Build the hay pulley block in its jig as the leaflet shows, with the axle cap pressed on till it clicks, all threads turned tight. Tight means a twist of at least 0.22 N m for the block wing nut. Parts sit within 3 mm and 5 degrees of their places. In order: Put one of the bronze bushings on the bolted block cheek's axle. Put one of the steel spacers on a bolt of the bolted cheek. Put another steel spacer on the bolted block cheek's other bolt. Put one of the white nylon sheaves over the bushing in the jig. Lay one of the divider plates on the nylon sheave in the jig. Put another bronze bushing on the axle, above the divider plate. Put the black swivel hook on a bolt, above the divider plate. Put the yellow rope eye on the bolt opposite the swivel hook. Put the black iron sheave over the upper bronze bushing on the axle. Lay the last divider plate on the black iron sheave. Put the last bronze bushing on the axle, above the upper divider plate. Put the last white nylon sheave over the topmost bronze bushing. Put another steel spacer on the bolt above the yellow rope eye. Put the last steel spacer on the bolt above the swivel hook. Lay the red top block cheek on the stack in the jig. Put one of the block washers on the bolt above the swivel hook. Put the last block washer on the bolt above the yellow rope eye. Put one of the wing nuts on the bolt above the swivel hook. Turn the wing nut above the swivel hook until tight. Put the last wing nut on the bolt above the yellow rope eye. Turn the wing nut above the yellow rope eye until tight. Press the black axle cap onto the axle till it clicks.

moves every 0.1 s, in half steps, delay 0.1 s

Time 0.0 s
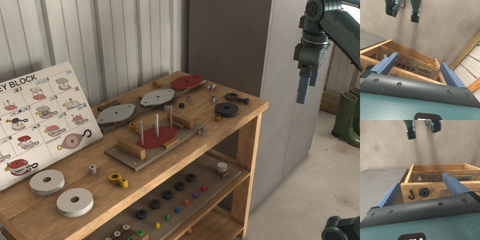C530 R613610548500600500450500413110e685576559 L585606465500600500449500414110e614583403

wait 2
L498498496502498500500
L497498490502494502500
L494496483504490502500
L493494477506486503500
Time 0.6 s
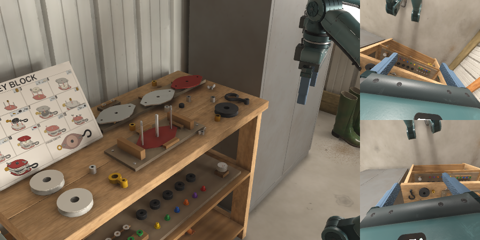C530 R613610549500600500450500413110e685576559 L585606463498600502453501412110e614584401

L491492471509482505500e515508472
L490492465511478505500e520510464
L489492458511476505500e521514460
L487494454514472504500e519518456
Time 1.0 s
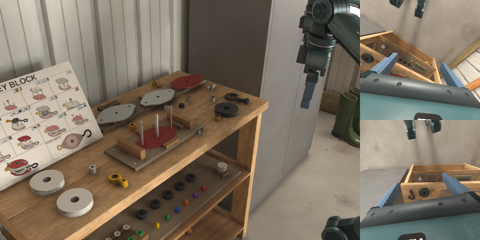C530 R613610548500600500450500413110e685576559 L582604456494599509467507406110e618586393

L488494450518470504500e520526452
L486496446520468504500e520532448
L486500444520466502500e520536448
L486504442522466500500e520542446
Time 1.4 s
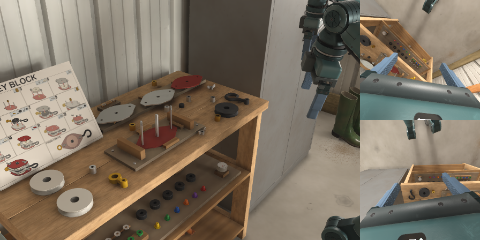C530 R613610548500600500450500413110e685576559 L579603444488597521490520403110e622593382

L484508444526466499500e518550446
L484514446528466497500e514558447
L485520452529466495500e510562451
L484522460529468493500e503566456
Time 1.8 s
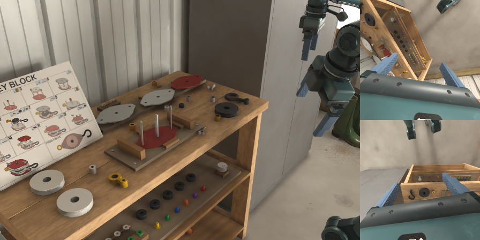C530 R613610548500600500450500413110e685576559 L576606433482591538515540410110e625605371

L483526468529470491500e496572461
L482528478531472489500e489574469
L483530492532476487500e483576476
L483528506532480485500e474574485
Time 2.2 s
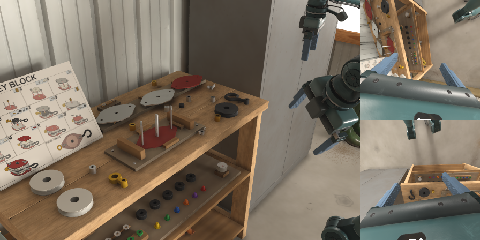C530 R613610548500600500450500413110e685576559 L572612428480581555536558427110e623621364

L484526518530484485500
L484522532528486485500
L489516547526490485500e450560512
L493510558524494485500e443554520
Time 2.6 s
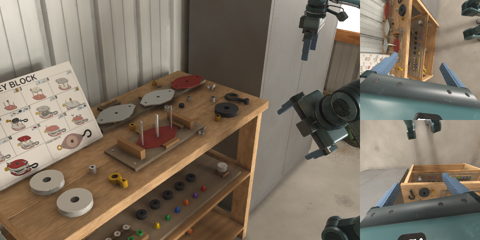C530 R613610548500600500450500413110e685576559 L569617434482570569550567445110e614636364

L496506568520498484500e440544529
L500510572514502481500e437534539
Re502496502 L498518574504506478500e437520545
Re500502500 L496530570495510477500e440508548
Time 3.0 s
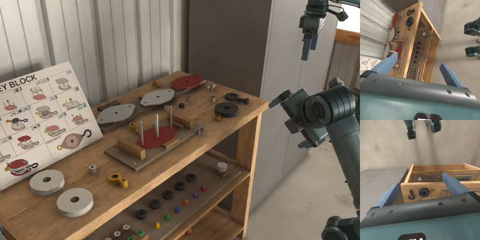C530 R613610548500600500450500413110e685575560 L569620449492565576559564451110e601644371

Re500506500 L499538564484512478500e444498550
L499542560478510479500e450492551
L502538557476508483500e456482551
L506534555473508487500e460474550
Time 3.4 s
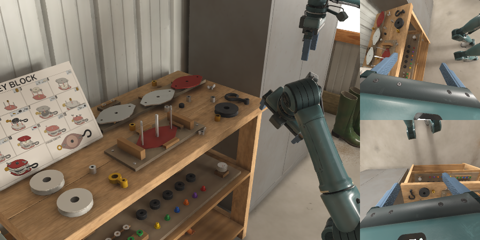C530 R613610548500600500450500413110e685576560 L568628463508575566564547439110e590642382

L507532549473506489500e464470550
L507530545471504493500e471466547
L508526539470504497500e475462547
L506522535470502501500e481458544
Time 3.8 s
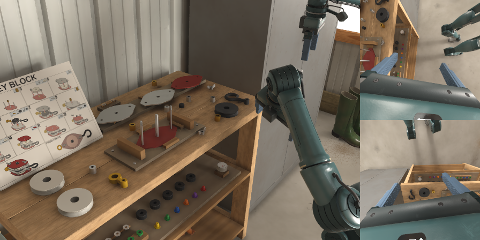C530 R613610548500600500450500413110e685576559 L570634473515586548563529428110e583635393

L505520529470498503500e485456543
L503518523469496505500e490458539
L502514516471496507500e494458534
L499510512475496507500e499458530
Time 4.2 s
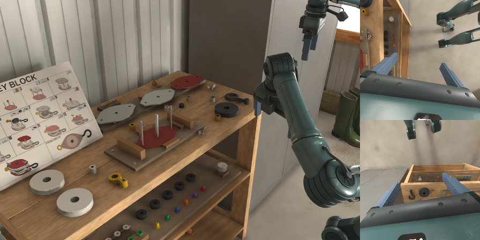C530 R613610549500600500450500413110e685576559 L571638478512595527564514424110e581625402

L497508508475494507500e501460528
L497506506477492507500e503464525
L498504504481494508500
L496502500483494508500e506470517
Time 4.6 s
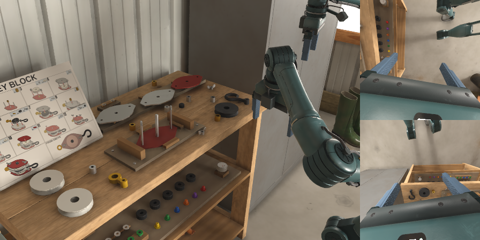C530 R613610549500600500450500413110e685576559 L570639479506599511567504426110e581618407

L496502498485494506500
L496500498487494507500e507478511
L496500500489496505500
L498498500494498503500
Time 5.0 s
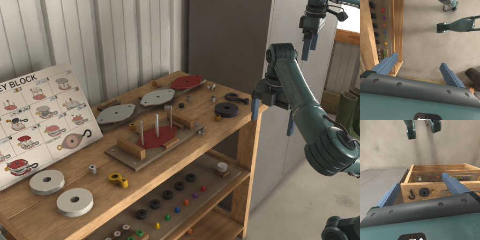C530 R613610549500600500450500413110e685576559 L569639479501600501570500429110e582613410

hold
L500500498
hold
hold
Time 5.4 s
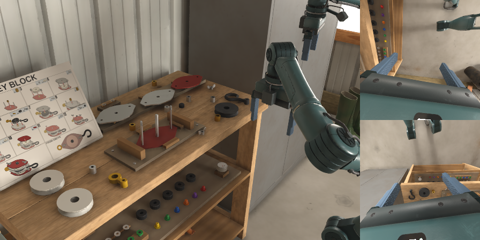C530 R613610548500600500450500413110e685576559 L569639479500600500570500429110e582613410

hold
B501501500
B505504498
B512508496
B519513493
B526518491
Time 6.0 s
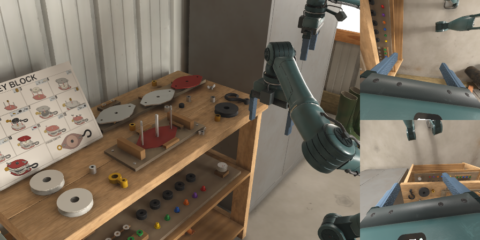C530 R610610549500600500450500414110e680576559 L566639479500600500570500428110e576613411

B531522489
B537526487
B541529485
B545531484
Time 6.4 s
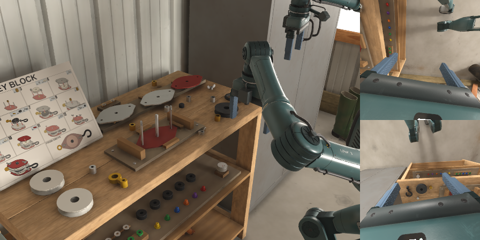C530 R595610550500600500447500415110e665576558 L548639482500600500567500426110e555613414

B548533483
B551535482
B553536481
B554536480
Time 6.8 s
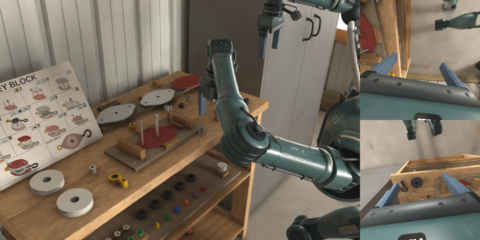C530 R573610553500600500442500418110e643576557 L523639488500600500563500422110e526613419

B554537480
B553537481
B550535482
B548533483
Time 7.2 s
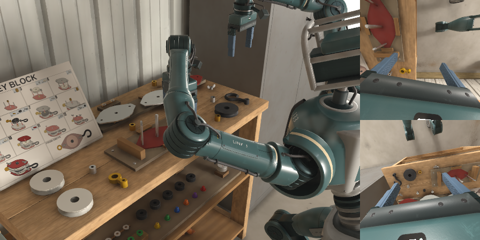C530 R550610558500600500438500422110e620576558 L496639496501600500558500419110e495613427

B544530484
B540528486
L500500500500500502500 B535525487
B530521489
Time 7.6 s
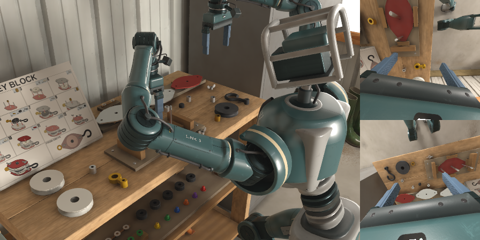C530 R532610563500600500434500425110e602576559 L475639503501600500555500416110e472613434

B524516492
B518512494
L502498500 B511508496
hold
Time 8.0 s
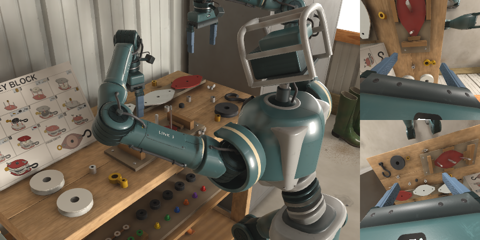C530 R522610566500600500432500426110e594576560 L464640507500600500553500415110e461613438

hold
hold
hold
hold
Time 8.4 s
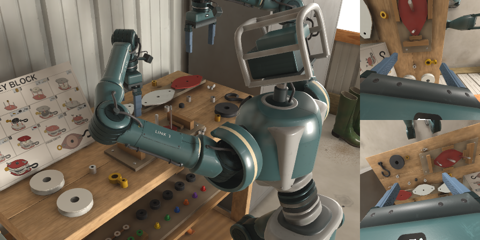C530 R522610566500600500432500426110e594576560 L464639508500600500552500415110e461613438

hold
hold
R482520498500496502460e490510517 L487516492502500496460e500504484
R462542494502490504460e476524536 L472534483505500494460e500512466
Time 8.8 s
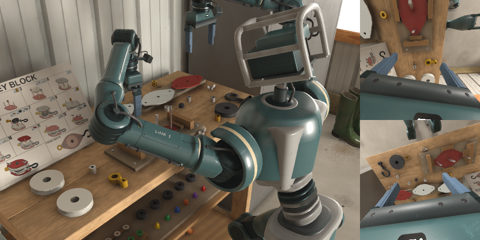C530 R521612565499600500433500426108e593577562 L463640507501600501553500415106e461613437

R443560491501486506460e463530538 L457552473505498491460e495528455
R433568490501484508460 L447562468507498489460
R429574488503482508460 L444568465507498489460
R427578488503482508461 L442570463507500489461
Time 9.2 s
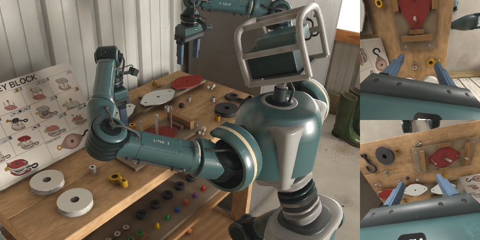C530 R507626563494600501442498418072e584583567 L452653501508599506554501416070e459621427

R427578488503482508500e449524502 L444568465507500489500
R427578490503482508500e448526498 L444568465509498489500
R427578488503482508500 L446566466510498487500
R429576490503484508500 L449560468507498489500
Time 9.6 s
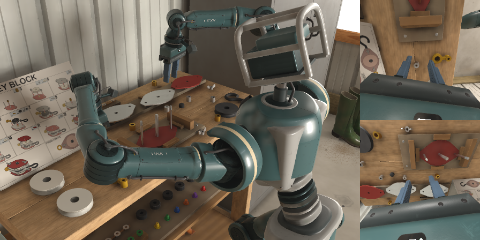C530 R491643561488599503454497411042e572589568 L440668493517598512554501416040e459630419

R427576490505482509500 L459550475505498492500
R427576488505482509500 L470536482503500494500
R427576488505482509500e443544486 L483518490502500496500
R429576490505482509500e443550486
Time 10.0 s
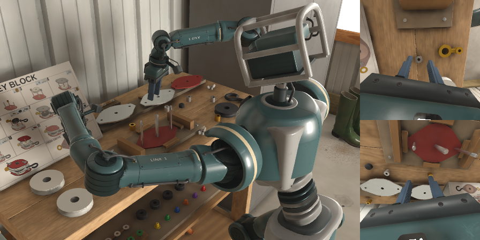C530 R475660558482598504466498406042e560599566 L433676489522596515555501416040e459634417

R429576490505482509500e444564494
R431572490505484509500e449568492
R445558492505488509500 L500500500
R461540492503492506500
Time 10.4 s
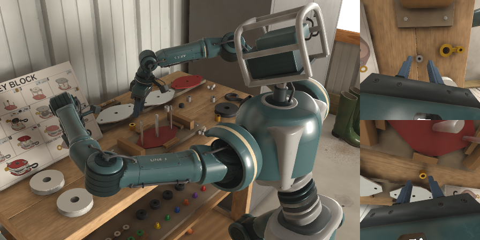C530 R461675556476597505478499402042e548612564 L433676489522596515555501416040e459634417

R480518498502496502500
hold
hold
hold
hold
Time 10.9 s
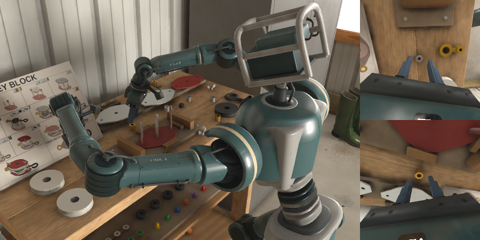C530 R459677556475597505480500402042e546615562 L433676489522596515555501416040e459634417

R498520502
R498540504
R498548504e494530513
R500540502e496532518
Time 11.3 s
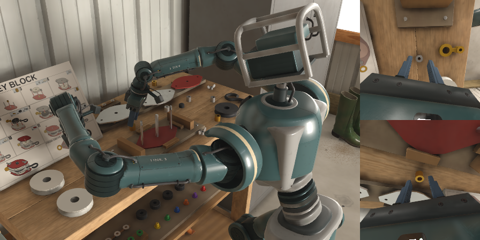C530 R458684556475597505480500402042e545618564 L433676489522596515555501416040e459634417

R500524500e499520510
Re500506502
hold
R500498500502500500460
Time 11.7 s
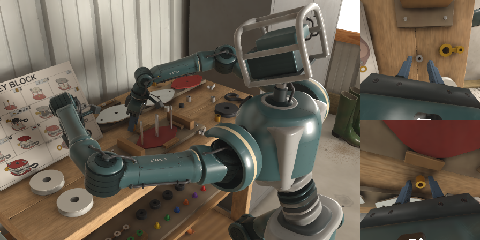C530 R458687556475597505480500402042e545621565 L433676489522596515555501416040e459634417

R500500500502500500460
R500500500500500500461
hold
hold
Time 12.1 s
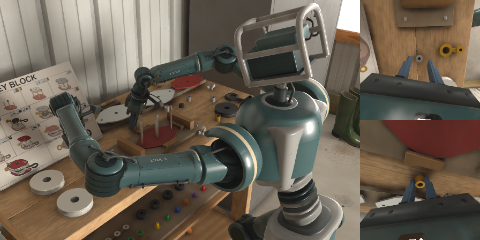C530 R458687556475597506480500402023e545621565 L433676489522596515555501416040e459634417

hold
R500494500
R500472500
R502444498
R513424489500504500500
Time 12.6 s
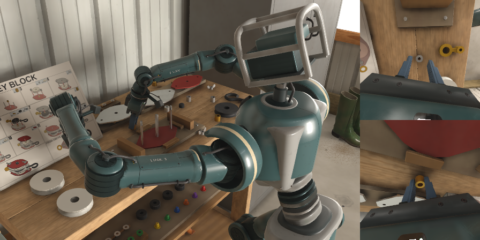C530 R458683556475597506479500402023e546618565 L433676489522596515555501416040e459634417

R527416479500508500500
R546418463500514500500
R562428453500520500500
R571438446500524498500
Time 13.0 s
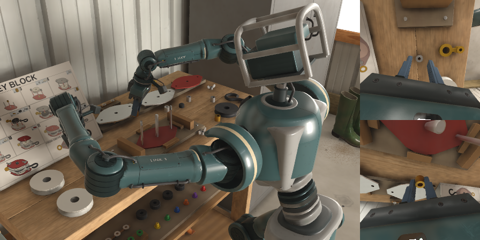C530 R466666550475597508472500404023e553605564 L433676489522596515555501416040e459634417

R571450446500524498500e546434485
R562470453500520500500
R546486465500516500500
R524496481
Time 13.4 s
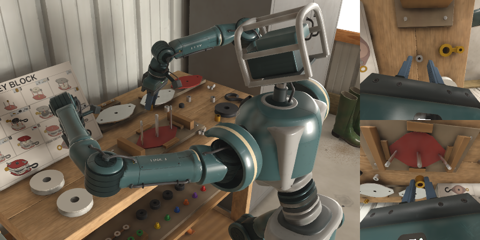C530 R479657540476596512457501410023e562594562 L433675489522596515555501416040e459634417

hold
hold
hold
R507510495
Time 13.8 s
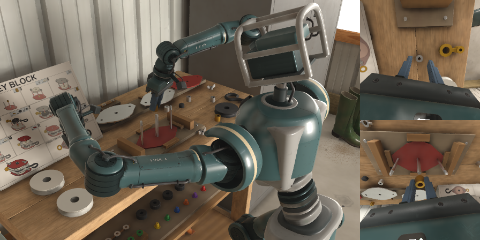C530 R481656538477597512455501411023e562593562 L433676489522596515555501416040e459634417

R513518491
R511516493
R504510498
R500508500
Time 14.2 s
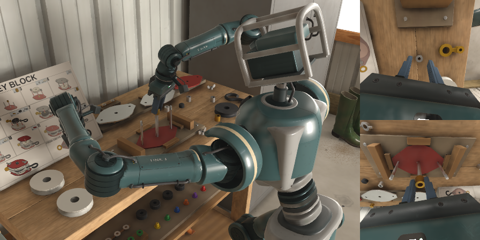C530 R483659537477597512455501411023e563593562 L433676489522596515555501416040e459634417

R500508500
R500508500
R500508500
hold
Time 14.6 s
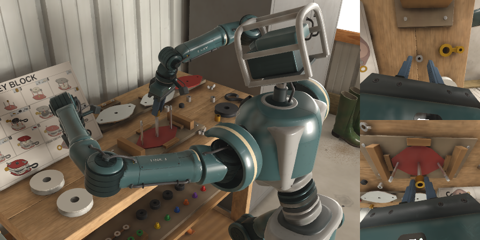C530 R483661537477597512455500411023e562594563 L433676489522596515555501416040e459634417

hold
R500500500
hold
R500502500
R500518500
R500536500 L500504500
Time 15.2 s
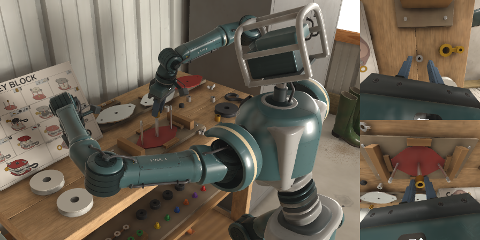C530 R483662537477597512455501411023e562594563 L433676489522596515555501416040e459634417

R500550500e490510501 L500520500
R500556500e488512499 L500538500
R500560500e486516500 L500544500
R500556500e486518502 L500538502
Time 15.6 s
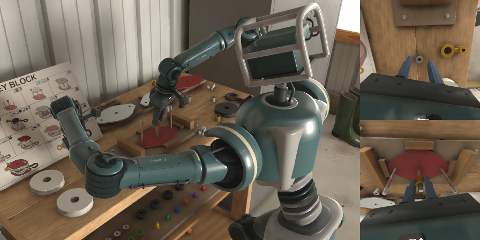C530 R483673537477597512455501411023e559597563 L433681489522596515555501416040e459636417

R500548500e486516502 L500522500
R500536500e490512501
R502520500e494506499
Re498502500 L500500500
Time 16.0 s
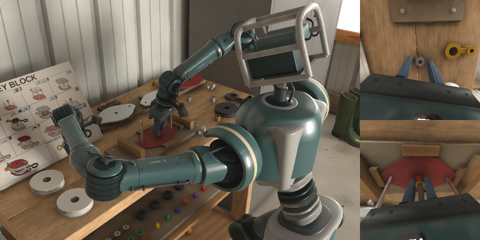C530 R483682537477597512455501411023e557600563 L433685489522596515555501416040e459637416

hold
R500502500500500500513 L500500500500500500460
hold
R500500500
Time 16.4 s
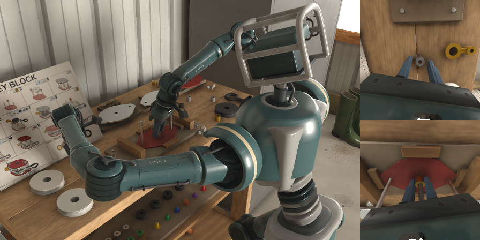C530 R483683537477597512455500410032e557600563 L433685489522596515555501416030e459637416

hold
hold
hold
hold
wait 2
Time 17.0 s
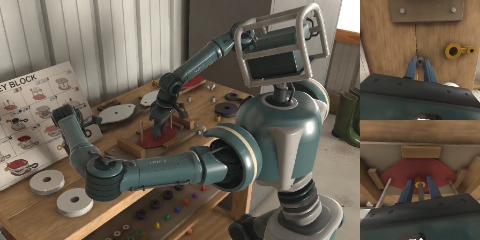C530 R483683537477597512455500410036e557600563 L433685489522596515555501416019e459637416

hold
R500496500
R500472500
R500442500 L500496502
R500418500 L504474504
R500406500e525472493 L511448509
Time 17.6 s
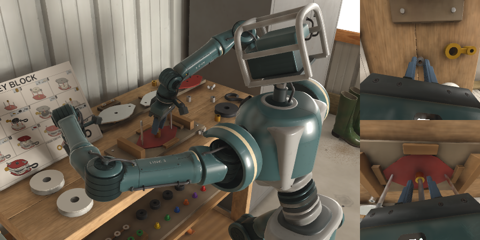C530 R483674537477597512455500411036e560597563 L433684489522596515555501416019e459636417

R500404504e523472491 L529436525e498472516
R501412510498502498504e521478496 L549436546
R504448533491510495500e515494514 L564442560
R508490553485522492500 L569448564
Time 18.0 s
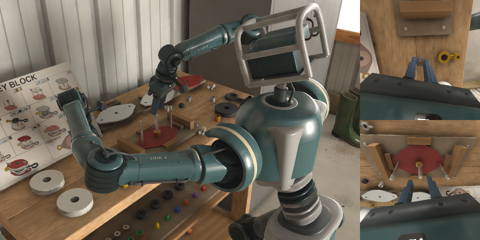C530 R483655539478597511454500411040e564592563 L441671496522596515555501416019e458630421

R508520569481528490500 L573450567
R510532576479530490500 L573452567
R511536580479532488500 L571452566500500500500
R513536580481532486500 L567454564
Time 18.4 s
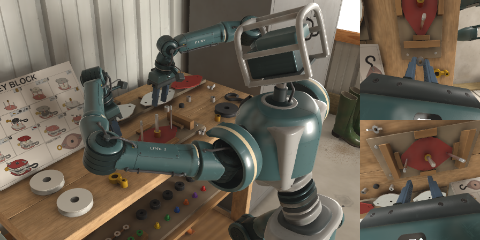C530 R485659554486599500436492423040e565599573 L456661510522596515555501416019e457624432

R511536578483532486500 L555462550e505466547
R511536580483532486500 L540472537
R511534578484530484500 L520486518
R511534580484530482500
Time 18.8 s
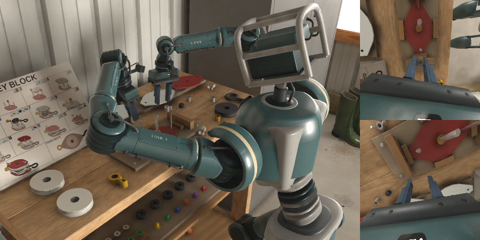C530 R488667571496599489419490442040e565608580 L467653520522596515555501416019e458619439

R509534580486530482500e479544512
R510534576488530483500e475544505
R509528565490526485500
R506522551493520487500
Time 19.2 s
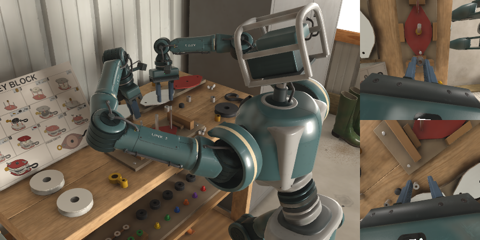C530 R491674587506597478408497462040e560618582 L467653520522596515555501416019e458619439

R503512527497510492500
R501504508 L500498500
R500500500500500500500
R500500500
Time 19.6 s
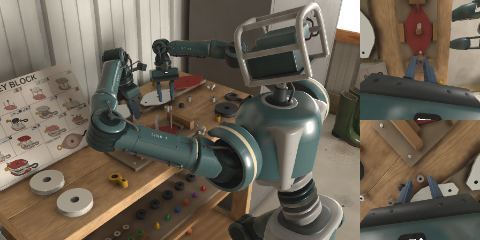C530 R491676592509596475405501468040e557622581 L467653520522596515555501416019e458619439

L502500500
L508504505
L515510510
L517512512
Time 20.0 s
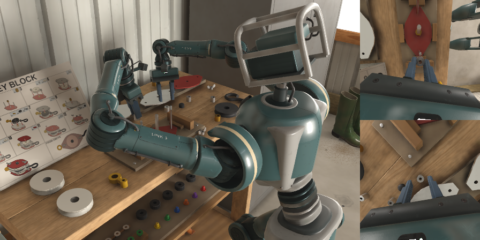C530 R491676592509596475405500468040e557622582 L469654521522596515555501416019e458619440

L515510512
L509510507
L504510502
L500510500
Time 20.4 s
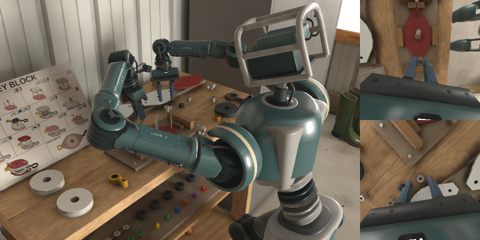C530 R491676592509596475405500468040e557622582 L471656523522596515555501416019e458619441

L500510500
L500508500
hold
hold
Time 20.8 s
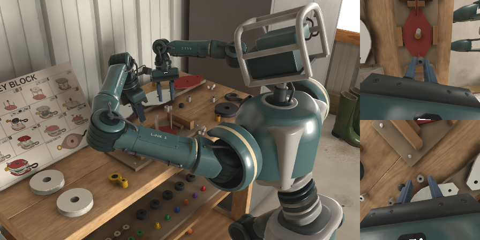C530 R491676592509596475405500468040e558622582 L471658523522596515555501416019e457620441

hold
L502504500498500504500
L502510500495500508500
L502516502495500506500
L502516502
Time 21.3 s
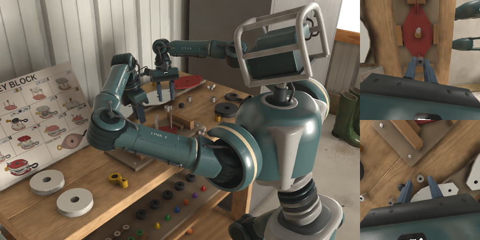C530 R491676592509596475405500468040e557622582 L471660523518598513555500416019e458619442

L502512502500500500500
hold
hold
hold
R500520500 L500524500505500494500
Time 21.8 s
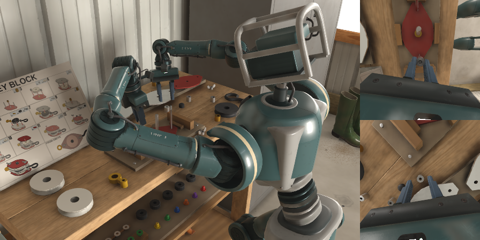C530 R491676592509596475405500468040e557622582 L471661523518598512555500416019e457620442

R502538500 L498548500507500491500
R502546500 L498566500
R502538502 L500568500
R500524502 L500562498e496518496
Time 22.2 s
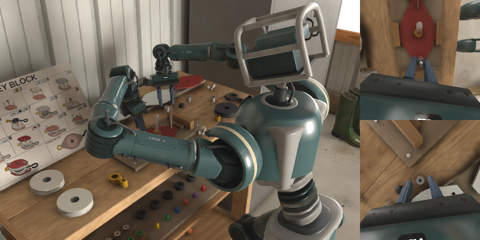C530 R492684592509596475405500468040e558625583 L471672523522596515555501416019e456627440

R500508500 L500550500
L500528500
hold
hold
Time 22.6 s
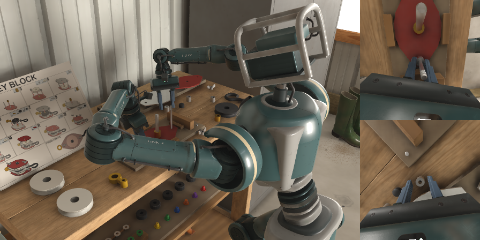C530 R492686592509596475405500468040e558625584 L471681523522596515555501417019e455629440

R500500500500500500460 L500500500500500500515
hold
hold
hold
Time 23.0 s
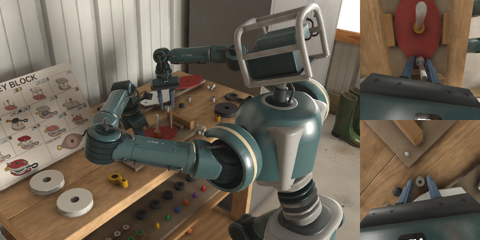C530 R492686592509596475405500468026e558625584 L471681523522596515555501417034e455629440

hold
hold
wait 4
L500496500
L500474500
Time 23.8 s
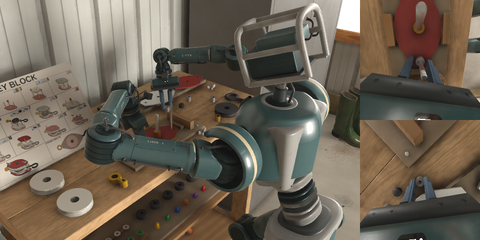C530 R492686592509596475405500468021e558625584 L471681523522596515555501417034e455628440

R500496500 L500448500
R500476498 L500424500
R501452492500502502500 L500412500
R503442476500508500500 L498406498e511460505
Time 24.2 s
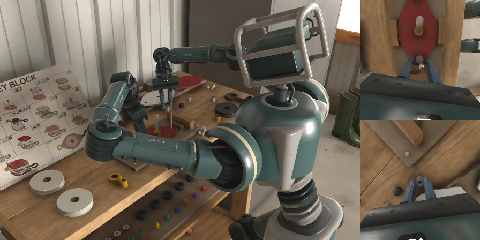C530 R492682592509596475405500468021e559623583 L471668523522596515555501417034e456624440

R506444460502518500500 L493414487500500500540
R509446439502526500500e534438498 L476450459498500504540
R513444423500532500500e539432494 L458488431495500508540
R514446415500534500500e538436488 L447516414493500507540
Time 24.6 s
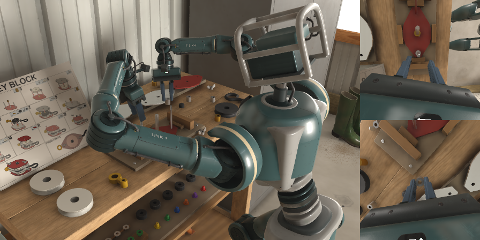C530 R493670582504597475401500483021e566610583 L467654517520597514555501416052e458620435

R514446415498534500500 L448528412493502507540
R514448415498534500500 L448532412495502508540
R511448419498534500500 L446534411495500509535
R509458435498528500500 L448534412493500509500
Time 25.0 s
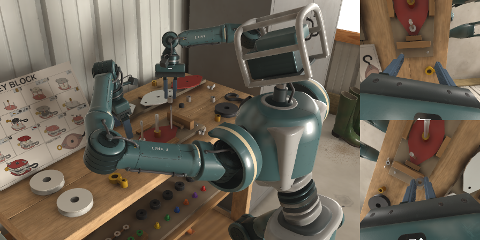C530 R496659564498597475400500508021e573599579 L456660498515598511554501416088e460627419

R507470455498518500500 L447532414493500509500e519526440
R502486478498510500500 L447532414493500507500e523524440
R501496494 L447530414495500508500
L446532411495500508500
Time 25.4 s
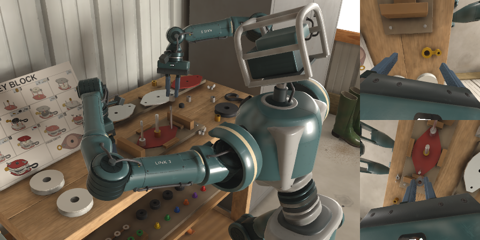C530 R497654555494596474402500520021e575595577 L444667479509599506554501416110e464633406

L446532411493500509500
R500500500 L447530414493500509500
L451528418495500508500
L459522433495500506500
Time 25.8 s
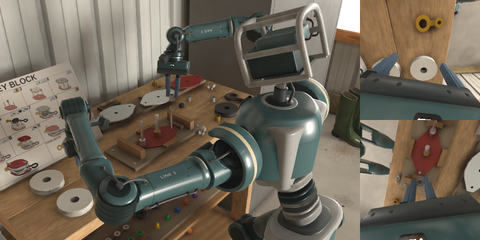C530 R497654555495596474402500520021e575595577 L433673460502600502554501416110e470640397

L471516452495500506500
L485508476
hold
hold
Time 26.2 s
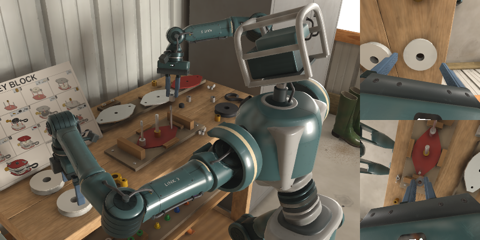C530 R497654555495596474402500520021e575595577 L427677451500600500554500416110e472642394

hold
hold
R497504490
R496510481
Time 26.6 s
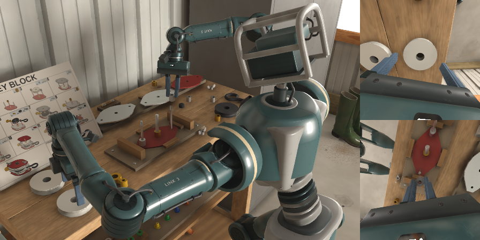C530 R497654555495596474402500520021e574595576 L427676452499600500554500416110e472642394

R496512479
R496510483
R497510488
R499510494
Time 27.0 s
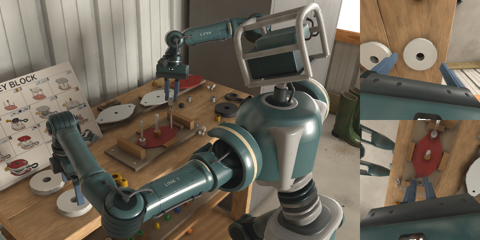C530 R496656551495596474402500520021e573596576 L427676452499600500554500416110e472642394

R500510500
R500510502
R500508500
hold
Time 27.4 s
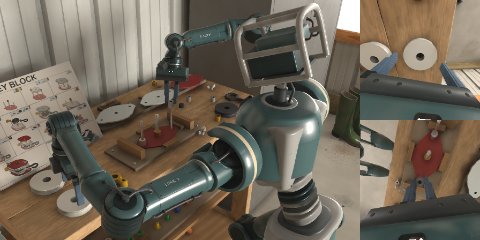C530 R496658551495596474402500520021e573596576 L427676452499600500554500416110e472642394

hold
hold
R500504500506500499500e496490485
R498510498510500499500
R498514496508500499500
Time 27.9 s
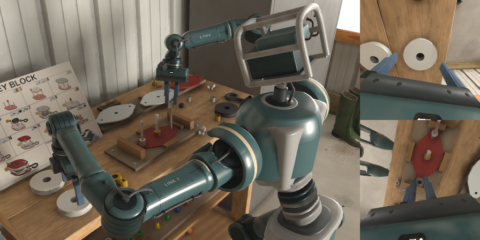C530 R496659551495597477402500520021e572595574 L427676452499600500554500416110e472642394

R500516498
R500514498
hold
hold
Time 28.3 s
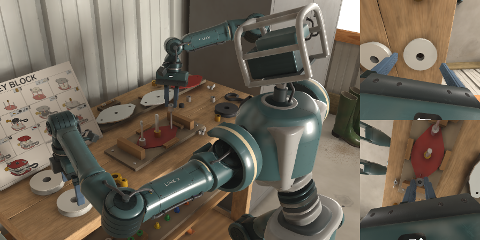C530 R496662551496598479402500520021e571595574 L427676452499600500554500416110e472642394

hold
R500522500494500501500 L500520498502498500500
R500548502490500503500 L498540496
R500566502 L498548498
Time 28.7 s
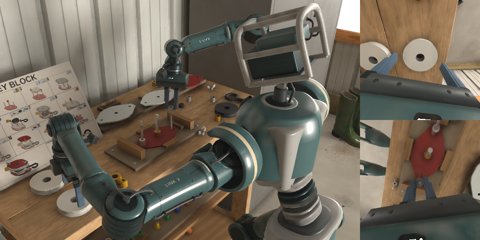C530 R496667551495597476402500520021e571598577 L427680451499600501555501417110e473643393

R500568502 L498540500
R500560500500500500500e487518507 L500522500
R500550500500500500513e488514503 L500508500500500500460
R502530500e494508501 L500500500500500500460
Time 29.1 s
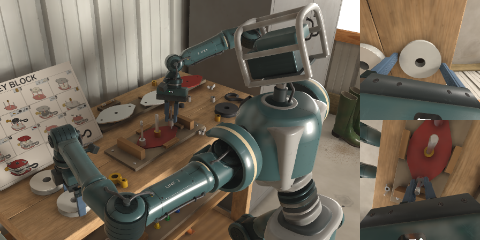C530 R496680551494597475402500520023e569602579 L427686451499600501555501417106e473644393

L500500500500500500460
L500498500500500500460
L500498500500500500490
L500498500500500500490
L500500500500500500490
hold
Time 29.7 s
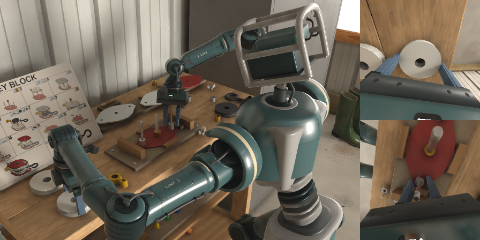C530 R496681551494597475402500520034e568603579 L427686451499600501555501417099e473644393

R500494500
R500472500
R500444500 L502494500
R500420500 L504474504
R500408500e516470484 L509450513
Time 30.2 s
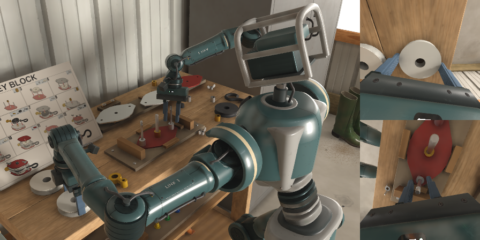C530 R496673551494597475402499520034e571599578 L427685451500600501555501417099e473644393

R499406506e514470483 L522440537
R500416518500506500536e513476487 L537444561
R497452548504536500500e523478493 L546452576
R495492576510568501500e530480499 L549458582500500498500e473464543
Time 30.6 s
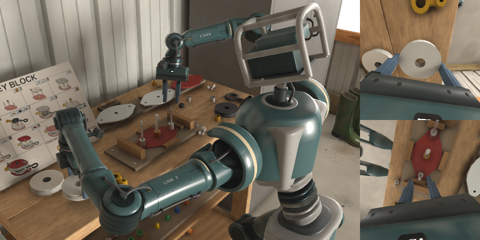C530 R496654554493597476403499525041e575594575 L433674461499600501555501417099e468639399

R495518596509586505500e534498522 L551460584e472458549
R496526606505590509500e535520542 L553460586e474458555
R496530610503592512500e535528546 L552460588e475458562
R494530608500590514500e533532546 L551460584
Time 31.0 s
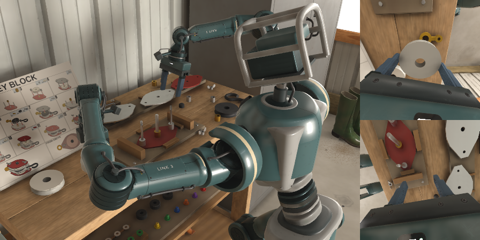C530 R495658575478597490437493577070e582596582 L444665479500600500555500417099e463630411

R494528608496590518500e531534544 L551462584
R494530610493588523500e533540544 L553466586
R496528610489586527500e532538538 L555470587
R494526608486586531500e528540535 L557474587
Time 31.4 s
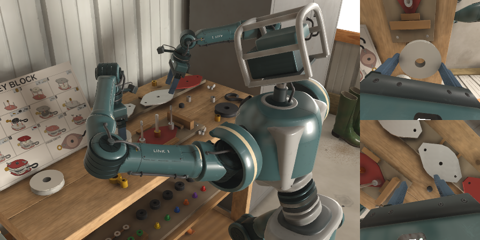C530 R493664598463593507498492600070e589604591 L456657497500600500555500417099e459621427

R494526608482584532500e526546535 L559478587
R494526604480578536500e523542529 L559482587
R497520584482564532500e520538522 L559486587
R497512560487546523500e514530516 L561488585
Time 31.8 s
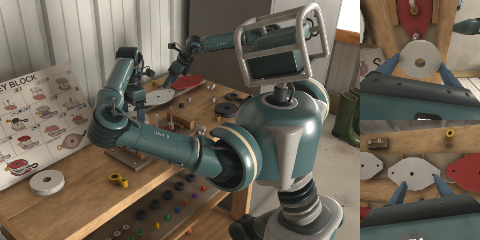C530 R492670621449583521554512583070e594613597 L468653516501600500555500417099e460613446

R498506532492524513500 L561488585
L557494579
L542516559
L524538535
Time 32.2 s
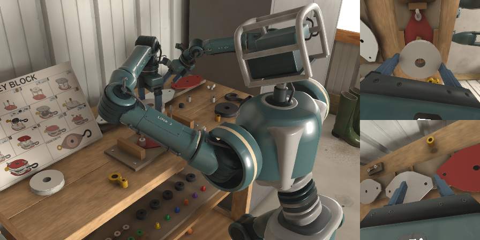C530 R492671627446580525565521573070e595615599 L481651534501600500555500417099e464610463

L510556515
L504562504
L498566498
L498562498e490520499
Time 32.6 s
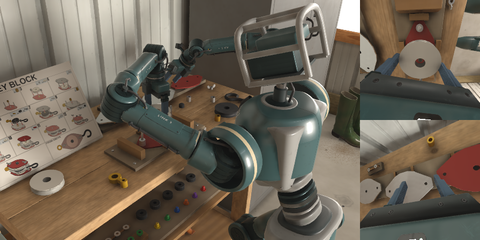C530 R492671627446580526565520573070e595615599 L483664537501600501555500417099e462615465

L500556498
L500546500
L500528500
hold
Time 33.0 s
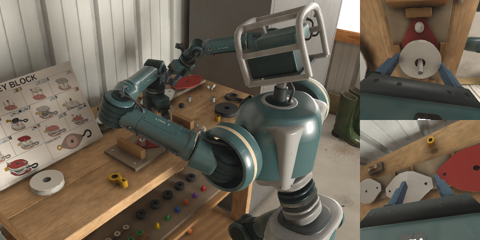C530 R492671627446580526565520573070e595615599 L483675537501600501555500417099e461619465

hold
hold
hold
L502500498504500504500
L504500496509500507500
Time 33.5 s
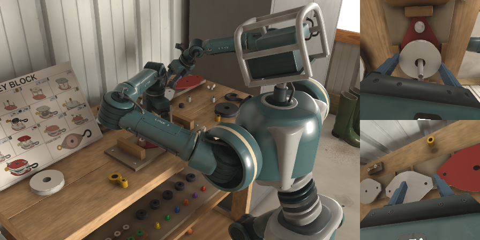C530 R492671627446580525565520573070e595615599 L483675537500600501555501417099e461618464

L504504496
L500506498
L498506502
hold
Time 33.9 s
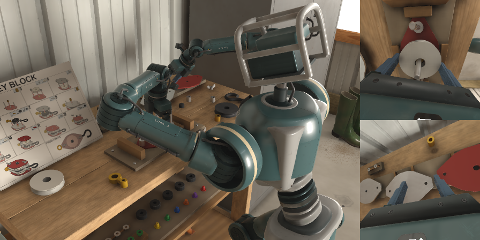C530 R492671627446580525565520573070e595615599 L484676536498600505555505417099e460619463

L498500502
L498500502498500500500
L500500502494500497500
L500500500494500497500
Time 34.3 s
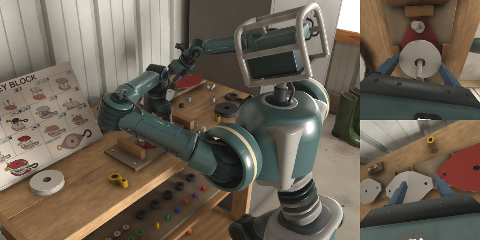C530 R492671627446580526565520573070e595615599 L483677537498600504555504417099e460619464

L500500500496500498500
L500502500496500498500
L500506500
L500508500
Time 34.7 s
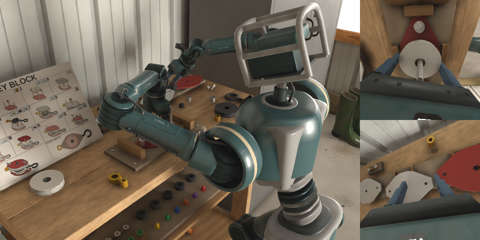C530 R492671627446580526565520573070e595615599 L483677537500600500555500417099e461619465

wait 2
L500500500
hold
L500502500
L500512500
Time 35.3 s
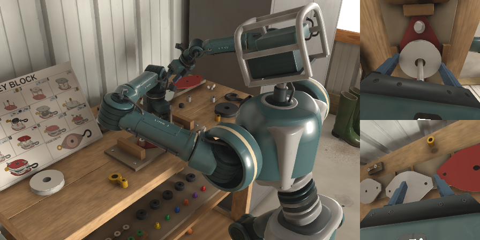C530 R492671627446580525565520573070e595615599 L483678537500600500555500417099e460620465

L500524500500500500511
L500520500
hold
hold
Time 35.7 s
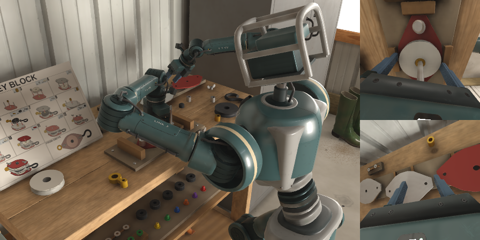C530 R492671627446580525565520573070e595615599 L483682537500600500555500417110e460622466

L500496500
L500474500
L500446500
L500424500e513462493
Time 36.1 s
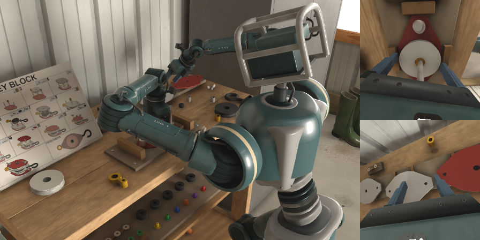C530 R492671627446580525565520573070e595615599 L483678537500600500555500417110e461619465

L500412500
L500404502
L497412510502494500460
L490436537509470505500
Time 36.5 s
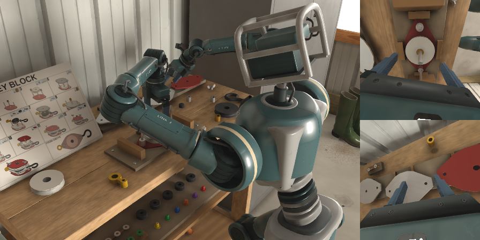C530 R492671627446580526565520573070e595615599 L483659537500600501555500417110e464611465

L485466565517444508500
L480494584523430507500
L478510592526426505500e523492543
L478520588528426503500e522496541
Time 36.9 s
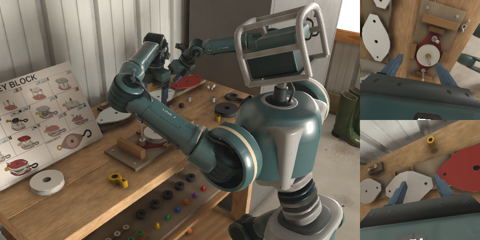C530 R492671627446580526565520573070e595615599 L480653551494599512584512447076e469608473

L479524582532426502500e516500534
L478532584535426496500e514508536
L476536592537424492500
L475540596540422488500
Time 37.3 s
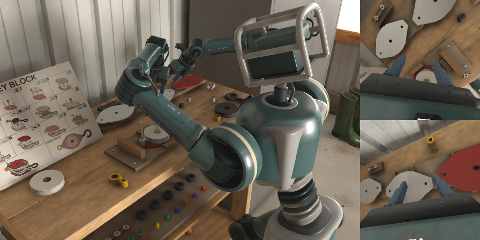C530 R492671627446580526565520573070e595615599 L475658570484595528599516503070e473609482

L477540596544424487500
L477540596546426483500
L478538592544432481500
L482530574538444482500
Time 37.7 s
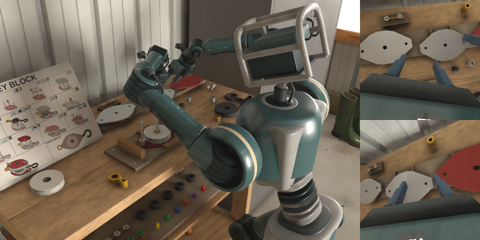C530 R492671627446580526565520573070e595615599 L470666590474586544582495557070e478616493

L488522553528462487500
L493512529515480494500
hold
L500500500502500500500
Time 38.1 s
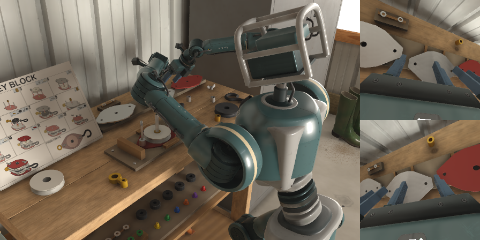C530 R492671627446580526565520573070e595615599 L468670600469580551565479573070e480619497

hold
hold
R498514500 L502514502
R496526500 L502526502
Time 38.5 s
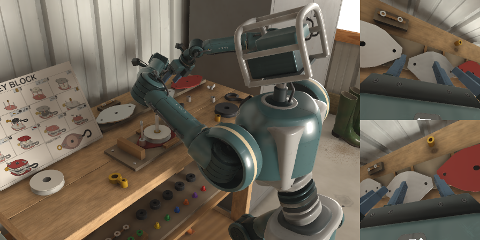C530 R492671627446580526565520573070e595616599 L468670600469580552565478573070e480619497

R496530498 L504532502
R498526498502500500500 L504526502500498500500
R498524496 L504524502
R496522496 L504522504
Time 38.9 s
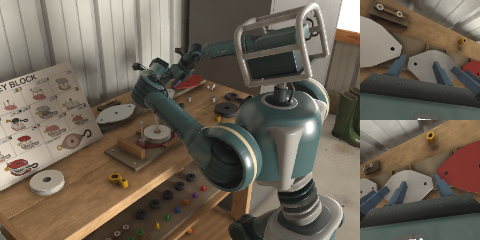C530 R492677627446580526565520573070e593617599 L468676601469580551565478573070e480622498

R496520498 L504520504
R498516498e498512504 L504516504
R496510496e499516506 L504510504
R494502495e498512504 L505504507
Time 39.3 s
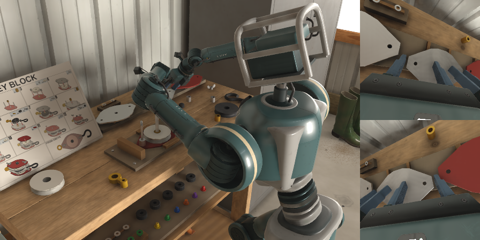C530 R491681626446580526565520573070e593620600 L469680602469580551565478573070e480624500

R495500493e496506502 L507500507
R495494493 L507496507
R495476491 L506476505
R493452487 L506452499502502500500
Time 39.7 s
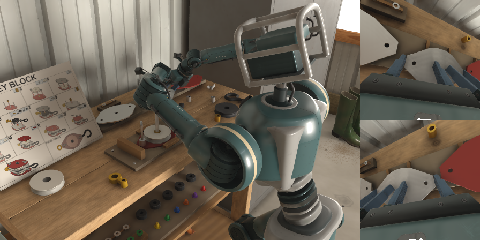C530 R490681625447580527565519573070e593620600 L470680602468580551564479574071e481623501

R492438467 L505438476
R490442445 L503444454
R488450424 L499450436
R488454414 L500456426e470448428
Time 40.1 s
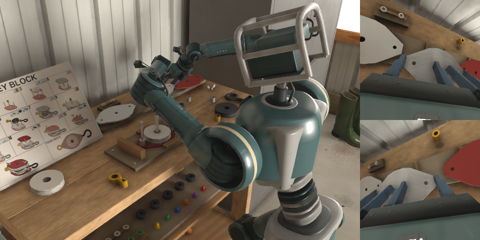C530 R489671618447580527566519573070e593614598 L469670595468580551565479573071e477615491

R488458408 L501458420
R488460406e487458474 L499460417
R489464404e483458472 L499464415
R489466404e481462470 L499468415
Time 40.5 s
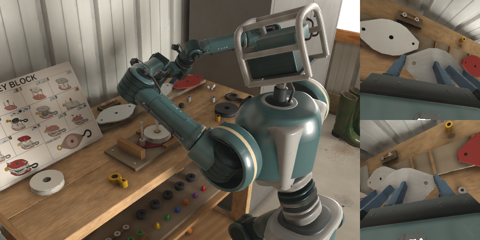C530 R488663601447580527566519573070e591606593 L468662578468580551565479573071e471606474

R489470404 L499470415
R489474402 L500472413
R489476402 L500476413
R489480402 L500480413
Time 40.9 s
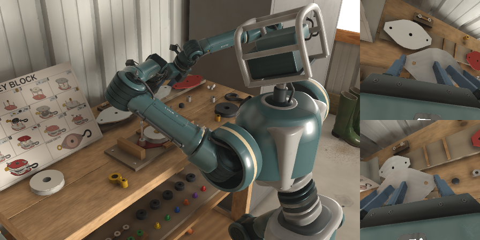C530 R486658582447580527566519573071e586599586 L466657559468580551565479573071e467603456

R487480402498500502500 L500480413
R489482404 L499480415e496504411
R490482414 L500484428e501506424
R492486433 L502486446
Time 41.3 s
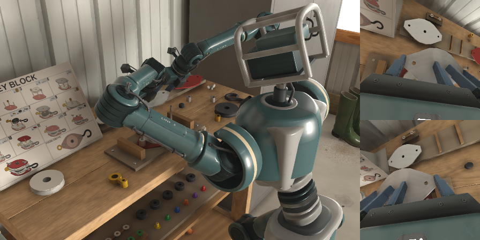C530 R484655563447580527566519572071e579594578 L464654540468580551565479573071e465604437

R494492461 L505492472
R496494481
hold
hold
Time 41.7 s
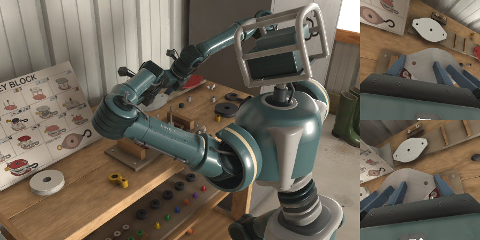C530 R484654557447580527566519572071e578593576 L464653534468580551565479573071e465606433

R508502481500498504500 L519500492
R519508470e509484489 L530506481504502500500
R526510465502498504500 L537508476506502503500
R526510465501498506500 L535510478
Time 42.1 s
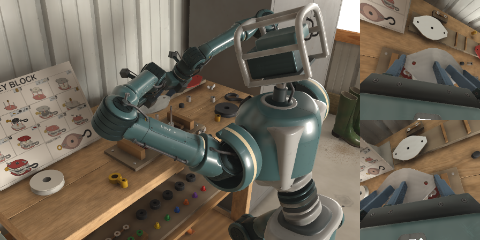C530 R487655554446580528566519573071e580590575 L467655531467579551565479573071e465606430

R519510470 L530510483504504500500
R512506479 L523506491
R504504484 L514506498502502500500
R499504490 L510506501
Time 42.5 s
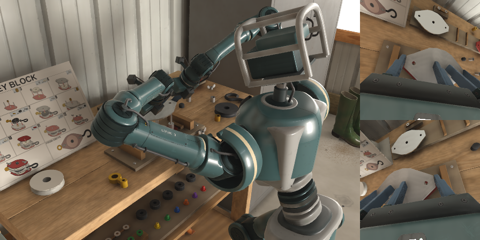C530 R492658550445578528565520573071e581589574 L472657527467578552565479573071e465607428

R497508492 L508508503
R497508494 L508506505
hold
hold
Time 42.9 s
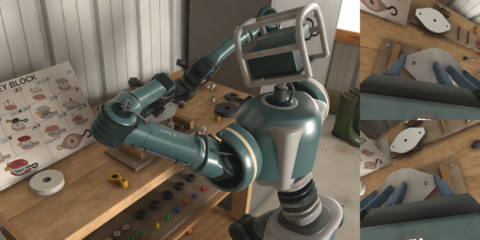C530 R492660549445579528565520573071e580590574 L472659527466578552565480573071e465608428

L506496505
hold
R495498493 L506498505
R495504493 L506506505
R495512491 L508512503
R497514492 L508514503
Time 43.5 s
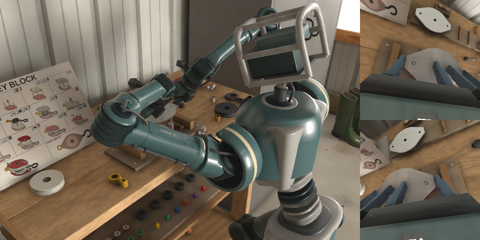C530 R492661550445579528566520573071e579590574 L472661527466579552565480573071e465608429

R497510494 L506512505e500498502
R495506493
hold
hold
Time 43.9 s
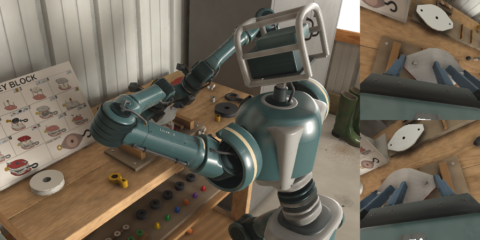C530 R492664549445579528565520573071e578591574 L472663527466578552565480573071e465608429

L508496505
R497498494 L508498505
R497512494 L508514505
R497530494 L508530505
R495542493 L506540505
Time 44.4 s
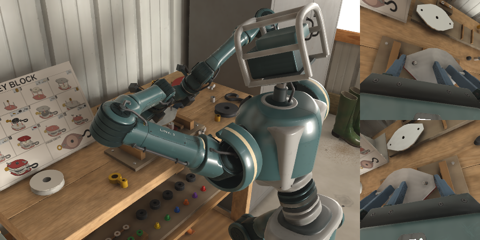C530 R492666549445578528565520573071e577592575 L472666527466578552565480573071e464609430

R495544493e476512495 L506542505
R497538494 L508540505
R497532494 L508534503
R500520496 L502520500
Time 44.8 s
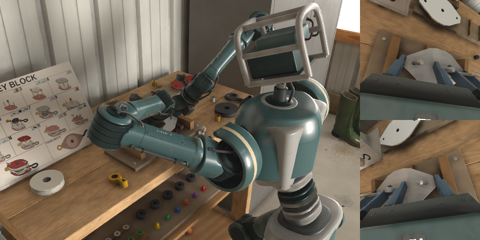C530 R492675549445578528565520573071e573595574 L472675527466578552565480573071e461613432

R504508500 L498506496
R507500507 L497500494
R509496509 L493502491
R505474507
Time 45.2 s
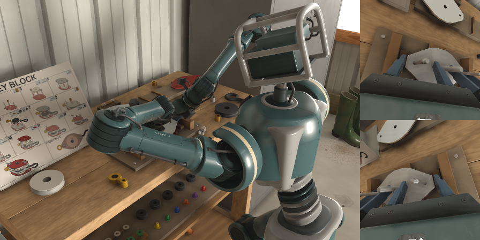C530 R493677550444578527565521573070e574595576 L471677526467578553566479572070e461615430

R502446502 L498496498e505494494
R500422500e537470490 L500472500e509484491
R504412502502498498462 L500448500e514478485
R517428514509484491500 L500426498e516474482
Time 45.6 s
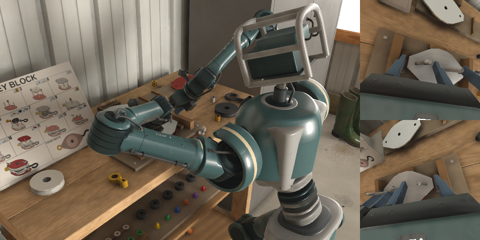C530 R493665551444578527565521574070e581590575 L471673526467578553566479572070e463612428

R535456528518468480500 L504414502500500498472e518472486
R552484542527450471500 L515424512499496494500e518466504
R563504551534434466500 L528444521497492488500
R570514558534426464500 L545464533496486479500
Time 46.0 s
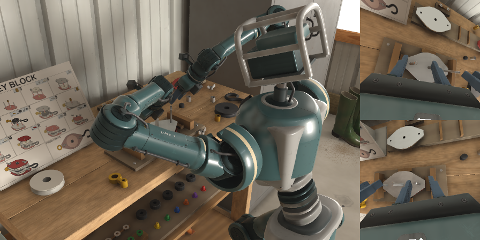C530 R502657557450583525543499590035e594591582 L473657527469579552564477573051e466605428

R574516559532424463500 L560480541495482473500
R572516556532422465500 L567494546493480473500
R572516558530420465500e567538534 L571500548493480473500e521464579
R572518558526420467500e567538528 L567506546493480475500
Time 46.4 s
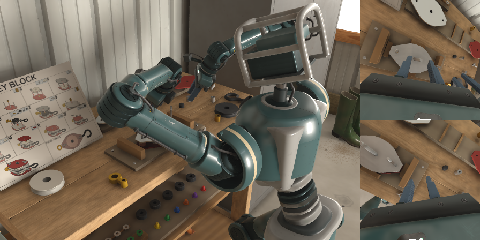C530 R517660570459589520485472595032e609600591 L486653536478586545549470582042e470598444

R572516558524418468500 L564510543493482475500
R572520556522416468500 L558516541493480475500
R572520556519416470500 L556520539493480475500
R572522558517416472500 L560526539491478475500
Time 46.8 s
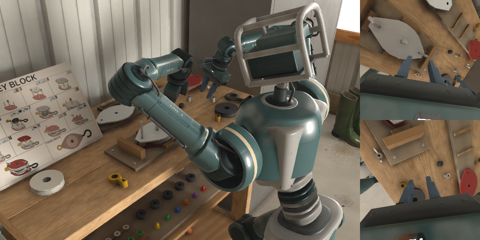C530 R533664583471595514428469562032e623611597 L499656545489592537530467590042e473595459

R572524558515414474500e556544506 L566530544489478475500
R572526558513414473500e552540502 L567532546489478477500
R572524558509412475500e548542499 L567534546489476477500
R574528559507412477500e547542497 L567532546487476476500
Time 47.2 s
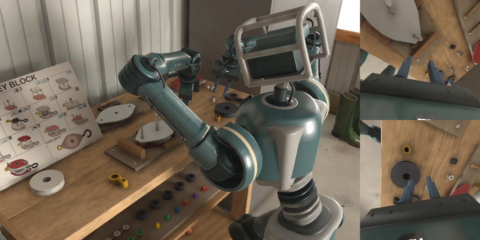C530 R549669595482598509402482505032e634621597 L513662554500596528509472596042e479597476

R572528560504412478500 L567532546487476476500
R572528558502412478500 L568532544486476478500
R570526556500414480500 L568532544484476478500
R559522547498428486500 L567532546482478478500
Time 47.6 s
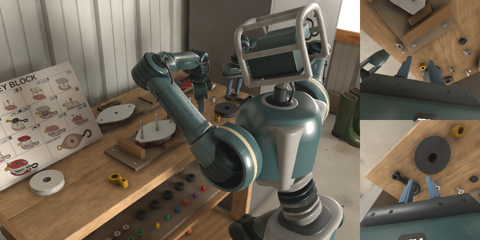C530 R565675608494600503417497444032e643629596 L528669564512597519487483598042e486602491

R542516535497446490500 L565530546484478480500
R522508519499470494500 L554526536486482484500
L541518527489486489500
R500500500500498498500 L523510515495492493500
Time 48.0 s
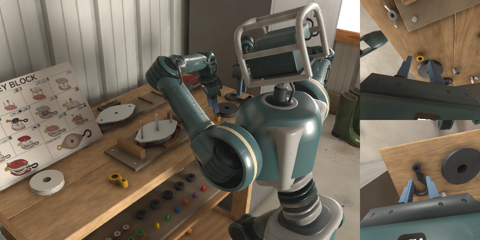C530 R573678614500600500440500420032e645632596 L541675572524597509471498596042e493610503

hold
hold
hold
L500520500
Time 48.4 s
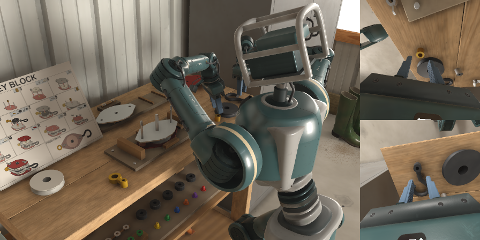C530 R573678614501600500440501420032e645632596 L543676574525596509469500595042e494611504

L500538500
L500546500
L500540500
L500524500
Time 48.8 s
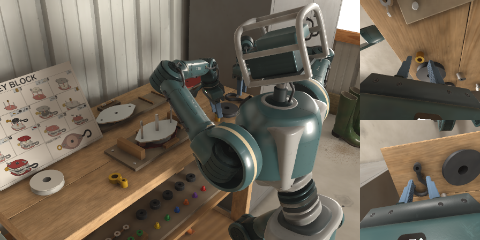C530 R573678614501600501440501420032e645632596 L542684574525596509469500595042e493614505

L500508498
hold
L500500500
L500500502500500500460
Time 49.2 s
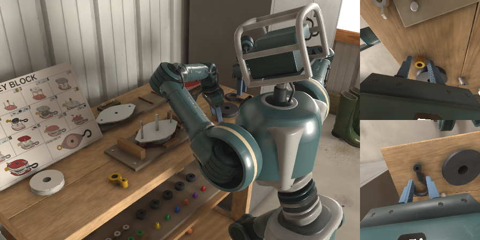C530 R573678614501600501440501420032e645632596 L543686573525596509469500595042e493614505

L500500500500500500460
L500500500500500500462
hold
hold
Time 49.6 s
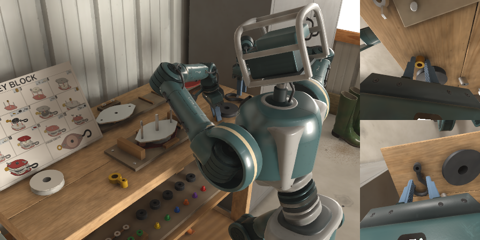C530 R573678614501600501440501420032e645632596 L543686574525596509469500595021e493615505

hold
L500496498
L498474498
L491452493
L468442476
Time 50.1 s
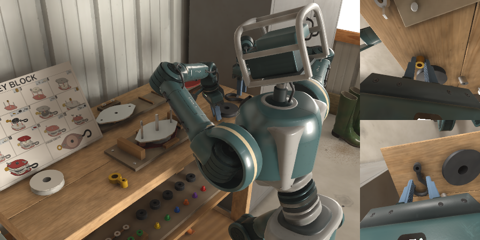C530 R573678614501600501440501420032e645632596 L542682573525596509469500595021e493612504

L446444458
L432452444
L426460439
L422464439
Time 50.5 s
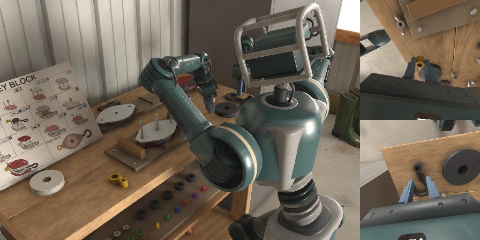C530 R573678614501600500440501420032e645632596 L530671564525596509469499595021e482606491

L420464439
L422464439
L422464439
L422466441
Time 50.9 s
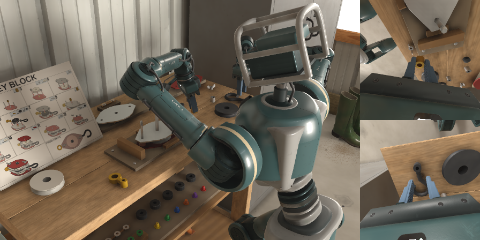C530 R573678614501600500440501420032e645632596 L514664551525596509469499595021e472604474

L418468444
L412472456
L411476466e483504452
L426486480
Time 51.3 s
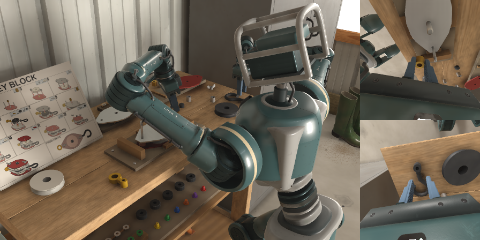C530 R573678614501600500440501420032e645632596 L495657540525596509469499595021e466605460

L447492490
L470496497
hold
hold
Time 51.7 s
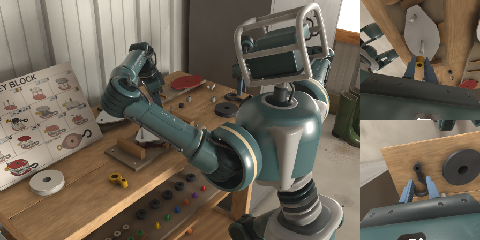C530 R572678614501600501440501420032e645632596 L486655537525596509469499595021e465606458

hold
hold
hold
L502500502
hold
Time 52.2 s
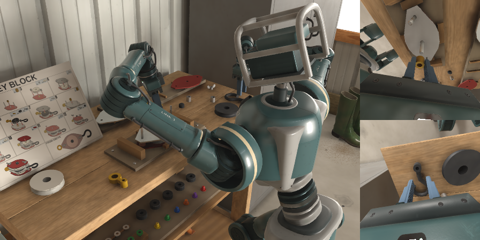C530 R573678614501600501440501420032e645632596 L486655538525596509469499595021e465606458

hold
hold
L489510495
L479518492
L483518494
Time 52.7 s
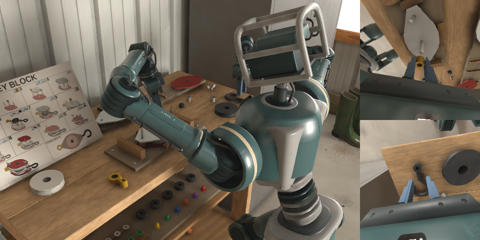C530 R573678614501600501440501420032e645632596 L484657537525596509469499595021e464607457

L494514497
L500512500
L500510500
hold
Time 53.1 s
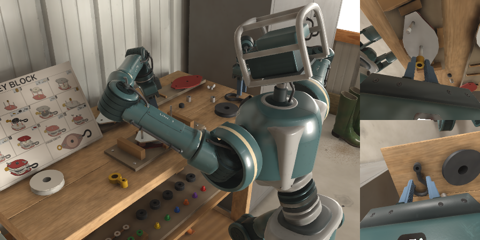C530 R573678614501600501440501420032e645632596 L483660537525596509469499595021e464608457

L500502500
hold
hold
R500520500 L500518500
R502540502500502502500 L500536500
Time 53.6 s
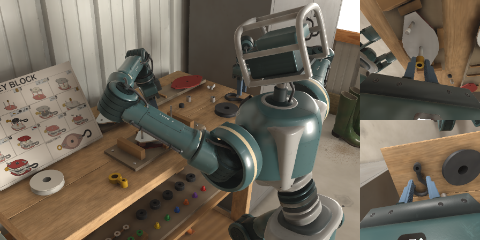C530 R572679614501600501440501420032e645632596 L483660537525596509469499595021e463609457

R502548502 L498550500
R500540500 L500552500
R500524500 L500548498
R502508500500500500468 L500538500500500500515
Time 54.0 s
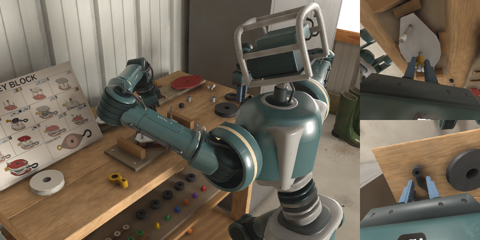C530 R573688614500600500440500420032e646635596 L483671537525596509469499595021e461613458

L500520500
hold
L500500500
hold
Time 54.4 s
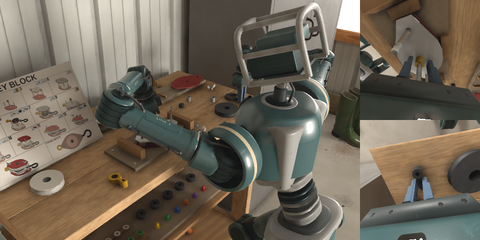C530 R573688614500600500440500420014e646635596 L483675537525596509469499595036e461614458

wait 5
L500496500
L500472500
R498496500 L500444500
R496476498e496486500 L500418500
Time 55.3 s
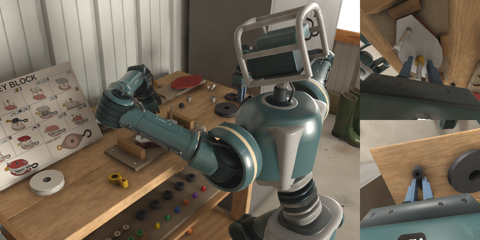C530 R573688614500600500440500420013e646635596 L483671537525596509469499595036e462612457

R491452493500502500500e494476499 L498410496502504500504
R472446477500518500500 L496426485506520503500
R450452462500534500500 L491452473509540507500
R433460450502544500500 L486482464513562510500
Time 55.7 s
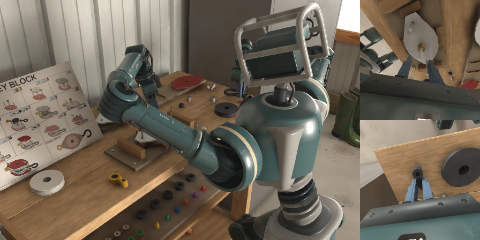C530 R569679611500600500433500426013e641628597 L482654535524597509479496598040e464608454

R424466441502548500500 L485504458517580510500e488516464
R422472439502550500500 L485518454517586512500
R422474439502552500500e421444501 L483520452517588512500
R422474439502552500500e420444495 L483520452517590512500
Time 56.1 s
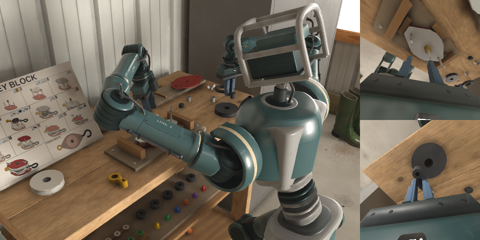C530 R552673599501600501411502454013e625617599 L479655526520598508536485592040e461612446

R422472439502552502500e419448489 L483520452515590512500
R422472441502550502500e417454483 L483520452513590512500
R422472441502550502500e414456476 L483520452513590510500
R420472439502552500500e413458470 L484520450513592510500
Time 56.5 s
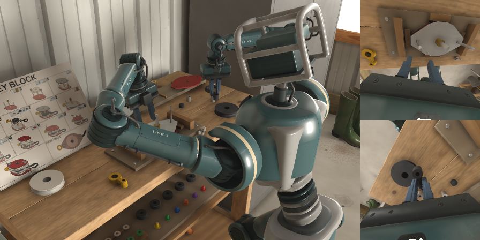C530 R536667586502600502400502490013e606606595 L475659515516598506586483547040e458619437

R420472439502552500500e413460464 L484520450513592510500
R422472439502552502500e416464458 L483520452511592509500
R422472439502550502500e421468453 L483520452509590509500
R424472441502550500500e421472447 L484518450509590509500
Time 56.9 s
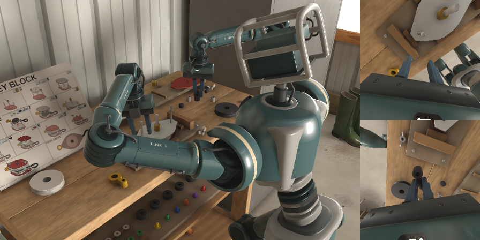C530 R518661572502600502404501529013e588599587 L472664505513599505598489481040e458626427

R428474444504548500500 L484518450507592509500
R441480453504538502500 L483520452507592509500
R457486467502526502500 L483520452507592509500
R479492486500514502500 L483518452505592509500
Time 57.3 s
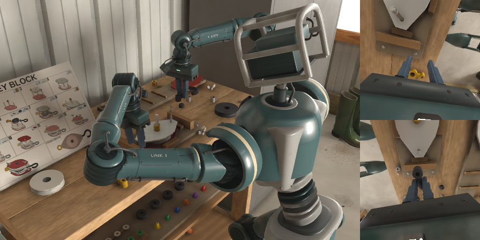C530 R504657561502600504418500557013e575595577 L468668494509600504565498424040e459632418

L483520452503592508500e515518455
L483520452501592508500e517516456
L483518452501592506500e519518456
R500498500502500498500 L484520450501594506500
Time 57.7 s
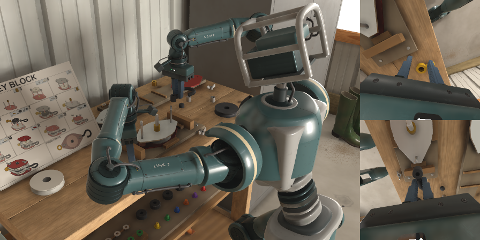C530 R503656560502600503420500560013e574595577 L464672483504600502502502400040e463636408

L483518452501592506500
L485516456499582506500
L488514464497566506500
L494508479498540502500
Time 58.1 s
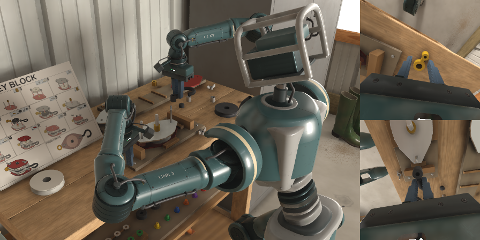C530 R503656560502600504420500560013e574595576 L461676474500600501443501418040e468640400

L497504494500516500500
L500500500500502500500
hold
hold
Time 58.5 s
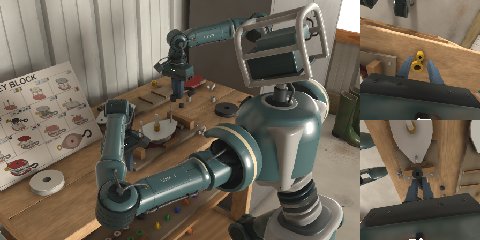C530 R503656560502600504420500560013e574595576 L460677472499600501434500425040e468641399

R495504493
R490508485
R488510483500500500500
R490510485
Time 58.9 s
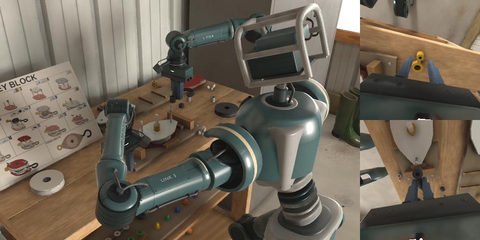C530 R501657558502600504420500560013e572596575 L460677472499600501434500425040e468641399

R495510491
R498510498
R500510500
R500510500
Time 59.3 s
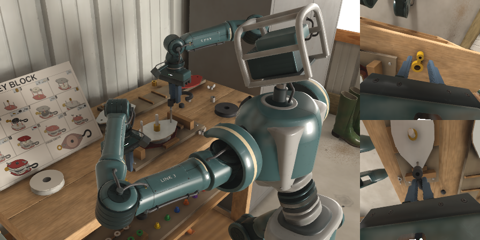C530 R500660556502600503420500560013e571597575 L460677472499600501434500425040e468641399

R500506500500500500500
hold
hold
R500502500504500496500
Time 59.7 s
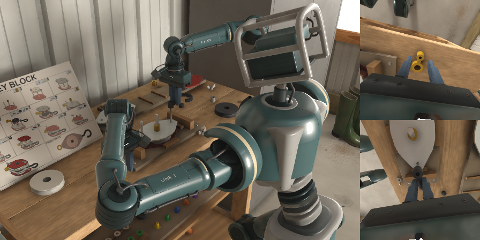C530 R500661556502600503420500560013e571597575 L460677472499600501434500425040e468641399

R498508498509500495500
R498512498507500495500
R498514498
hold
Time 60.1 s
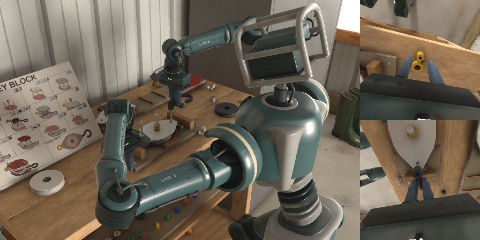C530 R500663556505600507420500560013e568597574 L460677472499600501434500425040e468641399

R498504498
hold
hold
R498516500498500502500e502500504 L498520500
R498532502496500504500e503506510 L498540500
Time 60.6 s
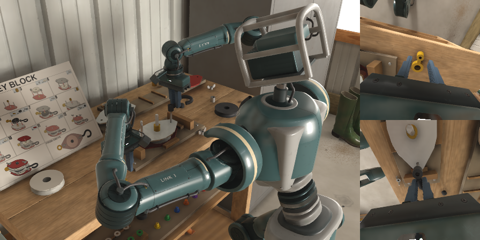C530 R500664556505600507420500560013e569598574 L460677472499600501434500425040e468641399

R500544500496500504500e500514514 L498546498
R500548500e495516509 L498538498
R500542500 L498524500
R500530500500500500511 L500508500500500500460
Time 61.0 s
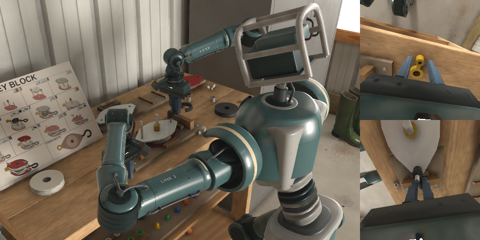C530 R500674556503600504420500560013e568601577 L460686472500600500434500425040e469643398

R500516500
hold
hold
hold
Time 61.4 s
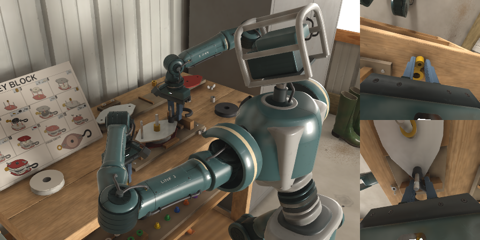C530 R500677556503600504420500560024e567601577 L460686472500600501434500425022e469643398

hold
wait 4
R500496500
R500474500
R500448500 L500496500
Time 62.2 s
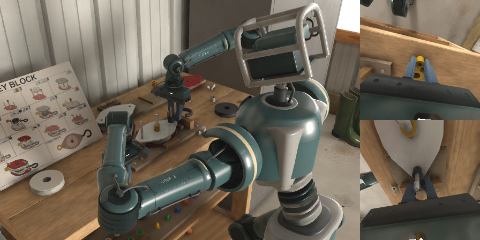C530 R500675556503600504420500560024e568601577 L460686472500600501434500425021e469643398

R500426500 L500472504
R504414502500500500540 L501448512500496500500
R521424512500500500540e531470495 L505440527500478500500
R541448527500502500540e547474509 L509442543498454502500
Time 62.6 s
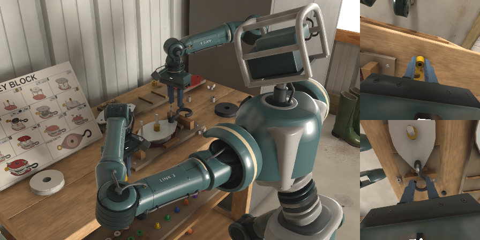C530 R502658557503600504420499560037e572595575 L460678474500600501439500421021e467640401

R562488541498502500540e565488531 L513444566498434504500
R577522551498504500540 L515444584498422504500e462450588
R583538554498504502540 L516446590500416504500e471442595
R583540554498504502540 L514448590499412506500
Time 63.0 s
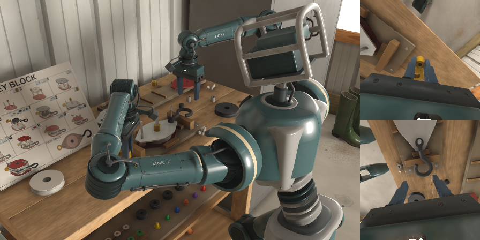C530 R517660568502600503422499562073e588595584 L463666491498600498489498401021e459630420

R583540552498504502536 L513456580499416506500
R583540554 L512464574501420506500
R583538554498502500500e585528530 L513470578501424506500
R581538551498504500500e585542532 L515472584501430506500
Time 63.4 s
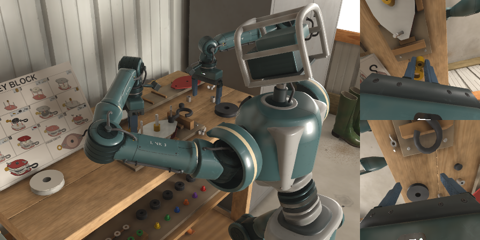C530 R535669579501600502423499564109e607601592 L466658508496600496547498412021e457621438

R581538551498504500500e587558532 L514478574501440506500
R577538551e585568528 L510486557501452506500
R562530539500502500500e568562520 L505494529502472502500
R543520527500502500500 L501498508
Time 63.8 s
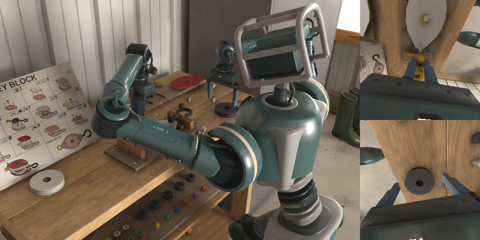C530 R551676589500600501424500565109e625614598 L469654520495600495574500433021e459616451

R523510515
hold
hold
R500500500
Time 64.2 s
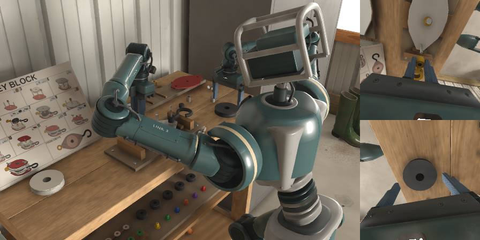C530 R553678591500600500425500566109e628617598 L468654520495600495575501434021e459616450

L500500500
L505504507498500502500
L509508511
L511510513500498502500
L511510511
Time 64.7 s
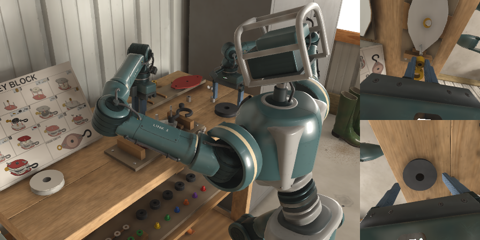C530 R554678591500600500425500566109e628617598 L470656522495600495575500434021e459616453

L508510505
L502512502
L498512500
L500510500
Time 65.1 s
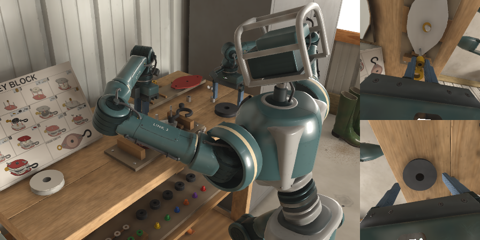C530 R553678591500600501425500566109e628616598 L471658523494600495575501434021e459617453

hold
L500500500
hold
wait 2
L502506500496500504500
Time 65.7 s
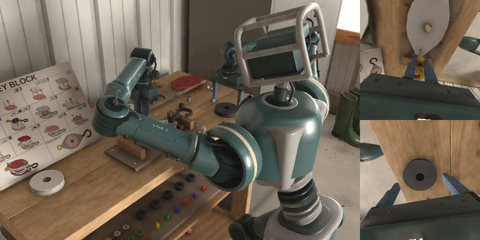C530 R553678591500600500425500566109e628616598 L471659523494600495575501434021e459617453

L502512502491500507500
L502516502
L502514502
L502510502
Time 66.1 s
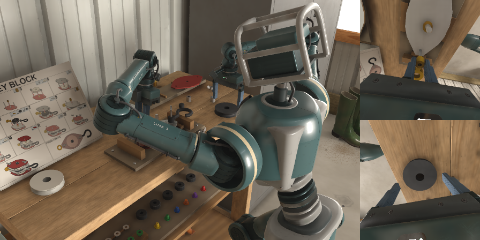C530 R553678591500600501425500566109e628616598 L471662523491599491575501434021e459617456

hold
hold
hold
R502520500 L500516502504500496500
R502538500500502500500e501524508 L500532500507500493500
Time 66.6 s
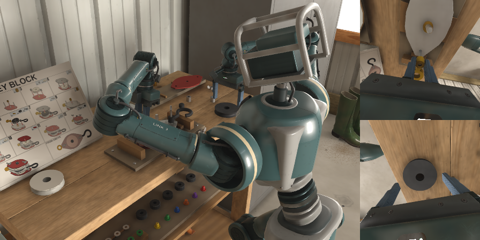C530 R553678591500600501425500566109e628617598 L471663523491599491575501434021e459618455

R500546502e501532512 L500544500507500495500
R500540502 L500546500502500498500
R500524500500500502500 L500540500
R500508500500500502460 L500532500500500500513
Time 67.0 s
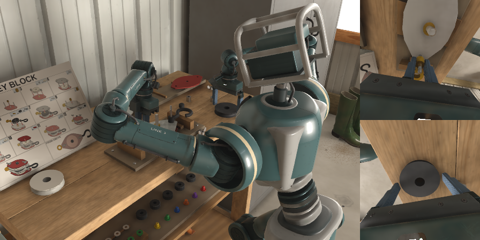C530 R554687591500600500425500566109e628622600 L471672523494600494575501434021e457623453

R500500500500500500460 L500516500
R500498500500500500460
R500500500500500500460
R500500500500500500490
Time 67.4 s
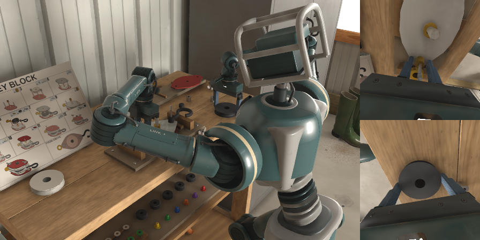C530 R554687591500600500425500566100e628622600 L471675523494600495575501434034e457624453

R500500500500500500490
R500500500500500500490
hold
L500496500
L500472500e506480499
R500494500 L500444500
R496474498 L500418500
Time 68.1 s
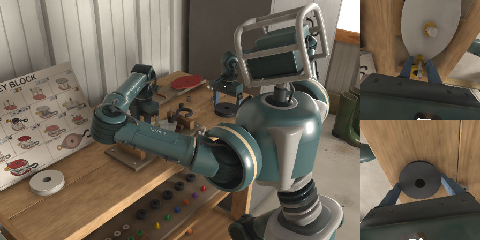C530 R554687591500600500425500566100e628622600 L471669523494600495575501434034e458620453

R491448493 L496408500502498500540
R468430476 L480416502508482503540
R448424460 L459440505515462508538
R431430448e427444488 L435468509527440511500
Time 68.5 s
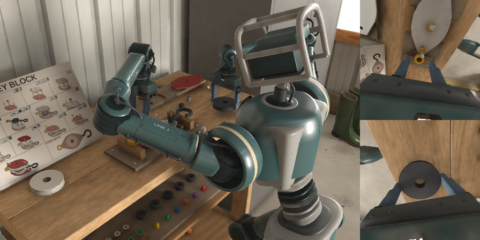C530 R548675587500600500425500566100e622616599 L466652524492600500584506446057e460614452

R426440443e419446483 L420486509535426510500
R424446441e416452478 L410494510542418507500
R424446441e418456475 L410496512544418503500
R422450441e417460468 L412494514546420499500
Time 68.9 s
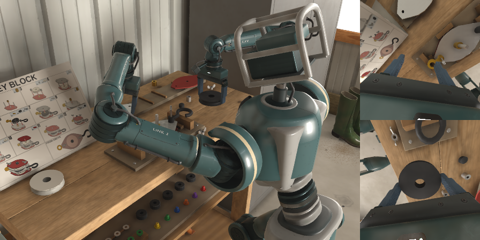C530 R532664574500600500425500566100e604605595 L448650526482596520598518504077e459617442

R420454439e415466464 L412494512549420495500
R420460439e416474460 L410494512551422490500
R420466439e417478454 L414494510552428486500
R419472436e415484450 L424494510548438485500
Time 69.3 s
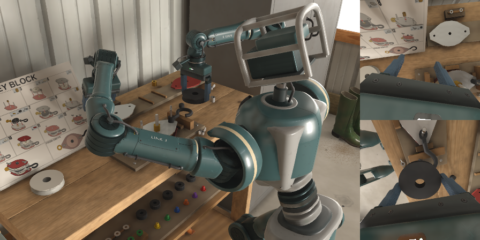C530 R514656561500600500425500566100e585599586 L429649529471586541579498561077e458621435

R419476436e416490446 L441494507538452486500
R415480436e414496440 L467496504523472493500
R415484436e417502434
R419484436e421508433
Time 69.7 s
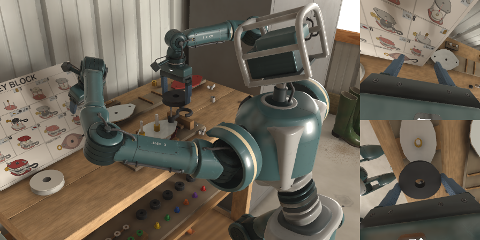C530 R496653547500600500425500566100e566599573 L421648530466580549563481575077e457624433

R422488441e427514431 L502498500
R444512457e447518452
R468538478e470520479
R489552495
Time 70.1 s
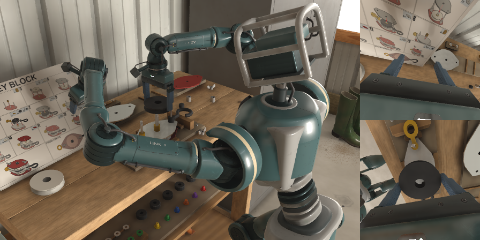C530 R483656537500600500425500566100e554603563 L421648530466580549563481575077e457624433

R498556500
R502552502
R502542502
R502522502
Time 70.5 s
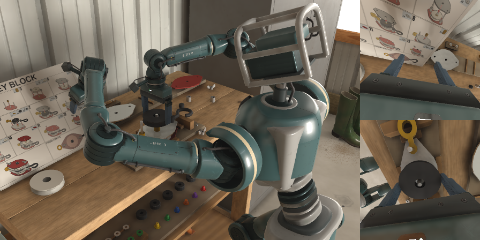C530 R483668537500600500425500566100e553607565 L421648530466580549563481575077e457624433

hold
hold
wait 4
R502492500
hold
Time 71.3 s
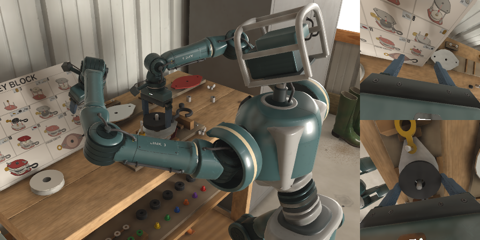C530 R483670537500600500425500566100e553607566 L421648530466580549563481575077e457624433

hold
R500494498
hold
R498496500494500495500
R496500500491500493500
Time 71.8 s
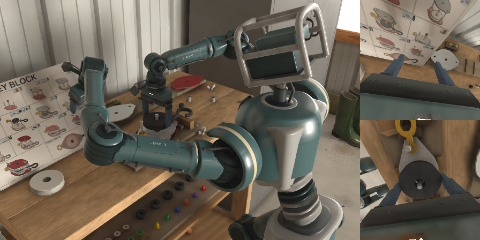C530 R483669537501600499425502566100e552608566 L421648530466580549563481575077e457624433

R496502500
R500502498
hold
R502498498
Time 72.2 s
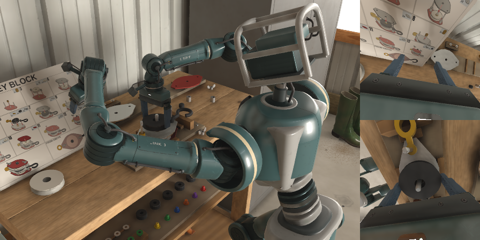C530 R483671537503600496425505566100e551610566 L421648530466580549563481575077e457624433

R504496498
R504496496502500502500
R502496498504500504500
R498494500505500507500
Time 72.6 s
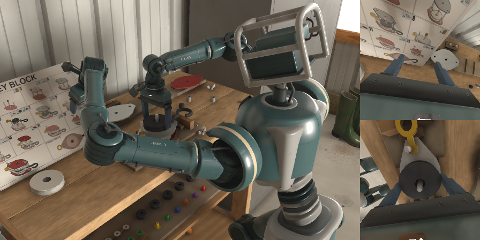C530 R483671537501600497425503566100e552609566 L421648530466580549563481575077e457624433

R500496500
R500498500
R500500502
R500502500
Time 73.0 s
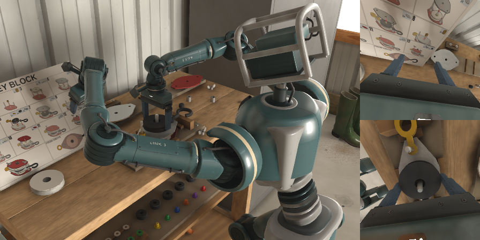C530 R483672537500600499425501566100e552609566 L421648530466580549563481575077e457624433

hold
R502496500
hold
hold
R500508498
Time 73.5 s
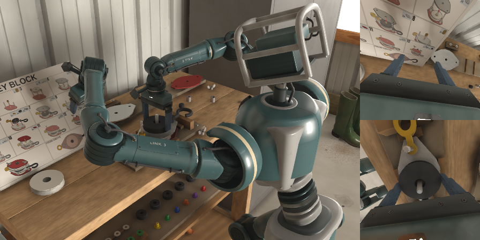C530 R483673537500600499425501566100e552609567 L421648530466580549563481575077e457624433

R500524498502500500510
R500520500
R502508500500500500500
hold
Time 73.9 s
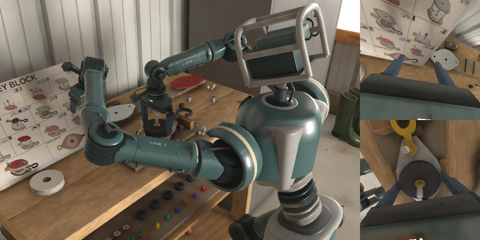C530 R483676537499600500425500566110e552610567 L421648530466580549563481575077e457624433

hold
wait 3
R500496500
R500476500
R498450500
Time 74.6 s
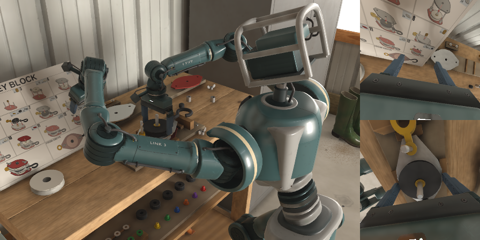C530 R483675537500600499425500566110e552609567 L421648530466580549563481575077e457624433

R498426500e512470485
R500416502500502500460e512464481
R492422513502510504460
R482440530503522508460
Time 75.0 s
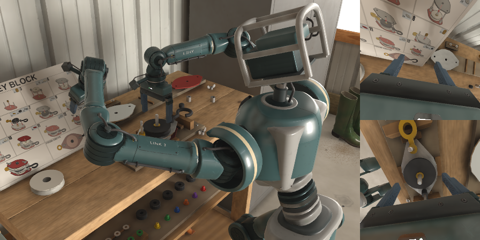C530 R483660537499600499426500568099e554603564 L421648530466580549563481575077e457624433

R468470555504546517500
R455500575503566527500
R448516589500576532500
R447522593498578534500 L502500504
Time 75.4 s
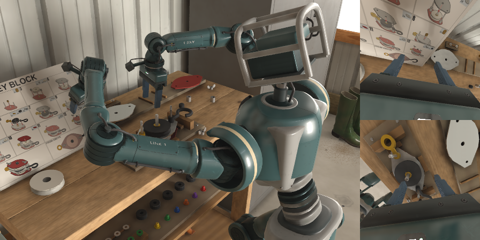C530 R475655550485599505457489590064e557602566 L421648530466580549563481575077e457624433

R447526593494576536500 L511500525
R447530591490572537500 L522500553
R450534589488570537500 L535502580
R450538585484568538500e497518512 L541502597
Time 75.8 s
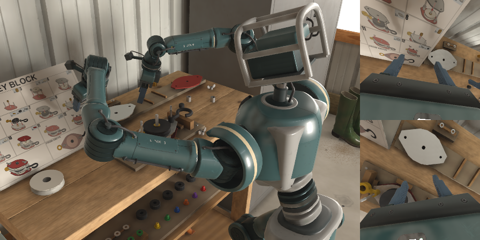C530 R464661570465593514514491599064e558605571 L424648538466580549563481575077e457622441

R450540583481564540500 L547502604e512478594
R455540579480558538500e492534519 L543504601e516480592
R465532564482546530500e493538523 L520520589
R475524545485532523500 L496546572
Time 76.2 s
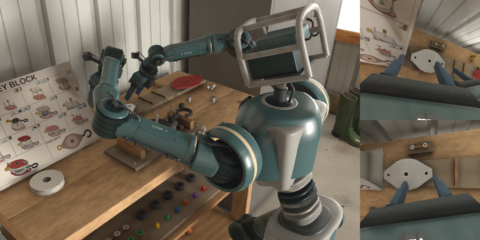C530 R454669588448583521556514582064e557612575 L433649559466580549563481575077e460619461

R483512522492516513500 L487572543
L488582517
L494576501
R500498498500500500500 L498558498
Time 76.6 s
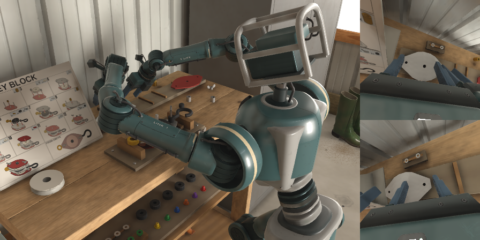C530 R452671592444580523563522575064e556614576 L431664567466580549563481575077e459626466

L500532500
hold
hold
hold
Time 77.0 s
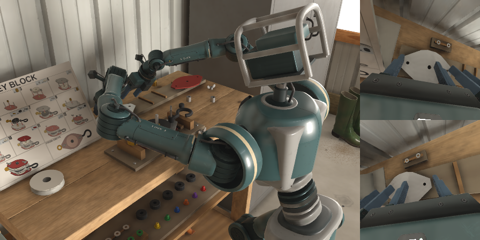C530 R452671592444580523563523574064e556613576 L431670567466580549563481575077e458628466

hold
hold
R500502500 L498500498
hold
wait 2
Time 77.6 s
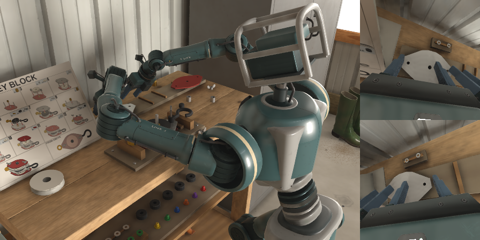C530 R452671592444580523563523574064e556614576 L431670567466580549563481575077e458628465

R498512498 L498512498
R496526496 L495524493
R496530496 L495530491500500498500
R496526496e495518506 L497528494
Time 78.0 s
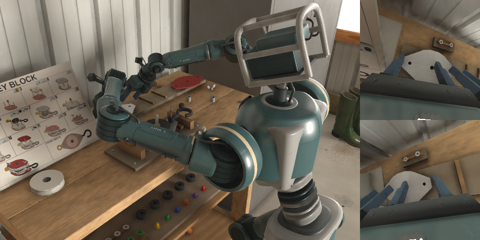C530 R451675591444580523563522575064e555615576 L430674566466580549563481575077e457630464

R498524496e497518508 L498524498
R498522498e497516506 L498524500
R496520498 L500520500
R496516496 L500520500
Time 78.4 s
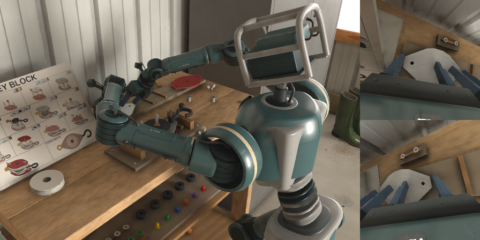C530 R451680590444580523563523574064e554619577 L430678566466580550563481575077e457632464

R494510495 L502518500
R493506493 L504516502
R491506491 L505516507
R493502491 L507512509
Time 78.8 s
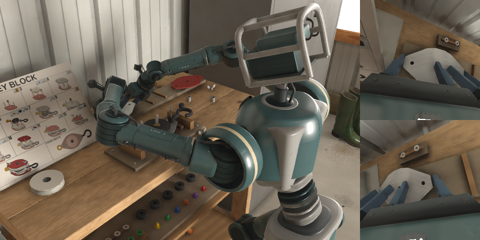C530 R450681589444580523563523574063e553619576 L430678566465580549563482575078e457632464

R495482493 L509490507
R499458492 L512466503
R514440483 L519446488e502468482
R534438470 L531440471
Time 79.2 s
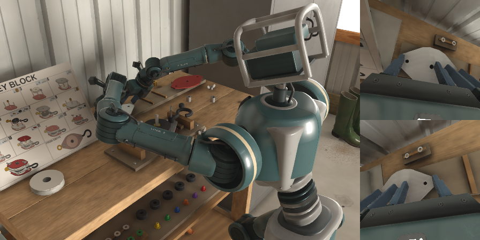C530 R450674587444580523563523574064e555615575 L432672566466580549563481575077e457628464

R547446459502502500500 L545446459500502500500
R554452454 L554452452
R558456448 L556456448
R563460445498502500500 L560458446
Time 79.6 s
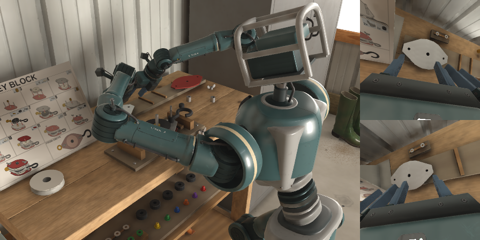C530 R461663577444579524563522574064e564601574 L443662556466580550564481574077e457622454

R563466443 L561466444500502498500
R563470443 L563470443
R563476441500502498500 L563476441e507480453
R563478443 L563478443498502500500
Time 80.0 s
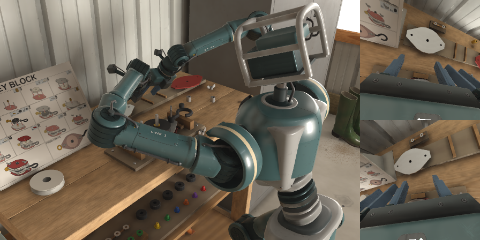C530 R475656564444579524564523573064e575590571 L456655543467580551565480574077e458619443

R554484450 L554482452
R542488463 L540488462
R522494480 L522494480
L507498495500500500500
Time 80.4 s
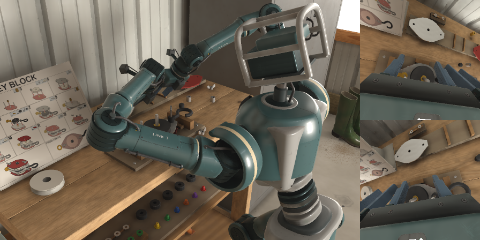C530 R484653556444579525565522573064e581585568 L465652535467580550565481573077e459617437

hold
hold
R500500500
L500502500
R495504509500500500506 L489506505496500504460
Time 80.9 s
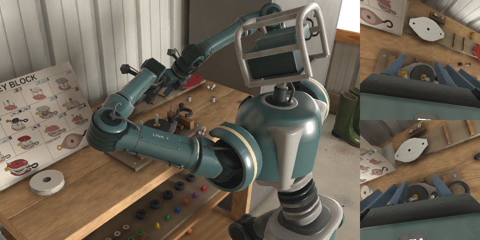C530 R484653556445580525565522573064e581585568 L465652535467580550565480573077e459617437

R483512526e489510505 L472514515489500511460
R471518545 L455520525482500518460
R463522556 L442524530477500522460
R461524562 L438526531473498523460e507486563
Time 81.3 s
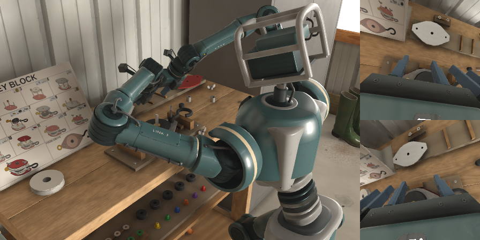C530 R479656564445580524565522573070e578589571 L457656540458581541567497574049e459616446

R461526562 L440526531473498523460e510486568
R461524560502498500500 L442524530475498523460
R461524560 L443524526475498521500
R461524562 L447524524478500518500
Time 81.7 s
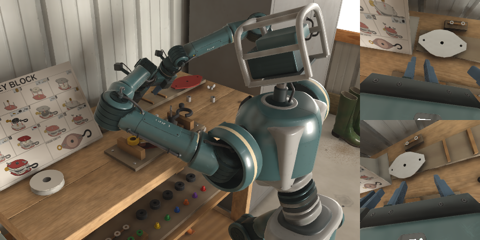C530 R470662578445580525564522574070e572597576 L444661546445580524564522574013e461614459

R461524562 L451522525487500513500
R461524560500500498500 L453524525493500509500
R459524560 L453524525493500507500
R464522554502500500500 L453524523493500505500
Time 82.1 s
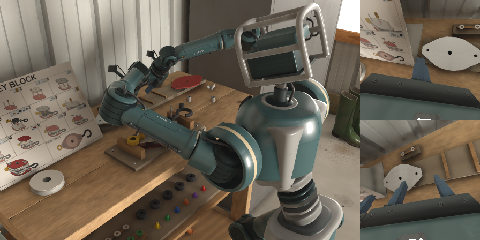C530 R462667591446581525564521574070e565608580 L433667551439577517562533571000e462617468

R471518543 L455522523495500506500
R481510530 L457522521495500506500
R492504513 L462520518495500506500
L472514513496500504500
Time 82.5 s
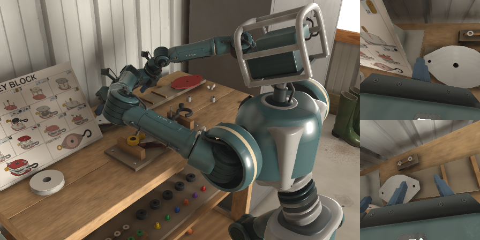C530 R457670598446580525564520574070e561613581 L424671556436575514560539570000e463622474

hold
R500500500
hold
L500500500
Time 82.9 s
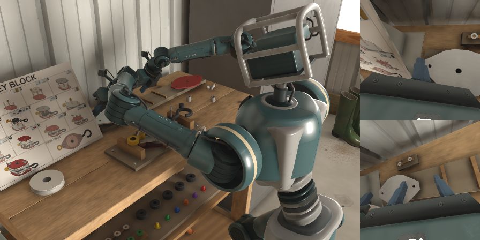C530 R457670598446580525564520574070e561613581 L423672557435575513560540570000e463622475

hold
hold
L500502500
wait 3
L500512496486494496500
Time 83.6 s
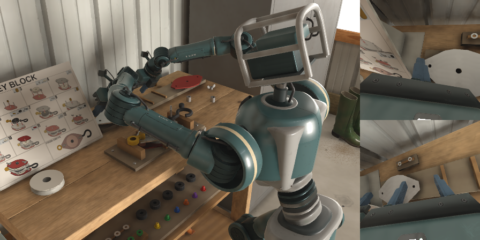C530 R457670598446580525564520574070e561613581 L423672557435575513560540570000e463622475

L501522492473488493500
L499526492472488495500
L495526489478492498500
L491526489486496500500
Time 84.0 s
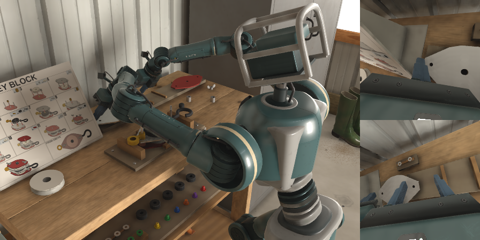C530 R457670598446580525564520574070e561613581 L422678555438578494556550566000e467626484

L493522493
L500514500504500496500
L509504511513500491500
L514500516517500488500
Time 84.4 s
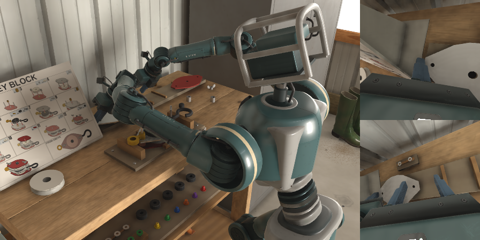C530 R457670598446580525564520574070e561613581 L422681555440580495557547567000e466627484

L518502520520502486500
L516502520519502488500
L514498518519502488500
L513484513519502490500
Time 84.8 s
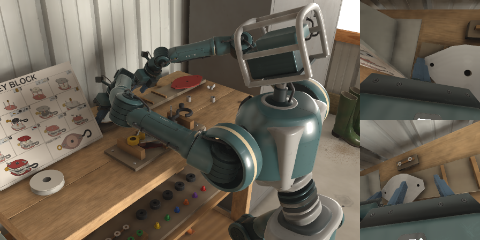C530 R457670598446580525564520574070e561613581 L425681559448585507562532572000e464628481

L509472511519502492500
L507470511521502492500e491484473
L505480509521500490540
L505488509521500490540
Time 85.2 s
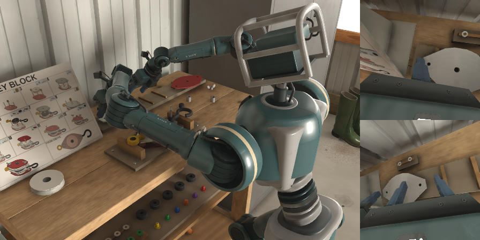C530 R457670598446580525564520574070e561613581 L427675561453586521564517575003e462625475

L507490513523500491540
L509490513523500489540
R498500498 L509488513523500489540
R493502493500498500500 L509488513523500489540
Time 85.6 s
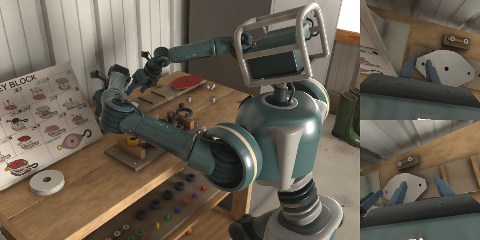C530 R457670598446580525564520574070e561613581 L429673564460584535565499576039e460627470

R487504487 L509488513523500489500
R486504482 L509488511523502489500
R486504484 L507488511521502490500
R491502489 L505494507513500493500
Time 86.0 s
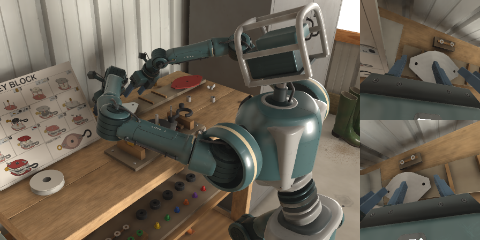C530 R455671595446580525564520574070e559614579 L430670566467580550564481574070e457629464

R496502496
L500500500
hold
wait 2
R500512500 L500514502
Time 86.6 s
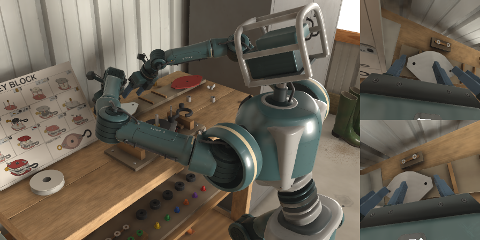C530 R454671594446580525564520574070e558614578 L431670567468580551564478574070e457629464

R498526500 L502526504
R496532498 L502530504
R496528498 L502526502
R496524498 L502524502
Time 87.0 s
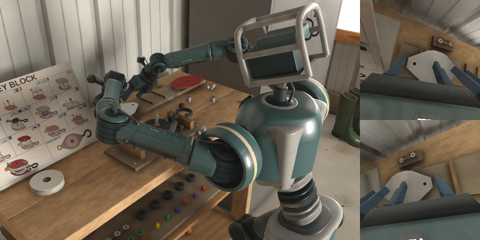C530 R454676594446580525564520574070e557617578 L431675567468580551564478574070e457632465

R496522496 L502522502
R496520496 L504520504
R496516496 L504516504
R496510496 L504510504
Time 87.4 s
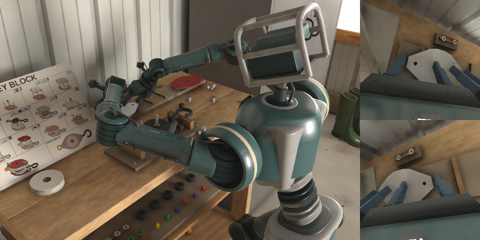C530 R453681593446580525564520574070e556619578 L431680568468580551564478574070e457633465

R495502493 L504504504
R493500493 L505500507
R493496493 L505496507
R495476491 L508474505500500500500
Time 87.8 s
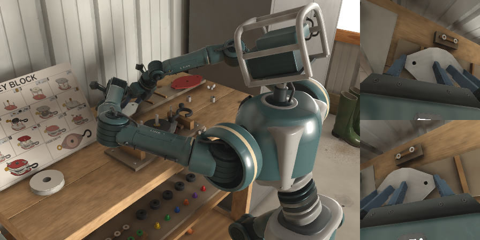C530 R452681592446580525564520574070e555619577 L432681569467580551564479574070e457634466

R499450488500498502500 L510450501
R513434475e519454492 L523434489
R527436461 L537436474e500464468
R538442446500500502500 L549440459e499462456
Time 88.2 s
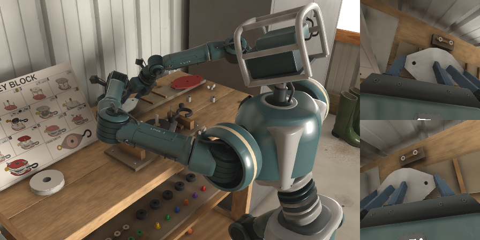C530 R454673590446580525564520574071e558611576 L434672566467580550563480575071e457628463

R547444439 L556444452
R552450433 L562450447502504498500
R552454431 L563452445
R554460428498500500500 L565458441
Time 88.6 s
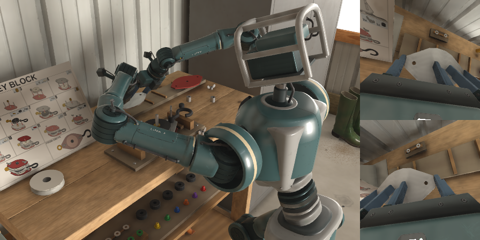C530 R465662578446580526564520574071e568598574 L445662555467580550564479574071e457623451

R556462428 L565464439502504500500
R559468426 L567468439
R556472428 L565472441e508482451
R547478437500500502500 L558478450
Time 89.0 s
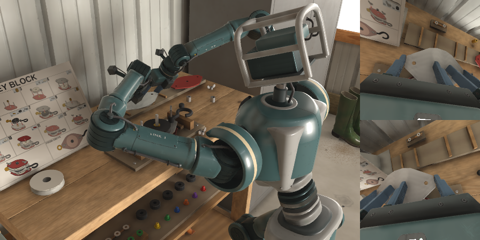C530 R477656564447580526565519573071e577588569 L457655541467580551564480574071e458620440

R536482450 L547482461
R520488468 L529490479
R504492484
hold
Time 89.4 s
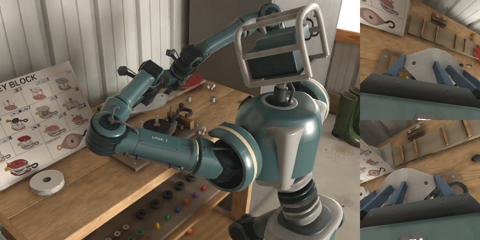C530 R484653557447580527566519573071e580584567 L464653534467580551565480574071e458619436

hold
R499496490 L508494501
R508502481500498504500 L519500492
R519508472501498506500e512482479 L530508483504502502500
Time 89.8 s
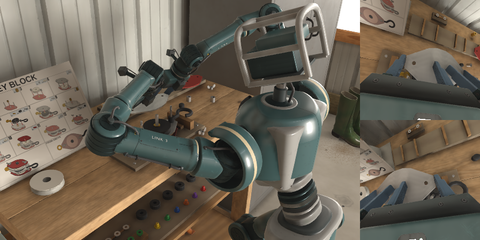C530 R484654556447580527566519573071e580584566 L464653534468580551565480574071e458619435

R526512467501498506500 L537512478506504505500
R526510465501498506500e512488487 L535510476506502503500
R519508470e506498501 L530508481506502501500
R513506477e501502506 L523506489
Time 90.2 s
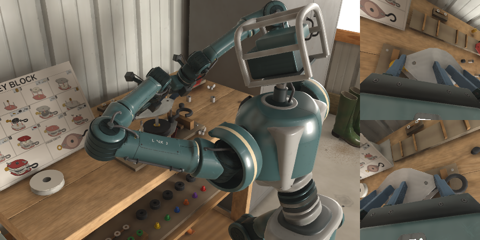C530 R490657551444578528565519573071e583581564 L470656528466578552565480573071e459620431

R504506486e497504506 L514506498
R499506490e496502502 L508508501
R497506492e496502500 L506508503
R497506492e496502500 L506506505
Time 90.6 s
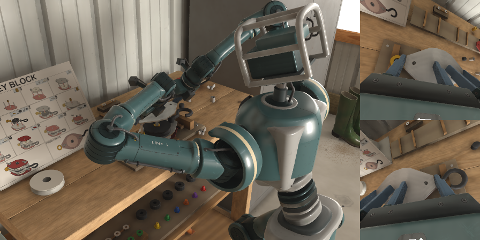C530 R492659549444578528565520573071e582582564 L472658527466578553565479573071e458621430

L506502505
hold
hold
R495504493 L506504505
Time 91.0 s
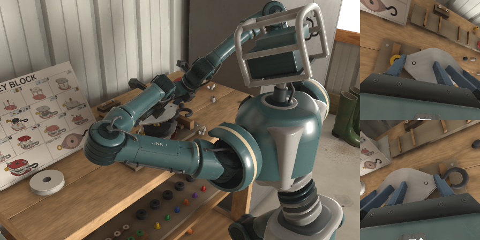C530 R492660549444578528565520573071e582582564 L472659527466578553565479573071e458622430

R495512493 L506512505
R495512493 L506516505
R497508494 L508512505
R497504494 L508504503
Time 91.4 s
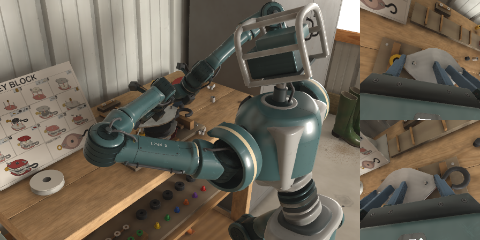C530 R492663549444578528565520573071e580583564 L472663527466578553565479573071e458623430

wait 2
L506496505
R495498493 L506498505
R495508493 L506510505
R495520493 L506520505
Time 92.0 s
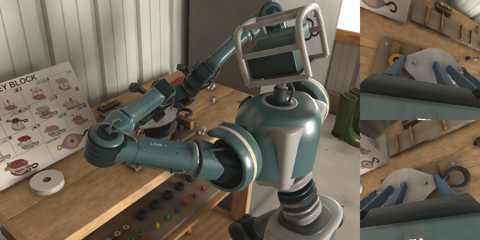C530 R492664549444578528565520573071e579583564 L472663527466578553565479573071e458624430

R497524492 L506524505
R497520494 L506520503
R500510498 L502514498
R504504502 L498506496
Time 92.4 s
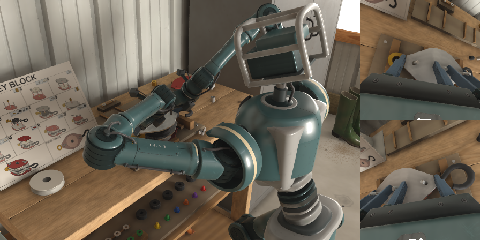C530 R492670549444578528565520573070e577584564 L472669527466578553565479573071e457626430

R506500505 L495500493
R507496509500500502500 L493496491
R505474509 L493476493e507488489
R501450510500500500472 L492452495498500500540
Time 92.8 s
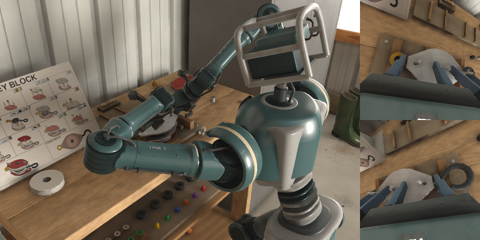C530 R493669551443578528564521574070e580584565 L471668525466577554566479572070e458626427

R494452540502500498500e531496514 L478444483494498495500
R488472573504500498500 L455450467491498491500
R483494595506500499500 L435464452487496488500
R482510603506500499500e505542561 L424482445483494486500
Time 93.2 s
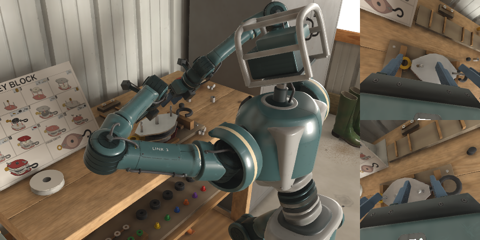C530 R491661561444577529564519574042e585585571 L464657520469581550564479574094e460625421

R480518606506500499500e504560575 L418496442483494486500
R480520608506502497500e503562567 L416506442483494486500
R482518607506500497500e504560555 L418518440481494486500
R482516605506500499500e503556549 L418526438480494484500
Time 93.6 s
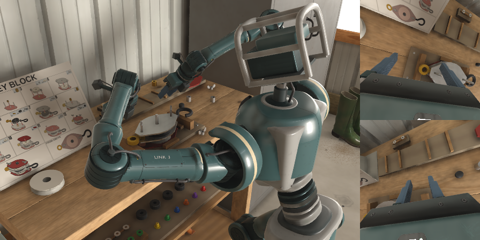C530 R487665584446577533565514575042e586598585 L446657508476589538559482579110e461629414

R482518607506500499500 L422532441479494486500
R482518607508502499500 L422534443481492488500
R480518606508502499500e493552527 L422538443481492488500
R480516604506500499500e489556527 L422536443483494488500
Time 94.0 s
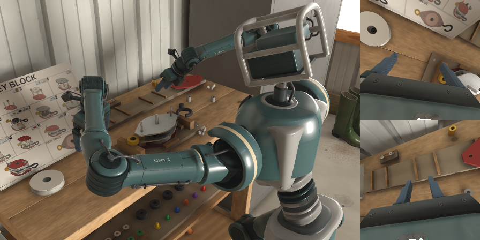C530 R484669608447576537566509575042e585609593 L429664495485596524553487584110e461631414

R482518607506500499500 L422534443481494488500
R482516607506500499500 L422534443481492488500
R480518606506500499500 L422536443481492488500
R480518606506500499500 L426532445483494490500e488494537
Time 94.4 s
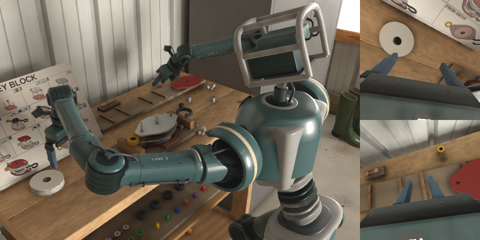C530 R480673631449576540566505575042e580619596 L412672483494599510548494587110e459632419

R480516606508500499500 L441524455487496492500
R481514600508500499500 L459516469490496497500
R483510583506500499500 L479510486494498499500
R488508557 L492504495
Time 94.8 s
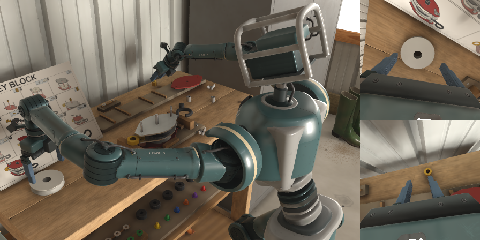C530 R477677653450575544566500575042e569632594 L401677474500600501545499589110e457631425

R493502529
L500498500500498500500
R498498500502502500500
L500498502500500500500
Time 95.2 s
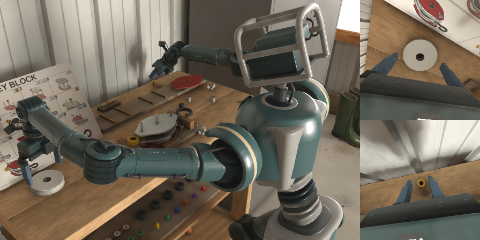C530 R475677658450575544566500575042e565635591 L401677474500600501545499589110e457631425

L500500500
R500502500
R500520500
R500538500
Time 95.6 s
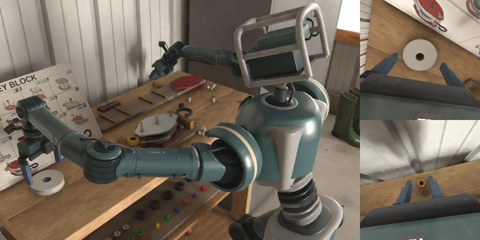C530 R475678658451574545567499575042e565636591 L401677474500600501545499589110e457631425

R500546500
R500540500
R500524500
hold
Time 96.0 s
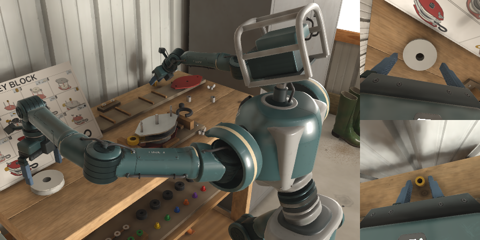C530 R475687658451574545567499575042e565639592 L401677474500600501545499589110e457631425

hold
R500500500500500500460
R500500500500500500460
R500500500500500500462
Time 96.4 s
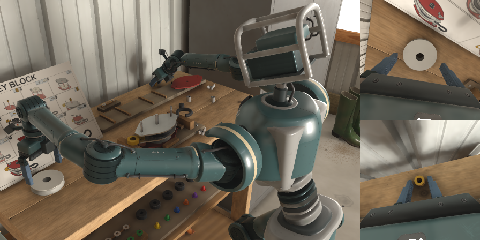C530 R475687658451574545567499575029e565639592 L401677474500600501545499589110e457631425

hold
hold
hold
R500494500
R500472500
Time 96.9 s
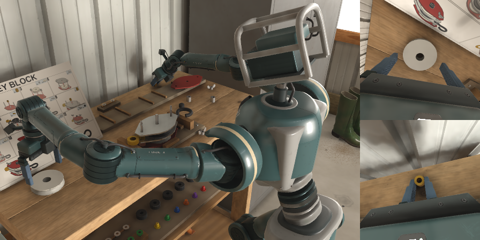C530 R475687658451574545567499574023e565639592 L401677474500600501545499589110e457631425

R500446496
R505428476
R511428453
R516442425
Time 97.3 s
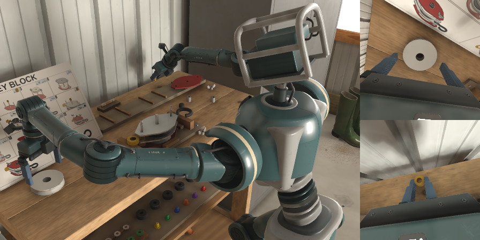C530 R476675655451574545567499574023e570629594 L401677474500600501545499589110e457631425

R521462404e558422507
R522472396
R524472394
R522472394
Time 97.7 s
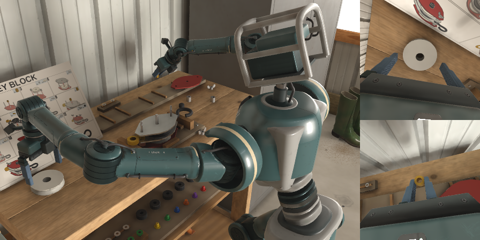C530 R480666635450574546567499574023e581614594 L401677474500600501545499589110e457631425

R522472394
R520472392
R520472394
R520472394e509454473
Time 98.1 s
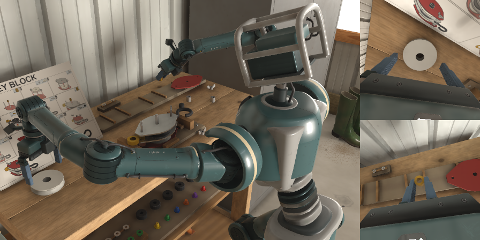C530 R485660612450574546567499574023e586604590 L401677474500600501545499589110e457631425

R520470394e506454468
R520470394e502458468
R520472394e498462468
R518476393e492464463
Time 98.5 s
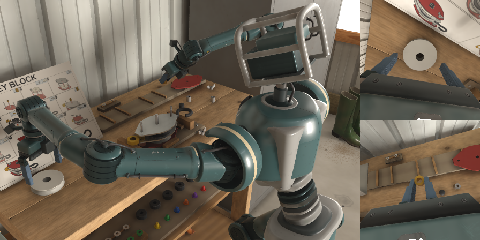C530 R489654590450574545567500575023e587595583 L401677474500600501545499589110e457631425

R514480393e487466458
R510486390e477468453
R504494390e468470448
R498504391
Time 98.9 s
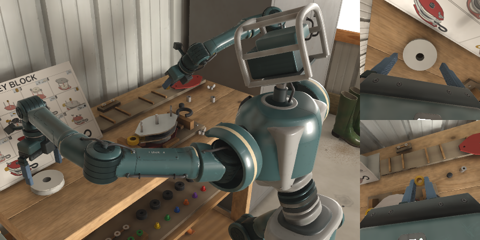C530 R492650566450574545567500575023e583588573 L401677474500600501545500589110e457631425

R492512392
R488518394
R483522401
R485522422
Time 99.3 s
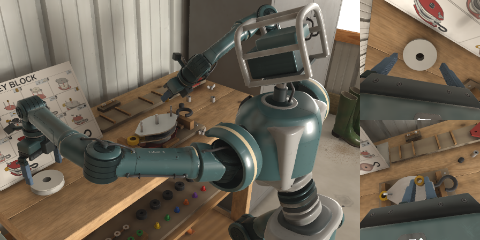C530 R490652543450574545567500575023e571585560 L401677474500600501545500589110e457631425

R486520444
R493512471
hold
hold
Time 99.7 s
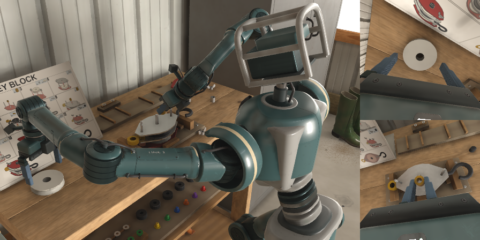C530 R488656533450574545567500575023e566586555 L401677474500600501545499589110e457631425

hold
R489504509
R480510516e492506501
R476512517e490508501
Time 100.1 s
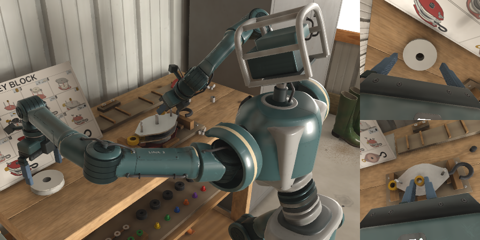C530 R486656534450574545566500575023e566587556 L401677474500600501545499589110e457631425

R480510516e490510503
R489508511e494508503
R496508504e496504502
R500506500e498502500
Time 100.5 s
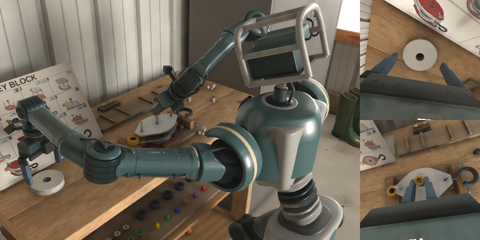C530 R483659537450574545566500575023e564589556 L401677474500600501545499589110e457631425

R500506500e498502500
R500508500e498502500
R500508500e496502500
Re498500500
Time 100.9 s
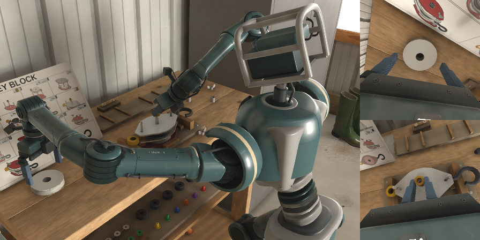C530 R483660537450574545566500575023e563589556 L401677474500600501545499589110e457631425

hold
hold
R500518500 L500520500
R500534500 L500540500
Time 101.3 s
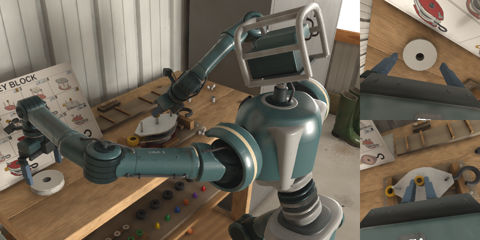C530 R483662537450574545566500575023e563589556 L401678474500600501545499589110e457632425

R500538500 L500548498
R500530500500500500513 L500540498
R500518500 L502522500
L500508502
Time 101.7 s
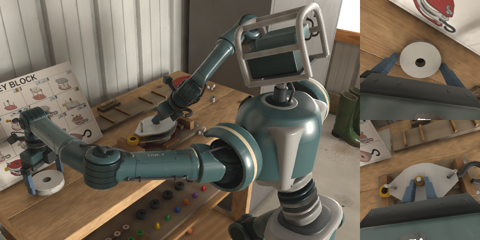C530 R483668537450574545566500575032e560592556 L401686474500600501545500589110e457635423

L500500500
hold
R500500500 L500500500500500500460
L500500500500500500460
L500500500500500500460
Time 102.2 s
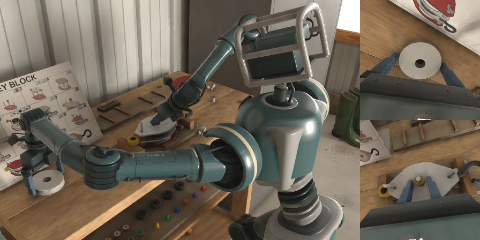C530 R483668537450574545566500575036e560592556 L401686474500600501545500589101e457635423

L500500500500500500460
L500500500500500500490
L500500500500500500490
R500496500 L500500500500500500490
R500474500
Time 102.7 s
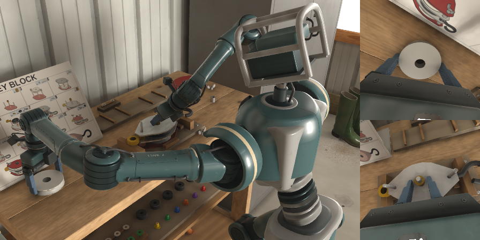C530 R483668537450574545566500575036e560591556 L401686474500600501545500589099e457635423

R502446500
R505424507
R512420517498500498504 L502494500
R533452546495500493500e554484540 L504472502
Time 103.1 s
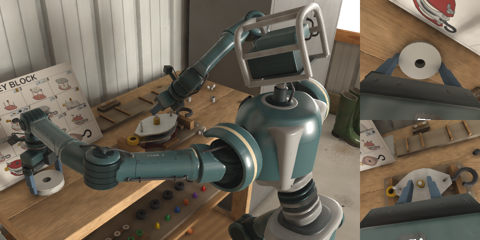C530 R484654539450575544566500575037e567587558 L401686474500600501545500589099e457635423

R552490570491500489500e563496564 L511448509
R563512584489500489500e568508576 L533436528500498500500
R563518588489500489500e568516576 L555438544500494500500
R563522588489500489500e571522570 L570446554500492500500
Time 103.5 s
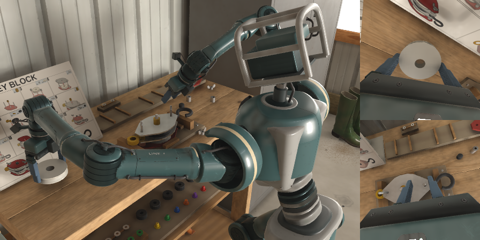C530 R496654555456581539566500575040e581588573 L408674479500600501543499590099e458631424

R563522586491500489500 L578452559500492500500
R565524584491500489500 L582454562500494498500
R565526586491500487500 L582454562500494498500
R563528584491500487500 L580458561500492500500e501470526
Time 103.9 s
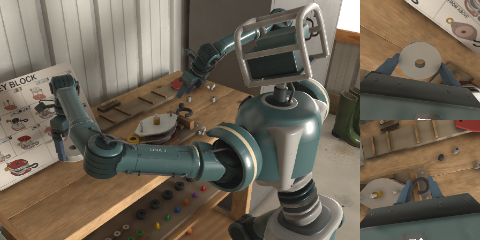C530 R510659574463587533566500575040e597595587 L425664492500600501538499592099e458626426

R561530583491500489500 L580462561500492500500e502466532
R561532583491502489500 L583464564500492498500
R561534583491502489500e563542527 L583470564500492498500
R561534583491500489500e562540521 L583474564500492500500
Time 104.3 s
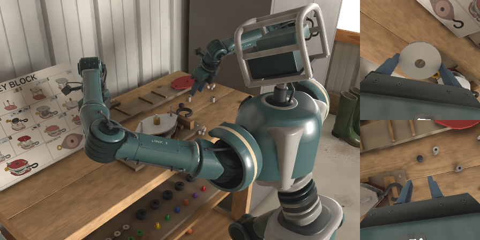C530 R524667592471592526566499575040e612605595 L442657506500600501532499595099e458620434

R561536581491500489500 L585476564500494500500
R559536581491500489500e552554520 L585482566500494500500
R556534577491500489500e544556519 L585486566500492500500
R545528563493500491500 L587488566500492498500
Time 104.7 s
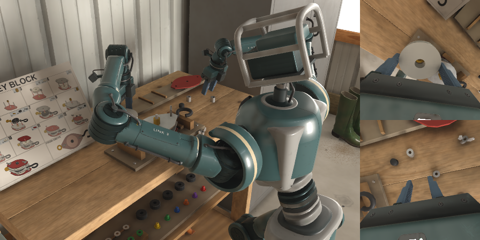C530 R537674609478596520566499575040e624616599 L461653520499600500527500596099e460614446

R533520546497500494500 L587490566500492498500
R517510524498500498500 L583492566502492500500
L580496561502492500500
L558518543
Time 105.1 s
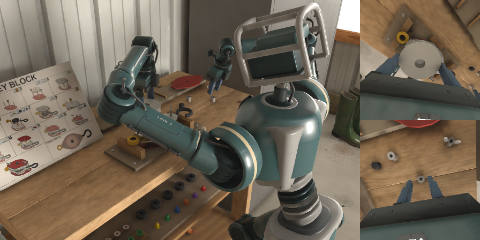C530 R541677616481597517566500575040e627619599 L479651533500600501521500598099e464609461

L532542524500498498500e505504525
L509552509
L504546502
L500526498
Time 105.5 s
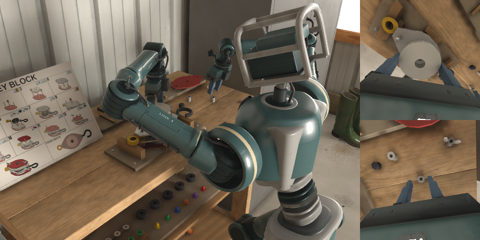C530 R541677616481597518566499575040e627619599 L484661537501600501521499598099e464611464

hold
L498500500
hold
hold
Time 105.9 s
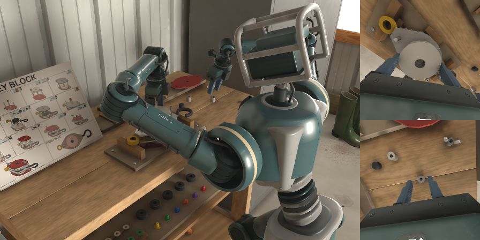C530 R541677615481597518566499575040e627619599 L483662537501600501521499598099e464612464

L500498500
hold
L500496500
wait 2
R502500500
hold
L500500502498500502500
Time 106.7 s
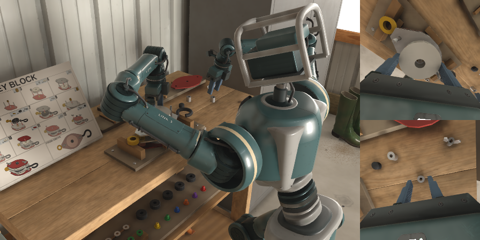C530 R541677616481597518566499575040e627620599 L483662537501600501521499598099e464612464

L502502504492500503500
L502506504490500503500
L502508502
L498506500
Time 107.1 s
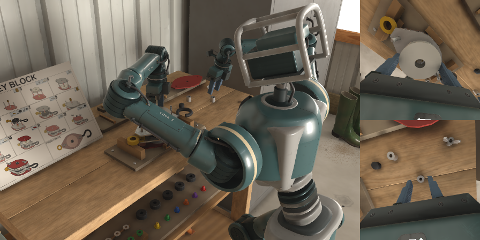C530 R541677616481597518566499575040e627620599 L484663538499600495521505598099e465612468

L498504498
L500500496
L500500496502500500500
L500500498504500500500
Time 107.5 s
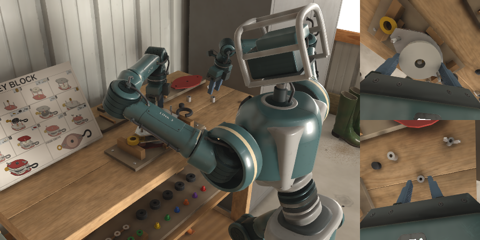C530 R541677616481597518566499575040e627620599 L483663537499600496521504598099e464612467

L500500500506500499500
L500500500506500499500
L500502500504500498500
L500504500
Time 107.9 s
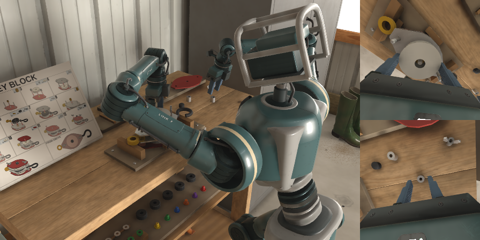C530 R541677615481597518566499575040e627620599 L483664537500600500521500598099e463612465

L500508500
L500506500
L500502500502500500500
hold
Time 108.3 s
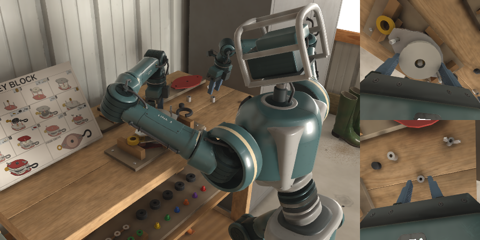C530 R541677616481597518566499575040e627620599 L483665537500600500521500598099e463613465

hold
hold
R500520500 L500514500
R500540500 L500526500500500500511
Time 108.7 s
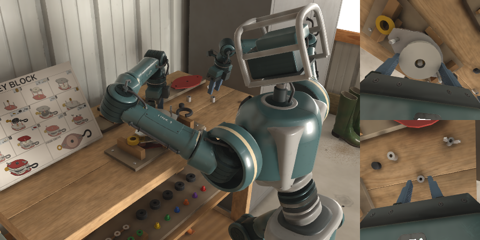C530 R541678615481597518566499575040e627620600 L483666537500600501521499598099e463613464

R502546500 L500520500
R500540500500502500500
R500524500
L500502500
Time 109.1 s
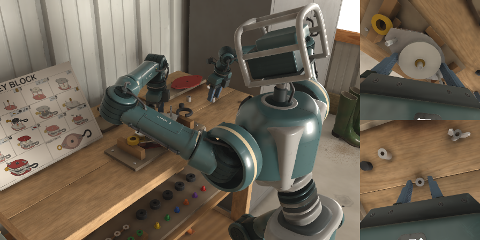C530 R541687616481597518566499575040e626623601 L483668537500600501521499598110e462614465

hold
R500498500500500500460
hold
hold
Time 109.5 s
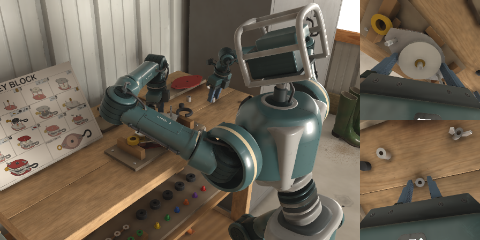C530 R541687616481597518566499575027e626623601 L483669537500600501521499598110e462615465

hold
hold
hold
L500494500
L500470500
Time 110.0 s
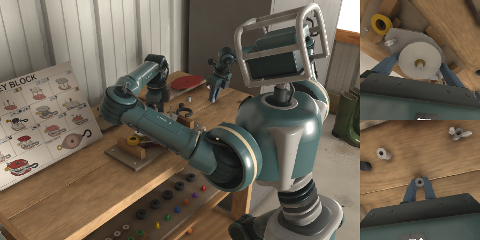C530 R541687616481597518566499575019e626623601 L483669537500600501521499598110e462614465

L498444500500500500460
L490426497
L475424493504502502500
L445448488511510509500
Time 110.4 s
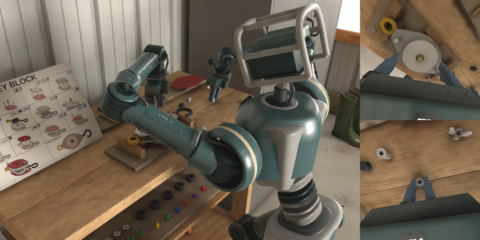C530 R541687616481597518566499575019e626623601 L482656536499600501521499598094e464610463

R500496500 L415476484519516514500
R498474498 L396490480524520519500
R495450491500498500500 L388494479524520521500
R486446480500492498500 L388496477524520521500e486522430
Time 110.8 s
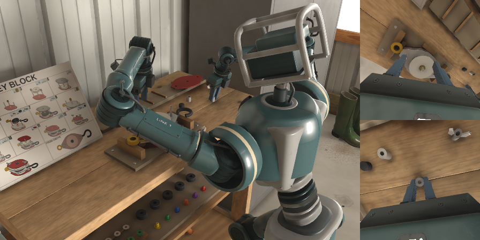C530 R541683615481597518566500575019e626621600 L463650533489598516533488594070e460613449

R475452469500486498500 L386496479522520521500
R463456450498478498500 L386494477522520523500
R453456434498472496500 L388494477521518525500
R446456425498468496500 L388494477521518527500
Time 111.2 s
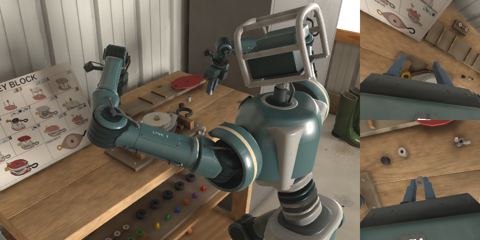C530 R535673607480597515556499583019e619616599 L439649528478591534549480585070e458620436

R440454423498468498500 L394494480519516524500
R441454421498468498500e437462485 L411494482516512520500
R441456421498466498500e434462480 L437494487512510515500
R439460419498466498500 L467496492
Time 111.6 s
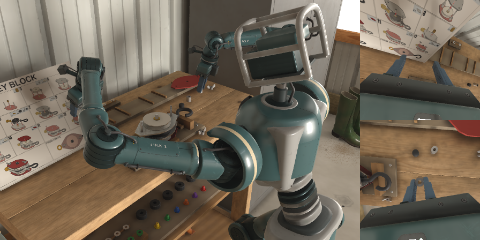C530 R522663590480598509535498594019e606608596 L418648524468581549561478576070e458625428

R439464417498466500500 L490500499502502504500
R437470416498464500500
R437476416498464500500 L502500500
R435482414498464500500
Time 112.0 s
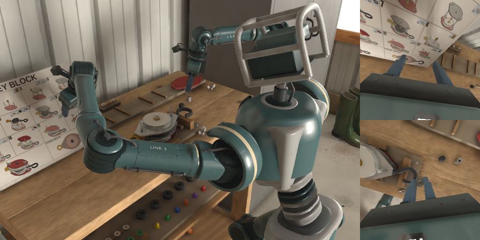C530 R509655572480598503509499600019e590604591 L415648523466579551563479575070e458626428

R435486412498464502500e428490464
R435492412498464504500
R435496412498464504500
R433502412500462504500
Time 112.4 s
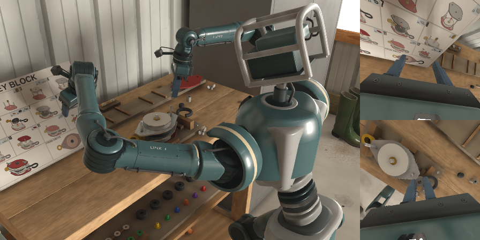C530 R495653553479598496482501598019e574603583 L415648523466580550563479575070e458626428

R433506412500462504500
R435506414499464506500
R439506417497466506500
R451506432498472504500
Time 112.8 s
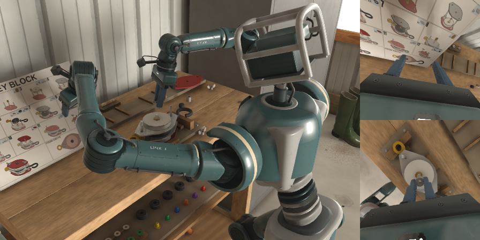C530 R481654534479597489456500590019e558607572 L415648523466580550563479575070e458626428

R465506452500480504500
R483502476
hold
R500498500500500500500
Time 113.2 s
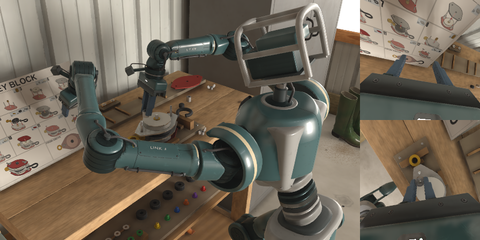C530 R474655526478597486445500584019e553609568 L415648523466580550563479575070e458626428

hold
R500500500
R498502500
R492506495
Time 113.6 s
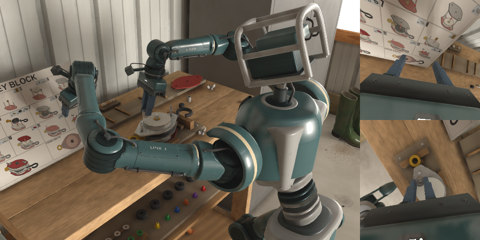C530 R474655526478597486445500584019e553609567 L415648523467580550563479575070e458626428

R485510490
R483510490
R485508492
R491508495500500502500
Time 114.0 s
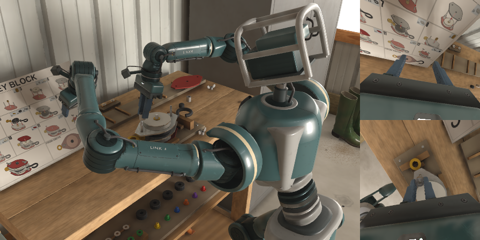C530 R471657524478597486445500584019e550611565 L415648523466580550563479575070e458626428

R496508498
R500508500
R500506500
R500506500
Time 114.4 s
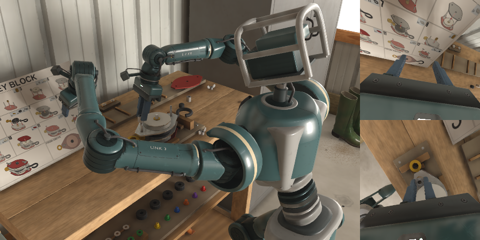C530 R471659523478596486445499584019e550611565 L415648523467580550563479575070e458626428

R500508500
Re500496498
hold
hold
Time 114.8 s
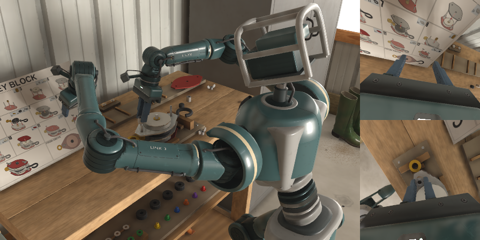C530 R471660523478597486445499584019e550611565 L415648523467580550563479575070e458626428

hold
R498506500503500494500
R496512498505500491500
R496516498
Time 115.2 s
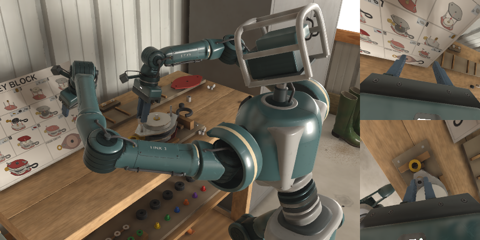C530 R471661523482598488445500584019e548612562 L415648523466580550563479575070e458626428

R496516498
R496512498
hold
hold
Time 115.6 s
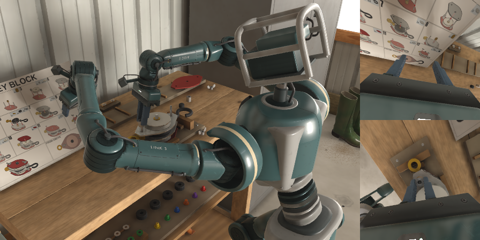C530 R471663523482598489445500584019e548612562 L415648523466580550563479575070e458626428

R498516500497498506500
R500528500495498509500
R500530500495500508500
R500524500498500502514
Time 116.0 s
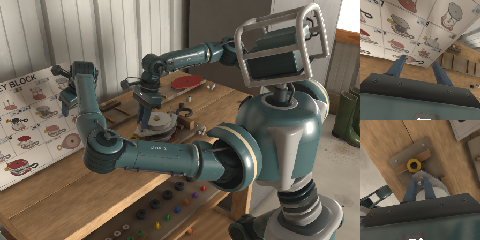C530 R471667523478597486445499583019e549614566 L415648523467580550563479575070e458626428

R500514500
hold
hold
hold
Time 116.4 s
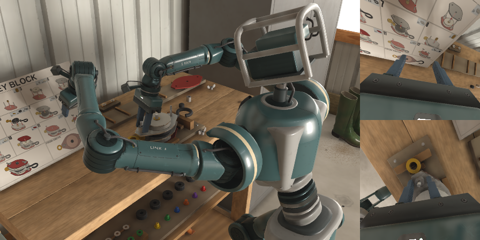C530 R471669523478597486445500583033e549615567 L415648523467580550563479575070e458626428

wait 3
R500494500
R500472500
R500446502500500500507 L502500502
R507426513 L513500513
R515426530 L527500529
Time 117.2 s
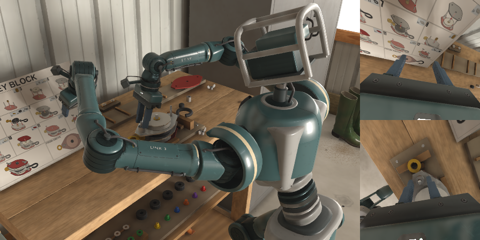C530 R471661524478597486444500583039e550611566 L416648524466580551563479575070e458626429

R527456559502500496500 L541500547
R540494587505500492500 L550500558e500480538
R547516602505500492500 L554502560
R549520602505500492500e550504558 L552500556
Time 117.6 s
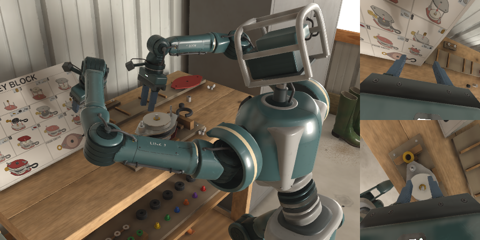C530 R478654538481597488445500583040e558610575 L425648534467580550563479575070e457622436

R547520600505500492500e549504550 L541500545
R547520600505500492500 L527500529
R547522600505500492500 L512500515
R547524598505500492500
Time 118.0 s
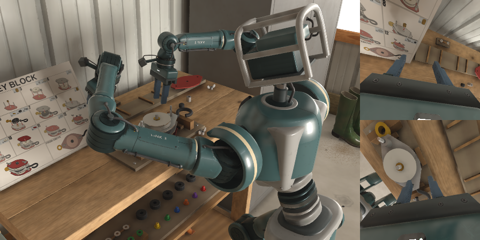C530 R488658560486599491445500583040e569612586 L433648543467580550563479575070e457620442

R545528598505502492500
R545530598505500492500
R545530600505500492500
R545532598505500492500
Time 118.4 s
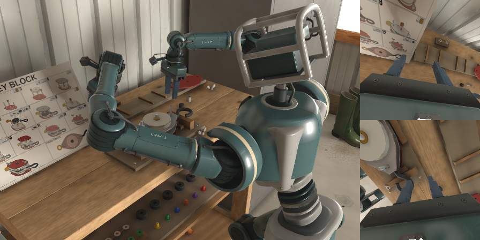C530 R498664581491599494445500583040e578616593 L433648543467580551563479575070e457620442

R545534598505500492500e536514522
R546534596505500492500
R544534595505500494500
R542534591505500494500
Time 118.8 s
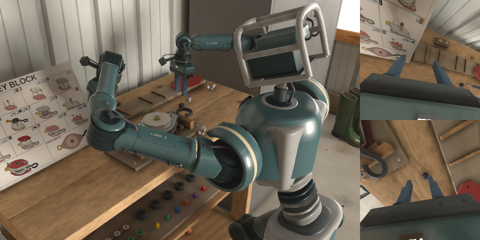C530 R508672602497600498445500583040e585620598 L433648543467580551563479575070e457620442

R536528574505500494500
R526520553
R513510528502500498500
R503502508
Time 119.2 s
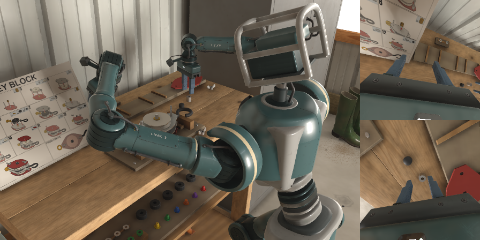C530 R515677617500600500445500583040e589623600 L433648543467580551563479575070e457620442

hold
hold
R500520500
R500540500
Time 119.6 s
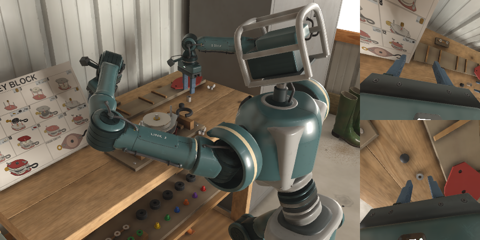C530 R515677617500600500444500583040e588624600 L433648543467580551563479575070e457620442

R500546500
R500538500500502500500
R500524500
hold
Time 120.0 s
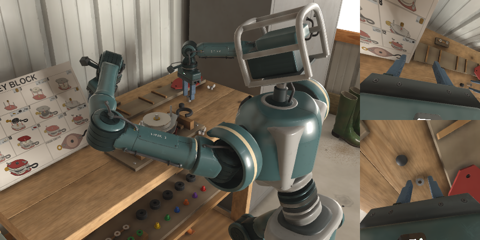C530 R515686617500600500445500584040e588627601 L433648543467580551563479575070e457620442

hold
R500498500500500500460
hold
hold
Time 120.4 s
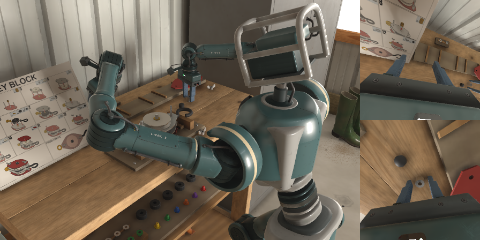C530 R515687617500600500445500584033e588627601 L433648543467580551563479575070e457620442

hold
hold
hold
R500496500
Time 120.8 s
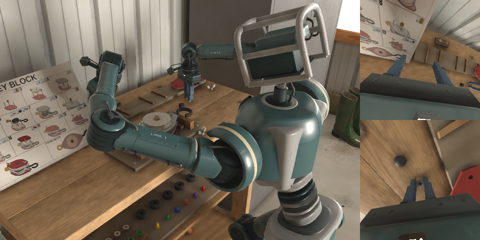C530 R515687617500600500445500584020e588627601 L433648543467580551563479575070e457620442

R498476496
R497454490
R490442465e495468489
R485446438e491466487
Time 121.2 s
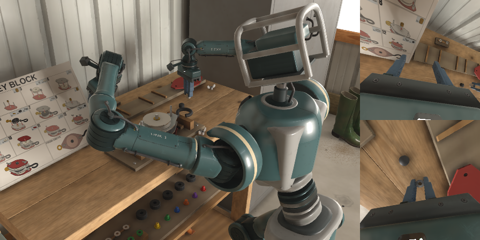C530 R514679614500600500445500584020e588623600 L433648543467580550563479575070e457620442

R479454417e486466484
R478462409
R477466405
R477466405
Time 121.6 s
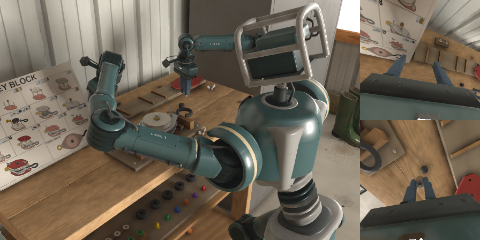C530 R509670595500600501445499584020e584617596 L433648543467580550563479575070e457620442

R476466407
R476466407
R476466407
R476466407e462470463
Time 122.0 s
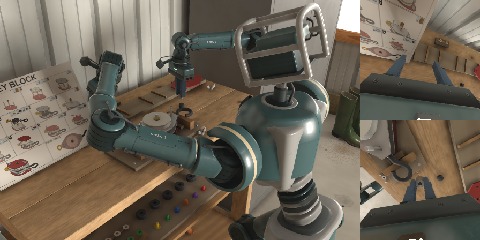C530 R504662574500600500445500584020e577612591 L433648543467580550563479575070e457620442

R476466409e462468460
R478468411
R484474430
R487484452
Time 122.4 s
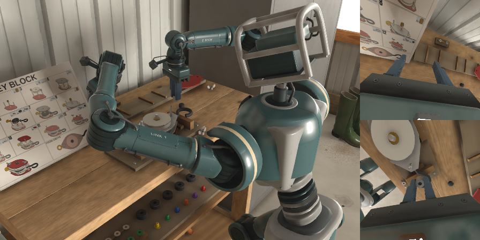C530 R499656556500600501445500584020e570606583 L433648543467580551563479575070e457620442

R493490475 L502500500
hold
hold
hold
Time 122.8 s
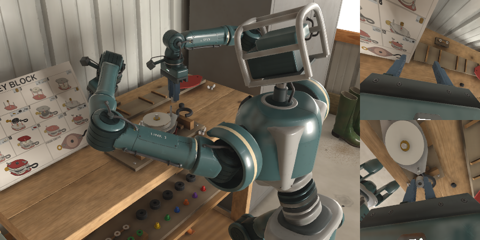C530 R499655553500600500445500584020e568605581 L433648543467580551563479575070e457620442

hold
R494506495
R487512492
R485512490
R489510493
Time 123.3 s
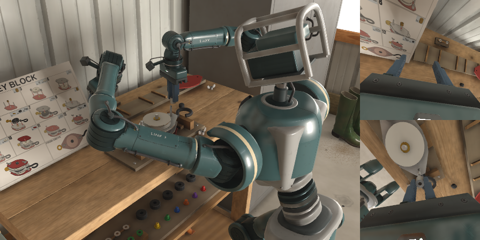C530 R497656552500600500445500584019e566606580 L433648543467580551563479575070e457620442

R494508495
R498508498
R500508500
R500508500
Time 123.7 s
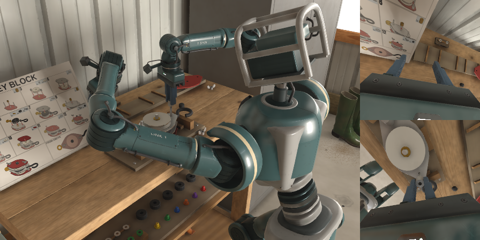C530 R496658551500600500445500584019e565607580 L433648543467580551563479575070e457620442

R500508500
R500506500
hold
hold
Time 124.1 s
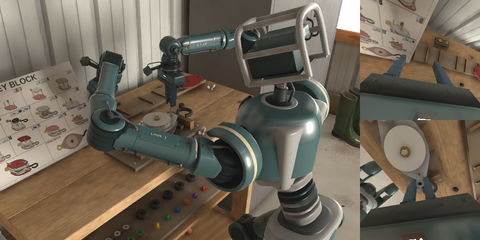C530 R496660551500600500445500584019e565607580 L433648543467580551563479575070e457620442

R500500500
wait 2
R498506500503500494500
R496512498505500491500
R496516498
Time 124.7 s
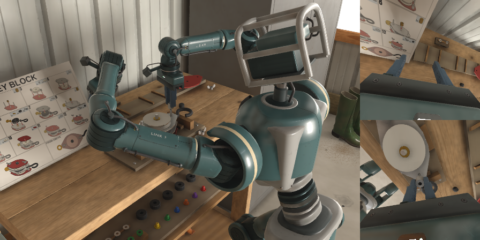C530 R495661551504600502445500584020e563608578 L433648543467580551563479575070e457620442

R498516500
R498512500
hold
hold
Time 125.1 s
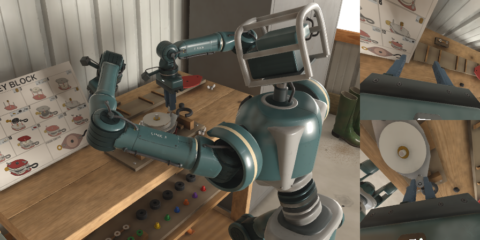C530 R495663551504600502445500584019e562609579 L433648543467580551563479575070e457620442

R500514500497500506500
R500526500495500509500
R502528500
R502524500498500502514
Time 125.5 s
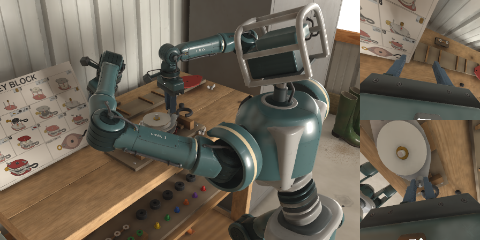C530 R496667551500600500445500584019e564611581 L433648543467580550563479575070e457620442

R500514500500500500500
hold
hold
hold
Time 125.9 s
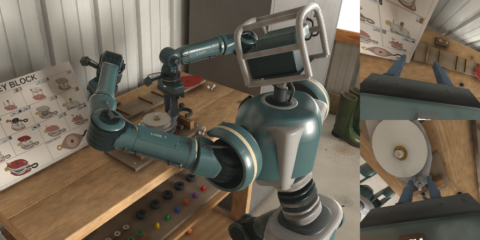C530 R496669551500600500445500584033e564611582 L433648543467580551563479575070e457620442

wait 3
R500496500
R500474500
R500448502500500500536
R501430512500502502500
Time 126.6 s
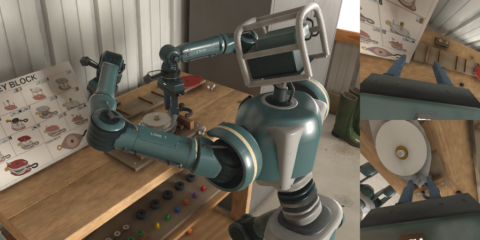C530 R496663551500600500445500584036e565609581 L433648543467580551563479575070e457620442

R499430528502508504500e519470492
R497462560505526511500
R496498588506542519500 L502500504
R496518604503548523500 L511506523
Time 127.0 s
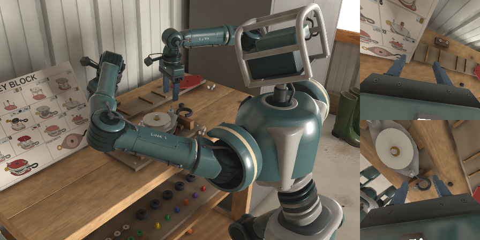C530 R495655563492600503461494592069e571606583 L433648543467580551563479575070e457620442

R496524606503546523500 L525516547
R496526606501546524500 L537524569
R496524606501546526500 L543528581
R496522606499546526500 L548528588500498500500
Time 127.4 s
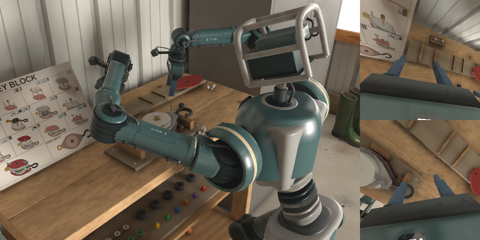C530 R494660586477597510496489599069e582609591 L440652556467580550563479575070e458620454

R496524606497544526500 L548530588
R496522606495544526500e538522524 L548530588e525498585
R498522606493544527500e534522522 L548530590e531500586
R496522604491542529500 L548528590
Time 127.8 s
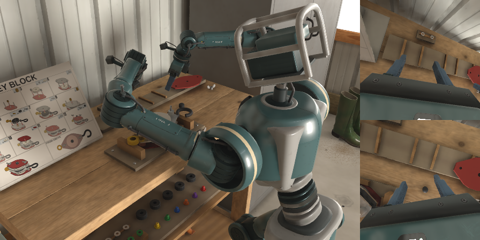C530 R494665609463591516531495595069e589615597 L450659575467580550562479575070e463620473

R496522606491540529500 L550530590
R496522604489540529500 L550528588
R497520600489538529500 L548528588
R499516580489530523500 L546528588
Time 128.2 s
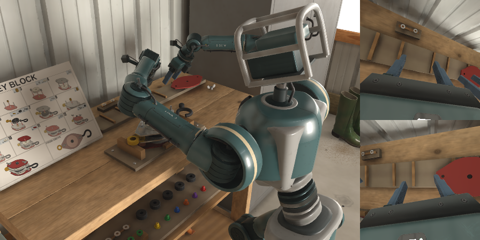C530 R493670631450584522557512582069e594622601 L461665595467580550562479575070e474624493

R500510556492520517500 L545528584
R499504528497510510500 L537520567
L527514547
L513506526
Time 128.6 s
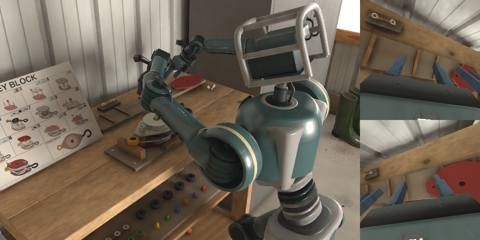C530 R493671639445580524563520575069e595625602 L469670610467580550562479576070e487630507

hold
hold
hold
R500500500
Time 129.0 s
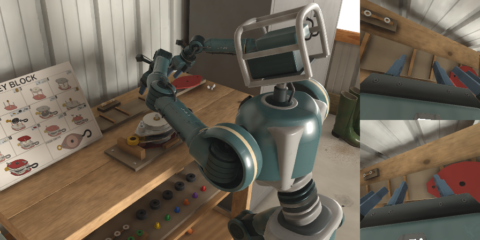C530 R493671639445580524563520575069e595625602 L470670611467580550562479575070e489630508

hold
B500496499
B501489497
B501482495
B502476492
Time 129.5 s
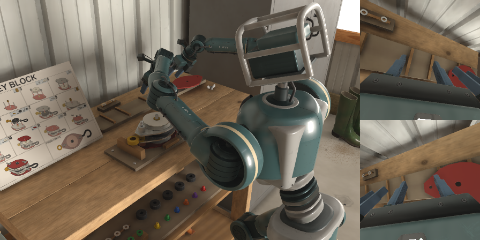C530 R497671643446580525563520575069e598625605 L473670615467580550563479575070e491630512

B502471491
B503468490
B503466490
B502468491
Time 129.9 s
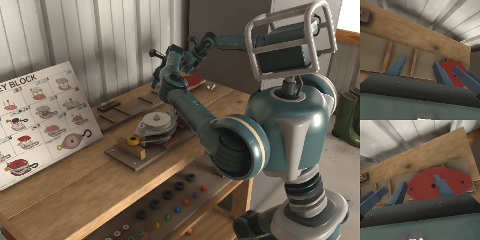C530 R510671656446580526565520573069e610625615 L486670628469580551565479573070e501630525

B502471492
B502476493
B502482494
B501488496
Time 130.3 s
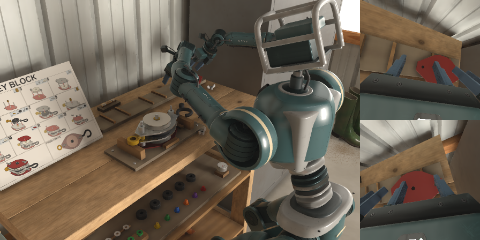C530 R521671666447580527567520572069e620625623 L496670639470580552566479572070e509630535

hold
hold
hold
hold
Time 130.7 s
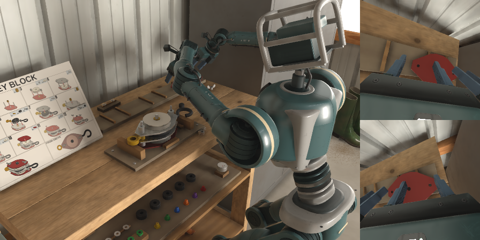C530 R522671666447580528567520571069e621625623 L497670639470580552567479571070e509630536

hold
R506514503 L508512505
R514526504500502500500 L515526510500502500500
R517532506 L519530514
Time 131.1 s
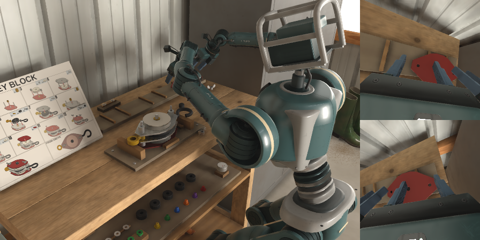C530 R524674667447580528568520571069e622626624 L498673641470580552567479571070e511631537

R514526504500502500500 L517528512500502500500
R506524501500502500500 L513524508
R500524498 L506522505
R498520498 L502520504
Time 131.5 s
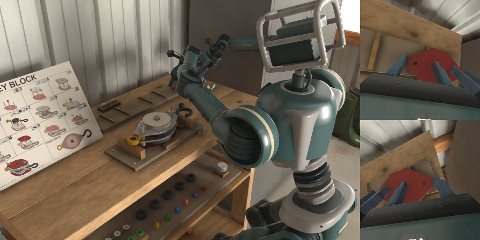C530 R525679667447580529568520570069e624628624 L501678643471580552568479571070e513634539

R496516498 L502518502
R494508495 L506510505
R493502493 L507502507
R493500491 L507500507
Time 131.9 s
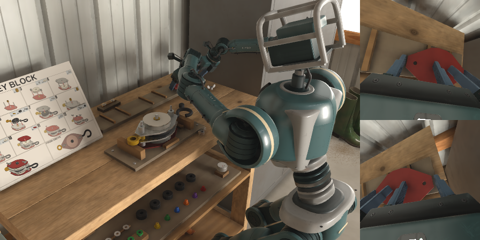C530 R524682666447580528568520570069e623629625 L502681644470580552568479571070e514636540

R493496493 L507496507
R493476491 L508476505
R491454487 L506454499
R484442466 L498444478
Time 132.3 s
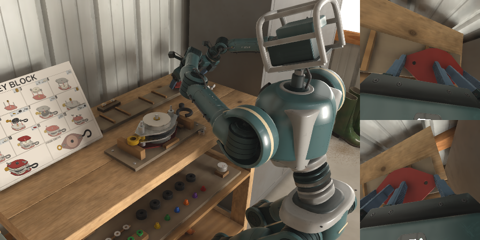C530 R524678666448580529569519570070e623627624 L502677644470580551567480571070e516634540

R476450445 L491452457
R468460426 L483462438
R465468416 L480470425
R466472410500496502500e481466486 L481472419502500498500
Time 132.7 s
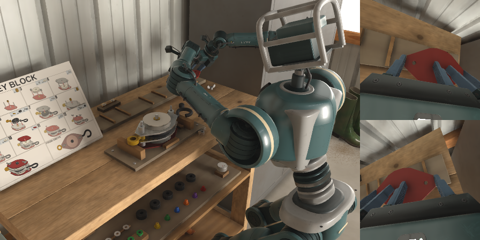C530 R519670653448580529569519570070e621621622 L497669631470580552567480571071e500626529

R464472409 L479472419
R464472409 L479472419
R466472410 L479474421
R466474408498496502500 L479476419
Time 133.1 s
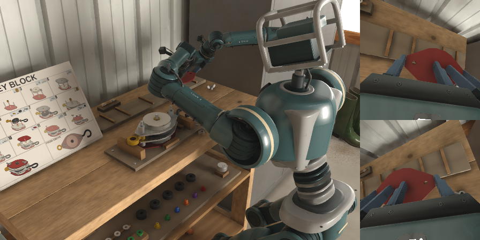C530 R513665636448580529569519570070e616615619 L491664613469580552567479571071e488621513

R464474407 L479474419
R464476407 L479476419502500498500
R464478407e461468471 L479476419e471484420
R464480407 L479478419
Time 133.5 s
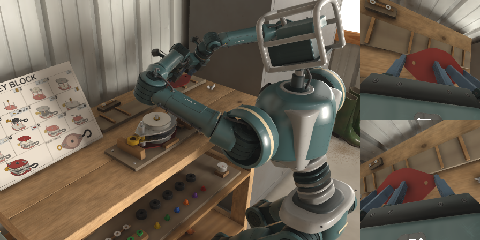C530 R506661618448580528568519571071e609609614 L485660595469580552566479572071e480618496

R466480408500496502500 L479480419
R466482408 L479484419
R464482407 L479482419500500500500
R464484407 L479482417
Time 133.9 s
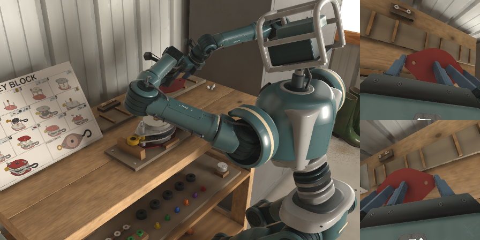C530 R500658600448580528568519571071e600605607 L479657578468580551566480573071e475619478

R464484405498496504500 L479484419
R466486406 L479486419502502498500
R466486406e453482448 L479486419e504516412
R464486407 L479486419
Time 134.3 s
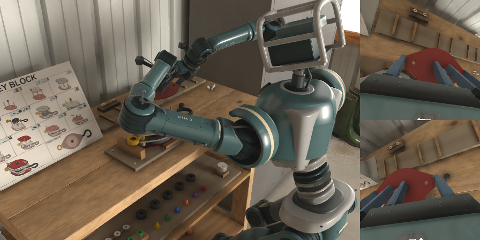C530 R493656582447580528567519572071e590602598 L473655559468580551565480573071e475622459

R464486407 L479488421
R464486405498496502500 L479488419
R466486408 L481488421502500500500
R471488420 L483486434
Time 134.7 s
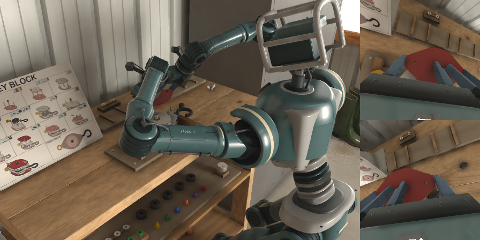C530 R487654565447581527567519572071e580600587 L467653541467580550565480574071e478629442

R477490437 L489488452
R484492460 L497494475
hold
hold
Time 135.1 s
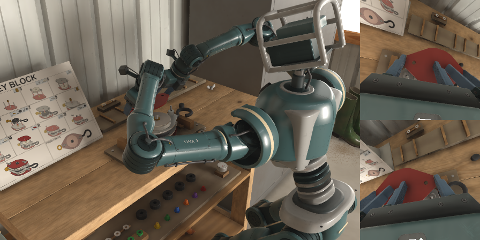C530 R484654557447581527566519572071e577601582 L464652534467580550565480574071e480632435

hold
R497498488 L510496503
R508504479501498506500 L521502494506504501500
R520508468503498508500 L532510483508504503500
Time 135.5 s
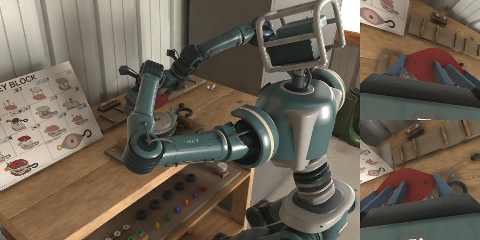C530 R485654556447580528566519572071e577600581 L465653533467579551565480573071e480633434

R525510461505498511500 L537514476509504505500
R524512462505500511500 L537512476509504507500
R520510468 L532510483
R513506475500498504500 L525508491
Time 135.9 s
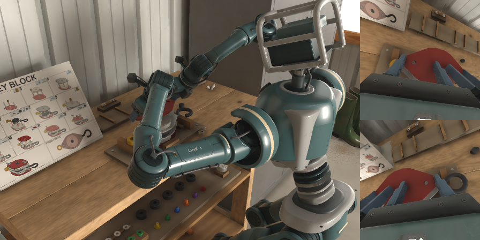C530 R491657550443576532566519573071e579597579 L471656527463576554566480572071e484638427

R504506482 L518508498
R497506488 L512508503
R495506489 L509508505
R495506491 L509508507
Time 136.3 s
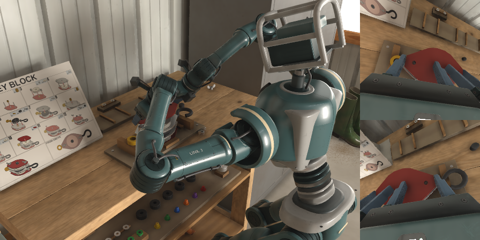C530 R492659549443576532566519573071e578597579 L472658526463576554566480572071e485639426

R495502491
hold
L509498505
hold
R495498489 L508500505
R495504491e499498494 L507506507
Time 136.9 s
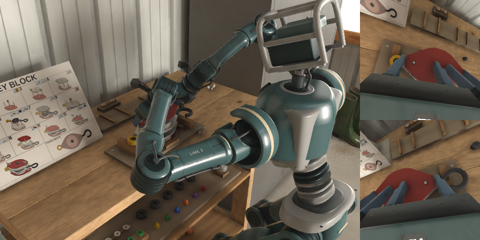C530 R492660549443576532566519573071e578597579 L472659526463576554566480572071e485640425

R495512491 L509514507
R495514491 L509516505
R495512489 L509514505
hold
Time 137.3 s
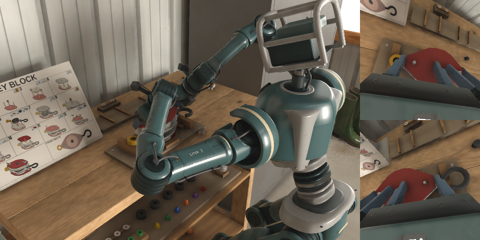C530 R492664549443576532566519573071e577597578 L472662526463576554566480572071e485641425

R495498491
hold
hold
R499500494 L504500502
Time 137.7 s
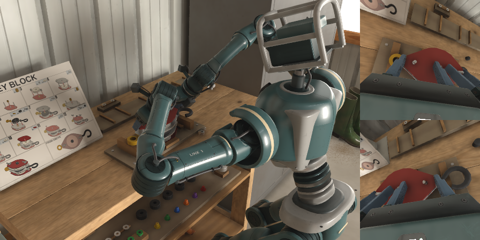C530 R492664549443576532566519573071e577597578 L472663526463576554566480572071e485641425

R502500498 L500500498
R506500503 L497500494
R507496507 L493494491
R505478507 L495472493
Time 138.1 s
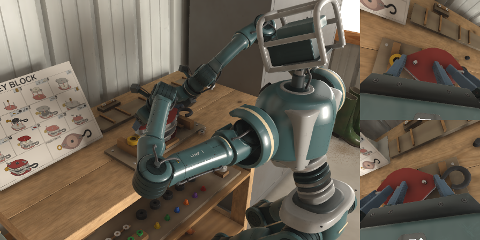C530 R493664550442575530565520573069e579597580 L471663526464575555567480571070e486642423

R505456507 L492448495498502502500
R522446519 L481434486485512504500
R542452537 L463434474469526507500
R561468551 L444438459455542509500e484460530
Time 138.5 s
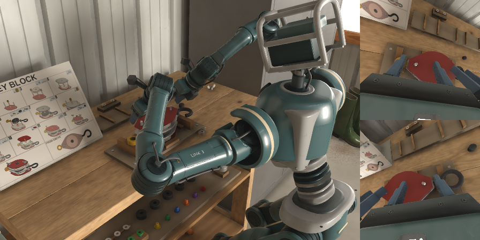C530 R496655553442575530565521573069e586593584 L468652523466579552572486568070e484638427

R570488560 L431444448447552510500
R573496563e577488553 L424444443445558508500
R573496563e579492549 L424446443445560502500
R564498556e571498544 L433452448454554499500
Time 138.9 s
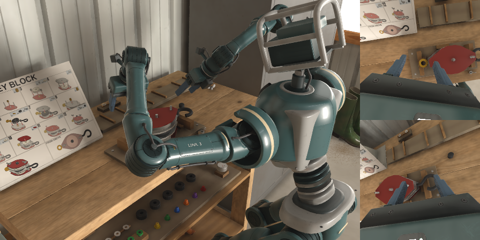C530 R511652566441575530564521574069e602591596 L453640512478593530593511536070e481628436

R559498551 L441458455460550496500
R555498546 L446466462464544494500e499446546
R561496551 L453470467468538494500e514432536
R564496554 L463474472476528495500e519436526
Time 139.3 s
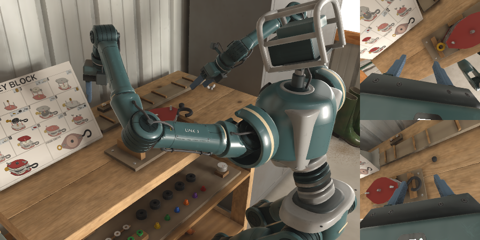C530 R524651576441575530564521574069e618592604 L441631503489599509599511497070e481616445

R553498544 L480484482488514499500e513464513
R533500528
R515500512
hold
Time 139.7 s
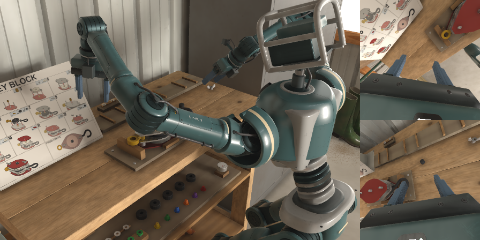C530 R534651585441575530565521573069e628595608 L438628500491600502599509487070e482611447

hold
hold
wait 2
R498498502 L498502500
hold
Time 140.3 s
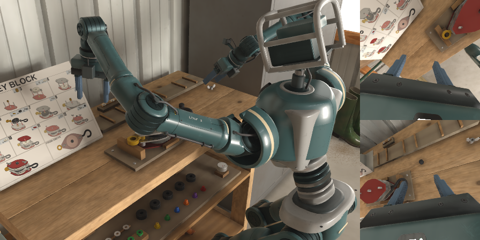C530 R534651585442575531565521573069e628595608 L438628500490600502599510487070e482611447

R500500500
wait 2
B500500498
B500500490
B500500477
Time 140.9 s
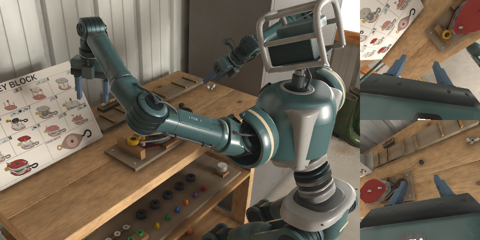C530 R534651585442575531565520573069e629595608 L437628500491600502599510487070e481611448

B500500462
B500500449
B500500438
B500500430
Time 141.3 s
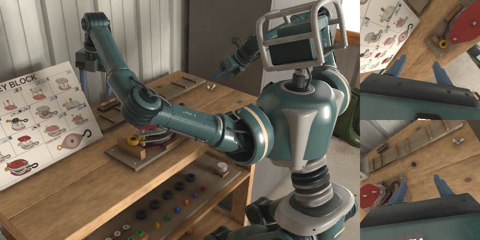C530 R545651592446575538574521564069e644595602 L439628520491600503596510475070e475611466

B500500427
B500500427
L500500500500502500500 B500500430
B500500435
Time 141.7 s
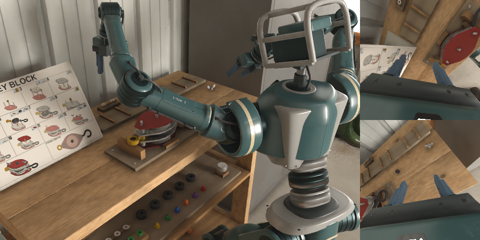C530 R567651602455575548586521547069e665595590 L447628554492600505588510454070e471611493

B500499444
B500499455
B500500469
B500500485
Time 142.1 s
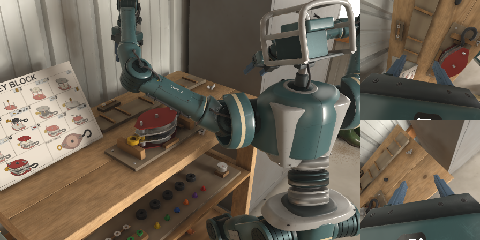C530 R583651605463575555592521533069e677595580 L457628578493600506580510440070e471611511

hold
hold
hold
hold
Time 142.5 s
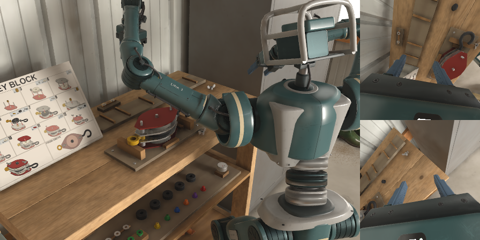C530 R584651606464575555593521532069e678595579 L458628579493600506579510439070e471611512

hold
L488522513500500500460
L475548525
L461570538
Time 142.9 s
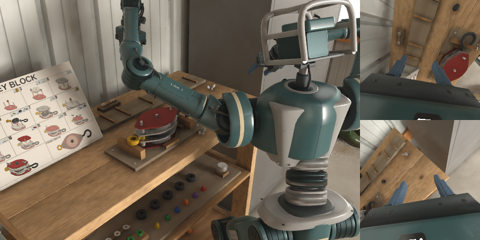C530 R585651606464575555593521532069e678595579 L456633582493600506579510439056e470613513

L455580543
L452588549500502500500
L452588549
L454588549
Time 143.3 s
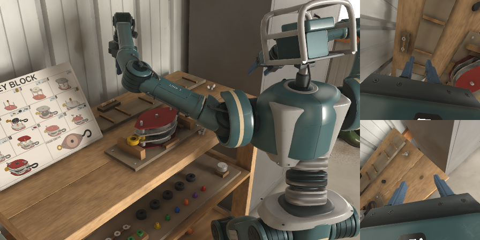C530 R584651606464575555593521532069e678595579 L446651592493600506578509439030e470619520

L454588549
L454586547
L457582545502502500500
L463566538
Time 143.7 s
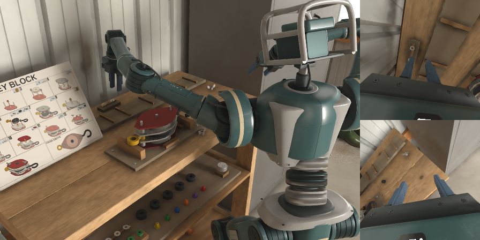C530 R584651606464575555593521532069e678595579 L436670602494600506578509438030e472625532

L475548529
L486524517
hold
hold
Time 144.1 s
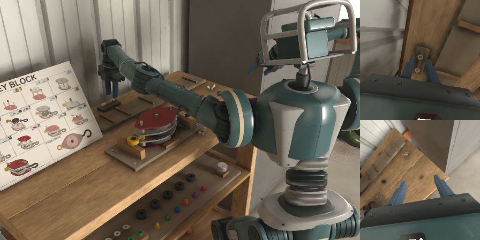C530 R584651606464575555593521532069e678595579 L432677606493600506578509438030e474629538

hold
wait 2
L500508500
L500518502
L500524502
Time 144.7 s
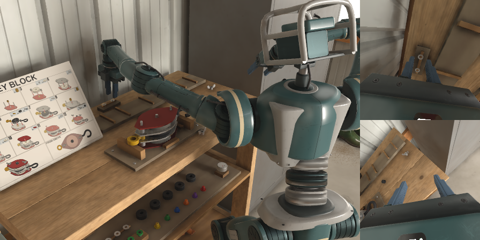C530 R584651606464575555593521532069e678595579 L432678606493600507578509438030e474630538

L500524502
L500522500
L500518502
L500512502
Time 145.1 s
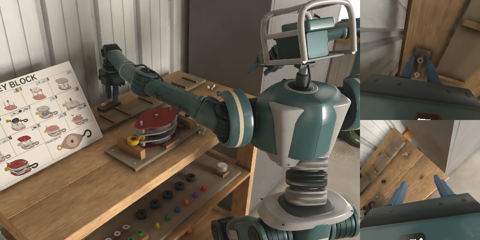C530 R584651606464575555593521532069e678595579 L432683606493600507578509438030e474632538

hold
L502500500
L502500500500500500470
L500500500
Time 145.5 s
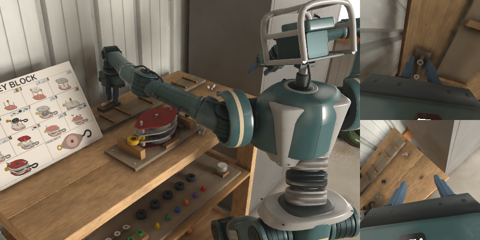C530 R584651606464575555593521532069e678595579 L432684606493600507578509438028e474632538

hold
hold
L500496500
L502472498
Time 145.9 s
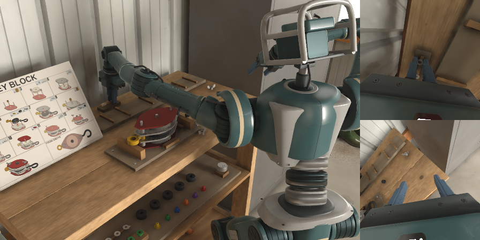C530 R584651606464575555593521532069e678595579 L432684606493600507578509438014e474632538

L507446493e503468490
L527436475500502500500
L549440455498502500500
L565450439496502498500
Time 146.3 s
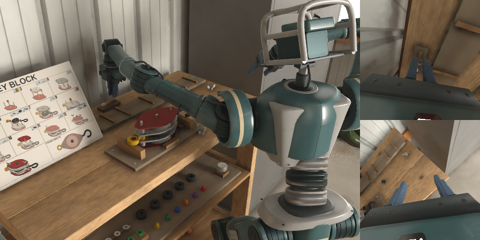C530 R585651606464575555593521532069e678595579 L436673603493600507577510437014e471625529

L574460432
L579464428496502496500
L579464426
L579464428496500496500
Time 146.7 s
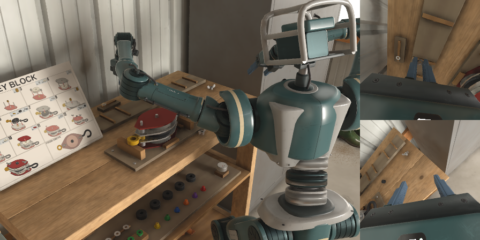C530 R584651606464575555593521532069e678595579 L452664588494600505577508436014e466624511

L579464428496502496500
L581470427496502496500
L581478427496502496500
L581484425496502496500
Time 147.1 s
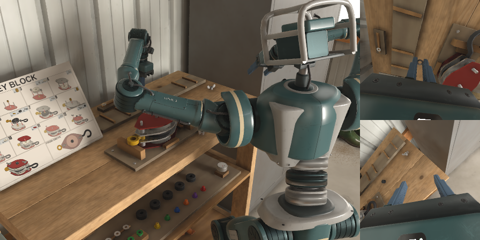C530 R584651606464575555593521532069e678595579 L469657573496600504576505435014e464629500

L581490425496502496500
L583500425
L579506428496500496500
L563510443
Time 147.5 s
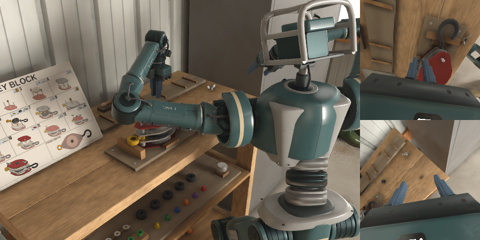C530 R584651606464575555593521532069e678595579 L486656557498600503575503434014e463634492

L545510459496502498500
L525506477
L509502491498500498500
L500500500
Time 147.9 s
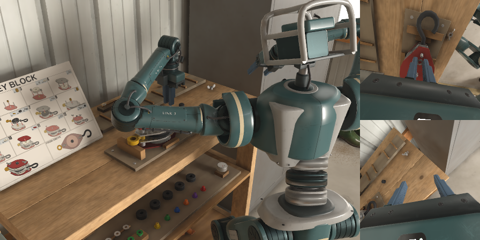C530 R584651606464575555593521532069e678595579 L494657549499600501575501433014e463636490

hold
L502502502
L507510507
L511518509
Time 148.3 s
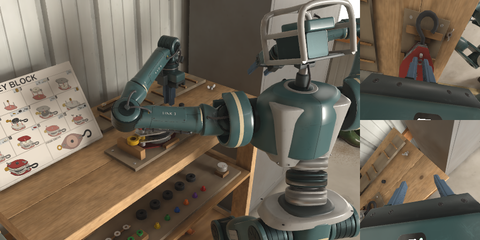C530 R584651606464575555593521532069e678595579 L495658550500600501575501434014e463636490

L507516507500498498500
L502508504
L500504502
L500504500
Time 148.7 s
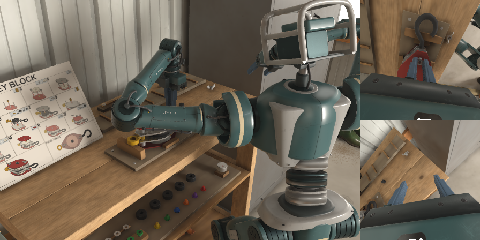C530 R584651606464575555593521532069e678595579 L496660551501600501575500434014e463636491

L500506500
L500506500
hold
hold
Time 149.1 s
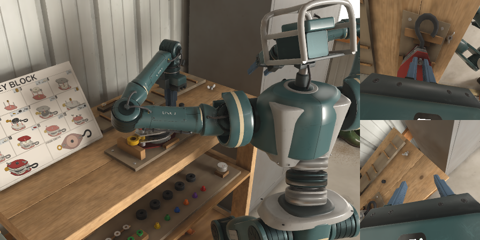C530 R584651606464575555593521532069e678595579 L496661551501600501575500434014e463637490

hold
L500510500
L500516500500500500514
L500514500
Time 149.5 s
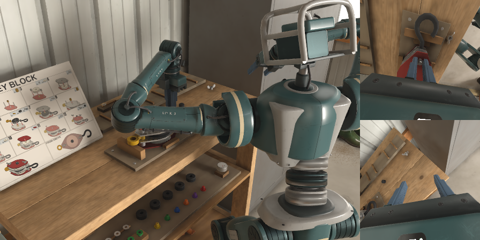C530 R584651606464575555593521532069e678595579 L496663551501600501575500434014e463638490

hold
hold
L500494500
L500472502e502480502
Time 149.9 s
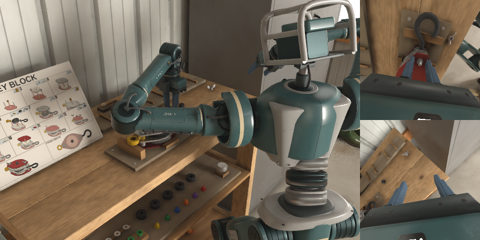C530 R584651606464575555593521532069e678595579 L496664551501600501575500434028e463638490

L493450505
L470452519502500502500
L443470538
L422500550502500502500
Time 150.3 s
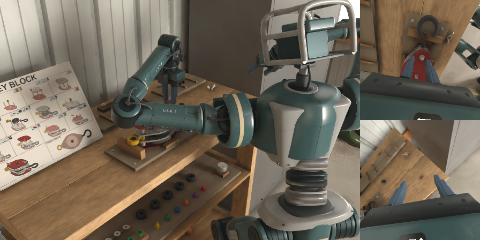C530 R585651606464575555593521532069e678596579 L492655554500600502575501434028e463632492

L413522555502498504500
L407534558
L407534560504498504500
L407534558
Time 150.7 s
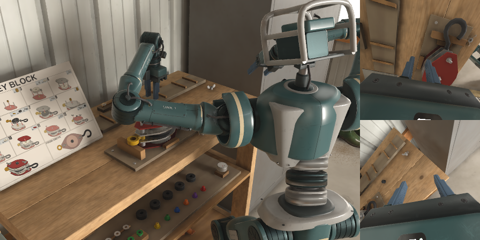C530 R584651606464575555593521532069e678596579 L473659566499600502576502435028e463632496

L409534558504498504500
L409534560
L407534560504498504500e507478547
L407534558
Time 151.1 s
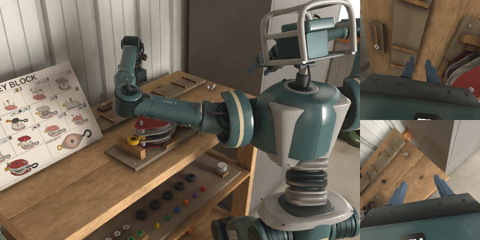C530 R584651606464575555593521532069e678595579 L453666578497600504577505436028e464628505

L409534558504498504500
L409536558504498504500
L411532556
L428526548504500504500
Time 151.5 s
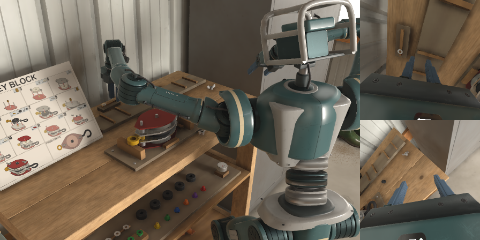C530 R584651606464575555593521532069e678595579 L434673590495600505578507438028e468627522

L450520537
L472510519
hold
hold
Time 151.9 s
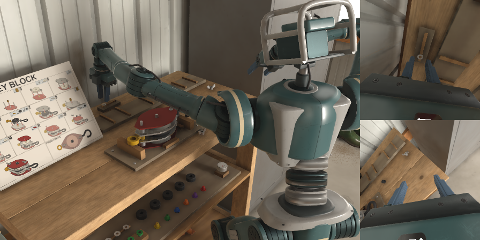C530 R584651606464575555593521532069e678595579 L425677596493600506578509438028e471629532

hold
L500510502
L500520500
L502524500
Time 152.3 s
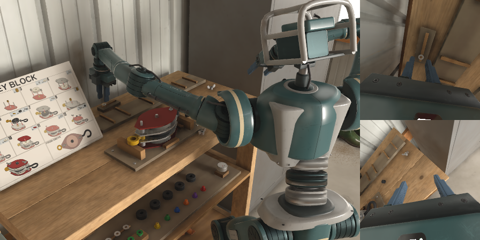C530 R584651606464575555593521532069e678595579 L425678597493600506578510438028e471629531

L502522500
L502522502
L500520500
L500512500
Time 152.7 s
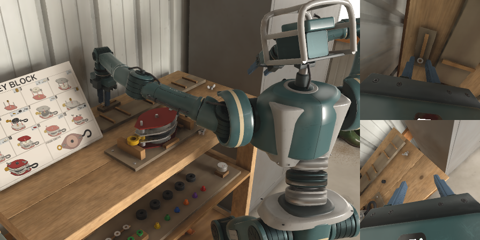C530 R584651606464575555593521532069e678595579 L425683597493600506578510438028e470631530

L500504500
hold
L500500500502500500472
hold
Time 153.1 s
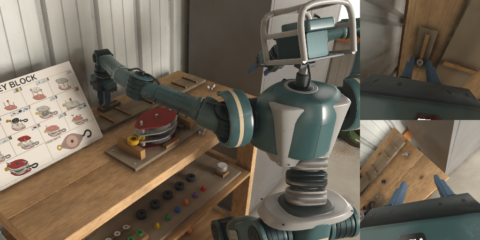C530 R584651606464575555593521532069e678595579 L425684597493600507578510438027e470631530

hold
hold
hold
hold
L500496500
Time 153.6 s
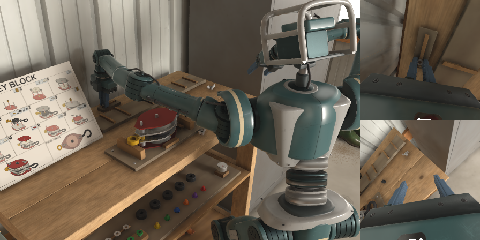C530 R584651606464575555593521532069e678595579 L425684597493599507578510438014e470631530

L502474500
L508450499
L537442496498500500500
L565448493
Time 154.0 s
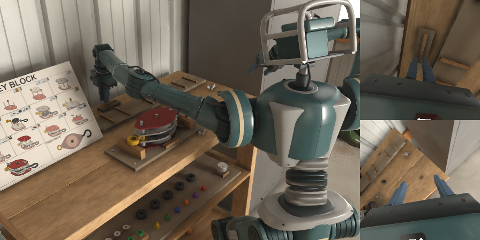C530 R584651606464575555593521532069e678595579 L428675596493600507578510438014e470628528

L586458490498500498500e489474454
L598470487498498496500e491478455
L604476486496498496500
L604476486
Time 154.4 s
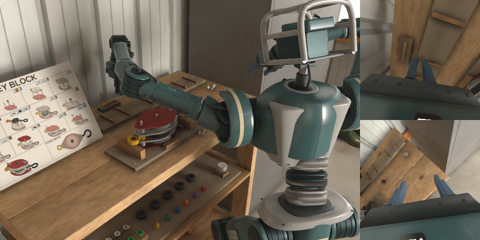C530 R584651606464575555593521532069e678595579 L448668594494600506578508438014e468623518

L602476487496500496500
L604476488
L604476488
L604476488498500496500e506482499
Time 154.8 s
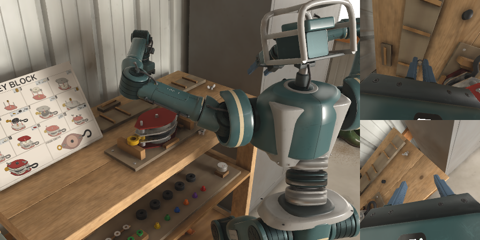C530 R584651606464575555593521532069e678595579 L471662591495600504578506438014e467621515

L602476487496500496500e509478505
L604476488496500496500e513474512
L604476488
L604476488498500496500
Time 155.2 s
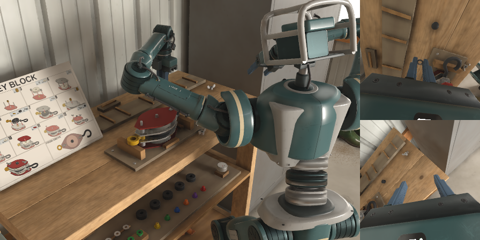C530 R584651606464575555593520532069e678595579 L493657588497600503578504438014e470616517

L600476487496500496500
L596476489
L578482491498498498500e522470519
L555488492
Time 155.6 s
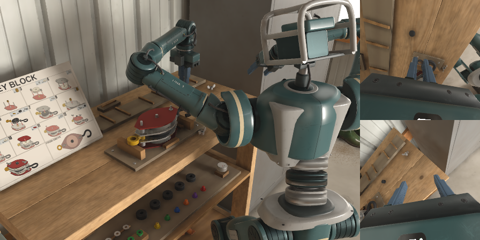C530 R585651606464575555593521532069e678595579 L513652586499600501579501438014e474610522

L528494497
hold
L500500500
hold
B500500501
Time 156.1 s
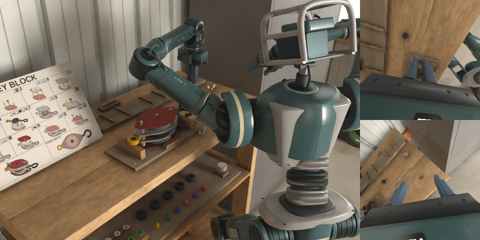C530 R584651606464575555593521532069e678596579 L516652585500600501579501439014e476609523

B498504511
B495509528
B491515545
B489519555
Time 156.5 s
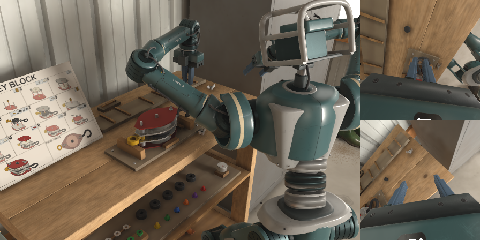C530 R574651602460575552590521538069e669596582 L508652576500600501583501445014e471609511

B489519557
B490517551
B493512537
B497506518
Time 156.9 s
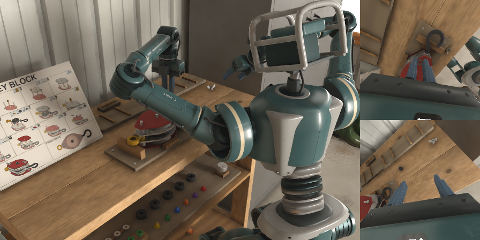C530 R553651591453575546583520551069e650596586 L491652556500600501591501458014e465609486

B499504512
B498508523
B496514541
B494519554
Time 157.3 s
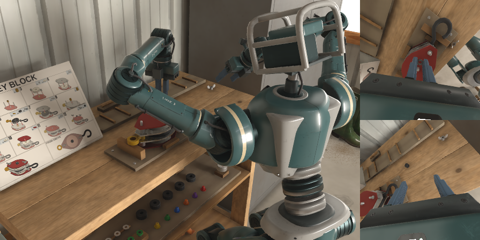C530 R544651586450575543579521557069e641596588 L485652546499600501593501464014e464609475

B493521558
B494519553
B496515541
B498508523
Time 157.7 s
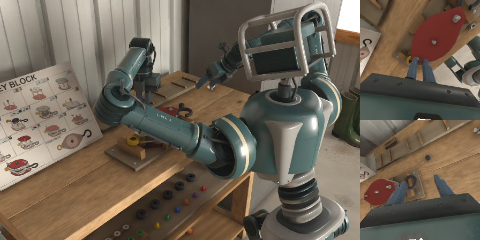C530 R524651571444575534570520569069e619596588 L471652523500600501598501479014e462609449

hold
hold
hold
hold
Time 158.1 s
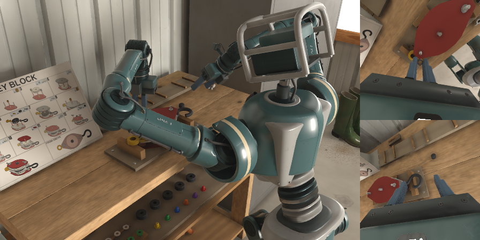C530 R523651570443575534569521570069e618596588 L471652522499600501598501480014e462609448

hold
hold
R505508523503492492460 L500512500
R511518546506484483500 L500526498
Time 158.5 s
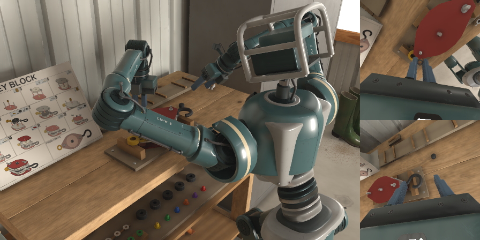C530 R523651572444576533568518571066e619596589 L471652521499600501598501480014e462609448

R515524562505478476500 L500530498
R517526566505476476500 L498524498500498500500
R516526568507474477500 L498514498
R518526570507472475500 L500506500
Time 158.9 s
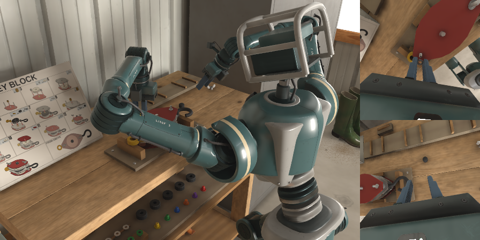C530 R526657586453584528556504583030e623604594 L470657521499600501598501481014e461611447

R518526570505472476500e513524513
R518526570505472476500
R516524568504472478500
R516524568502470478500
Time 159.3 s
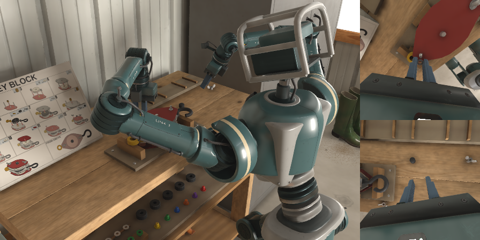C530 R530662601463591522538493592029e625609597 L470658521499600501598501481014e461611447

R516526568500470478500
R518526570500470478500
R518524570500470478500
R518524570500470480500
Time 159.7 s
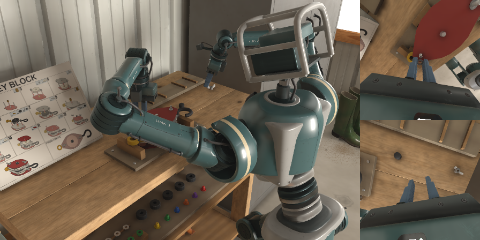C530 R534668616475596514515489598029e623615600 L470658521499600501598501481014e461611447

R516524570500468480500
R516524568498468482500
R516524568496468481500
R518524569496468481500
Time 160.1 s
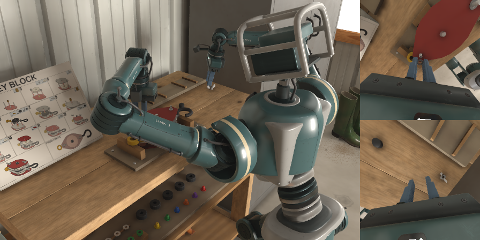C530 R538673631486599507490491599029e617619602 L471658521499600501598501481014e461611447

R516524570496468483500
R516522568494470483500
R515520560494474485500
R511516548495478489500
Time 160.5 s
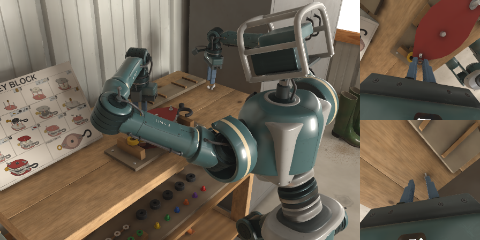C530 R542678645498600500468499595029e606625603 L470658521499600501598501481014e461611447

R507508527499486494500
hold
hold
hold
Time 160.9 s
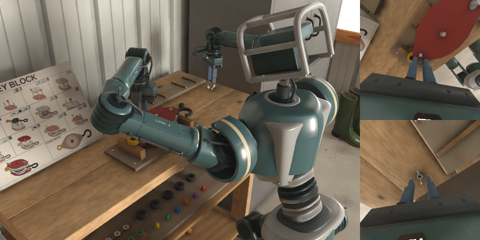C530 R543679648501600500463501593029e602626602 L470658521499600501598501481014e461611447

hold
hold
hold
R502500502
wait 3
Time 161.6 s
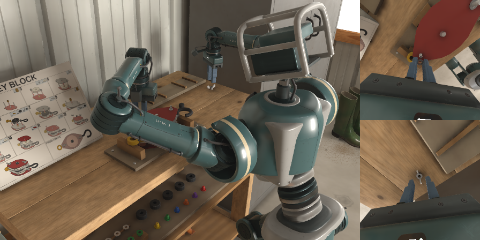C530 R543679649501600500463500593029e602626602 L470658521499600501598501481014e461611447

L501508506
L503516512
L501516510
L500510504
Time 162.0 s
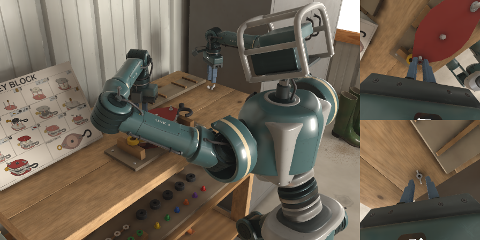C530 R543680649501600500463500593029e602626602 L471660523499600501598501481014e460611448

hold
L500504500
L500506500
L500506500
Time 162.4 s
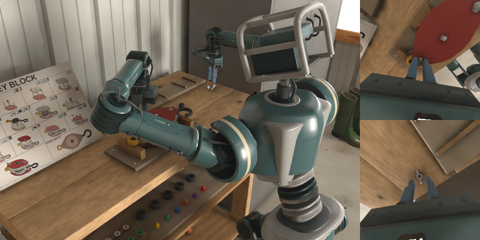C530 R543679649501600500463500593029e602626602 L471661523499600501598501481014e460612449

hold
hold
hold
R498520498500498500500 L500510500
R498538496500496500500 L500518500500500500514
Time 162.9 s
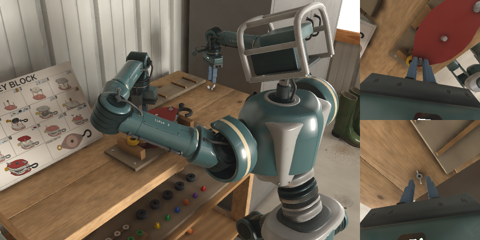C530 R543680649500600500463500593029e602627603 L471662523499600501598501481014e460612449

R500544496
R500538498e504510502
R500524500e500504500
L500500500
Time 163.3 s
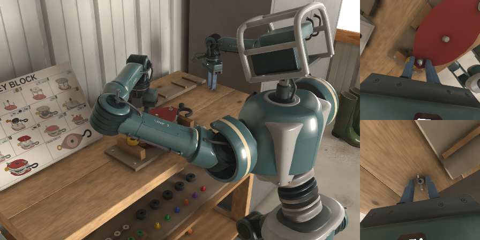C530 R543689648501600500461500592029e603629603 L471664523499600501598501481028e460613448

hold
hold
R500500500500500500470
hold
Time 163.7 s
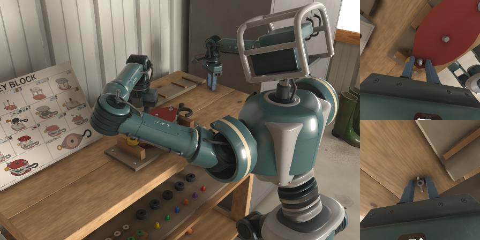C530 R543689648501600500461500592029e603629603 L471664523499600501598501481028e460613448

hold
hold
hold
hold
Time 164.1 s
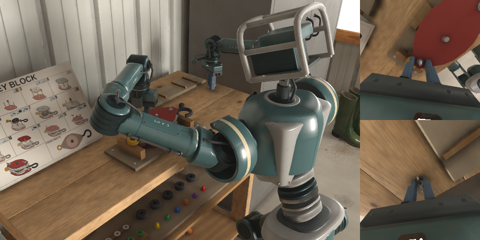C530 R543689648501600500461500592017e603629603 L471664523499600501598501481028e460613448

L500486500
L500458500
L499442490500504500500e511480493
L499444476500510500500e510484479
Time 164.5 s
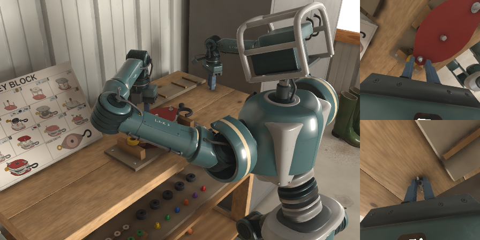C530 R543689648500600500461500592017e603629603 L471657522499600501598501480028e461611448

L497460455500520500500
L497478435500530500500
R500486498 L497490423498536500500
R499462494 L495496419498538500500
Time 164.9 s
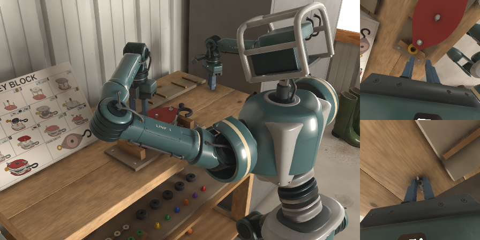C530 R543688648501600500461501592017e603629603 L470651510499600501592501461028e461614437

R489444475 L495496417500538500500
R476446447 L495496417500538500500
R466454424500502500500 L495496423498536500500
R462464413 L495498435498528500500
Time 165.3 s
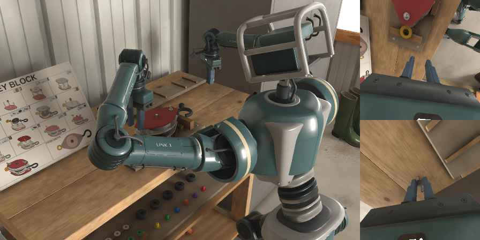C530 R538677638500600500462500592017e604622602 L469650492499600501578502437028e462624423

R458470407500502500500 L497498457498518500500
R456472405498502500500e488468485 L498500482498510500500
R458472407498502500500 L500500496
R460472409500502500500
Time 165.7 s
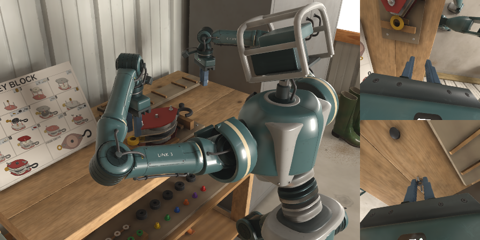C530 R529670618500600500463500593017e602616599 L468650486499600501571501430028e463628419

R458470407500504500500
R458472405
R458472407
R458474405498502500500
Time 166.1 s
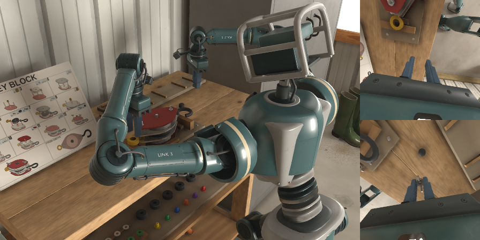C530 R520664598500600500465500594017e595611595 L469650486499600500572501430028e463628419

R456476405500504500500e457474469
R456480405e456474465
R456482405500502502500e454478463
R456484405e452482458
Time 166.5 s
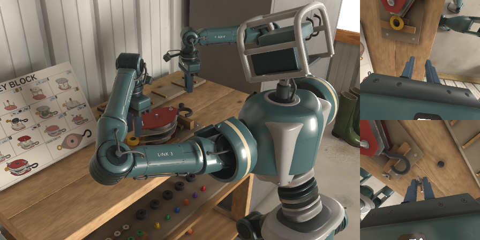C530 R511659577500600501467499594017e585605587 L469650486499600500572501430028e463628419

R458486407498502500500
R458486407
R463490419500502500500
R473494439
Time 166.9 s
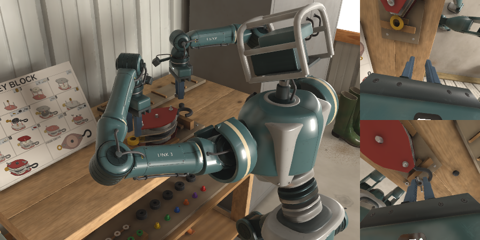C530 R502657558500600500468500595017e574603577 L468650486499600500572501430028e463628419

R482496460
R492498483
hold
hold
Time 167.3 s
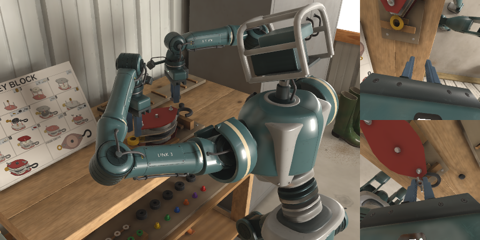C530 R500656552500600500468500595017e571603574 L469650486499600500572501430028e463628419

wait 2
R492506497
R482512496
R481514494
R483512494
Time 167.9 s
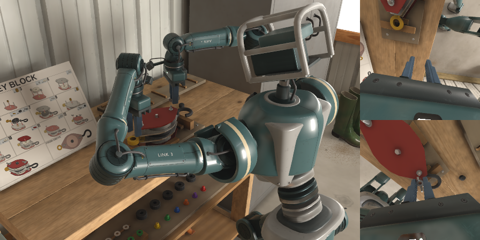C530 R497658552500600500468500595017e569604573 L469650486499600500572501430028e463628419

R490508497
R496508500
R500510500
R500510500
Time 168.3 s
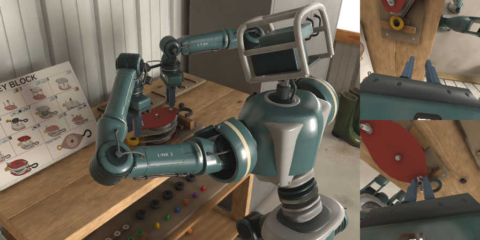C530 R495660551500600500468500595017e568605573 L469650486499600500572501430028e463628419

hold
hold
hold
R500506500
R500512500500508500500
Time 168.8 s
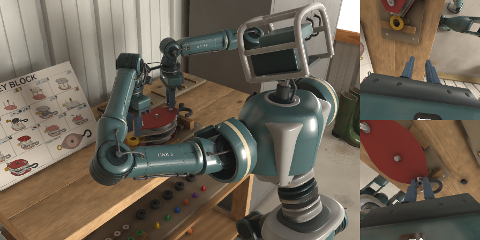C530 R495661551500600500468500595017e567606573 L469650486499600500572501430028e463628419

R500510500500546500500
R500504502500588500500e504478486
R500502502500610500500
R500502502502614500500
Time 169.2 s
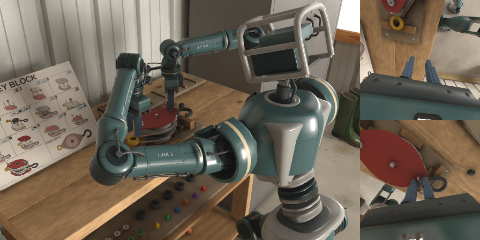C530 R496662551500600500511500599017e568602571 L469650486499600501572501430028e463628419

R500502502500614498500
R500502502500604500538
R500502500502566500500
hold
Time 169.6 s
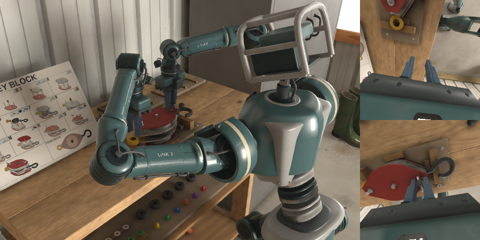C530 R496663551500600500577500563025e569599567 L469650486499600500572501430028e463628419

R500500500
R500500500500500500500
hold
R500498502
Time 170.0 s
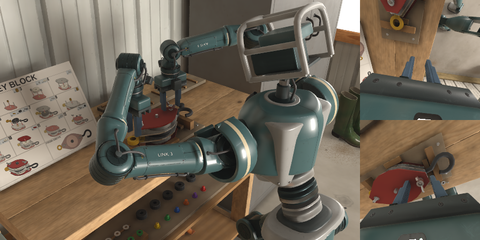C530 R496663551500600500580500560055e569599567 L469650486499600500572501430028e463628419

R500486514
R501478528
R505482541500492500500
R511494549500482500500
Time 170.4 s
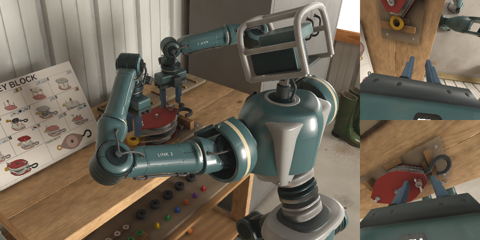C530 R496660555500600500580500560055e570599569 L469650486499600500572501430028e463628419

R523500545500478500500
R537502530500478500500
R543500511500476500500e540486521
R541500491500476500500
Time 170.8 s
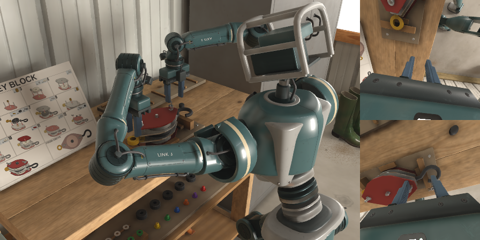C530 R501660563500600500569500572055e577598575 L468650486499600501572501430028e463628419

R529500471500478500500
R513500459500478500500
R491500457500476500500
R472500459500476498500
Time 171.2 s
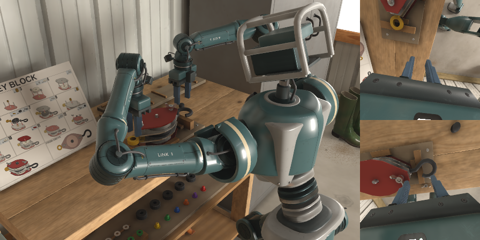C530 R506660557499600500556500583054e578596575 L469650486499600500572501430028e463628419

R457500473500476498500
R447500490498476500500
R446502514498478500500
R454502533500478502500
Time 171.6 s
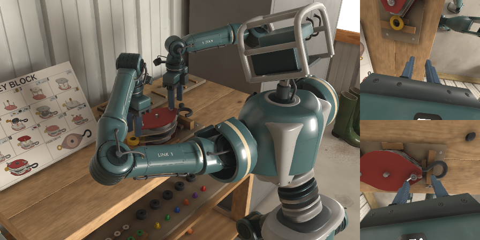C530 R497659553500600500540500592055e569602570 L469650486499600500572501430028e463628419

R473502545500478502500
R494500552500478500500
R515500546502478500500
R532500534502478502500
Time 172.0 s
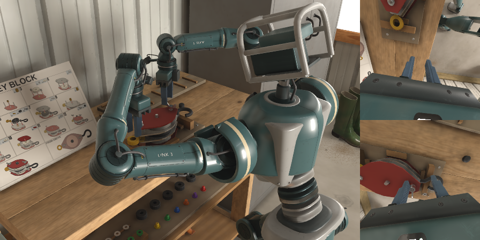C530 R493660562500600500525500597055e568605573 L468650486499600501572501430028e463628419

R541500513500478500500
R541500493500478500500
R531500471500476500500
R517500458500476500500e507486495
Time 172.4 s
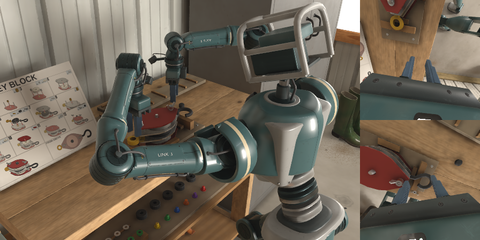C530 R501660564499600500508500600054e575603578 L468650486499600500572501430028e463628419

R495500451500478498500
R477500453500478498500
R458500465498476500500
R446500482498476500500
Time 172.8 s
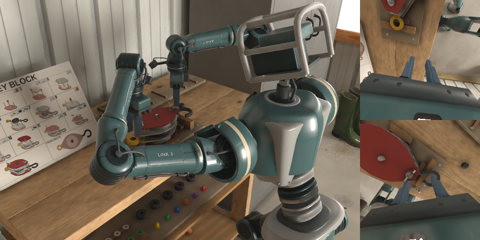C530 R499660555500600501491499600054e570603573 L469650486499600500572501430028e463628419

R445502504500478500500
R453502523500478500500
R469502541500478502500
R489500547500478502500
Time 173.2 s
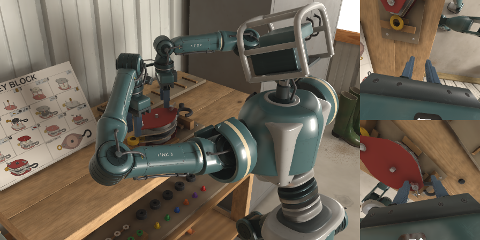C530 R488660556501600500474501596055e562609569 L469650486499600500572501430028e463628419

R509500545502478500500
R526500535500478500500
R539500514500478500500
R545500497500478500500
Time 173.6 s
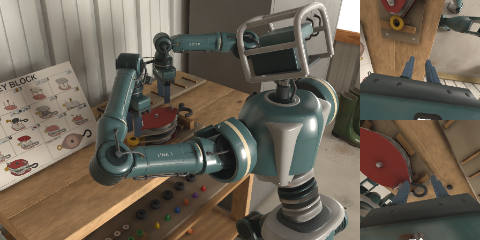C530 R491660564500600500458500591055e567609575 L468650486499600501572501430028e463628419

R535500472500476500500
R521500456500476500500
R502500448500476500500
R486500446500476500500
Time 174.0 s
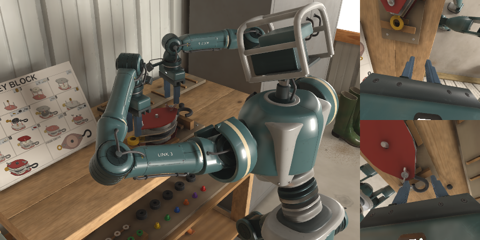C530 R497660559499600500443499582054e570607577 L468650486499600500572501430028e463628419

R465500458498478498500
R451500472498478498500
R446500494500478500500
R452502517500478502500
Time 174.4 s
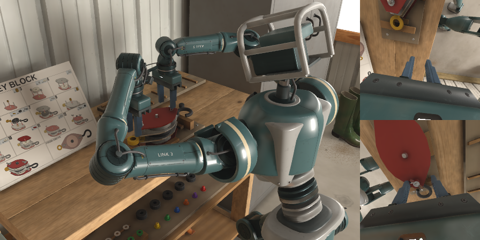C530 R489660551501600500430501571055e561611569 L469650486499600500572501430028e463628419

R466502534500478502500
R483502544500478500500
R505500543502478500500
R524500535502478502500e529488531
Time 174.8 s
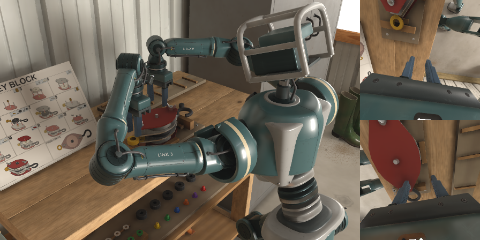C530 R484660558500600500419501559055e558614568 L468650486499600500572501430028e463628419

R540500519500476502500
R547500497500476500500
R541500474500478498500
R531500459500478498500
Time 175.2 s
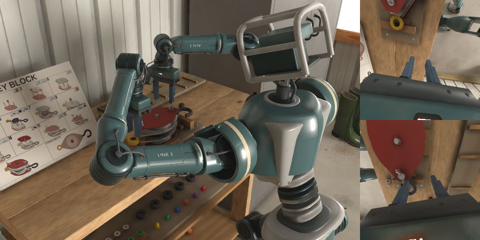C530 R491661560499600500410499544054e566611575 L468650486499600500572501430028e463628419

R512500447500476500500
R494500445500476500500
R473500455498478498500
R465500472498480500500
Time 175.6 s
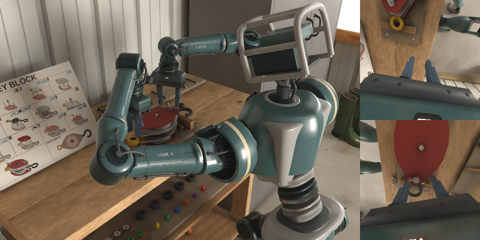C530 R493660550500600500404499528055e563611572 L469650486499600500572501430028e463628419

R502500502500488500500
R542500523
R542500523
hold
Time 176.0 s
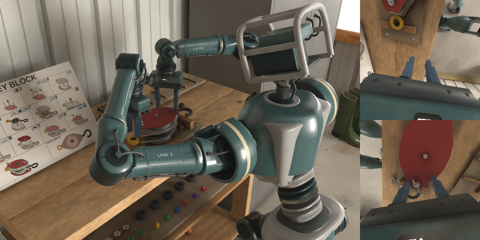C530 R495660551500600500402500521055e566610576 L469650486499600500572501430028e463628419

hold
hold
R500510502498486500475
R500518502498474500460
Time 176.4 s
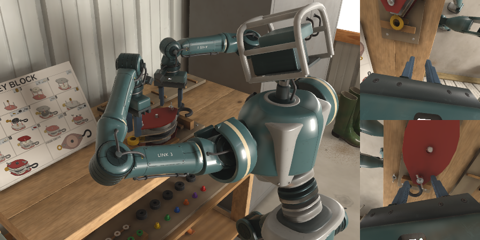C530 R496661551500600500402500520055e566611576 L469650486499600500572501430028e463628419

R500516500500480500460
R500506500500492500460
R500500500500498500466
hold
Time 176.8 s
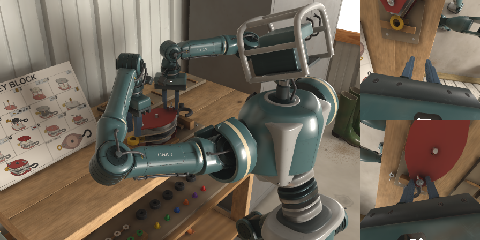C530 R496663551500600499400500507021e566612577 L469650486499600500572501430028e463628419

hold
R500500500500508500500
R500500500500544500500
R500500500500584500500e505478491
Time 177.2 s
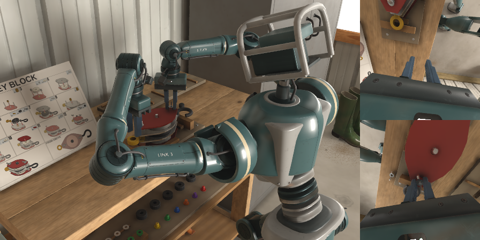C530 R496663551500600499401500514017e566612577 L469650486499600500572501430028e463628419

R500500500500604500500
R500500500502608500500
R500500500500608500500
R500500500500608500500
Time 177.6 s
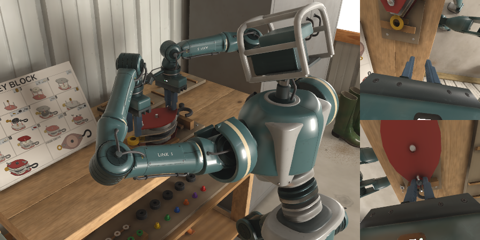C530 R496663551500600500437500578017e568607574 L469650486499600500572501430028e463628419

R500500500500608500500
R500500502500608498500e502474478
R500500502500608498500
R498500502500608500500
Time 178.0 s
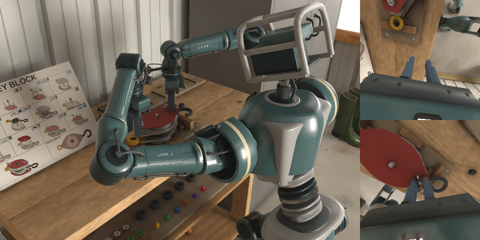C530 R496663551500600499511501599017e568602570 L469650486499600500572501430028e463628419

R500500502500608500500
R500500502500608500500
R500500502502610498500
R500500502502604498500
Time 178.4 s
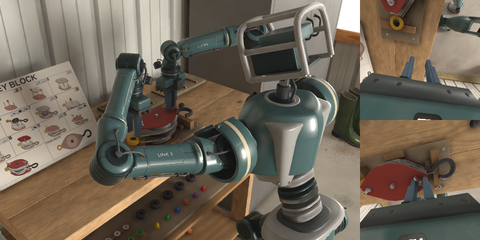C530 R496663551499600499578501562016e569598566 L469650486499600500572501430028e463628419

R500500500500566500500e502482480
hold
hold
R500500502500504500500
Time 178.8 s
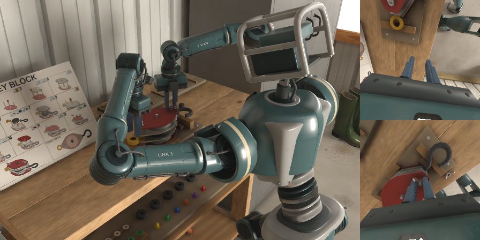C530 R496663551500600500596500529016e569596564 L469650486499600500572501430028e463628419

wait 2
R500500502500498500500
R500500502500492500528
hold
R500500500
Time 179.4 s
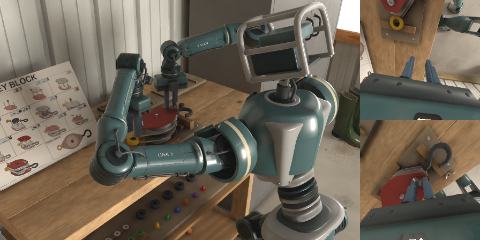C530 R496663551500600500595500532023e569596564 L469650486499600500572501430028e463628419

hold
hold
hold
L502500502
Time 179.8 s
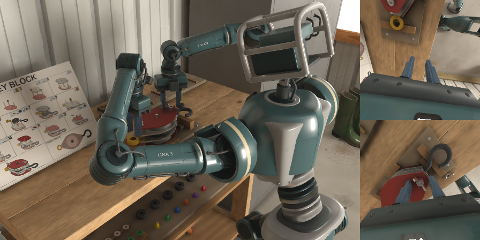C530 R496663551500600500595500532044e569596564 L469650486499600500572501430028e463628419

L518506516
L539514531
L557520547e496462532
R500494500 L570524558e497448546
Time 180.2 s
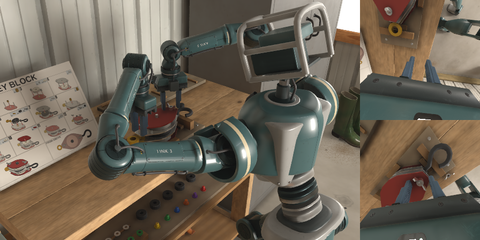C530 R496663551500600500595500532044e569596564 L476652492499600500572501430028e463623423

R500472500 L573526563
R501452506500500500493 L575530565
R508454533496500500500 L571530566
R513472562492500497500 L571532568e502452585
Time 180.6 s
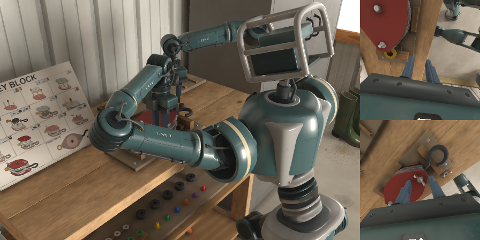C530 R496656554500600499595500532037e571595564 L491658506499600500572501430028e462612438

R517502584490500497500 L568532572502498498500e510456592
R520526591490500497500 L566534574e513462598
R521540595490500497500 L564536576e518470605
R519546595490500497500 L564536576e522478605
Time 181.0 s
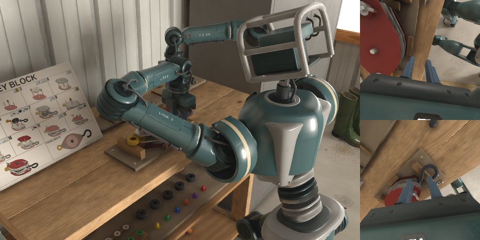C530 R500659573502600491595501532037e574600575 L506666521499600500572501431028e465604459

R518554591490500497500 L560536577e528486606
R518556589490500497500 L557536579e532492604
R519556585490500497500 L554538577e535500599
R517556580492500497500 L548538574e536508591
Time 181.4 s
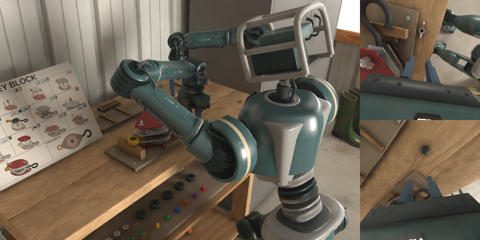C530 R505671592505599484595501532037e575611584 L519673538500600500572500431028e471602482

R513548564494500497500 L537530561e532510570
R509534547496502498500 L527522545
R505516523 L513510524
R501504506500500500500 L505502509
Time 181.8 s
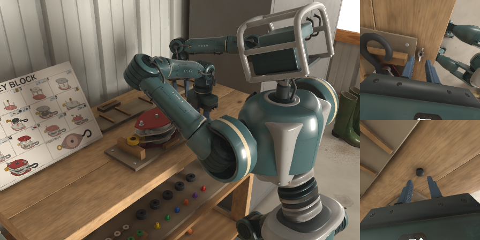C530 R507679602506598480595500531037e574618587 L525678547500600500572500431028e477603493

hold
L500500500
L500502500
L511514509500502500500
L520526518
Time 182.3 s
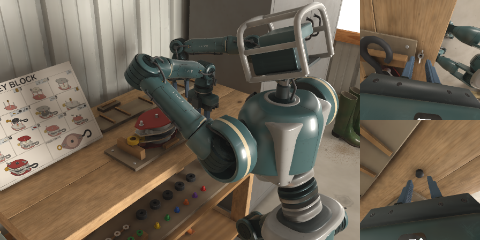C530 R507679602506598480595500532037e574618587 L525679548500600501572501431028e477604494

L516530516
L507526507
L502516500500500498500
hold
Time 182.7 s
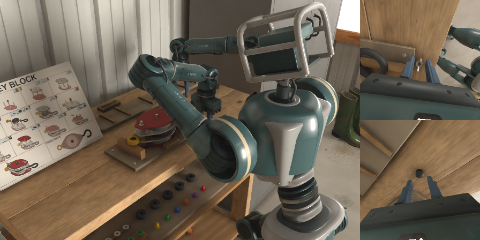C530 R507679602506598480595500532037e574618587 L528685550500600501571500430028e479606499

hold
L500500500500500500472
hold
hold
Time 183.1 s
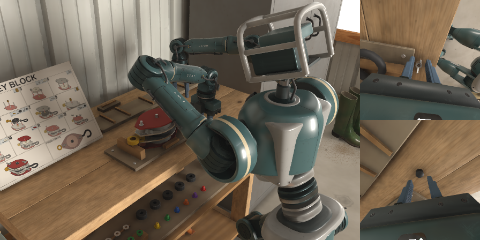C530 R507679602506598480595500532037e574618587 L528685550501600501572500430022e479607498

hold
hold
hold
hold
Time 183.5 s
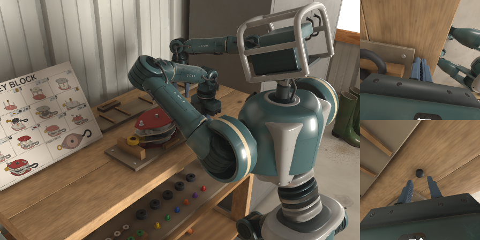C530 R507679602506598480595500532037e574618587 L528685550501600500572500430003e479607498

L507498495
L511498491
L513500487
L513500487
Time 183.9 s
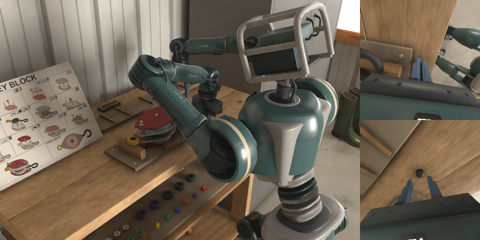C530 R507679602506598480595500532037e574618587 L530685549501600501572500430003e479606498

L509500493
L502500498500500500527
hold
hold
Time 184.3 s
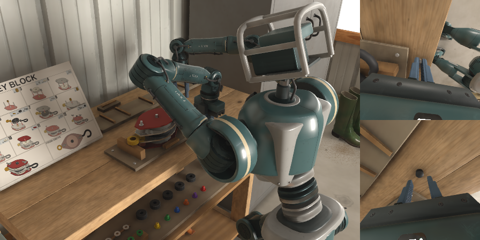C530 R507679602506598480595500532037e574618587 L531685548501600501572500430016e479605498

hold
hold
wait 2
L495498493
L489498489
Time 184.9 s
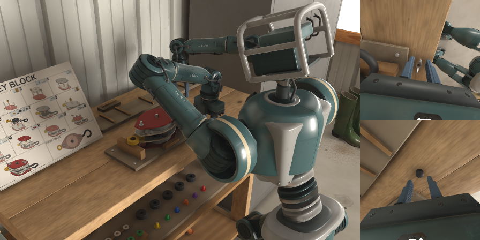C530 R507679602506598480595500532037e574618587 L531685548501600501571500430030e479605498

L487498487
L489498489
L493498493
hold
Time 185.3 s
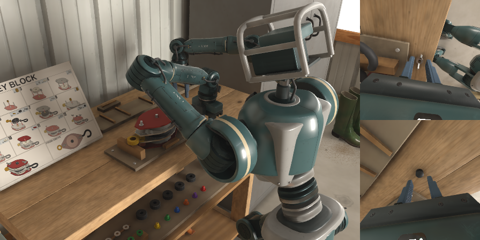C530 R507679602506598480595500532037e574618587 L528684545501600501571500430030e477605495

hold
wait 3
L502500500
hold
hold
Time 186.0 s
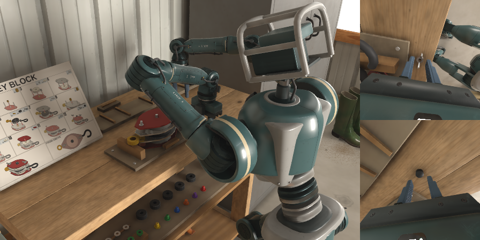C530 R507679602506598480595500532037e574618587 L528684545501600501571500430030e477605495

hold
L500512502500498500500
L500524502
L498520502500498500500
hold
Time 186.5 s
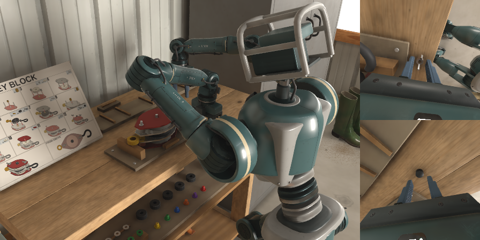C530 R507679602506598480595500532037e574618587 L528687545501600500572500431030e477607497

hold
L500500500500500500470
hold
hold
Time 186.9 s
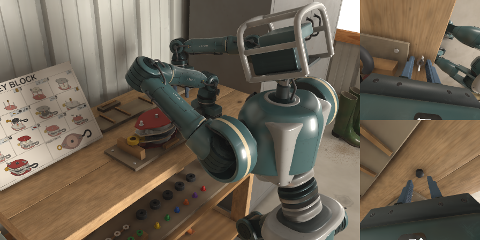C530 R507679602506598480595500532037e574618587 L528688545501600501572500431022e477607497

hold
L500494500e504490496
L498474498
L492448497
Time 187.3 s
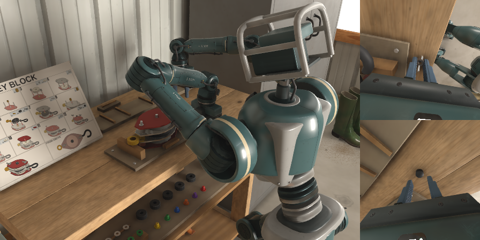C530 R507679602506598480595500532037e574618587 L528687545501600500572500431017e477605495

L471432489
L450426478
L435426471500498500500
L429430470
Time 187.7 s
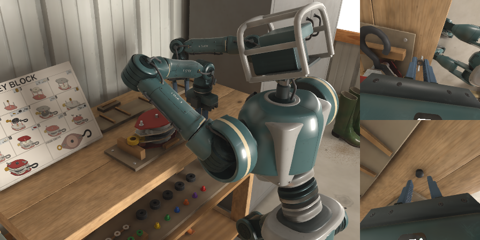C530 R507679602506598480595500532037e574618587 L521672542501600501573500431017e472602483

L423436467
L417442465e476500425
L412452464500498502500e478506425
L410462464e480514429
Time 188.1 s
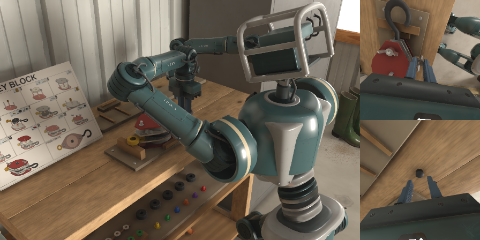C530 R507679602506598480595500532037e574618587 L503658535501600501573500432017e466602466

L406476461e479522433
L402486459498498500500e479528437
L402498459e480532441
L406508461
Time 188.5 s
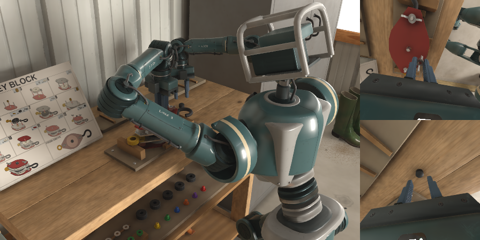C530 R507679602506598480595500532037e574618587 L483654526501600501574500433017e462608452

L425510469500498502500
L448508478
L473504489
hold
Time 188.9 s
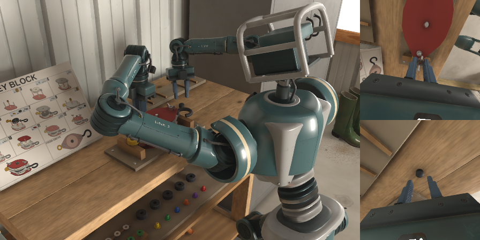C530 R507679602506598480595500532037e574618587 L468656520500600501575500434017e460613446

hold
hold
hold
L505504507
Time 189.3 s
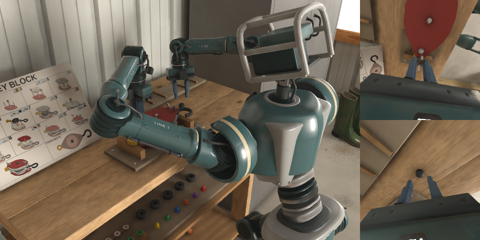C530 R507679602506598480595500532037e574618587 L468656520500600501575501434017e460613446

L513510513
L514512516
L511510513
L507510509
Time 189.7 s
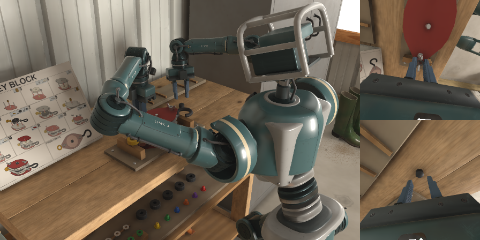C530 R507679602506598480595500532037e574618587 L471658523500600501575501434017e460613449

L502510502
L500510500
L500508500
L500504500
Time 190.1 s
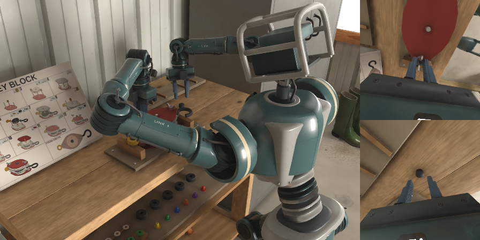C530 R507679602506598480595500532037e574618587 L471660523500600501575501434017e459613449

L500502500
hold
hold
L500506500
L500512500500508500500
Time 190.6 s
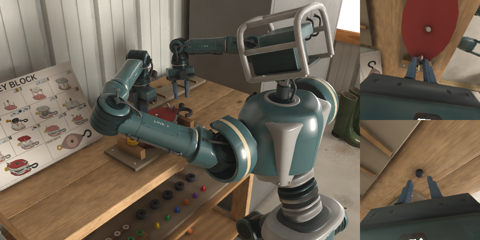C530 R507679602506598480595500532037e574618587 L471661523500600501575501434017e459613449

L500510500500546500500e498504500
L500504500500588500500e496508500
L500502500500610500500
L500502500500612500500
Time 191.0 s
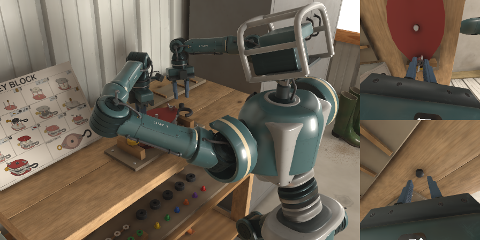C530 R507679602506598480595500532037e574618587 L471662523500600501530501405017e458616449

L500502502500612500500e496512504
L500502502500604500538
L500502502500568500500
hold
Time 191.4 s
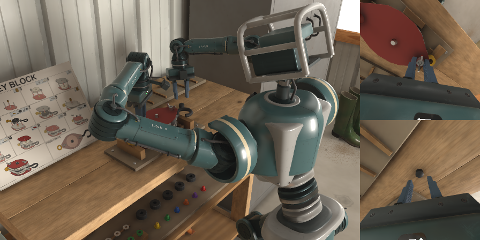C530 R507679602506598480595500532037e574619587 L471662523500600501462501407028e457618450

hold
L500498500500500500500
L500500500
L498498502
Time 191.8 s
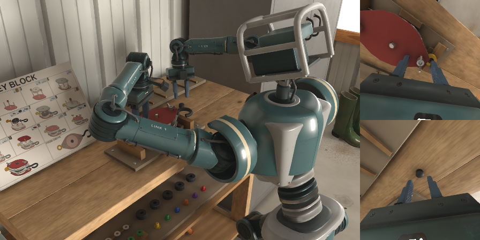C530 R507679602506598480595500532037e574619587 L471662523500600501460501408055e457618450

L493488509
L485478523
L484482538500492500500
L486494549500482500500
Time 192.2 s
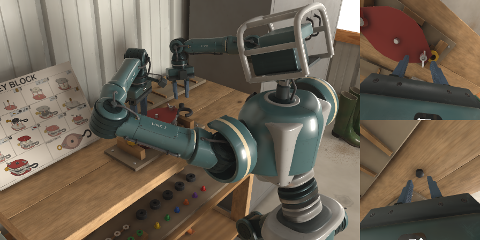C530 R507679602506598480595500532037e574619587 L468659528500600501462501407055e458617454

L498502550500478500500
L515502544500478500500e509482541
L531500530500478500500
L541500513502476500500
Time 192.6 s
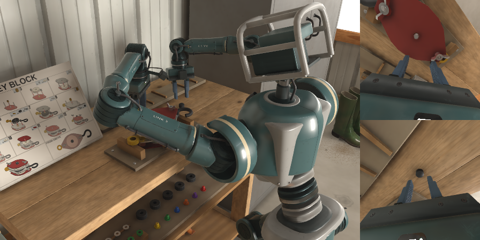C530 R507679602506598480595500532037e574618587 L471659537500600500478500402055e460613463

L540500488502476500500
L533500472500476500500
L513500457500478500500
L495500451500478500500
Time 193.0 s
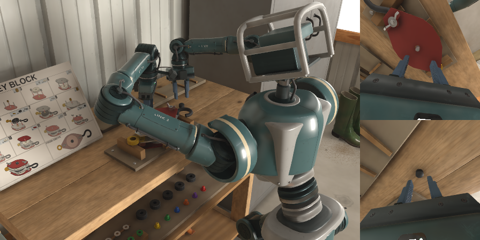C530 R507679603506598480595500532037e574618587 L477659532500600501495501400054e460613459

L473500457500476500500
L457500467498476500500
L447502486498478500500
L445502506500478500500e500500498
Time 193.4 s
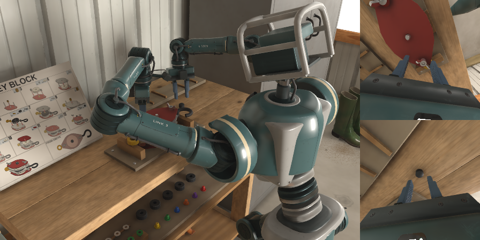C530 R507679602506598480595500532037e574618587 L469659525500600501513501401055e458615452

L455502527500478500500
L469500541500478500500
L491500545500478500500
L509500543500478502500
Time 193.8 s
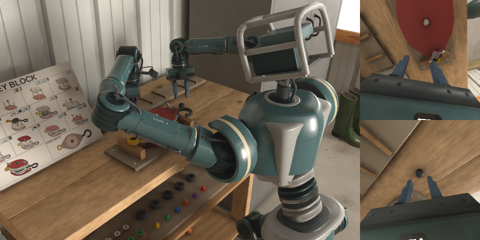C530 R507679602506598480595500532037e574618587 L463659532501600500529500404055e459614458

L529500531500478502500
L541500515500476500500
L543500493502476500500
L535500472502478500500
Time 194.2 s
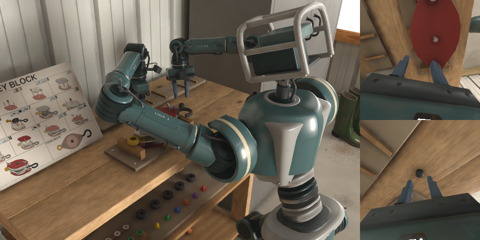C530 R507679603506598480595500532037e574618587 L470659536500600501545501411054e460612461

L519500456500478500500e501496458
L502500450500478498500e499500452
L481500452500478498500
L464500460498476500500
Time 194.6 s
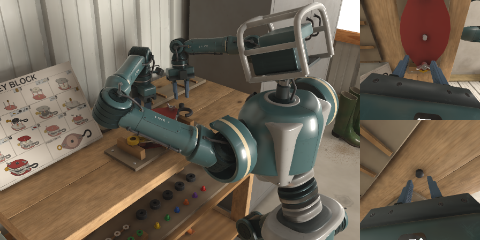C530 R507679603506598480595500532037e574618587 L471659526500600502559501419054e460612452

L450500476498476500500
L446500496500478500500
L452502517500478500500
L466502532498478502500
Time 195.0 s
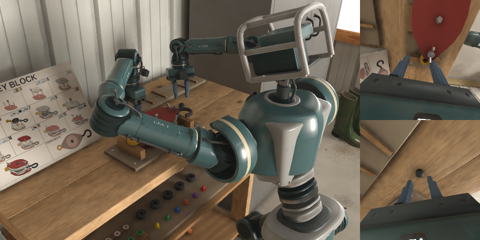C530 R507679602506598480595500532037e574618587 L461659525501600501572500431055e459614450

L485500543500478502500
L507500543500478500500
L526500533500476500500
L540500519502476500500e510480515
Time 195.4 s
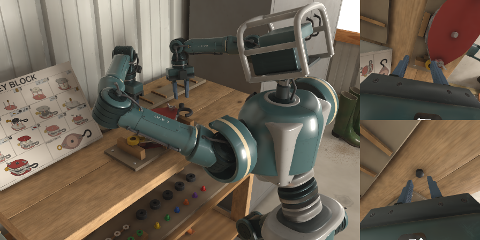C530 R507679602506598480595500532037e574618587 L461659533500600500583500444055e460612458

L545500495502478500500
L541500472500478500500
L527500459500478500500
L512500449500478500500
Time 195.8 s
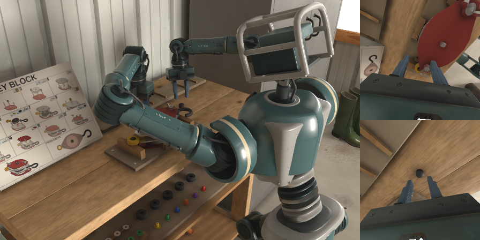C530 R507679603506598480595500532037e574618587 L469659529500600501591501459054e461610454

L490500447500476500500
L471500452500476498500
L457502471498478498500
L451502490498478500500
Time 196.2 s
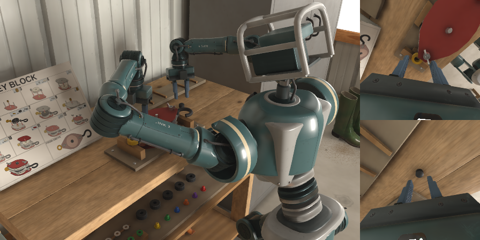C530 R507679602506598480595500532037e574618587 L464659519500600501597500475055e460613444

L454500511500478502500
L463500528500478502500
L481502540500478500500
L503502543500476500500e506480539
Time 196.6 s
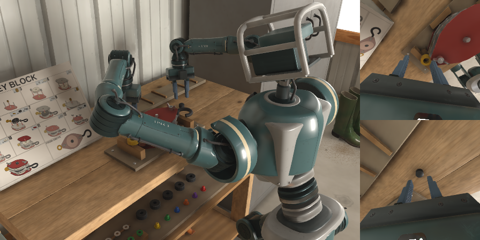C530 R507679602506598480595500532037e574618587 L457660524500600501600500492055e460612449

L524500533500476500500
L540498519500478502500
L548500499502478500500
L548500481502478500500
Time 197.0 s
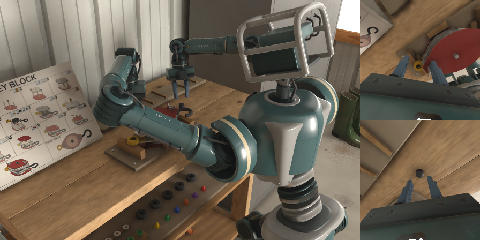C530 R507679602506598480595500532037e574618587 L464660528500600501600500509054e461609453

L537500462500478500500
L522500450500476500500
L498500449500476498500
L484500460500480498500
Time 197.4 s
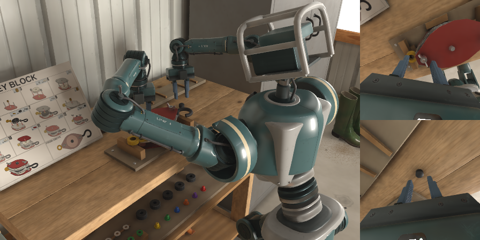C530 R507679602506598480595500532037e574618587 L468660519500600501597500526055e461610444

L500500502498488500500e506490505
L524500541
L524498541
L510500517
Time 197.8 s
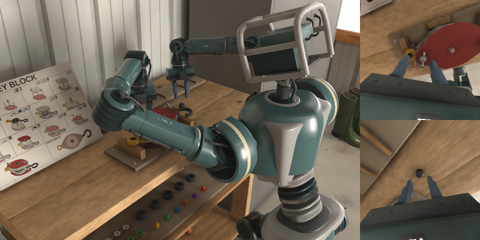C530 R507679603506598480595500532037e574618587 L471660523500600500595500531055e462608448

hold
hold
L500506500500492500475
L498512498500482500500
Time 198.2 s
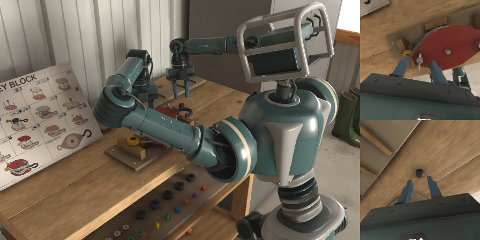C530 R507679602506598480595500532037e574618587 L471660523500600501594500533053e462608448

L498514498500480500500
L500512498500482500500
L500508500
L500504500500496500500
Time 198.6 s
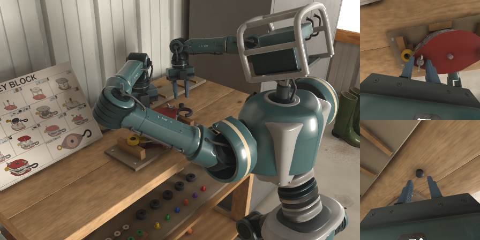C530 R507679602506598480595500532037e574618587 L471663523500600501590500544030e462608448

hold
L500500500500500500470
hold
hold
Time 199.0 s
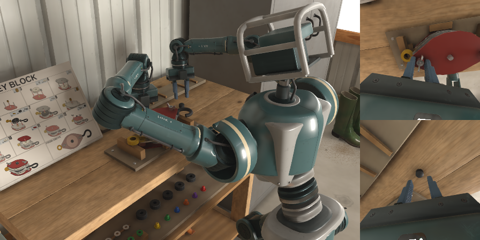C530 R507679602506598480595500532037e574618587 L471663523500600501589500545018e462608448

hold
L500500500500508500500
L500500500500546500500
L500500500500586500500e494512499
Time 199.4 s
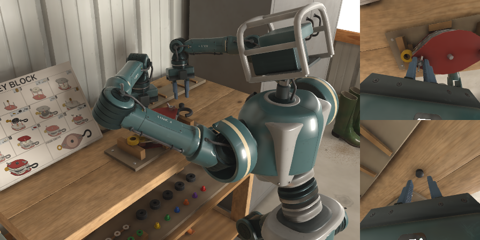C530 R507679602506598480595500532037e574618587 L471663523500600501595500532017e462609448

L500500500500606500500
L500500500500612500500
L500500500500610500500e492514499
L500500500500612500500
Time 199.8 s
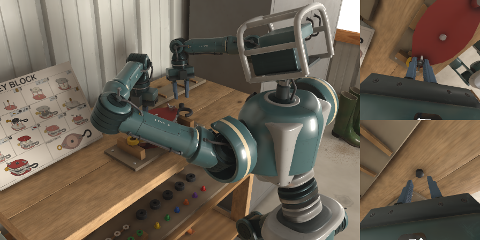C530 R507679602506598480595500532037e574618587 L471663523500600501589501455017e460612449

L500500500500612500500
L500500500500610500500e494514501
L500500500500610500500
L500500500500614500500
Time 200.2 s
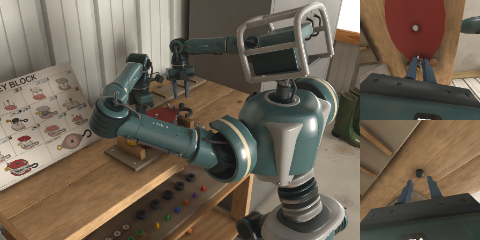C530 R507679602506598480595500532037e574618587 L471663523500600501529501404016e458616449

L500500500500614500500e496512504
L500500500500616500500
L500500500500614500500
L500500500500606500500e496510504
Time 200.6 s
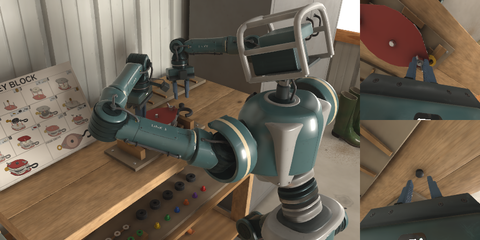C530 R507679602506598480595500532037e574619587 L471663523500600501450501413016e457619449

L500500500500568500500
L500500500500528500500
hold
hold
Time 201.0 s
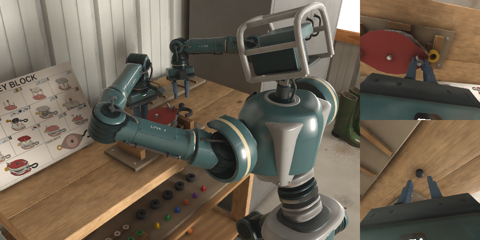C530 R507679602506598480595500532037e574618587 L471663523500600501427501431016e457619450

R500520500 L500500500500498500500
R500538500 L500500500500494500528
R502546500 L500500500500494500500
R502540500
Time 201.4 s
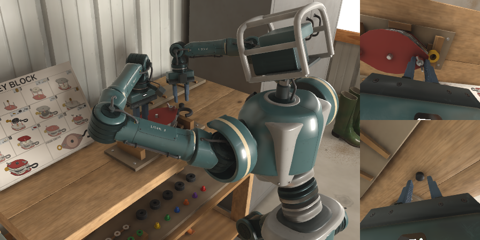C530 R507685602506598480595500532037e574621588 L471663523500600501430501429031e457619450

R500524502
hold
hold
R500498498500500500463
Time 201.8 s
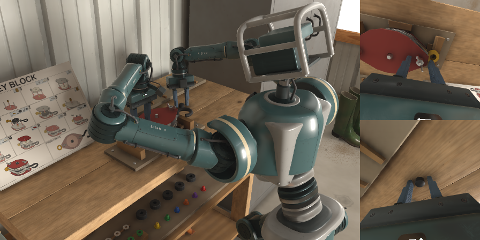C530 R507688603506598480595500532037e574622589 L471663523500600501430501429044e457619449

hold
R500500500
hold
L500496500
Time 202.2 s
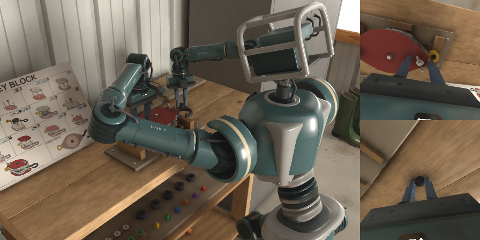C530 R507688603506598480595500532023e574622589 L471663523500600501430501429044e457619449

L500478500
L498456498
L486446480
L472448461
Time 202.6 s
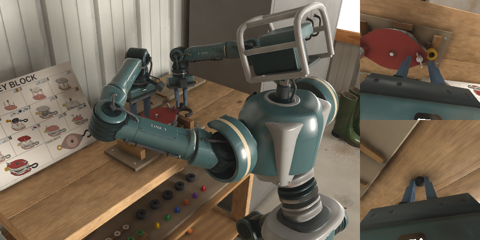C530 R507688603506598480595500532023e574622589 L470655521500600501430501429044e458617449

L460466443e506504450
R500496500 L455482435
R498474496 L462492443498500500500
R495450489 L472496459
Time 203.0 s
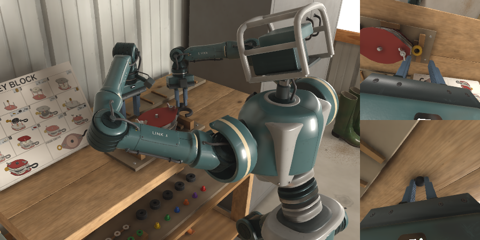C530 R507686602506598480595500532023e574621588 L461650509500600501430501429044e458620438

R491440475500508500500 L486496480
R486444460500516500500 L495498493
R479446439502522500500
R473444422502526500500
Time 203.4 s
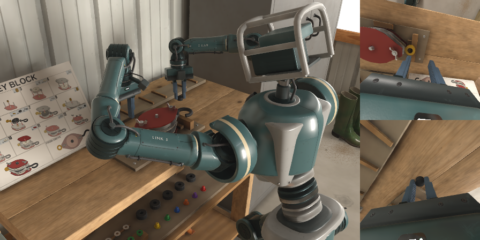C530 R504674594504598480598500522023e574614585 L459650506500600501430501429044e459621436

R467444414500528498500
R468444412500530500500
R468444412500530500500
R468444410500530500500
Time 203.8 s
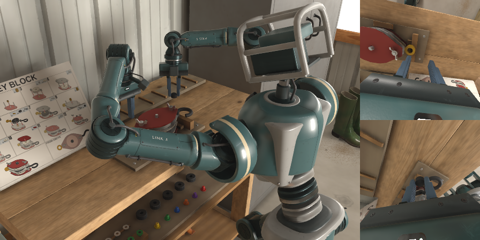C530 R497661575500598481600500500023e572605577 L459650506500600501430500429044e459621436

R469456414500532500500
R469466416498534502500
R469478416498532502500
R469490416498526500500
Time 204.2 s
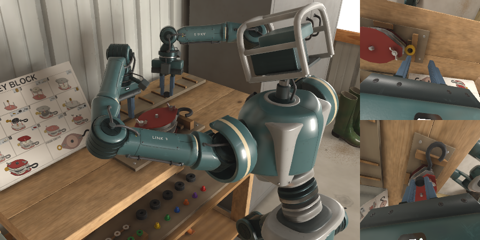C530 R490654557495598481597501477023e568600568 L459650506500600501430500429044e459621436

R468504410498526500500
R466514408498526500500
R472520424498522500500
R480518447498518502500
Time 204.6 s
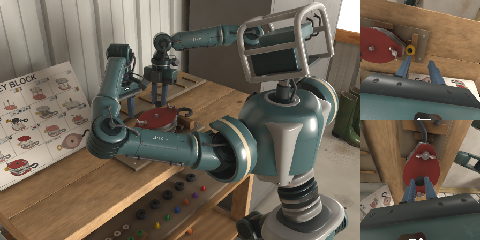C530 R483656538492598481591500460023e562599558 L459650506500600501430501429044e459621436

R491510473
R497504492
R500500500500500500500
R500500502
R502502502
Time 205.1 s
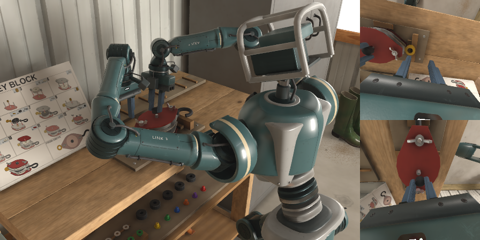C530 R482657535490598481590500455023e562599557 L459650506500600501430501429044e459621436

R503510510
R506518517502500500500
R507516513
R504512504e502496498
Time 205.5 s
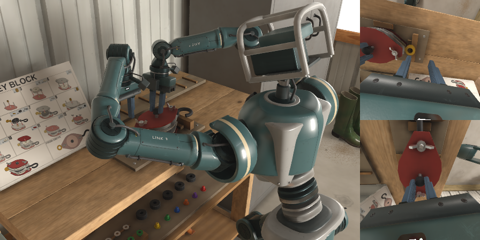C530 R483660537490598482590501455023e563599558 L459650506500600501430501429044e459621436

R500510500
R500510500
hold
hold
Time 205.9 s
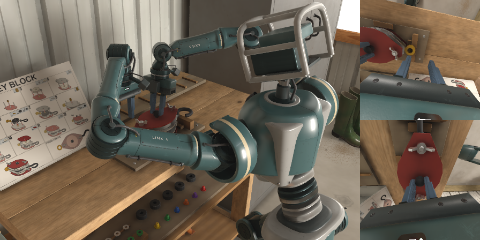C530 R483662537490598482590501456023e563599558 L459650506500600501430501429044e459621436

hold
R500504502
R500510502
R500516502
R500518502e497510510
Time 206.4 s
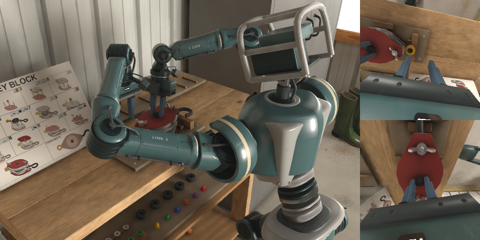C530 R483663537490598481590501455023e562599558 L459650506500600501430501429044e459621436

R500524502e496514514
R500530502e494516513
R500530502
hold
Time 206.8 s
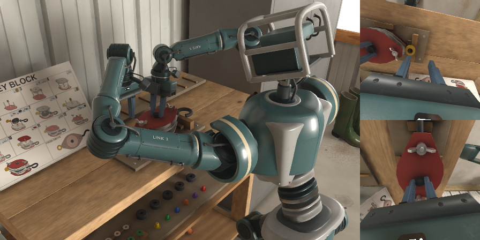C530 R483663537489598481589501455023e562601561 L460649506500600501430500429044e459621436

hold
R500520502 L498502502
R502510502
R502504502
R500500502
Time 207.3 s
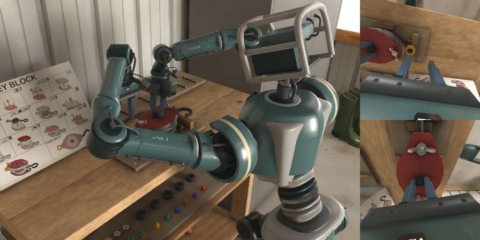C530 R483663537489598481589501455023e562601560 L459650506500600501430501429044e459621436

R500498502
R500496502
R500494502
hold
hold
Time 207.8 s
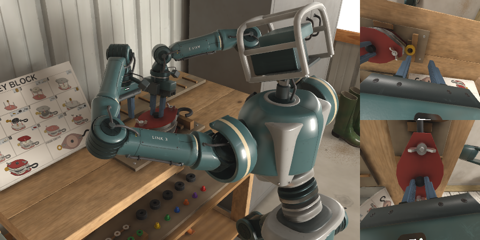C530 R483663537490598482590501456023e562601560 L459650506500600501430501429044e459621436

R500496502
R500498502500500500513
hold
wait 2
R502498498
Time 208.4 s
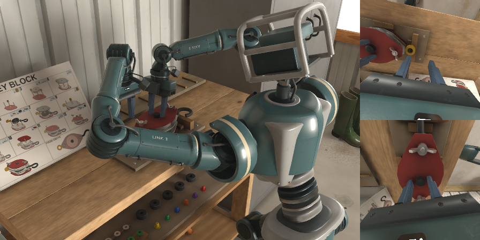C530 R483663537490598482590501455036e562601560 L459650506500600501430501429044e459621436

R502476500
R506452503500500500534
R525436511
R550436522
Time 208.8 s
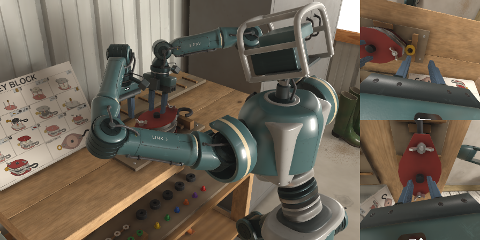C530 R484656538490598482590501455044e565597560 L459650506500600501430501429044e459621436

R573448532
R586462540
R590468540
R592468541
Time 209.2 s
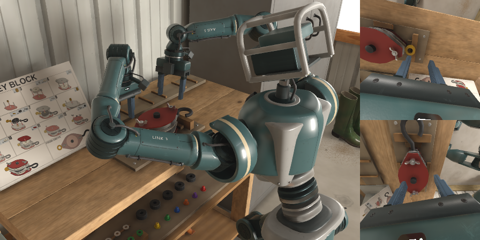C530 R500646545490598482589501455070e582589568 L459650506500600501430501429044e459621436

R592468541
R586472540
R571478532
R550484524
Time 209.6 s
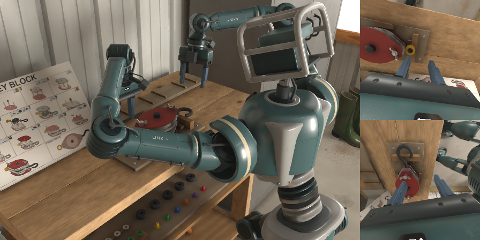C530 R519639553490598482589501455070e601585575 L459650506500600501430501429044e459621436

R525492513
R508498505
hold
hold
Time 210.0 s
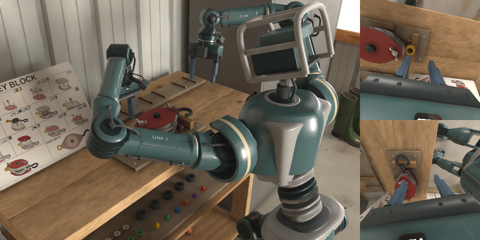C530 R524638556490598482590501455070e604585576 L459650506500600501430501429044e459621436

hold
hold
hold
hold
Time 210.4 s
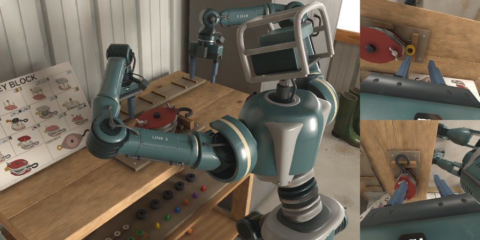C530 R524638556490598482590501455070e604585576 L459650506500600501430501429044e459621436

hold
hold
hold
hold
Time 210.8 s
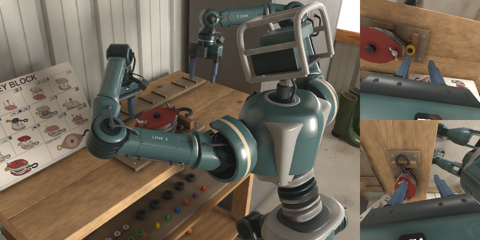C530 R524638556490598482590501455070e604585576 L459650506500600501430501429044e459621436

done
